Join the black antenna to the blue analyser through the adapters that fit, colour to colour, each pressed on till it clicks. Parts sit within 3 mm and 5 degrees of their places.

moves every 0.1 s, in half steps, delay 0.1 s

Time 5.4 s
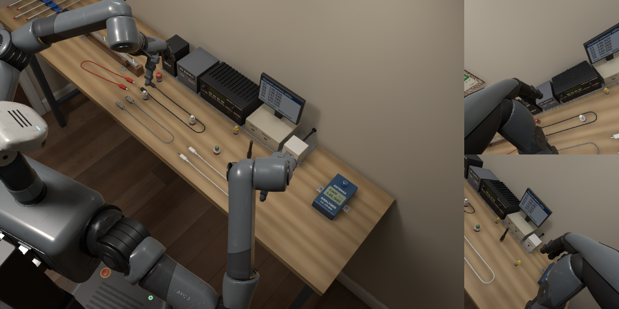C555 R536733394500600499544501590096t517487622i529606624m506607625r482607621e508743306 L453717477501600499456500410096t517513622i529394623m506393625r482393621e356695465

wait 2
Lr501511502
Lr504542495
Lr505564468
Lr504554450
Lr501527455
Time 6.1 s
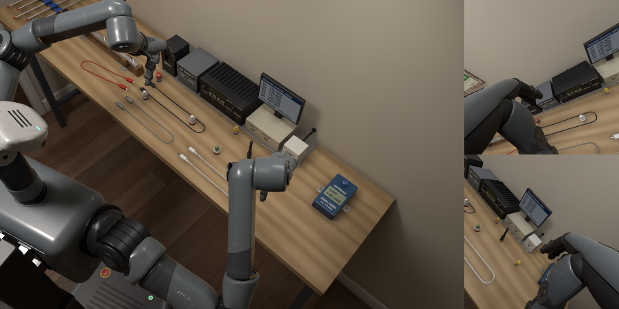C555 R536733394500600499544501590096t517487622i529606624m506607625r482607621e508743306 L453717477501600499456500410096t517513622i529394623m506393625r487447606e356695465

hold
Lr500501492
Lm500501500r500499494
R494500512502498500500 L484502506500496500500t500494502i499506501m500506500r500499496
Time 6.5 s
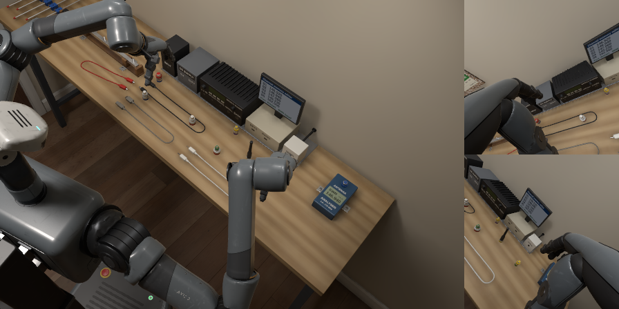C555 R536733394500600499544501590096t517487622i529606624m506607625r482607621e508743306 L453717477501600499456500410096t517513622i529394623m506393625r487461570e356695465

R488500530506494502500 L460506514500488500500t500489502i499511501m500512500
R478500550512490502500 L432510526500480500500t500488502i499511501m500512500
R470502568516488502500 L410514536500474500500t500489500i499512500m500512500
R466502578516486502500 L396516540500472500500t500490500i499512500m500512500
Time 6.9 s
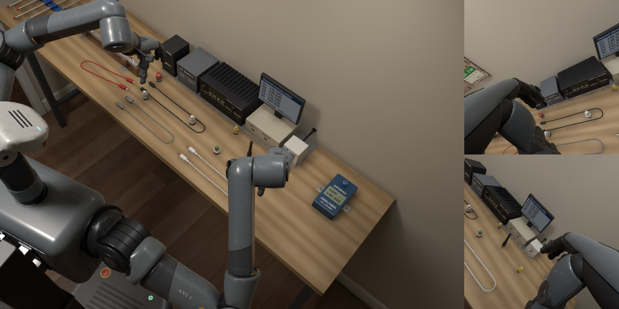C555 R533733402498600506539496592096t517487622i529606623m506607625r482607621e509743309 L443719481501600500466500406080t517502624i528405625m506405625r487460567e345695465

R466502580518486504500 L394516538500470500500t500491500i499511500m500512500
R468504580518486504500 L396516534500470502500t500489500i499511500m500512500
R468504580518484504500 L396516530498470502500t500489500i500505500m500505500
R468504580520484504500 L394516528498470502500i500505500m500505500
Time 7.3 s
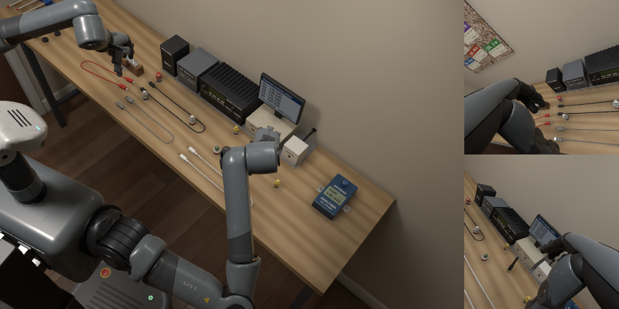C555 R525734420494598517529485594096t517487622i529606623m506607625r482607621e513741315 L420722489501600500488500401054t517490624i527419625m506419625r487460567e327697461

R468502580520486502500 L392516527500470502500t500498500i500503500m500504500r500500499
R468502580520486502500 L390516523500470502500t501485498i499511499m500512498r500500497
R468504580520486504500 L390518519500470500500t500500499i500501500m500501500r500500499
R468504580520486504500 L392518515500470500500t500487498i500506499m500505499r500500499
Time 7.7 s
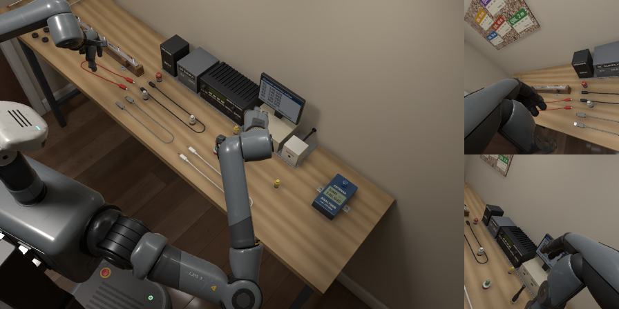C555 R517735438489595529519473594096t517487622i529606623m506607625r482607621e516741323 L396726494501600500511500401036t517480623i526427624m506427624r487460565e309697451

R468504580518486504500 L392518513500470502500t499506500i500496500m500495501r500500502
R470504580518486502500 L390518509500470502500i500497500
R470504580520486502500 L390518505498470502500
R468504580520486504500 L390518501498470500500
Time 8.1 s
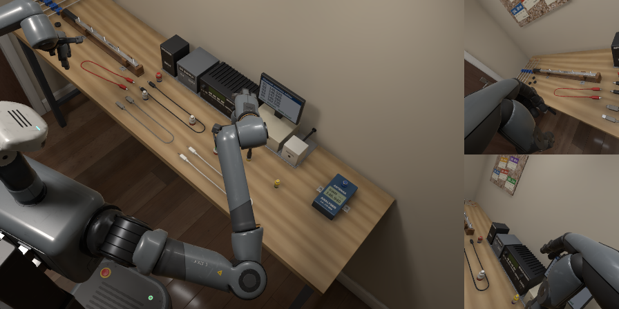C555 R510735455483590540510462592096t517487622i529606623m506607625r482607621e518743335 L371730496501600500533500406041t517482623i526424624m506424625r487460567e296695436

R468504580520486504500 L390518499500470500500
R470504582520486504500 L390520495500470502500
R470504582518484504500 L390520493500470502500
R470504582518486502500 L390518489500470502500
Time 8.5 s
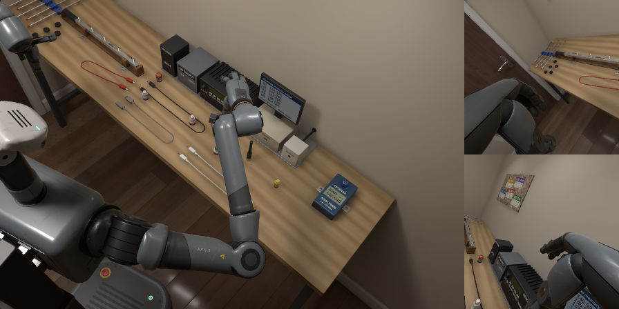C555 R502736473475583549501450586096t517487622i529606623m506607625r482607621e516749350 L347735495500600500554500416044t517484623i526423625m506423625r487460567e288691418

R468504582518486502500 L390518485500470500500e482492424
R470504576518486504500 L398518484500472500500e488494432
R474504570518488504500 L406516484500474500500e494492440
R480504556514492502500 L426514486498478502500
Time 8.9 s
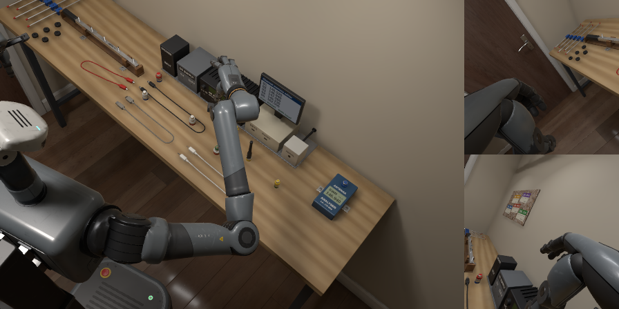C555 R495737490466576556494439579096t517487622i529606623m506607625r482607621e512752364 L324739492500600500571500429044t517484623i526423625m506423625r487460567e286689402

R486504540510494500500 L448508490500484502500
R492502524506496500500 L470504494500492500500
L488502496
hold
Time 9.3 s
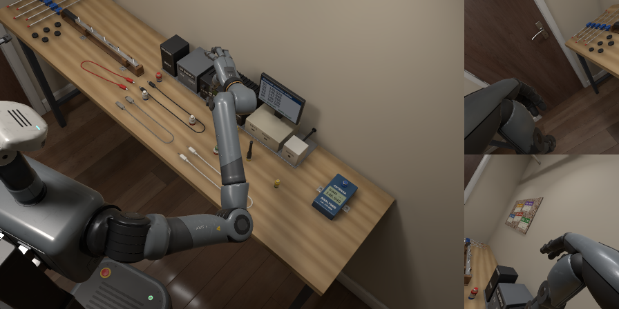C555 R491737498463572559491434575096t517487622i529606623m506607625r482607621e510753369 L314740490501600500577500437044t517484623i526423625m506423625r487460567e286688398

L502500500500500502500
hold
hold
B500500497
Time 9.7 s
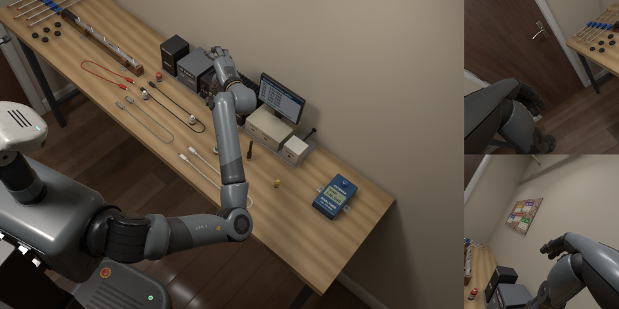C555 R491737498464572559491434575096t517487622i529606623m506607625r482607621e510753369 L314741490500600500577500437044t517484623i526423625m506423625r487460567e286688398

B500500489
B500500477
R502500498 B500500465
R504500498 L504498500 B500500455
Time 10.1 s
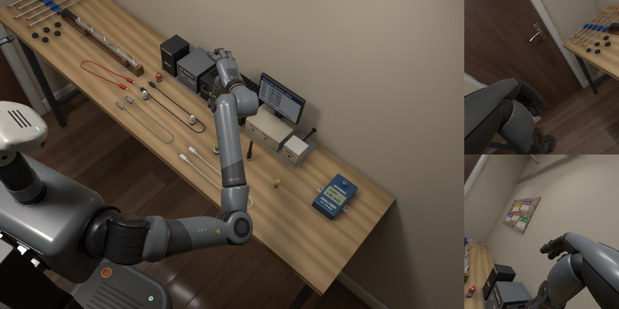C555 R497737494466572561494434575096t517487622i529606623m506607625r482607621e511753362 L320741493500600500575500433044t516484623i526423625m506423625r487460567e289688404

R506500498 L504498500 B500500446
B500500439
L502500500 B500500433
R500500498 B500500428
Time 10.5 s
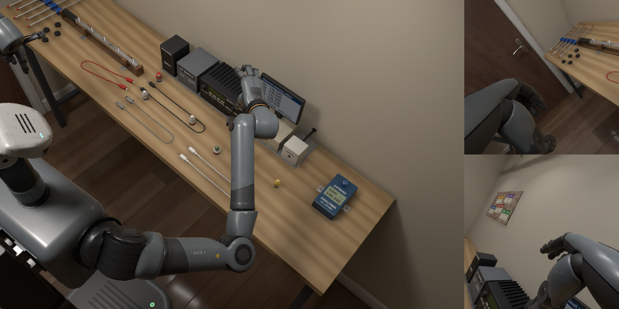C555 R520737473477572565507434575096t517487622i529606623m506607625r482607621e511753340 L345741503500600500562500422044t516484623i526423625m506423625r487460567e300688422

B500500423
B500500421
B500500421
B500500422
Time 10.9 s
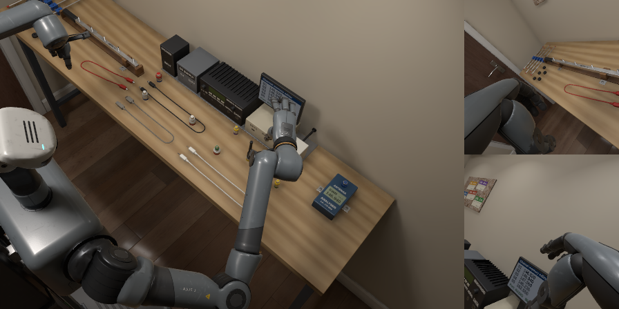C555 R545737440493572569524434571096t517487622i529606623m506607625r482607621e505753312 L382741510500600500543500410044t517484623i526423625m506423625r487460567e319688441

B500500425
B500500430
B500500437
B500500444
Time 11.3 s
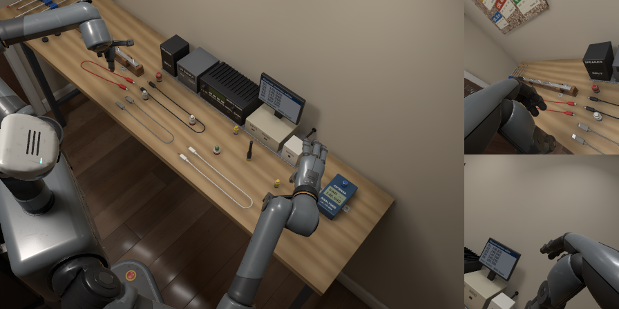C555 R561737404508572569539434564096t517487622i529606623m506607625r482607621e494753289 L417741508500600500522500402044t517484623i526423625m506423625r487460567e340688455

B500500452
R498498502 B500500462
B500500472
R498500504 L496500502 B500500484
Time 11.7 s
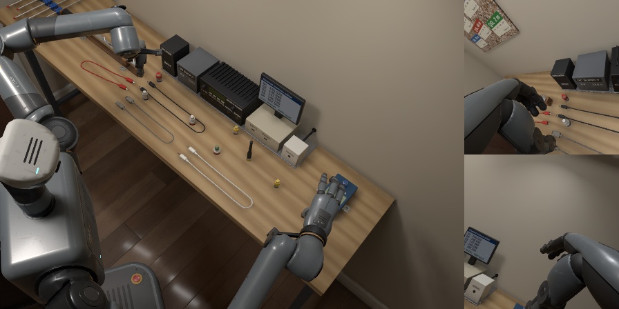C555 R566737380517572567547434558096t517487622i529606623m506607625r482607621e486753277 L438740502500600500508500400044t517484623i526423625m506423625r487460567e353688460

R498500504 L494500502 B501500494
L496500502 B509500500
B523500500
B537500498
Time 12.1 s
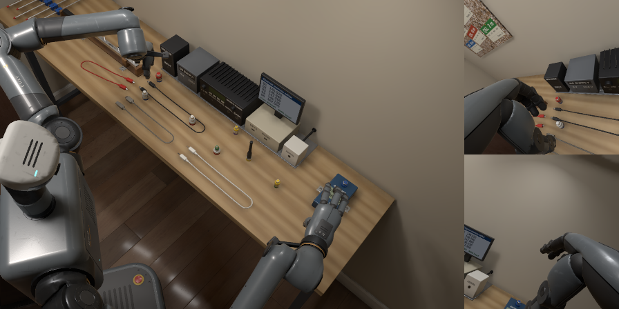C555 R568736377519572567548434557096t517487622i529606623m506607625r482607621e489753277 L441740502500600500506500400044t517484623i526423625m506423625r487460567e358688461

B548500496
B555500495
B558500495
R498498500 B555500495
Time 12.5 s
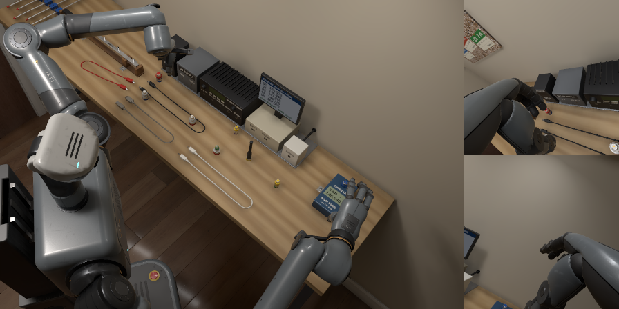C555 R590737382519572567549434557096t517487622i529606623m506607625r482607621e510753282 L465741508500600500505500400044t517484623i526423625m506423625r487460567e381688468

B549500495
B538500496
B525500498
hold
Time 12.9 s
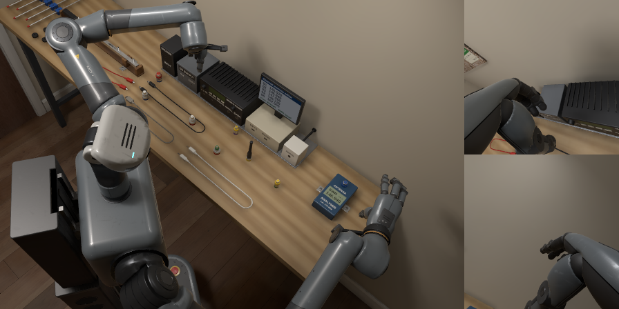C555 R610738386520572566550434557096t517487622i529606623m506607625r482607621e526753286 L486741513499600500504500400044t517484623i526423625m506423625r487460567e399688473

hold
hold
hold
hold
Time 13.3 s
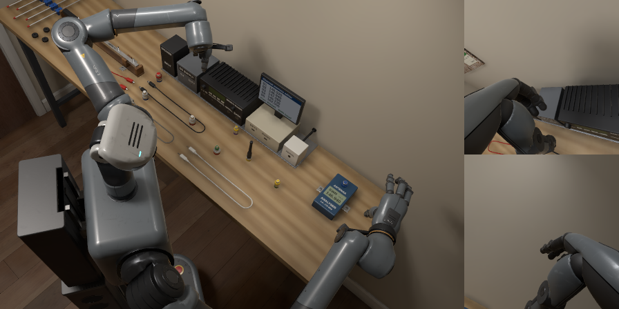C555 R609736385520572567550434556096t517487622i529606623m506607625r482607621e526753286 L485740513500600500504500400044t517484623i526423625m506423625r487460567e399688473

hold
hold
hold
hold
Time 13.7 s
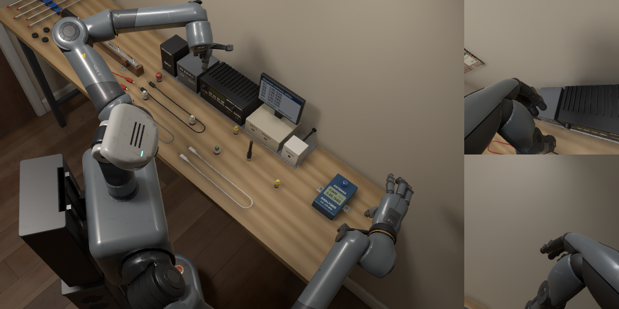C555 R610737386520572566550434556096t517487622i529606623m506607625r482607621e526753286 L486741513500600500504500400044t517484623i526423625m506423625r487460567e399688473

hold
L486514512500494500500
L464530526500488498500
L444542540502480496500
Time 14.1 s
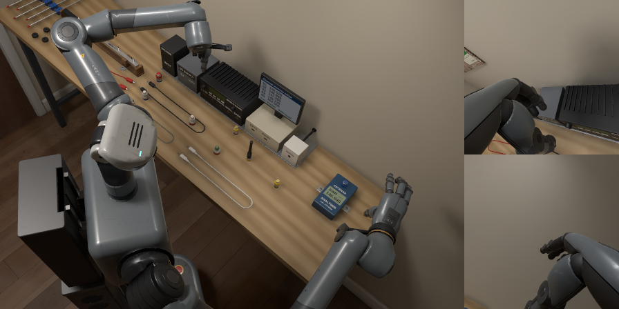C555 R610737386520572566550434556096t517487622i529606623m506607625r482607621e526753286 L484743515500600500507500400044t517484623i526423625m506423625r487460567e397687471

L430550548502476496500
L428556552502474496500
L428558552502474496500e486498484
L428558552502474496500e490502490
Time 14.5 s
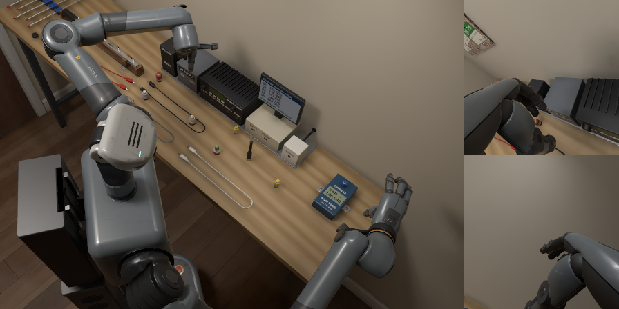C555 R610737386520572567550434556096t517487622i529606623m506607625r482607621e526753286 L469754525503600502525501403044t517484623i526423625m506423625r487460567e393686466

L428556552502474496500e496500494
L426556552502474498500
L428556552502474498500
L430560550502474496500
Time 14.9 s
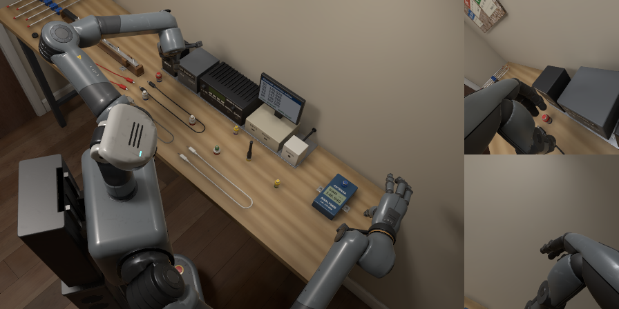C555 R610737386520572567550434556096t517487622i529606623m506607625r482607621e526753286 L453767536505600503544501410044t517484623i526423625m506423625r487460567e393686466

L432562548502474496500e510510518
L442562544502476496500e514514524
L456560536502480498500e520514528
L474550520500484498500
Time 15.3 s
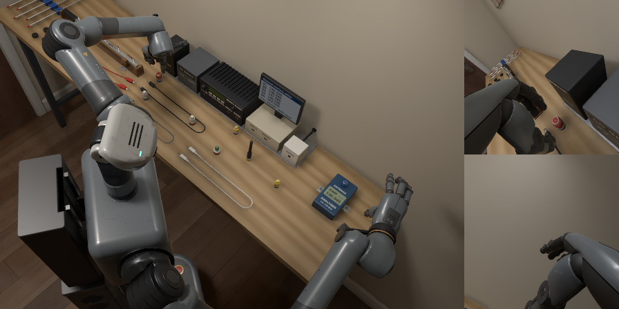C555 R610737386520572566550434556096t517487622i529606623m506607625r482607621e526753286 L439781546507600505560500420044t517484623i526423625m506423625r487460567e396688471

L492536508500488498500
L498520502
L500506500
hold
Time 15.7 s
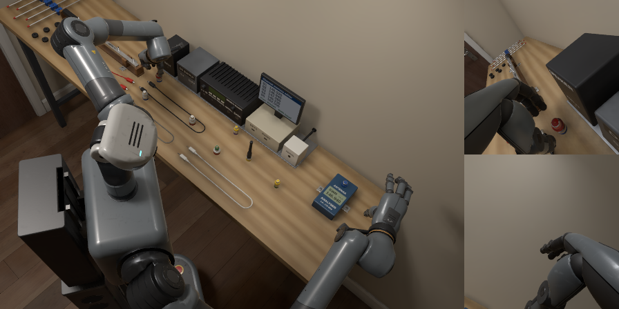C555 R610737386520572566550434556096t517487622i529606623m506607625r482607621e526753286 L437787548508600506565499424044t517484623i526423625m506423625r487460567e399689474

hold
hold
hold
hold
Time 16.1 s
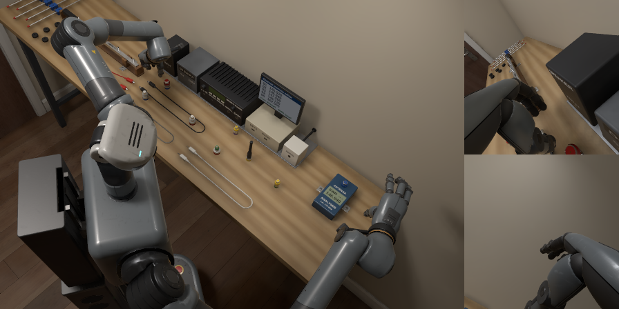C555 R610737386520572566550434556096t517487622i529606623m506607625r482607621e526753286 L437787548508600506565499424044t517484623i526423625m506423625r487460567e399689474

hold
hold
L526500476
L552498452
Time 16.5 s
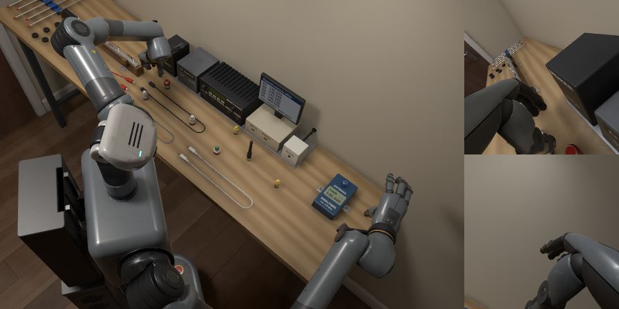C555 R610737386520572566550434556096t517487622i529606623m506607625r482607621e526753286 L439787547508599506565499424044t517484623i526423625m506423625r487460567e399689474

L550498454
L534498468
L518500484
L504502496500500500500
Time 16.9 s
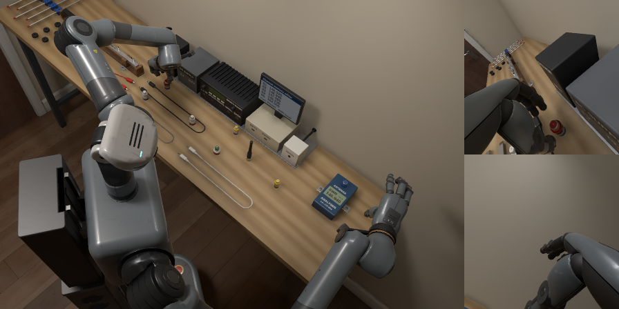C555 R610737385520572566550434556096t517487622i529606623m506607625r482607621e526753286 L448787539508600506565500424044t517484623i526423625m506423625r487460567e400689475

hold
hold
L502522506t500497500i500503500m500503500
L502546514t500496500i500502500m500502500r500500499
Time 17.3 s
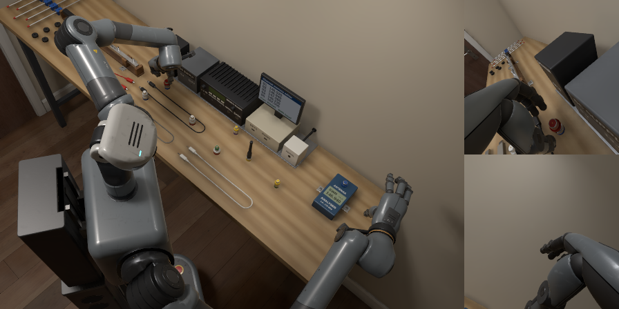C555 R610737385520572567550434556096t517487622i529606623m506607625r482607621e526753286 L448789540508600506565500424043t517483623i526424625m506423625r487460567e401689476

L500552514t501486498i500506499m500507498r500500498
L500544510t500499500i500501500m500501500r500500499e520516520
L500524502t501491499i500505500m500506499r500500499e508512510
Lt500505501i500499501m500498501r500500501
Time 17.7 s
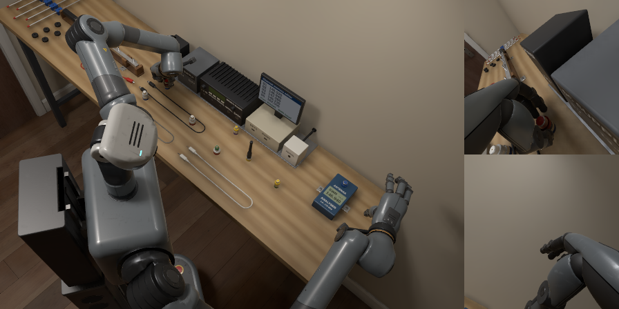C555 R610737386520572566550434556096t517487622i529606623m506607625r482607621e526753286 L448798542508600506565500424032t517476623i526427624m506428624r487460566e406692481

L500498498
hold
Lt500499501i500504500m500503501
L500500500t500496500i499506500m500505500
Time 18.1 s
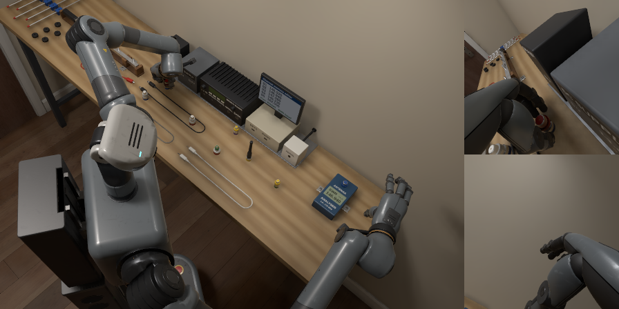C555 R610737386520572566550434556096t517487622i529606623m506607625r482607621e526753286 L448798542508600506565500424035t517479623i526427625m506427625r487460566e406692481

L500496498t500495500m500505500
L500496498t500495500i499506500m500506500
Li499506500m500505500
Lt500496500i499506500m500505500
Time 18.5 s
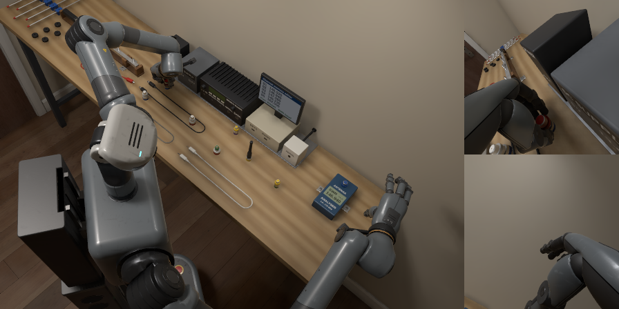C555 R610737385520572566550434556096t517487622i529606623m506607625r482607621e526753286 L448798542508600506565500424022t517473624i525435625m506434625r487460566e406692480

Lt500496500m500506500
Lt500501500i500501499m500506500
Lm500503500
Lt501492498i499507498m500503498r500500499
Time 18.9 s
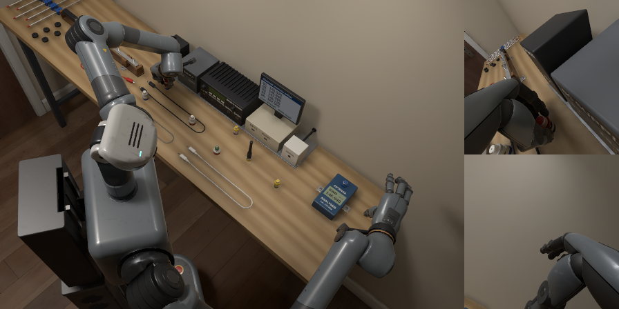C555 R610737386520572566550434556096t517487622i529606623m506607625r482607621e526753286 L448797542508600506565500424020t517475624i525437625m506439625r487460566e406692480

Lt501484496i499509498m500504497r500500497
hold
Lt501484496i499508498m500505498r500500497
Li499509497r500500497
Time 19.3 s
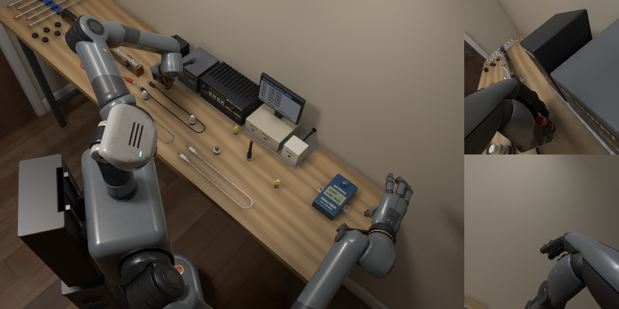C555 R610737386520572566550434556096t517487622i529606623m506607625r482607621e526753286 L448798542508600506565500424017t516472623i525438625m506439624r487460564e406692480

Lr500500497
L500496500m500506497r500500497
R502506502 L500474498t502484495r500500497
R504512502 L504448490500502500500i499510497
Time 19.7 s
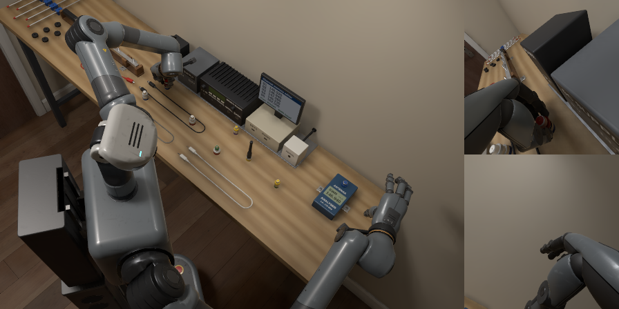C555 R610738386520572566550434556096t517487622i529606623m506607625r482607621e526753286 L448795542508600506565500424017t516472623i525438625m506439624r487460560e405691479

R506518502 L518432470500514500500t503483495r500499498
R508522502 L538426450502524500500t503482495i499511497m500507497r500499498
R508524504 L554434434502530500500t503481494i499512496m500508497e464490466
R508526506 L566450426500534500500t503480494r500499499e472498476
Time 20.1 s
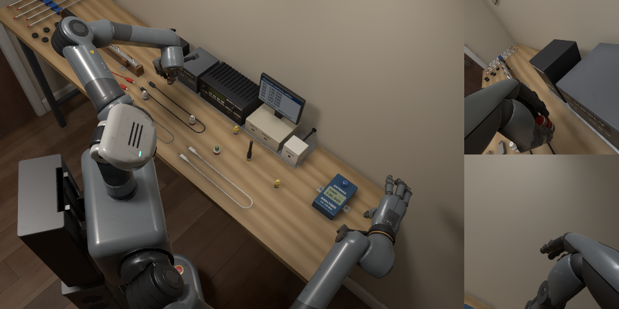C555 R612742387520572567550434556096t517487622i529606623m506607625r482607621e526755288 L455780532508599506553501415017t517471623i525438625m506439624r487459557e397688471

R508526508 L572464424500534500500
R510526506 L572472424500532500500r500499499
R510524506 L574476422500532500500
R508524506502500498500 L576476420500534500500e510508514
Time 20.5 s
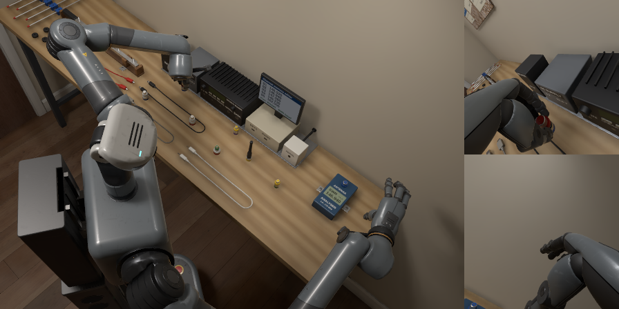C555 R614748388520572567550434556096t517487622i529606623m506607625r482607621e526756289 L472773515510599505530502405016t517471623i525438625m506439624r486458556e396687471

R508524506 L576476420500534500500e514512520
R508524506 L574476422500532498500e522512524
R508524506500498500500 L574478422500532498500e530510530
R510524506 L574478422500532500500e540514536
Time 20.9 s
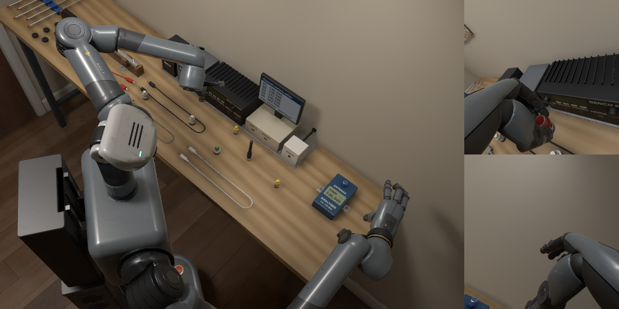C555 R615753390520571567549433556096t517487622i529606623m506607625r482607621e526758292 L489768498511599503505502400016t517471623i525438625m506439624r486458556e401690476

R510524504 L574476422500534500500
R508524504 L576478422498534500500
R508524506 L576480422500532500500
R508526506 L580482426500532498500
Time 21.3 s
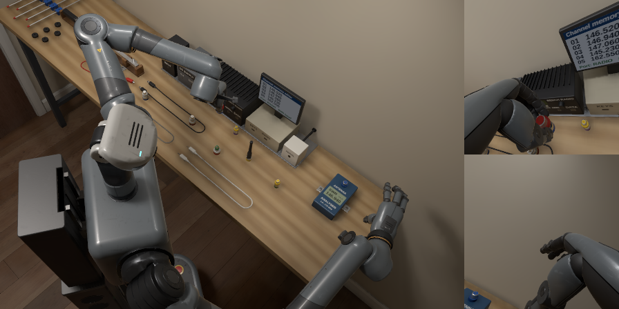C555 R617758391520571567549433556096t517487622i529606623m506607625r482607621e526759294 L505763481511599500480502402016t517471623i525438625m506439624r486458556e414693485

R510526506 L584488430500532498500
R508526506 L588494434500534500500
R508524506 L594498440500534500500
R508524506502500500500 L596502444500532498500
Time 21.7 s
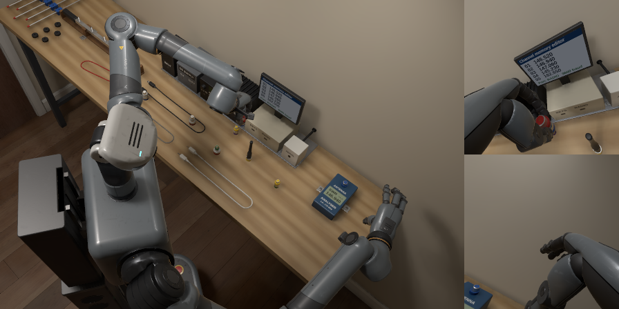C555 R619764392520571567549433556096t517487622i529606623m506607625r482607621e526760297 L525762467510599498456503410016t517471623i525438625m506439624r486458556e435697492

R510524506 L596506448500532498500
R508524504 L598510452500534498500e592520494
R508524504 L600512454500534498500
R508524506 L600512456502532498500
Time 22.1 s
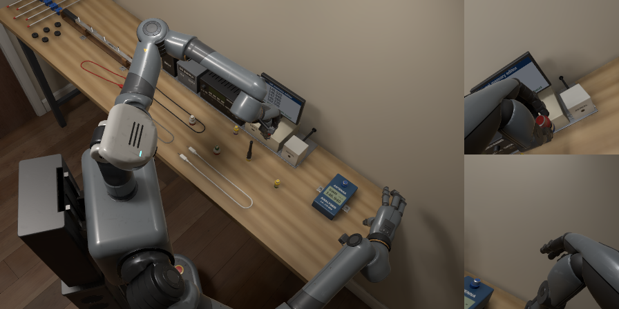C555 R621770394520571568549433556096t517487622i529606623m506607625r482607621e526762300 L547764456510599496435503424016t517471623i525438625m506439624r486458556e455702492

R510524506 L600514456502532498500
R510524504 L600516458500534498500
R508524504 L600516458500534498500
R508524506500500498500 L600516458500532498500
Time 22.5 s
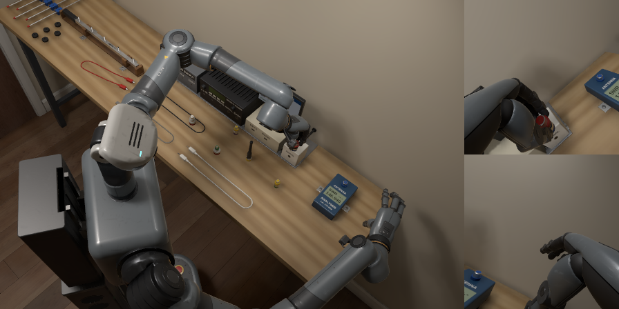C555 R623775395520571568549433556096t517487622i529606623m506607625r482607621e527762303 L569767446508599494418503443016t517471623i525438625m506439624r486458556e473708487

R508524506 L602514458500532498500
R508524506 L602514458500532498500
R508524506 L602514458502532498500
R508524506 L600516460502532498500
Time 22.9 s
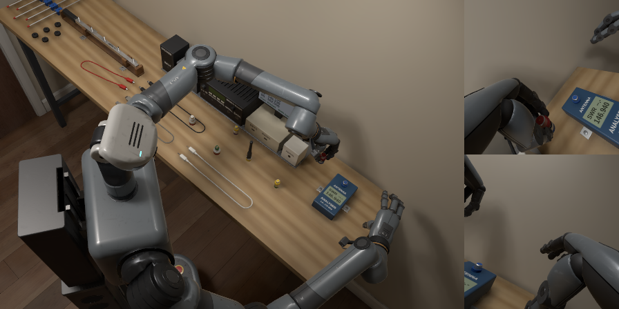C555 R625780396520570568548432556096t517487622i529606623m506607625r482607621e527763308 L592770437506600493407503464016t517471623i525438625m506439624r486458556e489714477

R508522504500498500500 L592516464500530498500
R506520504 L580518468500528496500i499513495m500506497
R504514504 L558520478500520496500
R502510504 L534520490500512498500
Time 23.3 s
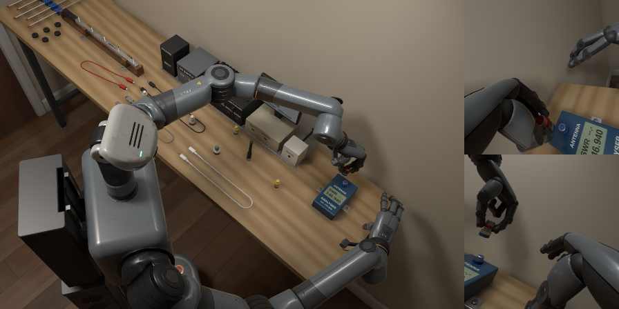C555 R626785397519570569547432556096t517487622i529606623m506607625r482607621e528763312 L609774429505600492401504484016t517472623i525439625m506439624r486458556e500721464

L514512498500506498500
hold
L500498504
hold
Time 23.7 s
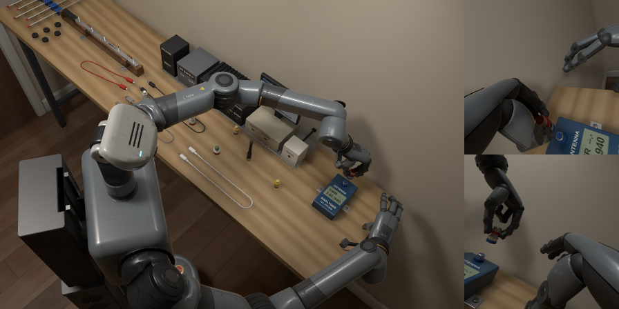C555 R626785398520570568547432556096t517487622i529606623m506607625r482607621e528762312 L611776429506600492401505486016t517472623i525439625m506439624r486458556e501722463

L500502500
L496516498496500500500
L492530496492500500500
L492530498492500500500
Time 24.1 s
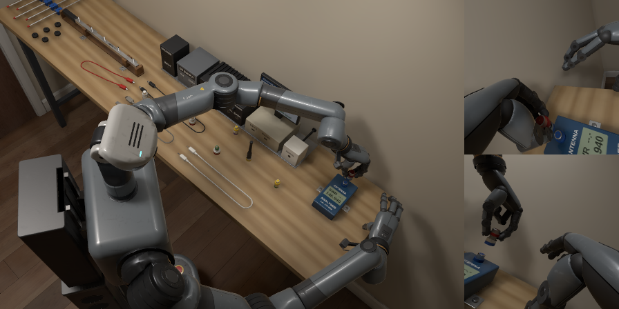C555 R626785398520570568547432556096t517487622i529606623m506607625r482607621e528762312 L610779428506599489401504486016t517472623i525439625m506439624r486458556e501724463

L494522500494500502500
L498510500
hold
hold
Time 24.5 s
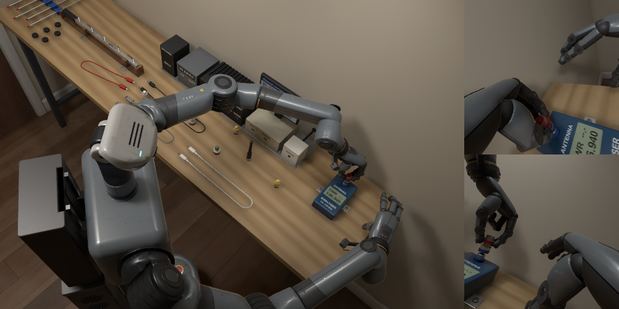C555 R626785398520570568547432556096t517487622i529606623m506607625r482607621e528762312 L610782428505599486401503486016t517472623i525439625m506439624r486458556e500726464

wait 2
L498502498
L498504496
L498506496
L500508498m500506498
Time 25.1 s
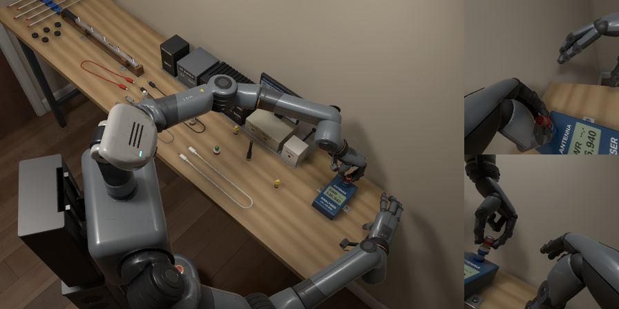C555 R626785398520570568547432556096t517487622i529606623m506607625r482607621e528762312 L609783428505599486401503486016t517472623i525439625m506439624r486458556e500726463

L500510500504500500500
L500510500506500502500
L500510500508500502500
L500512500510500502500
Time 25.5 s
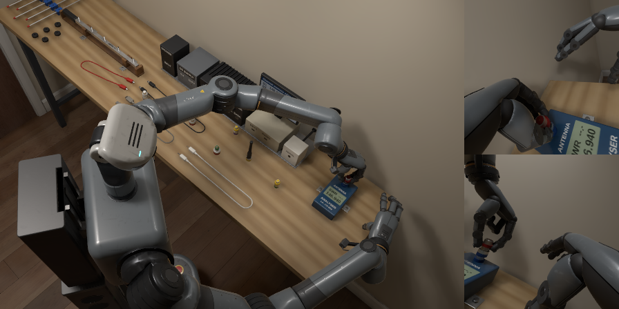C555 R626785398520570568547432556096t517487622i529606623m506607625r482607621e528762312 L609784428504599490401503486016t517471623i525439625m506439624r486458556e501726462

L500514500508500502500
L500516500506500504500
L500520502
L500522504
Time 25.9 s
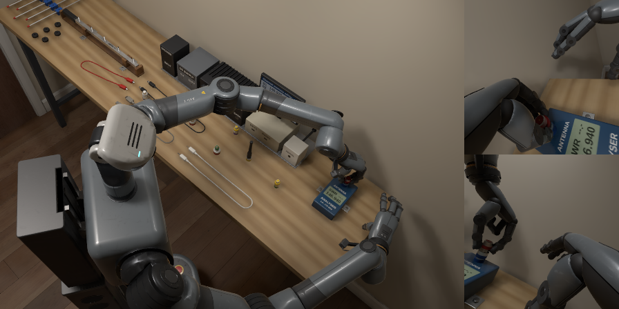C555 R626785397520570568547432556096t517487622i529606623m506607625r482607621e528762312 L609785427503600494401502487016t517472623i525439624m506439624r486458556e503726460

L500524504
L500526504
hold
hold
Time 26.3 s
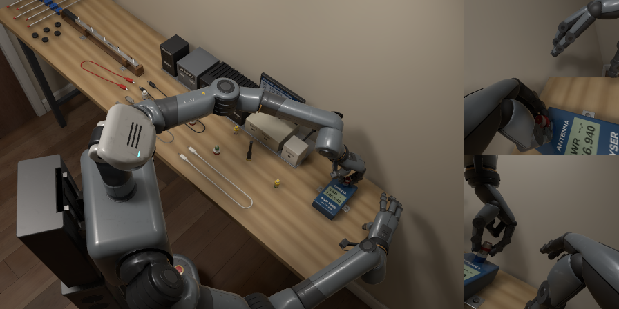C555 R626785397520570568547432556096t517487622i529606623m506607625r482607621e528762312 L609788427503600495401502487012t517469623i525440624m506440624r486458556e503727460

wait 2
L500506500
L500502500
L500498500
hold
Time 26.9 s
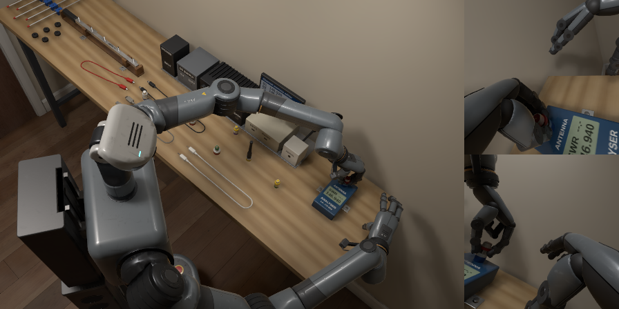C555 R626785398520570568547432556096t517487622i529606623m506607625r482607621e528762312 L609788427502600495401502486012t517469623i525440624m506439624r486458556e502726460

L500498500
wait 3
L500498498
Le498514500
Le494532500
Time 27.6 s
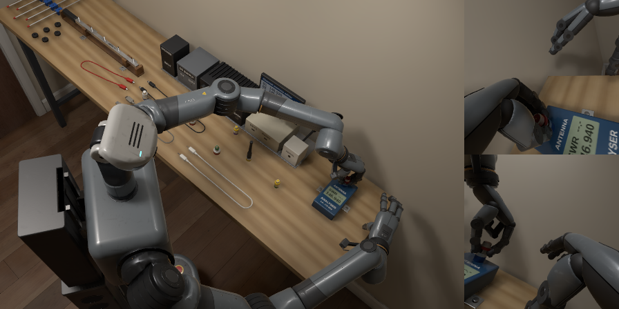C555 R626785398520570568547432556096t517487622i529606623m506607625r482607621e528763312 L609788427502600495401502486013t517469623i525440624m506439624r486458556e502727460

L500496498e494538498
R500500500502500500500 Le492540496
Le494542492
Le494544488
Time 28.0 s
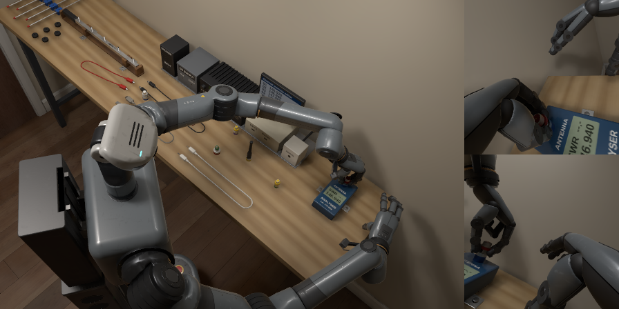C555 R627786398520570569547432556096t517487622i529606623m506607625r482607621e528763312 L609788427502600495401501486013t517469623i525440624m506439624r486458556e501736459

L502496498e494542484
Le494538484
Le494538482
L500496498500500498500t501488496i499509497m500503499e494536482
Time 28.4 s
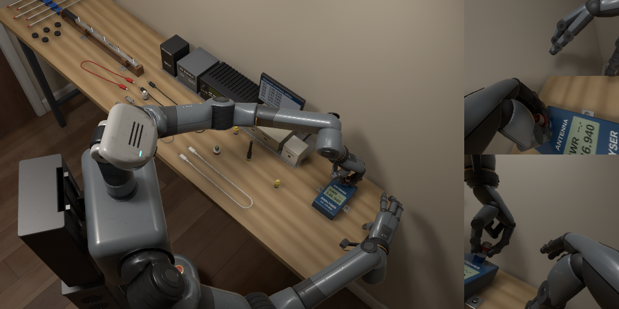C555 R626785398519570569547432556096t517487622i529606623m506607625r482607621e528763312 L609788427502600495401501486012t517469623i525440624m506440624r486458556e500745456

Lt500497499i500503499m500501500e496516492
L500498498t500501500i500499500m500499500
L500500498t500501500i500499500m500498500
Lt500501500i500498500m500497500e504488506
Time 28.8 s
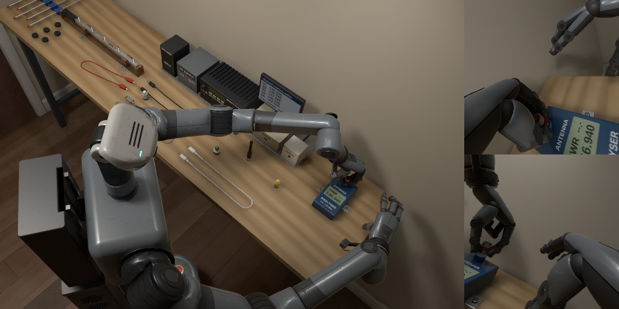C555 R626785398520570569547432556096t517487622i529606623m506607625r482607621e528762312 L609788427503600495401502486015t516471623i525439624m506439624r486458556e499748455

Lt500502500i500498500m500497500
L500498500t501506500i501492500m500492500r500501502
Lt501513500i501487500m500487500r500501505e502488506
L500492502t500511500i501487500m500488500r500502508
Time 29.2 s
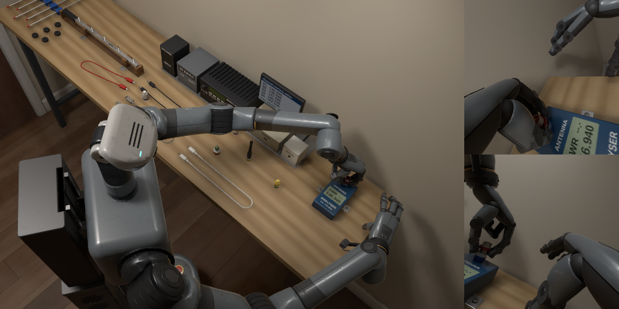C555 R626785398520570569547432556096t517487622i529606623m506607625r482607621e528762312 L609788427503600495401502487024t517475623i525434624m506433624r487458557e500745456

L498470502t500507500e504474512
L490448504r500501505
L464434514r500500503
R498498500 L434438524502502502500
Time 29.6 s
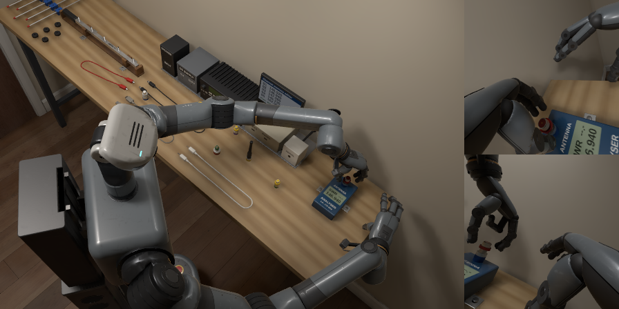C555 R627785397519570569547432556096t517487622i529606623m506607625r482607621e528762312 L608780428503600495401502486044t517484623i526424624m506423624r487460565e498740462

L410454534
L398472536500502502500e428510576
L394482538500504502500e422510570
L394482536e420500564
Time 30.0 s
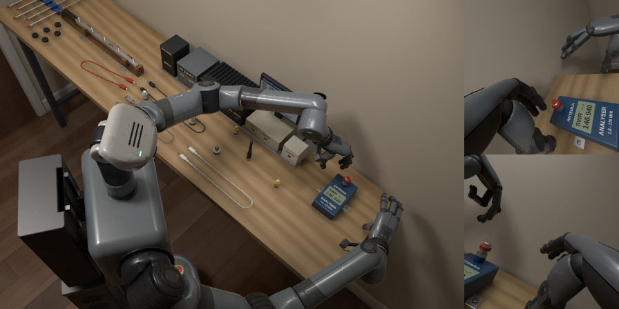C555 R626785398519570569547432556096t517487622i529606623m506607625r482607621e528763312 L588771434503600496401502488044t517484623i526423624m506423624r487460566e483741477

L394480536502502502500e416492560
L394482536502502502500e414484554
L394482538e408480548
L396480538500502504500
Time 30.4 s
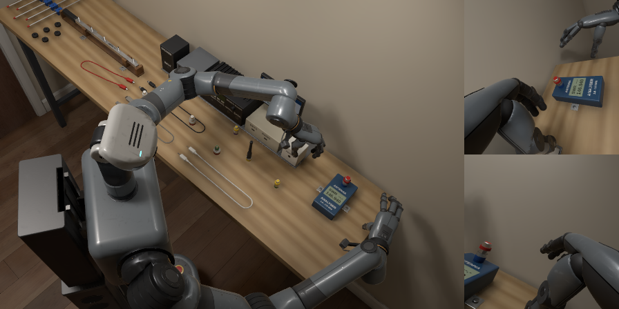C555 R626785398519570569547432556096t517487622i529606623m506607625r482607621e528763312 L565766442503600497401503490044t517484623i526423624m506423624r487460566e463738489

L396482538500504504500
L396482538
L402482534500502502500e388454517
L408484530502502502500e394454506
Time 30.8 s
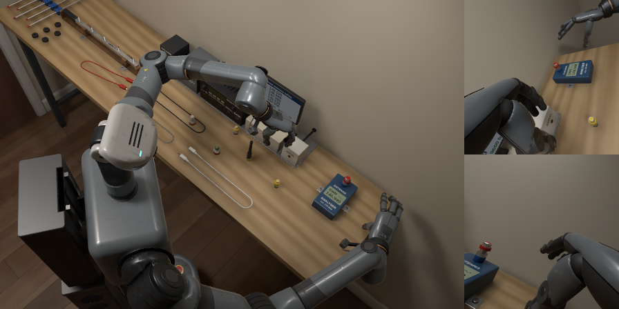C555 R626785398519570569547432556096t517487622i529606623m506607625r482607621e528762312 L543762450502600497400502491044t517484623i526423624m506423624r487460566e439728495

L418494528502502502500e398462498
L426506524500504502500e410492488
L430512522e418532482
L424526526500502502500e410566472
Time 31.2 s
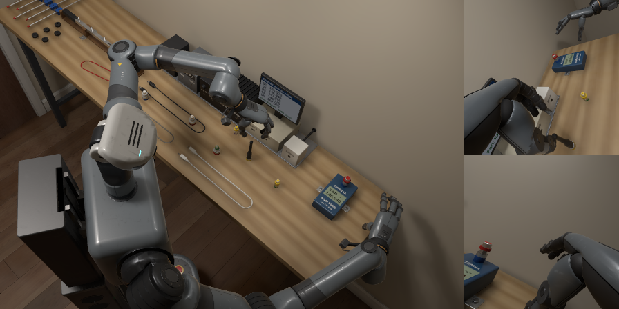C555 R626785398519570569547432556096t517487622i529606623m506607625r482607621e528762312 L525762455502600498400501494044t517484623i526423624m506423624r487460566e419727493

L416542532502502502500e398580456
L426544530
L448532522
L464524516
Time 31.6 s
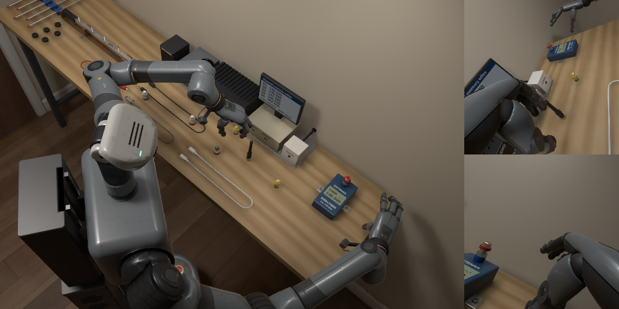C555 R626785398519570569547432556096t517487622i529606623m506607625r482607621e528762312 L509770460501600498400501495044t517484623i526423624m506423624r487460566e400741483

L468524512502500502500e454494476
L466526514e448434486
L466532512e456372496
Re500502500 L470548508500502500500e476360498
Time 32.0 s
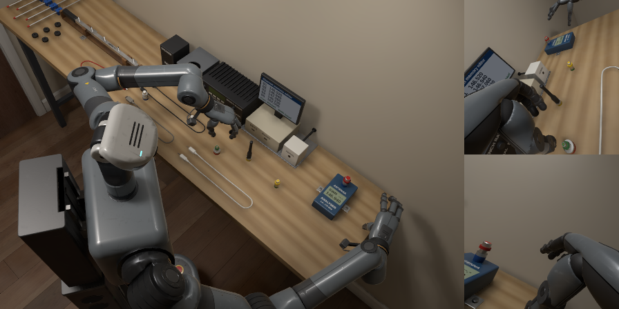C555 R626785398519570569547432556096t517487622i529606623m506607625r482607621e528762312 L502775463501600499400501495044t517484623i526423624m506423624r487460566e390728479

L476562504e494406498
L484558504500502500500
L492542504
L496522502
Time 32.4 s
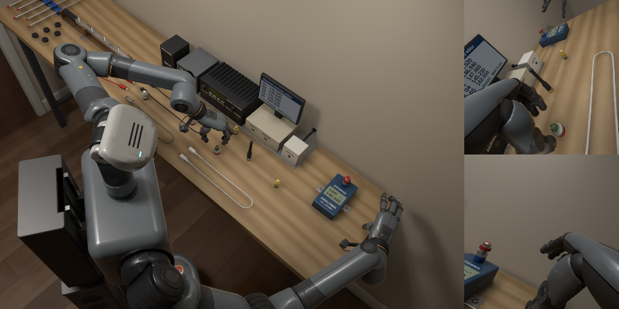C555 R626785398519570569547432556096t517487622i529606623m506607625r482607621e528763312 L497787464501600500400501496044t517484623i526423624m506423624r487460566e389716479

L498508500e502510500
hold
hold
L508514502t500497500i500502500m500502500e512508508
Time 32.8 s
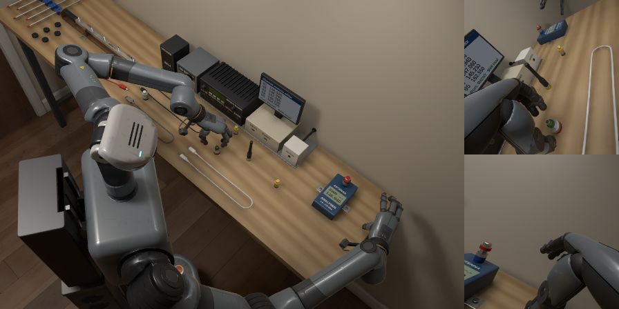C555 R626785398520570569547432556096t517487622i529606623m506607625r482607621e528763312 L497789464501600500400501496044t517484623i526423624m506423624r487460566e389717479

L514532502t500495500i500504500m500504500e522520516
L512540502m500504500e526514516
L506540502t500499500i500501500m500501500e518506512
L500524500t500496500i500501500m500502500
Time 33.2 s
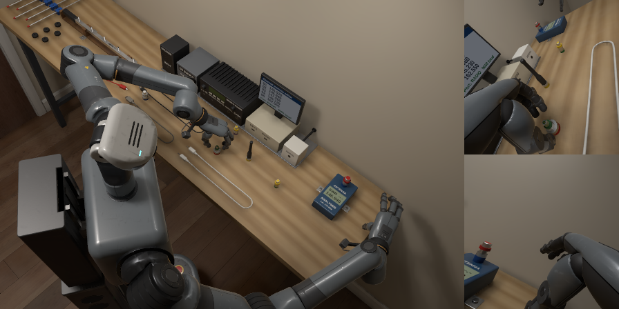C555 R626785398520570569547432556096t517487622i529606623m506607625r482607621e528763312 L499796465500600500400500496036t517480623i526427624m506427624r487460566e394720482

Lt500499500
L498500498t500496500i500501500
Lt501489498i500506499m500505499r500500498
Lt500497500i500503500m500503500r500500501
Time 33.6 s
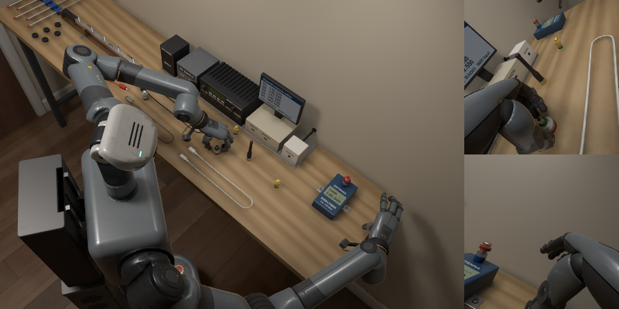C555 R626785398520570569547432556096t517487622i529606623m506607625r482607621e528763312 L499798465501600500400501496033t517477623i526428624m506428624r487460566e394720482

L502500500t500498501i500503501m500504501r500500501
L500502500t499500501i500502501m500503501
Li500503500m500504500
L500500500t500496500i499506500m500505500
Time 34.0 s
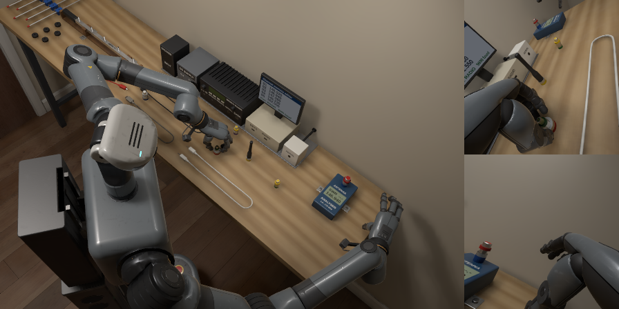C555 R626785398520570569547432556096t517487622i529606623m506607625r482607621e528763312 L499798465501600500400501496024t517473624i525432625m506433625r487460567e394720483

Lt500496500m500505500
Lt500496500i500505500m500505500
Lt500496500i499506500m500505500
Lt500496500i499506500m500505500
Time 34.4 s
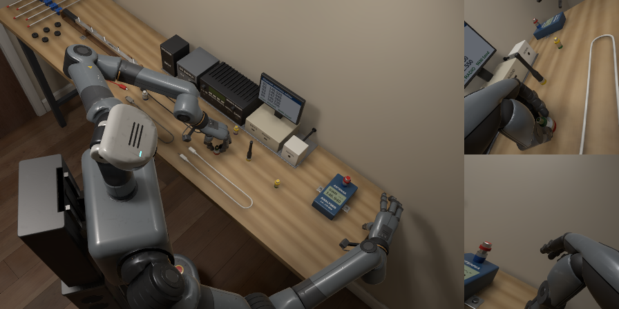C555 R626785398520570569547432556096t517487622i529606623m506607625r482607621e528763312 L500798465501600500400501496014t517469624i525438625m506439625r487460567e394720483

Lt500501500i499505500m500501500
Lt500498499i500502499m500502499
Lt501490497i500504498m500505497r500500498
Lt502482494i499507497m500508496r500500497
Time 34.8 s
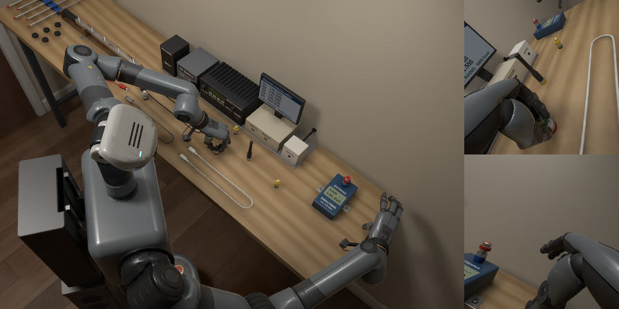C555 R626785398520570569547432556096t517487622i529606623m506607625r482607621e528763312 L499798465501600500400501496012t517469624i525442625m506441625r487460567e394720483

Lt502479493i499509497m500510496
Lr500500497
Lt502482494m500510495r500500497
hold
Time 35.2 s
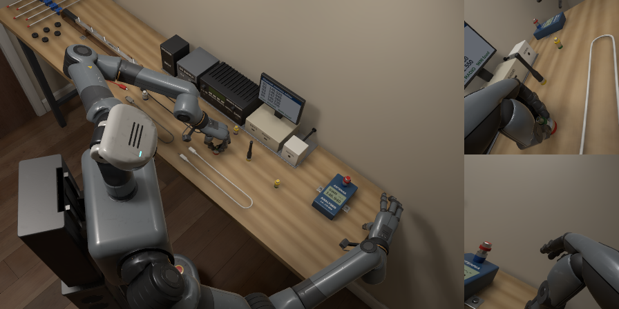C555 R626785398520570569547432556096t517487622i529606623m506607625r482607621e528763312 L499798465501600500400501496009t516466623i525441625m506440625r487460563e394720483

L500498500i499510496m500511494r500500497
L498476500496500496500
L498450496492498490500e470486478
L502436476488496482500r500499497e458502472
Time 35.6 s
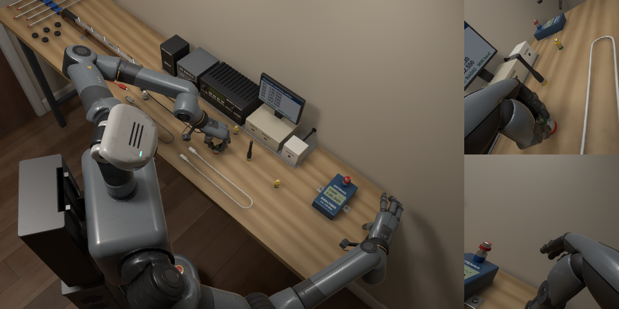C555 R627785398519570569547432556096t517487622i529606623m506607625r482607621e528763312 L499794465503600498400503496009t516466623i525442624m506441625r487460560e390719480

L512436452486494476500e454546466
L530452430484492472500e478556482
L544472416482492472500e512556502
L560480418480492474500r500499499
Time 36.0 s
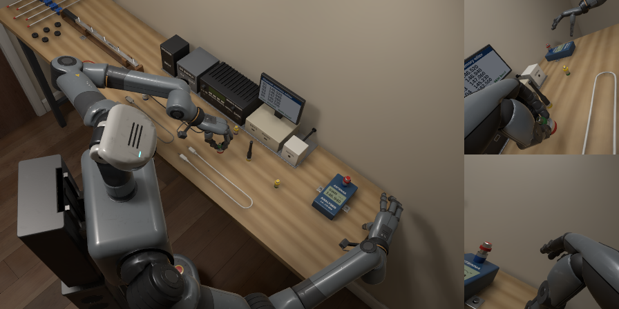C555 R626785398520570569547432556096t517487622i529606623m506607625r482607621e528763312 L504783453522597488403521490009t516466623i525442624m506441625r487459557e386729476

L570484428482494476500
L570486444e584550540
L570486458500498500500e614512559
L572486470504498506500e626500555
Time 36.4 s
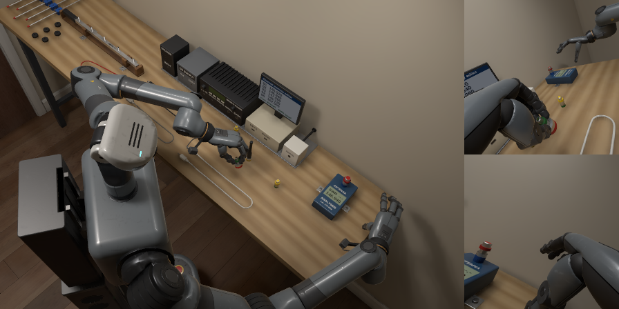C555 R626785398520570569547432556096t517487622i529606623m506607625r482607621e528763312 L520779438535592480407532484009t516466623i525442624m506441625r486458557e405739486

L576486478506498508500e622516537
L578484482506500508500e618534517
L586482484506500508500e620544505
L598480486508500508500e628544493
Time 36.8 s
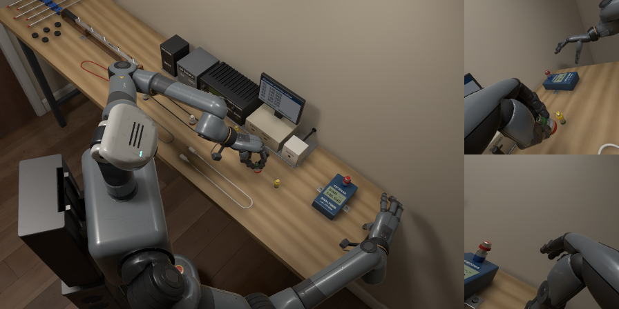C555 R626785398520570569547432556096t517487622i529606623m506607625r482607621e528763312 L537777434528595484405526484009t516466623i525442624m506441625r486458557e431746491

L606478486508500510500e634534481
L610480487508500510500e630522473
L610480487508502510500e622510465
L608478487508502510500e616498459
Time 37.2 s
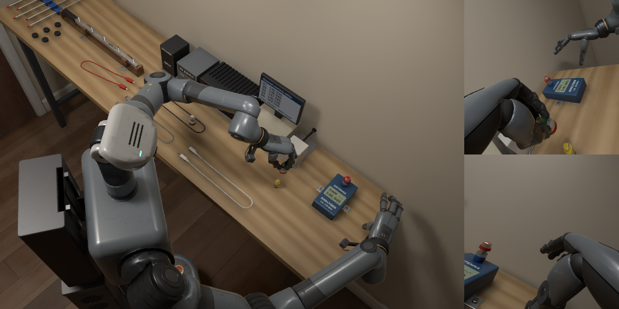C555 R626785398520570569547432556096t517487622i529606623m506607625r482607621e528763312 L559773431520597490403518485009t516466623i525442624m506441625r486458557e460751486

L608478489508500510500t504483494i499509497m500512494r500499500e610488455
L608480491508498508500e604480448
L610480491508500508500e596474442
L612480491508500508500e592466434
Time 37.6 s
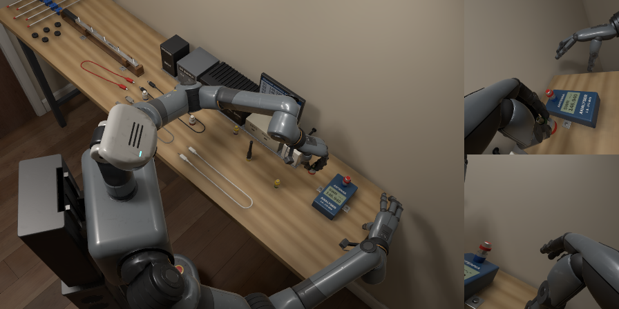C555 R626785398520570569547432556096t517487622i529606623m506607625r482607621e528763312 L583769429511599495401510487009t518466623i525441625m506441625r486457557e484746475

L604484490506500508500e584462430
L594492492506500506500
L574502494504498504500
L548512498
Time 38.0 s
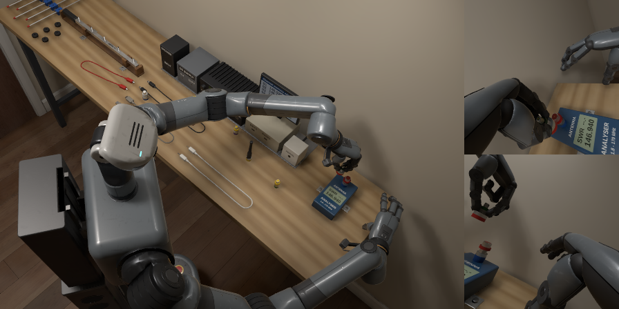C555 R626785398520570569547432556096t517487622i529606623m506607625r482607621e528763312 L604767428503600500401503488009t518466623i525441625m506441625r486457557e500738460

L524514500
Lt501483494i499510496
hold
L500500502500500498500
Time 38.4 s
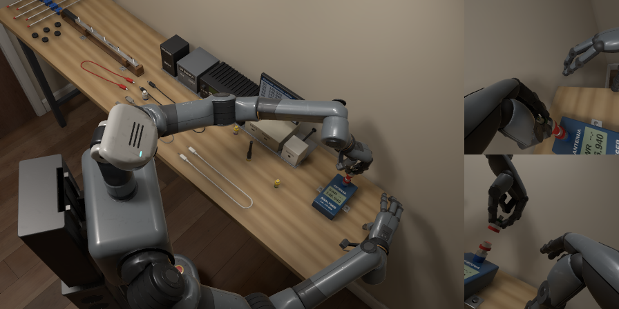C555 R626785398520570569547432556096t517487622i529606623m506607625r482607621e528763312 L609770427503600500401503487009t518466623i525441625m506441625r486457557e501738458

hold
L500508502502500496500e496496510
L500524504504500494500e492496516
L500530504504500494500e492502512
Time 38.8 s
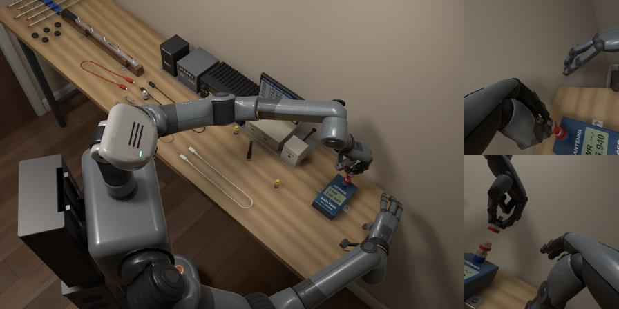C555 R626785398519570569547432556096t517487622i529606623m506607625r482607621e528763312 L609771428505600502401506487008t517466623i525441624m506441625r486457557e501737460

L500524502502500494500e494506508
L500514500
L500506500500500498500
hold
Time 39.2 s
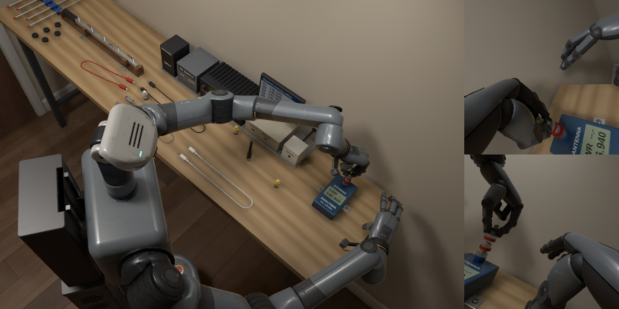C555 R626785398519570569547432556096t517487622i529606623m506607625r482607621e528763312 L609776428509600503401509487008t517466623i525441624m506441625r486457557e499738461

hold
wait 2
L498504498
L498508498
L500510498
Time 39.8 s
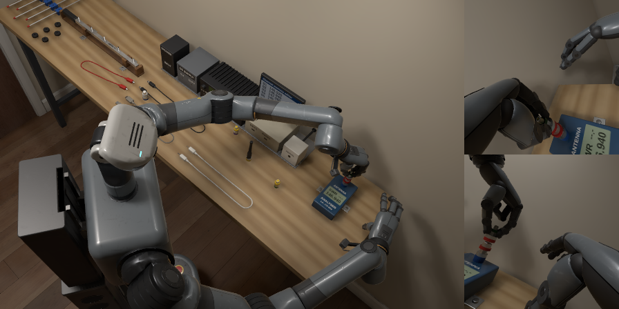C555 R626785398520570569547432556096t517487622i529606623m506607625r482607621e528763312 L609776428509600503401509487008t517466623i525441624m506441625r486457557e499739461

L500510500498500504500
L500510502498500508500
L500514502496500508500
L500516502496500508500
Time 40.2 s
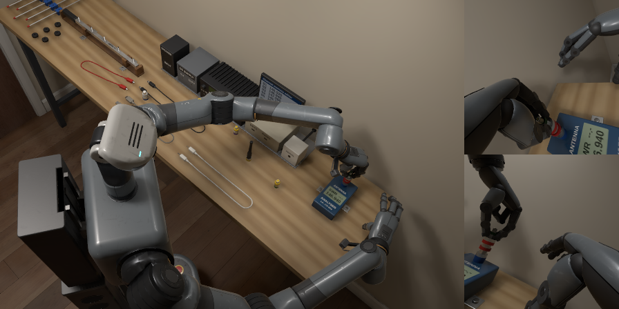C555 R626785398520570569547432556096t517487622i529606623m506607625r482607621e528763312 L609778428506600502401506487008t517466623i525441624m506441625r486457557e500738459

L500518502498500508500
L500522502498500508500
L500524502
R502502500 L498528502t501484495i499509497m500513493
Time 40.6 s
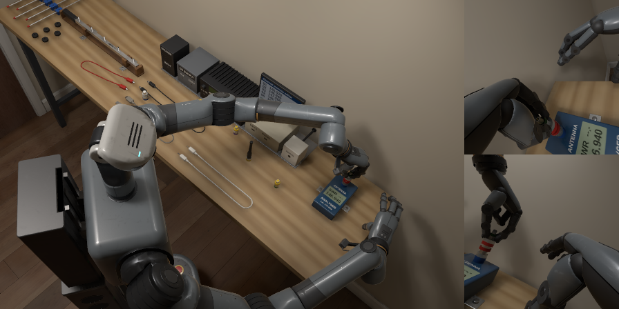C555 R626785397520570569547432556096t517487622i529606623m506607625r482607621e528763312 L609778428502600500401502487008t517466623i525441624m506441625r486457557e501738458

L498532502
L498536502t502482494i499510497m500510495
hold
hold
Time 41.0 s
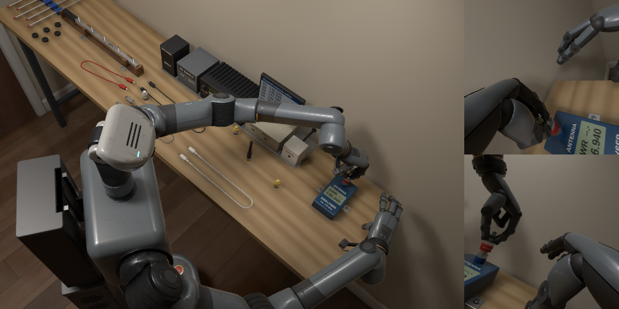C555 R626785397520570569547432556096t517487622i529606623m506607625r482607621e528763312 L609780428503600500401503487009t517466623i525442624m506441625r486457557e501739458

L500516502
L500506500
L500500498
L498496496
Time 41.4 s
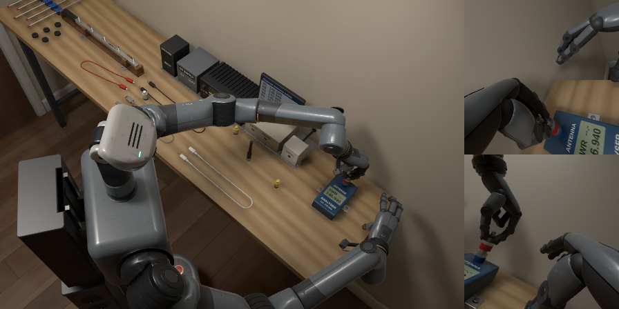C555 R626785398519570569547432556096t517487622i529606623m506607625r482607621e528763312 L609780428501600500401501487009t517466623i525442625m506440625r486457557e501738458

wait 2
Lt501486496i499508498m500508497
Lt500495499i500503499m500503499
L498500498t500501500i500499500m500499500
Lt500501500
L500500498t500502500i500498500m500498500
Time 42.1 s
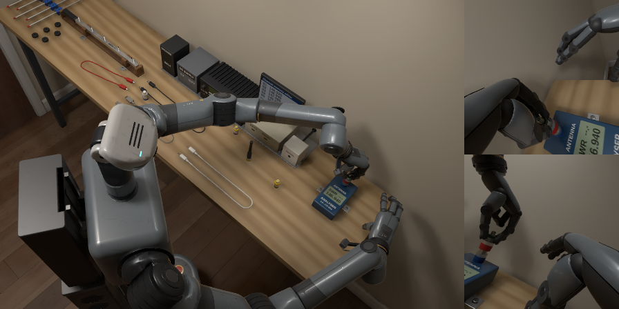C555 R626785398520570569547432556096t517487622i529606623m506607625r482607621e528763312 L609779428501600500401501487011t517468623i525440625m506439625r486457557e501738458

Lt500502500i500498500m500497500
L500498500t500506500i501493500m500493500r500501501
L500494502t500511500i501488500m500489500r500501505
L498474502t500514500i501486499m500487499
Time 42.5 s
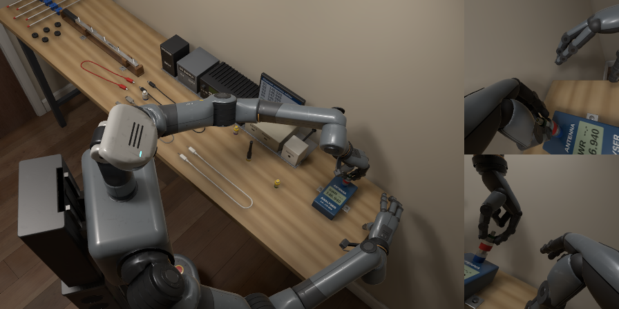C555 R626785397520570569547432556096t517487622i529606623m506607625r482607621e528763312 L609779427501600500401501487020t516471623i525436625m506435625r486457557e502738458

L492454502t500510500r500501505
L464446502i501494500r500501505
L432450506500498500500m500498500e466504552
L410472508r500501504
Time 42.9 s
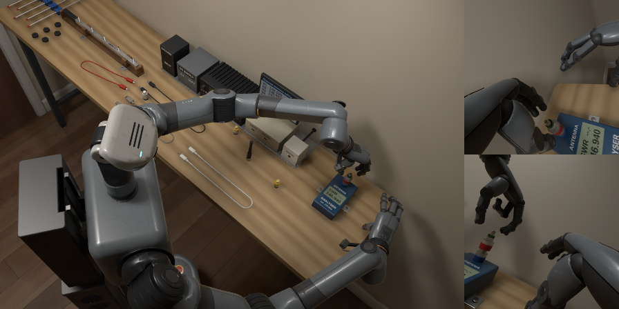C555 R627785397519570569547432556096t517487622i529606623m506607625r482607621e528763312 L604770428501600500401501487043t516483623i526423624m506423624r487459564e498736464

L400494510
L398510510
L398518508500498504500
L400530506e436518546
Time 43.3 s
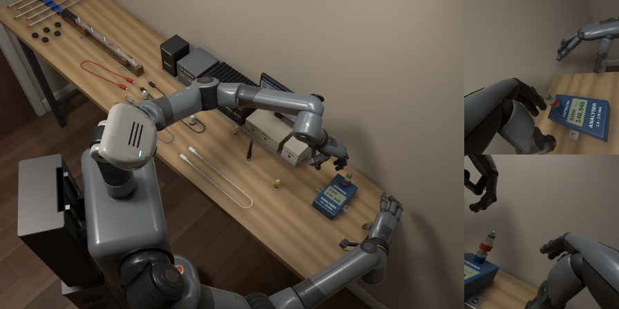C555 R626785398519570569547432556096t517487622i529606623m506607625r482607621e528763312 L583769429502600500401502486044t516483623i526423625m506423624r487460567e484739478

L404540506e432520542
L408546508e430516538
L410548508e430510534
L418550506e436508528
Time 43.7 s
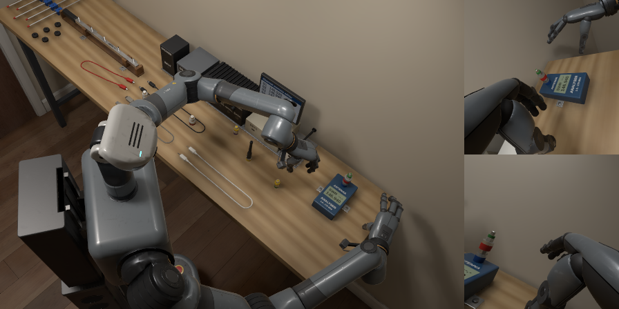C555 R626785398519570569547432556096t517487622i529606623m506607625r482607621e528762312 L562777430501600500401501485044t516483623i526423625m506423624r487460567e468742486

L434550504500498502500
L460544504
L482536502
L496520500
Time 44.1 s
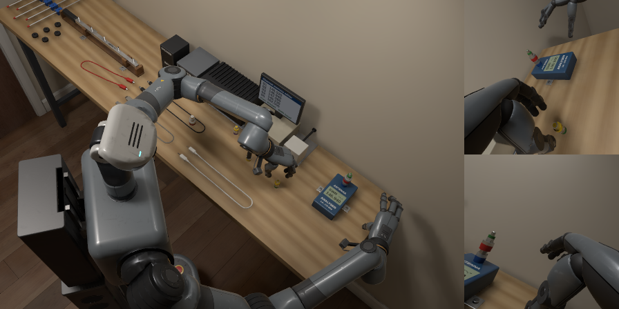C555 R626785398519570569547432556096t517487622i529606623m506607625r482607621e528763312 L550787431501600501401501484044t516483623i526423625m506423624r487460567e460744489

hold
L500500500
hold
L500502498t501497500i500503500m500503500
L506516496t501495500i500505500m500505500
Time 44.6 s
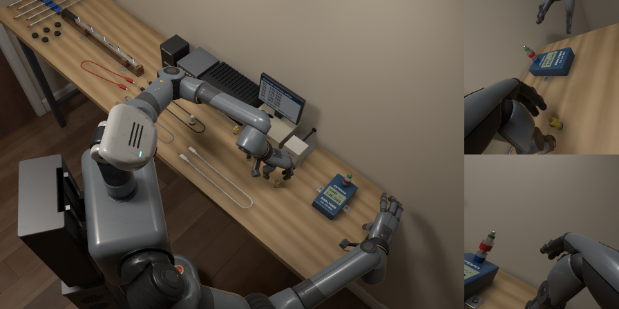C555 R626785398520570569547432556096t517487622i529606623m506607625r482607621e528763312 L550789431500600500401500484043t516483623i526423625m506423624r487460567e460744489

L514530492i499505500
L512540492t500495500i500502500m500502500
L504542496t500499500i500502500m500501500
L500528500t500497499i500503499m500502499
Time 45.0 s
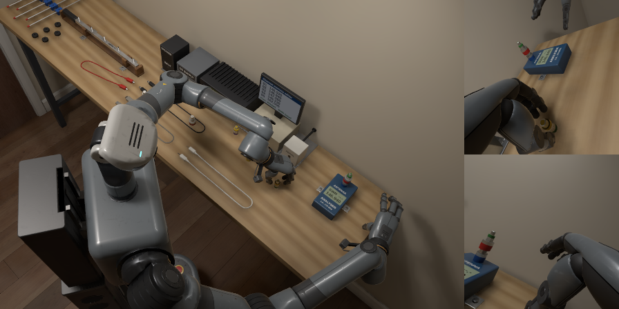C555 R626785398520570569547432556096t517487622i529606623m506607625r482607621e528763312 L552797430500600501401500484034t517478624i526427625m506428624r487460567e461748487

Lt501490498i499507499m500506499r500500497
Lt500501500i500501500m500501500r500501500
Li500498501m500499501r500500501
Lt499502501i500500501m500501501r500500502
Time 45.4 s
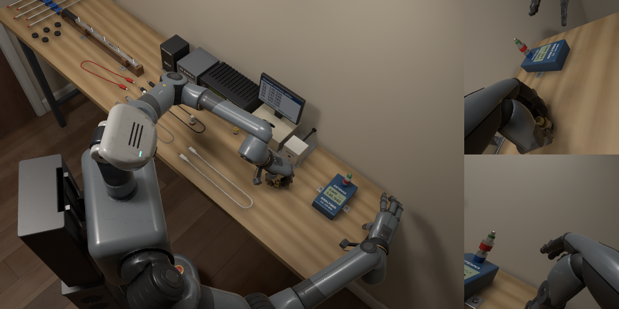C555 R626785398520570569547432556096t517487622i529606623m506607625r482607621e528763312 L552798430500600500401500484029t517476623i526430625m506430624r487460566e461748487

L498502500t500497500i500505500m500504500
L498502502t500496500m500505500
Lt500496500i499507500m500505500
Lt500497500i499505500m500505500
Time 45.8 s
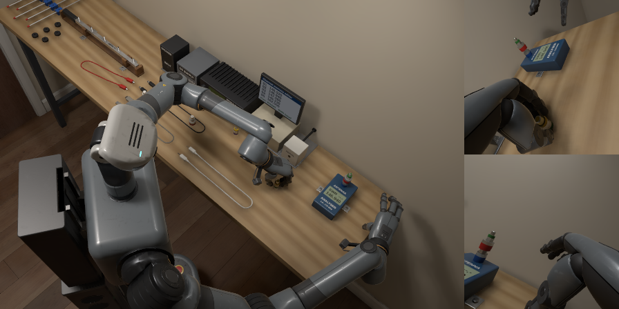C555 R626785398520570569547432556096t517487622i529606623m506607625r482607621e528763312 L552798430500600500401500484022t517473623i525435625m506434625r487460567e461748487

Lt500497500i499505500m500505500
Lt500497500i499506500m500505500
Lt500497500i499506500m500505500
Lt500496500i499506499m500505500
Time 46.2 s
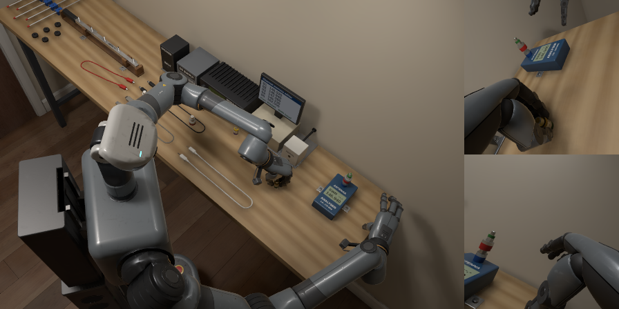C555 R626785398520570569547432556096t517487622i529606623m506607625r482607621e528763312 L552798430500600500401500484013t517470623i525441625m506441625r487460567e461748487

Lt500501500i500501499m500505500
Lm500505500
Lt501494499i500504499m500501499r500500499
Lt501486497i499508498m500503498r500500497
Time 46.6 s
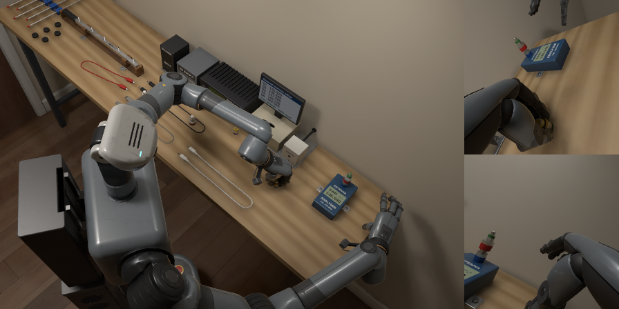C555 R626785398520570569547432556096t517487622i529606623m506607625r482607621e528763312 L552798430500600500401500484012t517472624i524442625m506445625r487460567e461748487

Lt501483495i499509497m500504497
Lt501485496r500500497
L500496500i499510497m500506497r500500497
L502476500r500500497
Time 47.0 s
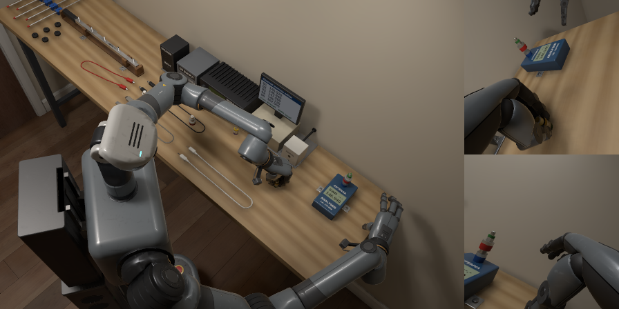C555 R626785398520570569547432556096t517487622i529606623m506607625r482607621e528763312 L552798430500600500401500484008t516468623i524443625m506444624r487460563e461748487

L510454500r500500497
L530434498e528486494
L550424496t503486496r500500497e544488486
L566426494500502498500
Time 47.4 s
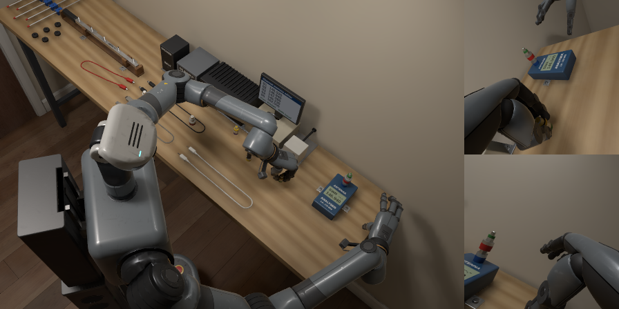C555 R626785398520570569547432556096t517487622i529606623m506607625r482607621e528763312 L558785430500600500401500484008t516469623i524444625m506444624r487460560e467745486

L576434496
L580438496500500498500r500499498
L584442494500500496500
L586450494t502485495i499510496
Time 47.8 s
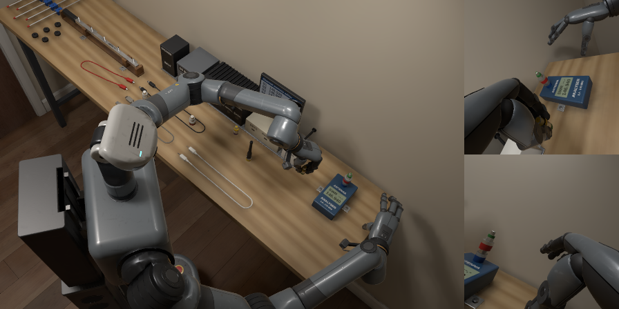C555 R626785398520570569547432556096t517487622i529606623m506607625r482607621e528763312 L576771429501600500401501485008t516469623i524444625m506444624r487459557e481740480

L590456496t503483495i499511496m500506497r500499499
L592464496500502496500t503481494i499512495m500507496r500498499e562480448
L594470496m500508496e556480446
L590480496e552480442
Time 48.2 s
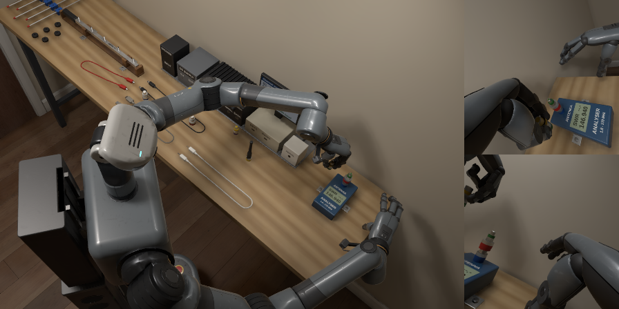C555 R626785398520570569547432556096t517487622i529606623m506607625r482607621e528763312 L596763429502600500401502486007t516468623i524444625m506444624r486457556e494735469

L580488496502500496500t503481494e546480444
L556500496
L534508500
L516508502t503483495i499511496m500506497
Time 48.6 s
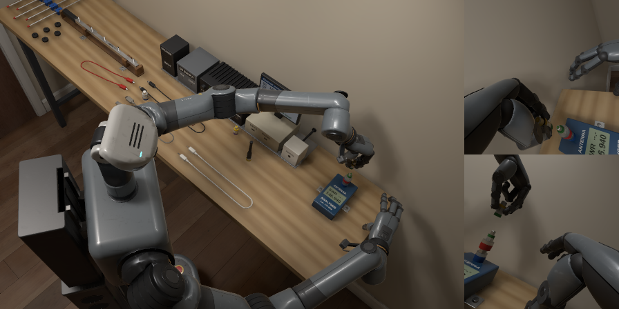C555 R626785397520570569547432556096t517487622i529606623m506607625r482607621e528763312 L609762428503600501401503486007t516468623i524444625m506445624r486457556e502732459

Lt503486496i499509497m500505498
hold
L498500500500500498500
Li499510496
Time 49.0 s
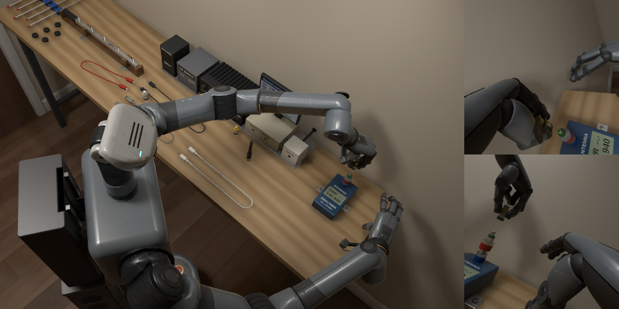C555 R626785398520570569547432556096t517487622i529606623m506607625r482607621e528763312 L609763428504600501401504486008t517468623i524443625m506444624r486457556e502732459

hold
L500502500
L500516498498500498500
L500530496496500498500
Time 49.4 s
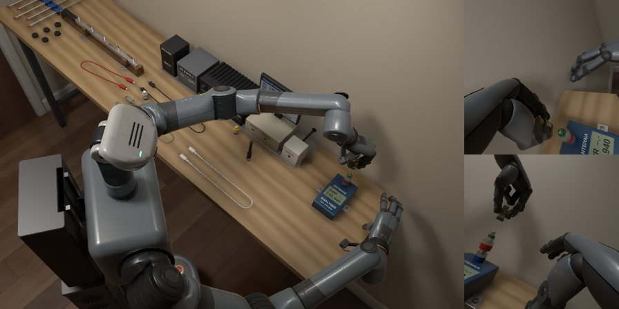C555 R626785398520570569547432556096t517487622i529606623m506607625r482607621e528763312 L609764428505600500401505486008t517468623i524444625m506445624r486457556e502733460

L500530496496500498500
L500520496496500498500
L498510498
hold
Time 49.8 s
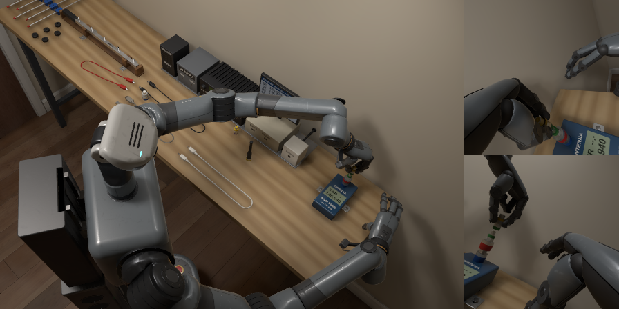C555 R626785398519570569547432556096t517487622i529606623m506607625r482607621e528763312 L610769427506600498401506486008t517468623i524444625m506445624r486457556e501735460

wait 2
L500500500
L500502500
L500506500
L500508500
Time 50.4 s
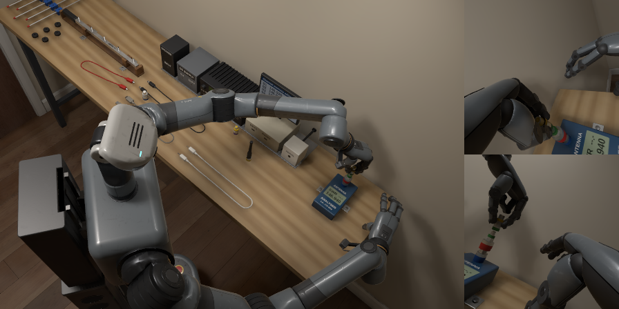C555 R626785398520570569547432556096t517487622i529606623m506607625r482607621e528763312 L610770427506600498401506486008t517468623i524444625m506445624r486457556e501736460

L500510500500500502500
L500510500502500506500
L500514500502500508500t502485496i499512496
L502514502502500508500t502484495
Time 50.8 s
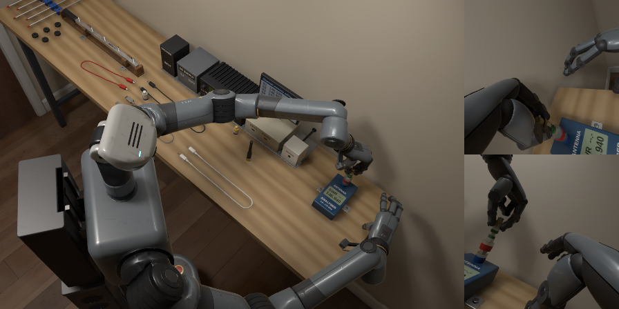C555 R626785398520570569547432556096t517487622i529606623m506607625r482607621e528763312 L610771427503600498401503486008t517468623i524444625m506445624r486457556e502735458

L500516502t502482494i499513495m500506497
L498518502t503481493
L500522504t503481494
L500524504
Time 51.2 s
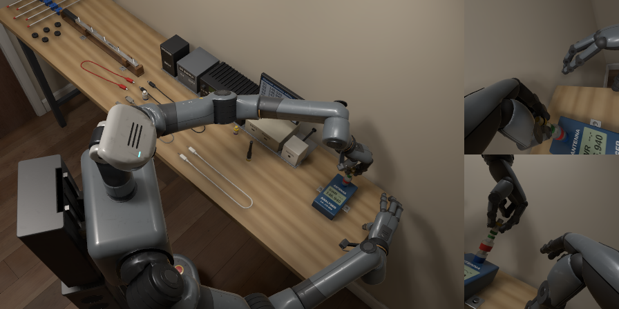C555 R626785397520570569547432556096t517487622i529606623m506607625r482607621e528763312 L610772427502600499401502487007t516468623i524444625m506445624r486457556e502735458

hold
L500522504
hold
hold
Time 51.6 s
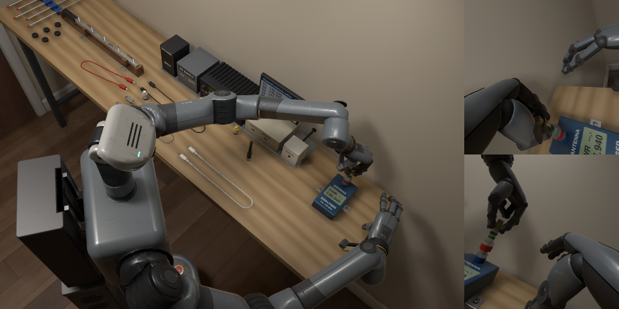C555 R626785397520570569547432556096t517487622i529606623m506607625r482607621e528763312 L610773427502600499401502487007t516468623i524445625m506445624r486457556e502735458

L500510502t503486496i499510496m500505498
L500502500500500500500t501495499i500503499m500501500
L500498500t500501500i500499500m500499500
L500496500t500501500i500499500
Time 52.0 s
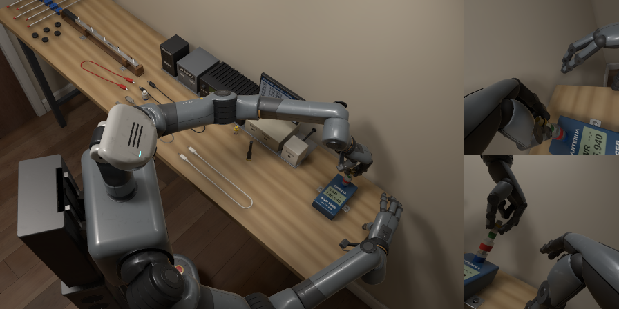C555 R626785398519570569547432556096t517487622i529606623m506607625r482607621e528763312 L610773427502600499401502487009t516469623i524443625m506444624r486457556e502735458

Lt500502500i500498500m500498500
Lt500502500i500498500m500497500
Lt500504500i501494500m500493500r500501502
Lt501503500i501493500m500493500r500502506
L498498500t501502500r500503506
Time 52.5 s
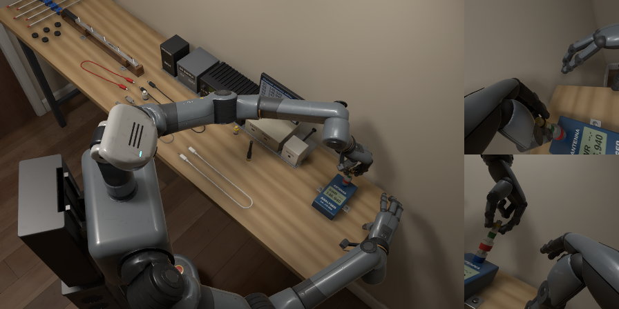C555 R626785398520570569547432556096t517487622i529606623m506607625r482607621e528763312 L610772427502600499401502487018t516473623i525439625m506439624r486457557e502735458

L498494500t501499500i500498499m500498500r500502507
L498482500502500502500t500497500r500501505
L496472500r500500504
L498480500502500502500
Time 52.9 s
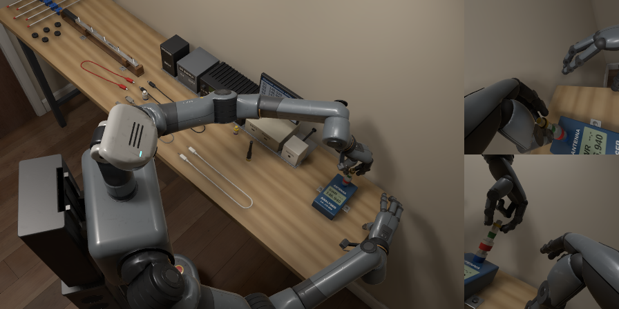C555 R626785398520570569547432556096t517487622i529606623m506607625r482607621e528763312 L609770427501600499401501487020t517473623i525436624m506435624r487460565e503733458

hold
L500500500
hold
Lt500498500i500501500m500502500
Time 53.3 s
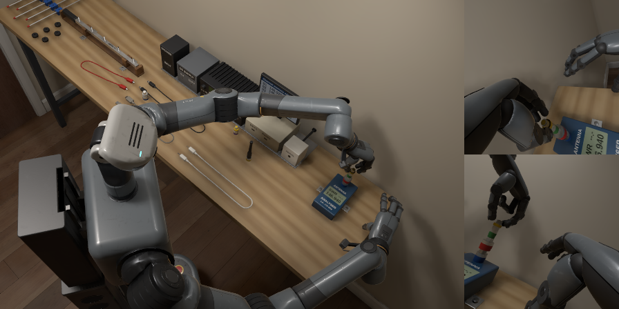C555 R626785398520570569547432556096t517487622i529606623m506607625r482607621e528763312 L609768427500600500401500487019t517471623i525436624m506435624r487460566e503733458

L500502498t500495500i500503500m500505500
L500504498
Lt500496500i500503500m500505500
L500502500t500496500i500503500m500505500
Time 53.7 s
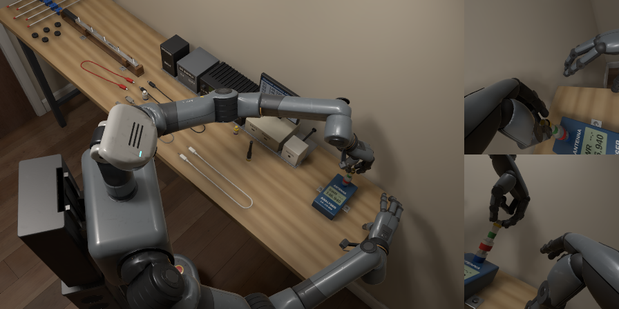C555 R626785398520570569547432556096t517487622i529606623m506607625r482607621e528763312 L609769427500600500401500487011t517467624i525439624m506440624r487460566e503733458

Lt500496500i500503500m500505500
Lt500501500i500504500m500501500
Li500504500m500500499
Li500504500m500500499
Li500504501
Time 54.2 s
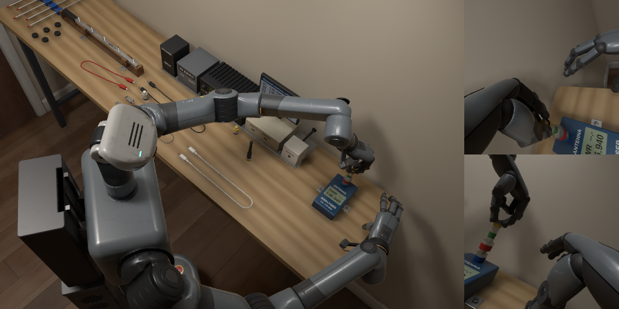C555 R626785398520570569547432556096t517487622i529606623m506607625r482607621e528763312 L609769427500600500401500487008t517467624i524443625m506442624r487460566e503733458

Lt501492498i500502499m500504499
Lt501485496i500504498m500507498r500500497
Lt502480493i499507496m500509496
L498502500t501487496i500505498m500508497
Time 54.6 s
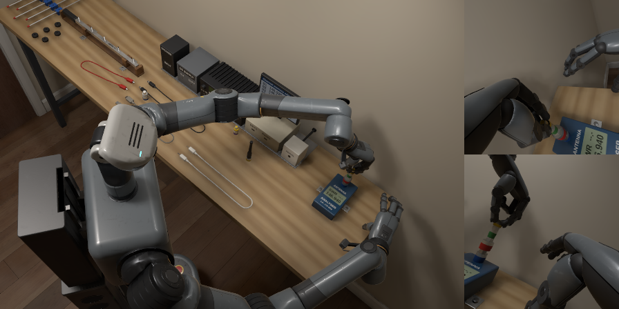C555 R626785398520570569547432556096t517487622i529606623m506607625r482607621e528763312 L609769427500600500401500487005t516464623i524444624m506442625r487460564e503733458

L498506500m500509496r500500497
L498510502t502488496
L498514502t502486495i499507497m500510495r500500497
L498518502t502484494m500511494r500500497
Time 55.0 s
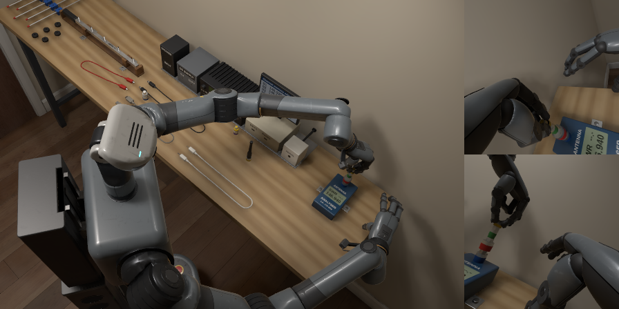C555 R626785397520570569547432556096t517487622i529606623m506607625r482607621e528763312 L609769427501600500401501487005t517464623i524444624m506442625r487460561e503733458

L498522504t502483494i499508497m500512494
L498526504r500499497
L500530504
L500534504t502482493i499507497m500510495
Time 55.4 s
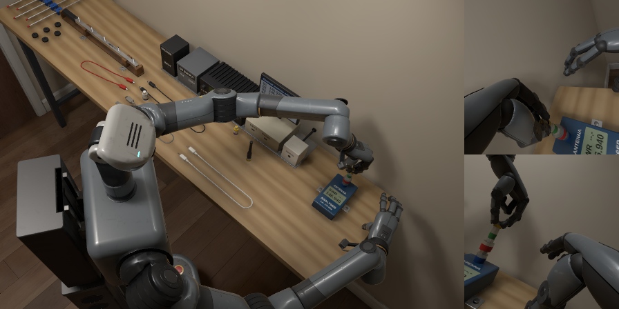C555 R626785397520570569547432556096t517487622i529606623m506607625r482607621e528763312 L609769427502600500401502487004t517464623i524445624m506442625r487459558e502733458

L500538506r500499499
L500540506e496518498
L500542506e498520496
hold
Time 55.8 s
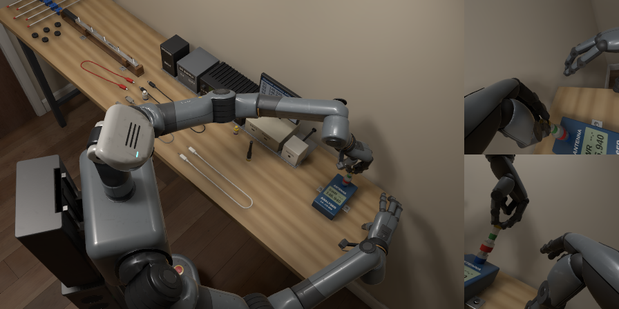C555 R625785397520570569547431556096t517487622i529606623m506607625r482607621e528763312 L609769427503600500401503487004t517464623i524444624m506441624r487458557e502734458

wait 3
L502546506
L502550506
L500554508
L500556508
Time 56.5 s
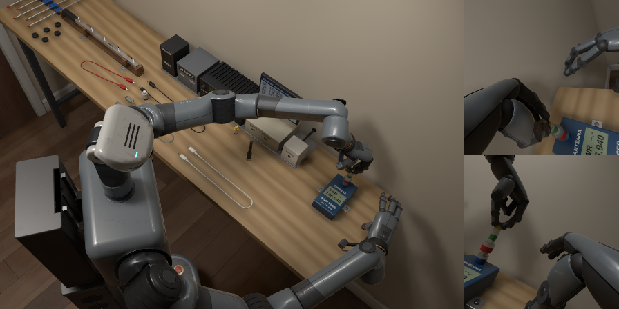C555 R625784397520569569547431556096t517487622i529606623m506607625r482607621e528763312 L609769427504600500401504487004t517464622i524444623m506441624r487458557e502735458

hold
L502556508
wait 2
L502534504
L502516502
L502504502
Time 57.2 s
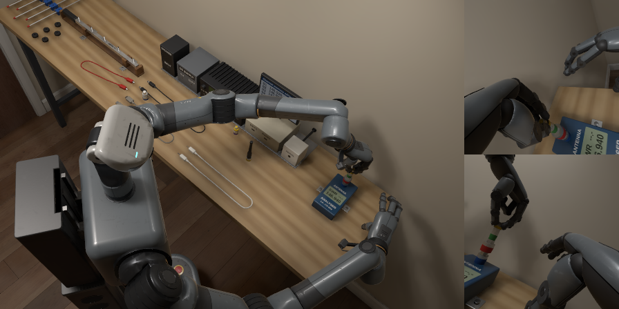C555 R626785397520570569547432556096t517487622i529606623m506607625r482607621e528763312 L609769427502600500401502487004t516464622i524444624m506441624r487458557e502734458

L500496500
L500494500
Lt502486496i499507498m500510496r500499499
Lt502489497i500505499m500509497
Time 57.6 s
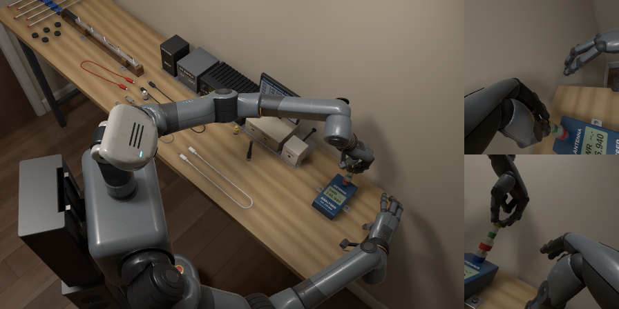C555 R626785398519570569547432556096t517487622i529606623m506607625r482607621e528763312 L609769427500600500401500487004t517463622i524443624m506441625r486458557e503733458

L498496498t502487496i499506498m500510496
Lt502485495i499508497m500511495
Lt502483493m500511494
Lt502487496i499506498m500509496
Lt501496499i500502500m500503499
L498500500t500501500i500499500m500499500
Lt500501500i500499500m500498500
L500502500t500502500i500498500m500498500
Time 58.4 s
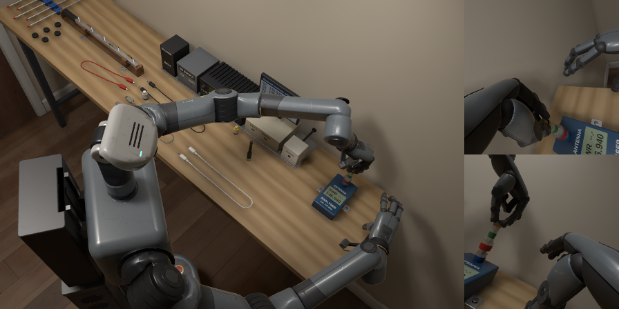C555 R626785398520570569547432556096t517487622i529606623m506607625r482607621e528763312 L609769427500600500401500487007t517465623i524442625m506440626r486457556e503733458

Lt500502500i500498500m500497500
L500500500t500506500i501494500m500493500r500501502
Lt500512500i501488500m500489499r500501505
L498494500t500516500i502484500m500486499r500501506
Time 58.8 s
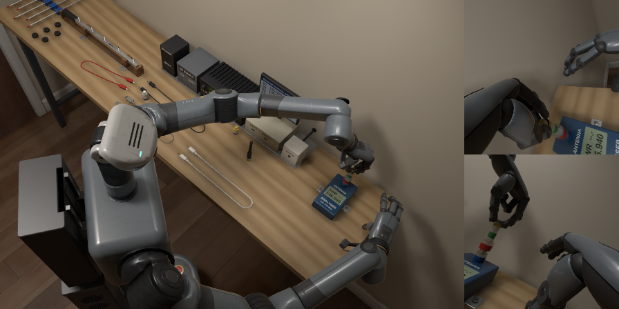C555 R626785398520570569547432556096t517487622i529606623m506607625r482607621e528763312 L609769427500600500401500487019t517470623i525436625m506434625r487458558e503733458

L498474500i501487500m500489499r500501505
L494452502t500508500r500501505
L468446512r500501504
L438452526500498500500r500501504e466502554
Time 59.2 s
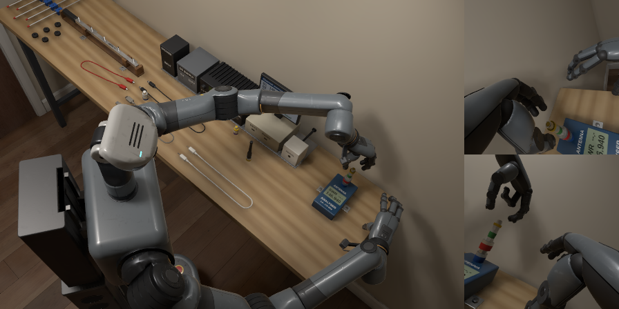C555 R626785397519570569547432556096t517487622i529606623m506607625r482607621e528763312 L606760428500600500401500487043t517483623i526423625m506423624r487459564e502730461

L416476536500496500500e448518568
L404500540500496502500
L400514540500496502500
L402516538498496502500
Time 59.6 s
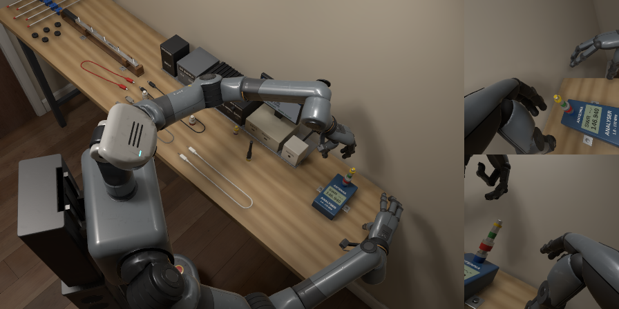C555 R626785398519570569547432556096t517487622i529606623m506607625r482607621e528762312 L587758436501600500401501484044t516484623i526423625m506423624r487460567e488734476

L402516538498496502500
L400516540500496502500e414510554
L400514540500496502500
L400514540500496502500
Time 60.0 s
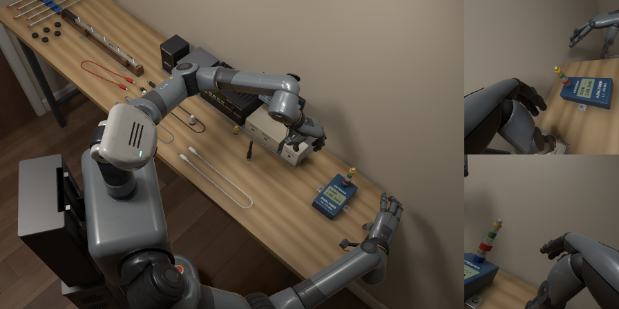C555 R626785398519570569547432556096t517487622i529606623m506607625r482607621e528763312 L565761444501600500402501481044t516484623i526423625m506423624r487460567e468735488

L400514540500496502500
L400514540500496504500
L400514540498496502500
L404516538498496502500e384436513
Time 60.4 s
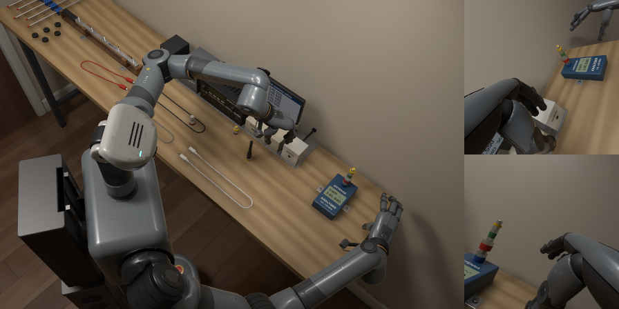C555 R626785398519570569547432556096t517487622i529606623m506607625r482607621e528763312 L543764452501600500403501478044t516484623i526423625m506423624r487460567e444727495

L416518532500496502500e398426502
L430518528500496502500e416398488
L450522518e446388478
L472528508e476424482
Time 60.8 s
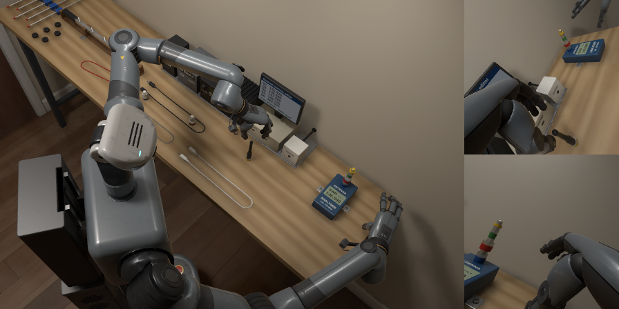C555 R626785398519570569547432556096t517487622i529606623m506607625r482607621e528763312 L528768458500600500403500475044t516484623i526423625m506423624r487460567e426707493

L490524504e496472492
L498512504e500496498
hold
L498500500
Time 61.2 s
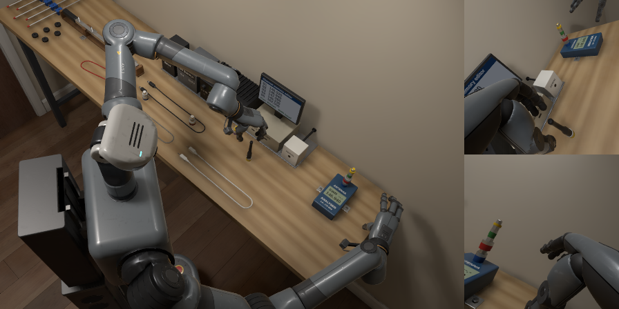C555 R626785398519570569547432556096t517487622i529606623m506607625r482607621e528763312 L527772458500600500403500475044t516484623i526423625m506423624r487460567e425703492

hold
hold
L508514498t500495500i500505500m500505500
L516528498
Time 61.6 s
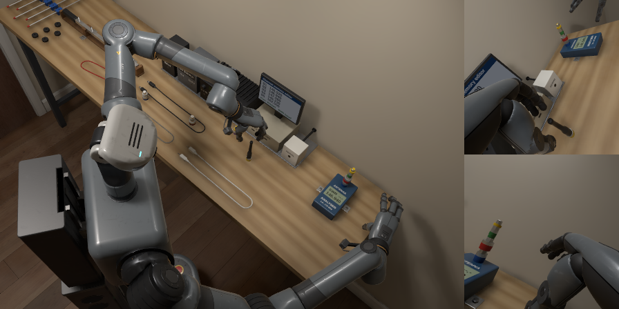C555 R626785397520570569547432556096t517487622i529606623m506607625r482607621e528763312 L527773458500600500403500475043t517483623i526424625m506423624r487460567e425707493

L512540496t500495500
L504548498m500501500
L500564498t501491499i500504499m500504499r500500498
L500576498t500499500i500501500m500501500r500500499
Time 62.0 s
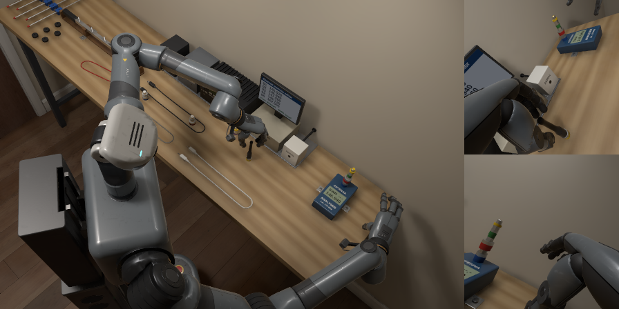C555 R626785397520570569547432556096t517487622i529606623m506607625r482607621e528763312 L529784458500600500403500475032t517477623i526429625m506428624r487460566e428720495

L500568498t501494499i500504499m500504499r500500499
L500546500t500504501i500498501m500499501r500500501
L500524500
hold
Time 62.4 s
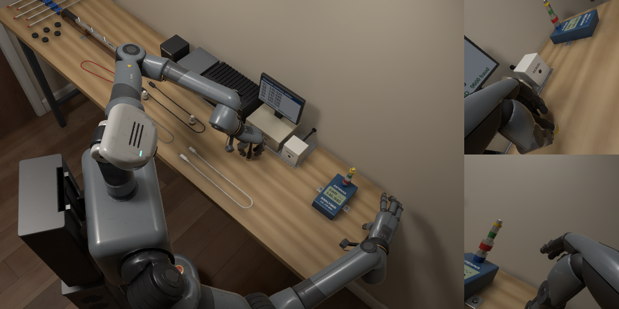C555 R626785398520570569547432556096t517487622i529606623m506607625r482607621e528763312 L529795458500600500403500475030t517476624i526429625m506429625r487460566e429728495

Li500499500
hold
Lt500496500i500505500m500503500
L498500500t500494500i499506500m500506500
Lt500494500i499506500
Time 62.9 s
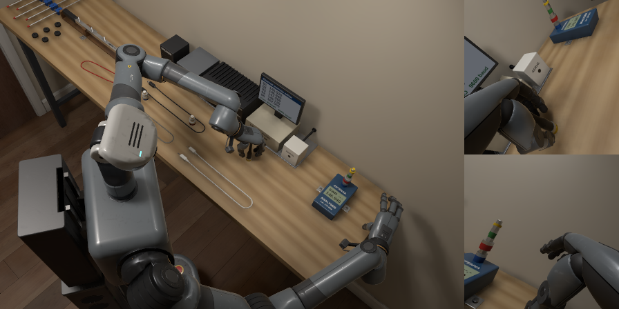C555 R626785398520570569547432556096t517487622i529606623m506607625r482607621e528763312 L529795458500600500403500475030t517476624i526430625m506430625r487460566e428728495

L498500500t500495500i499507500m500506500
Lt500495500i499506500m500506500
Lt500495500i499506500m500506500
Lt500495500i499507500m500506500
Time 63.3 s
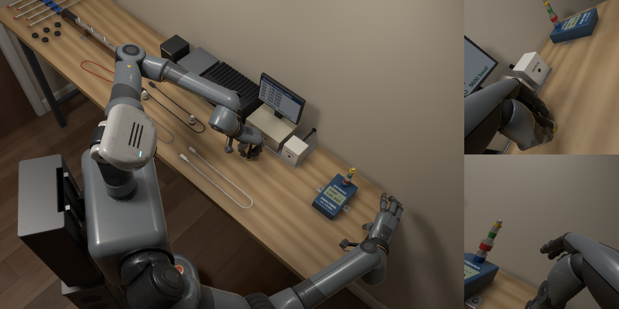C555 R626785398520570569547432556096t517487622i529606623m506607625r482607621e528763312 L529795458500600500403500475015t517470624i525438625m506437625r487460566e428727495

L500500500t500495500i499507500m500506500
Lt500500499i500502499m500506499
Lt500496499i500504499m500501499
Lt501488497i499507498m500503498r500500499
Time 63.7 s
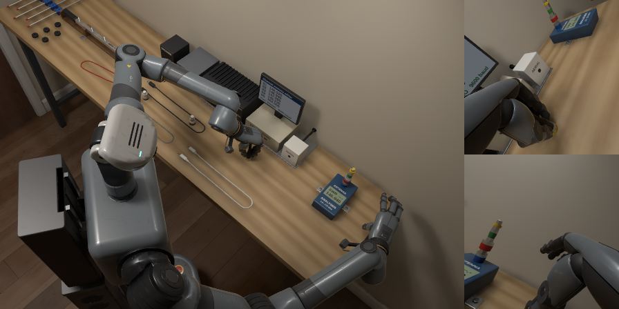C555 R626785398520570569547432556096t517487622i529606623m506607625r482607621e528763312 L529795458500600500403500475011t517470624i524442625m506443625r487460566e428727495

Lt502480494i499510497m500505497r500500497
Lt502482495
Li499510496m500507497r500500497
Lr500500497
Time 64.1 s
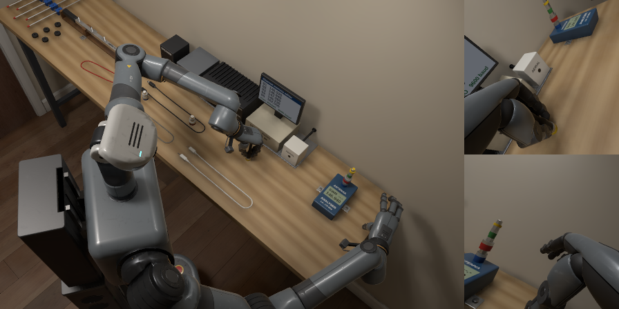C555 R626785398520570569547432556096t517487622i529606623m506607625r482607621e528763312 L529795458500600500403500475008t516467624i524443626m506442625r487460564e428727495

L500496500i499511496
L506478498t503483495r500500497
L516456494
L540440484m500507497r500500497
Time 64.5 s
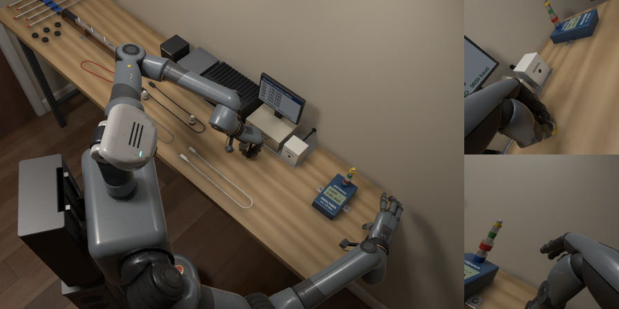C555 R626785398520570569547432556096t517487622i529606623m506607625r482607621e528763312 L530792457500600500403500475008t516467624i524443625m506443625r487460561e429726495

L564436474500502500500
L580442468500504500500
L588448466500504498500r500499498
L588452464502504498500
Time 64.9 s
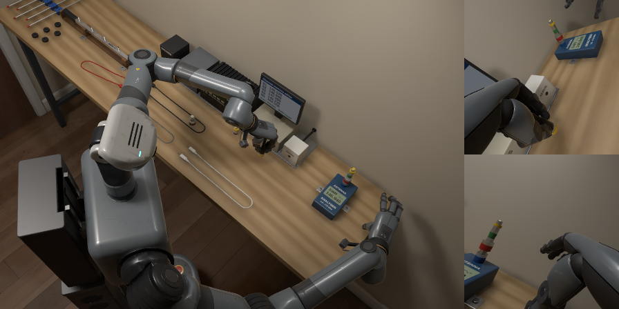C555 R626785398520570569547432556096t517487622i529606623m506607625r482607621e528763312 L544779452500600500403500477008t516467624i524443625m506443625r487460558e447736494

L588456464502504498500t503482494m500508497
L588458464500504498500t503481494i499512496r500498499
L590458464500504498500t503480493m500509496
L590458464500504498500t504478492i499513495
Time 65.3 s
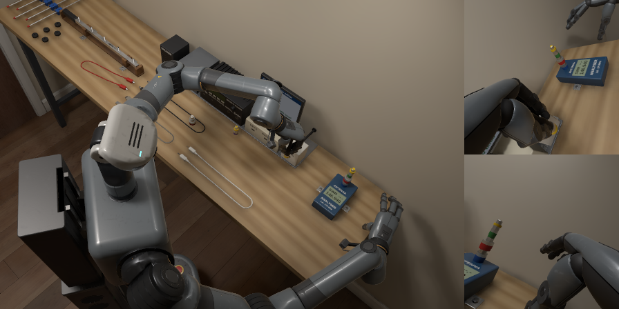C555 R626785398520570569547432556096t517487622i529606623m506607625r482607621e528763312 L564769445500600500402500480008t516467624i524443626m506443625r486458556e468739487

L590458464500504498500m500509495
L588460464500504498500e582490446
L588458464e576488442
L590458466500504496500
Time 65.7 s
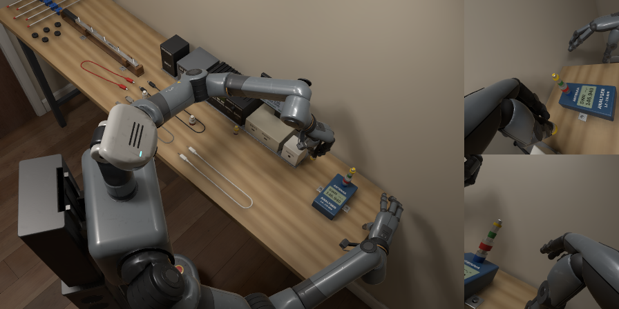C555 R626785398520570569547432556096t517487622i529606623m506607625r482607621e528763312 L584760437500600500401500483007t517467624i524443625m506443624r486457556e487736476

L590460466
L584466468500504496500
L574472472
L554486482
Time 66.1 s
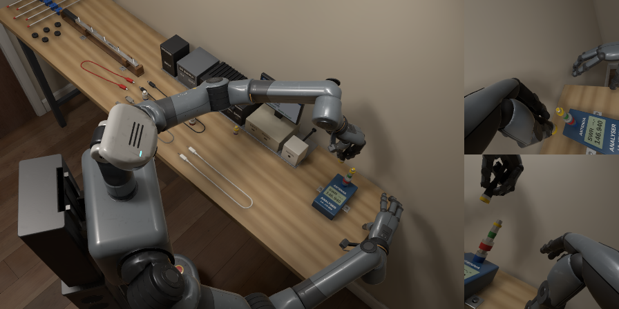C555 R626785397520570569547432556096t517487622i529606623m506607625r482607621e528763312 L603752430501600500401501486007t517467624i524443626m506443624r486457556e501728462

L532500490500500498500
L516506498
hold
hold
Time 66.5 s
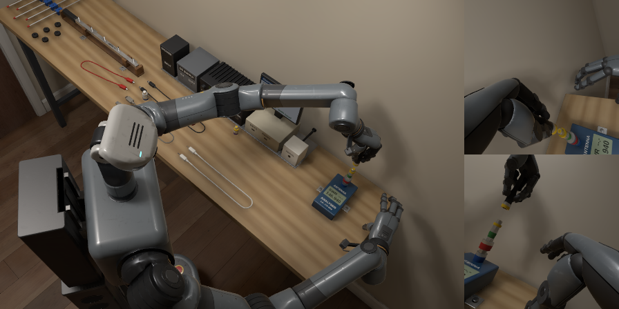C555 R626785397520570569547432556096t517487622i529606623m506607625r482607621e528763312 L609752427501600500401501486007t517467624i524443626m506443624r486457556e504726457

hold
L500514500498500498500
L500530502494500498500
L500532502494500498500
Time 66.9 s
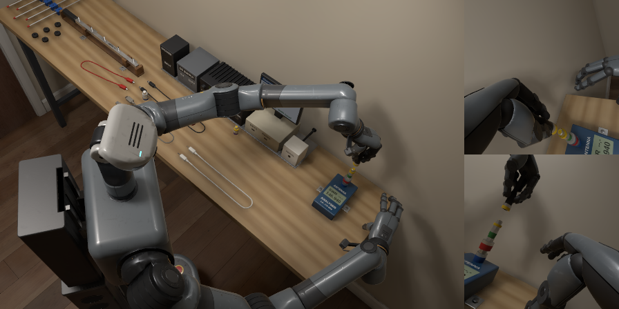C555 R626785397520570569547432556096t517487622i529606623m506607625r482607621e528763312 L609754427503600499401502486007t517467624i524443626m506443624r486457556e503728458

L500522502494500498500
L500510500
hold
hold
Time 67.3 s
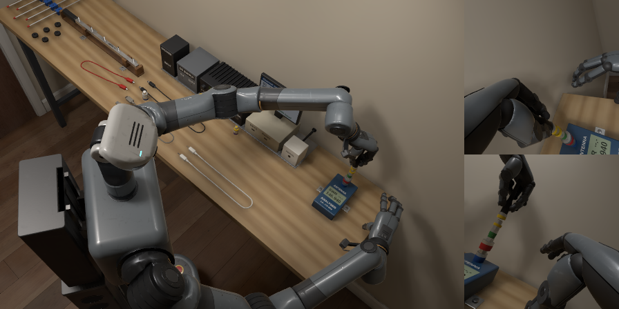C555 R626785398519570569547432556096t517487622i529606623m506607625r482607621e528763312 L609758428503600496401503486007t517467624i524443626m506443624r486457556e502730459

hold
Lt504475490i499515494m500510495
L500500500t504473489i499516493m500511494
L498502498
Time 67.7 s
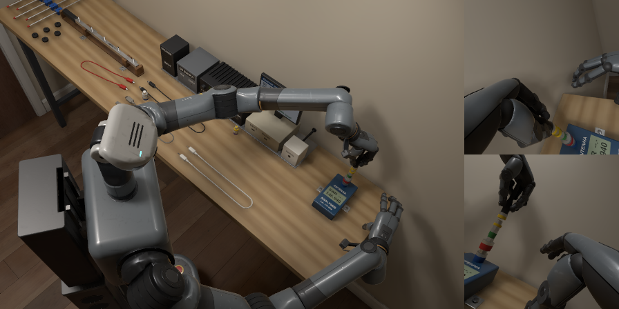C555 R626785398520570569547432556096t517487622i529606623m506607625r482607621e528763312 L609758428503600496401503486007t517466624i524443625m506443624r486457556e503730459

L498506498t504473489i499517493m500512494
L500510500
L500510500
L500510500
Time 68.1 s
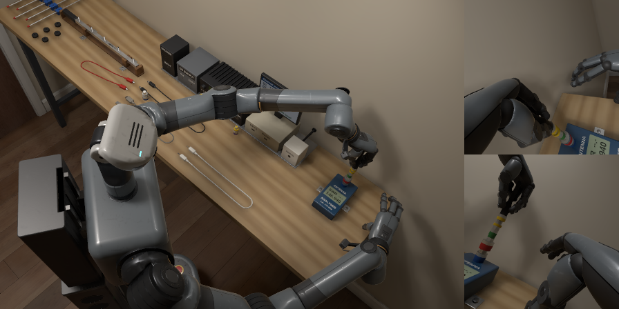C555 R626785398520570569547432556096t517487622i529606623m506607625r482607621e528763312 L609760428504600496401503486007t517466624i524443625m506443624r486457556e502731459

L498512500
L498512500
L500510502
L500512502
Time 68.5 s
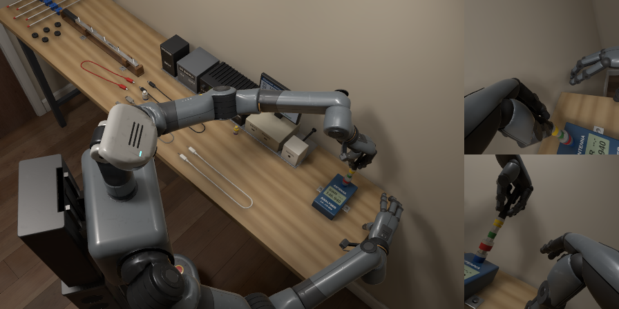C555 R626785397520570569547432556096t517487622i529606623m506607625r482607621e528763312 L609761428504600496401503486007t517466624i524443625m506443624r486457556e502732459

L500518502
L500522502
L500526504
L502528504
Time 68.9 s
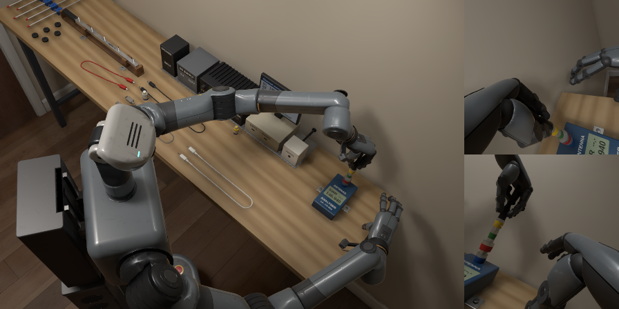C555 R626785397520570569547432556096t517487622i529606623m506607625r482607621e528763312 L609762428505600496401504486007t517466624i524443625m506443624r486457556e502732460

L502530504
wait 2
L502530504
L502532504
L502536504e498518496
L502538506
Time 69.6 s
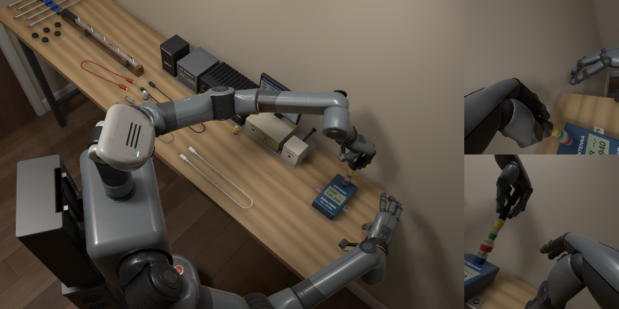C555 R626785397520570569547431556096t517487622i529606623m506607625r482607621e528763312 L609762428505600496401505486007t517466624i524443625m506443624r486457556e502733459

hold
hold
L502524504
L500510502
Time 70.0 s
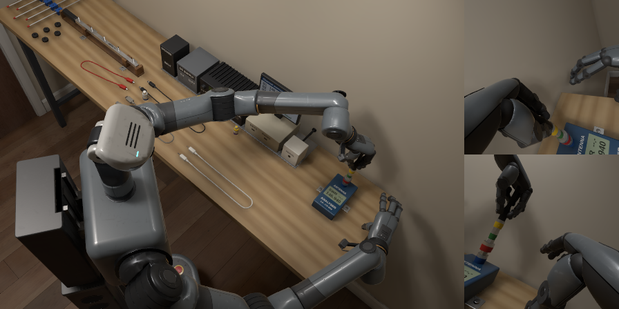C555 R626785397520570569547431556096t517487622i529606623m506607625r482607621e528762312 L609762428505600496401504486007t517466624i524442625m506443624r486457556e502733459

L500504500
L500498500
hold
L500498500
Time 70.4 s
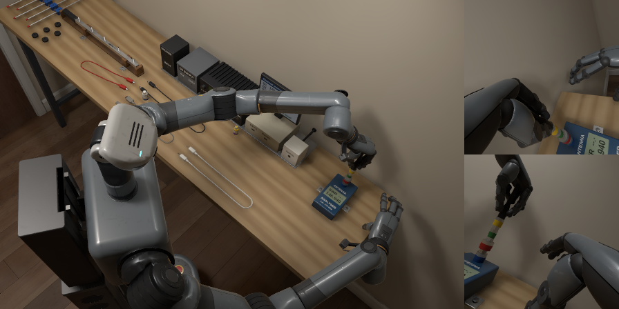C555 R626785398520570569547432556096t517487622i529606623m506607625r482607621e528763312 L609762428503600496401503486007t517466624i524442625m506443625r486457556e502733459

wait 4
L498496500
hold
hold
hold
R496498496 L498498498t501486496i499509497m500507497
R496496494 Lt500501500i500501500m500501500
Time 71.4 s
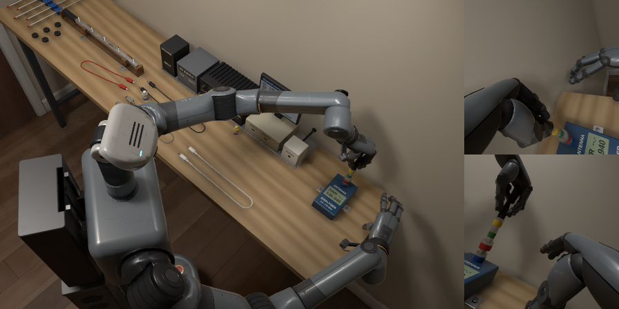C555 R626785397519570569547432556096t517487622i529606623m506607625r482607621e527763312 L609762428504600496401503486007t517466624i524442626m506442625r486457556e502733459

R494494490 L498500500i500499500m500499500
R492492486 L500502500t500501500i500498500m500498500
R492492486 Lt500501500i500498500m500497500
R492492488 L500504500t500502500i500497500m500497500
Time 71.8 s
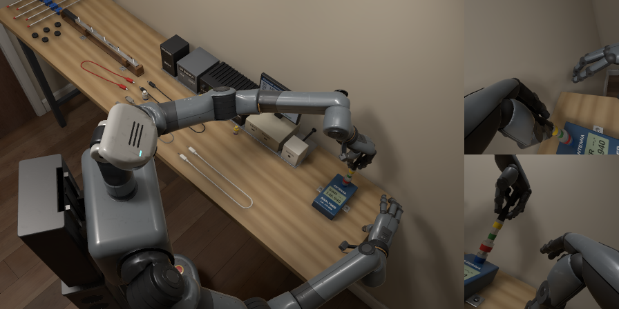C555 R625784395520570569547432556096t517487622i529606623m506607625r482607621e526764309 L609762427504600496401503486012t517469624i525440626m506440625r486457556e502733459

R492492488 L500502500t500508500i501490499m500491500r500502504
R492492488 Lt500512500i501487499m500487500r500503506
R492494486 L498496500t500514500i501485499m500485500r500502507
R492494486 L498490500t500509500r500501506
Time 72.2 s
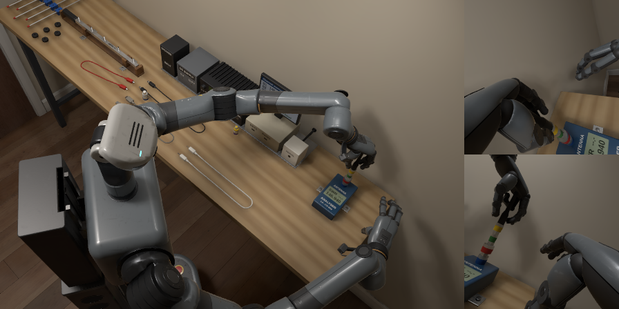C555 R623782392520570569547432556096t517487622i529606623m506607625r482607621e525765305 L609762427503600496401503486035t516479624i526428625m506428625r487460561e502733459

R492490488e496498478 L500470500r500500505
R492492488 L500448500i500499500
R492492486 L500422500
R492492486 L498400498
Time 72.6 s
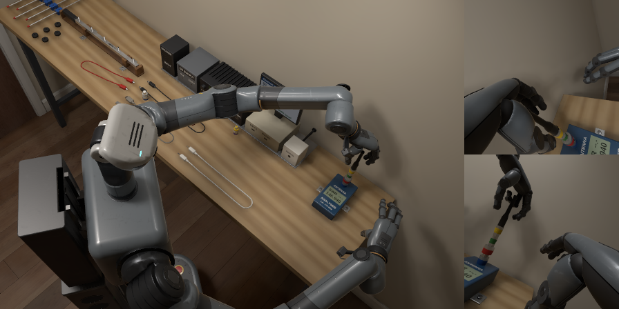C555 R622781389520570569547432556096t517487622i529606623m506607625r482607621e524765301 L609751428503600496401503486044t516484624i526423625m506423625r487460566e503727459

R492492486 L488394494e508452494
R492492486 L472406488e502466500
R492492488 L444434476
R492492492 L422462466
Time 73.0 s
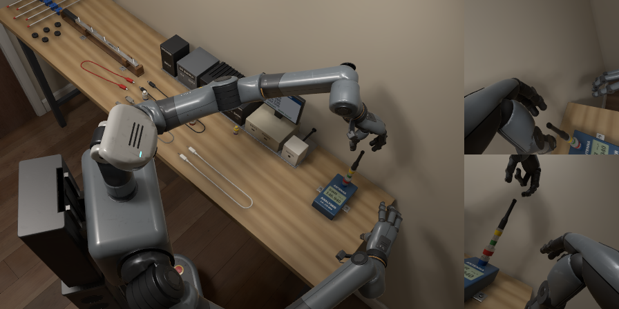C555 R620779386520570569547432556096t517487622i529606623m506607625r482607621e523765298 L603731424504600496401503486044t516484624i526423625m506423625r487460566e503720460

R494496494 L426484468
R498496494 L448492478
L474498488
hold
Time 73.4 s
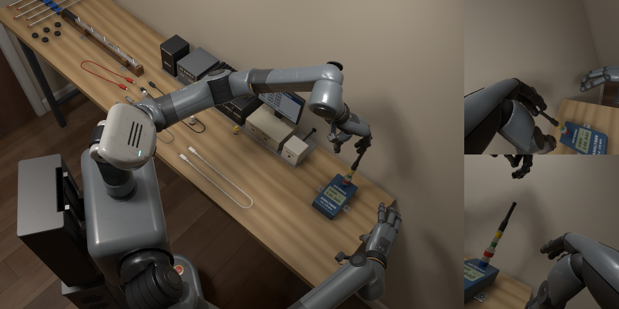C555 R620778385520570569547432556096t517487622i529606623m506607625r482607621e522765296 L591729419504600496401504486044t516484624i526423625m506423625r487460566e500721465

L500502498
R498500502
hold
hold
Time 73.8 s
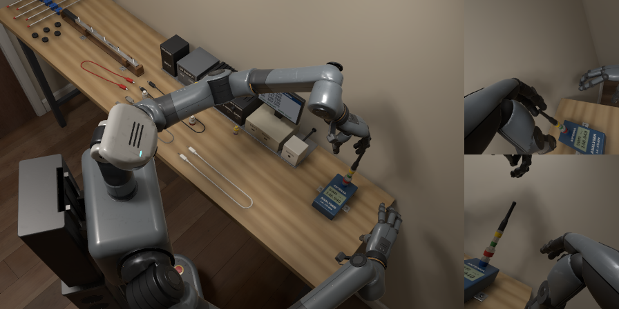C555 R619778385519570569547432556096t517487622i529606623m506607625r482607621e522765296 L591729419503600496401503486044t516484624i526423625m506423625r487460566e500721465

hold
hold
hold
hold
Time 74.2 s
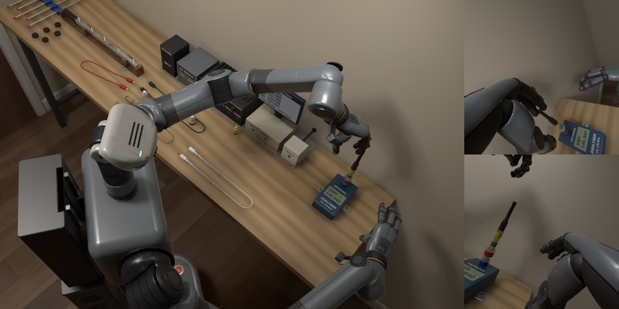C555 R620778385519570569547432556096t517487622i529606623m506607625r482607621e522765296 L591729419503600496401503486044t516484624i526423625m506423625r487460566e500721465

hold
hold
hold
hold
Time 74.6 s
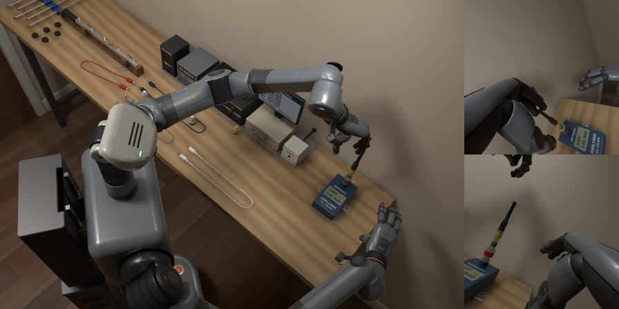C555 R620778385520570569547432556096t517487622i529606623m506607625r482607621e522765296 L591729419503600496401503486044t516484624i526423625m506423625r487460566e500721465

done
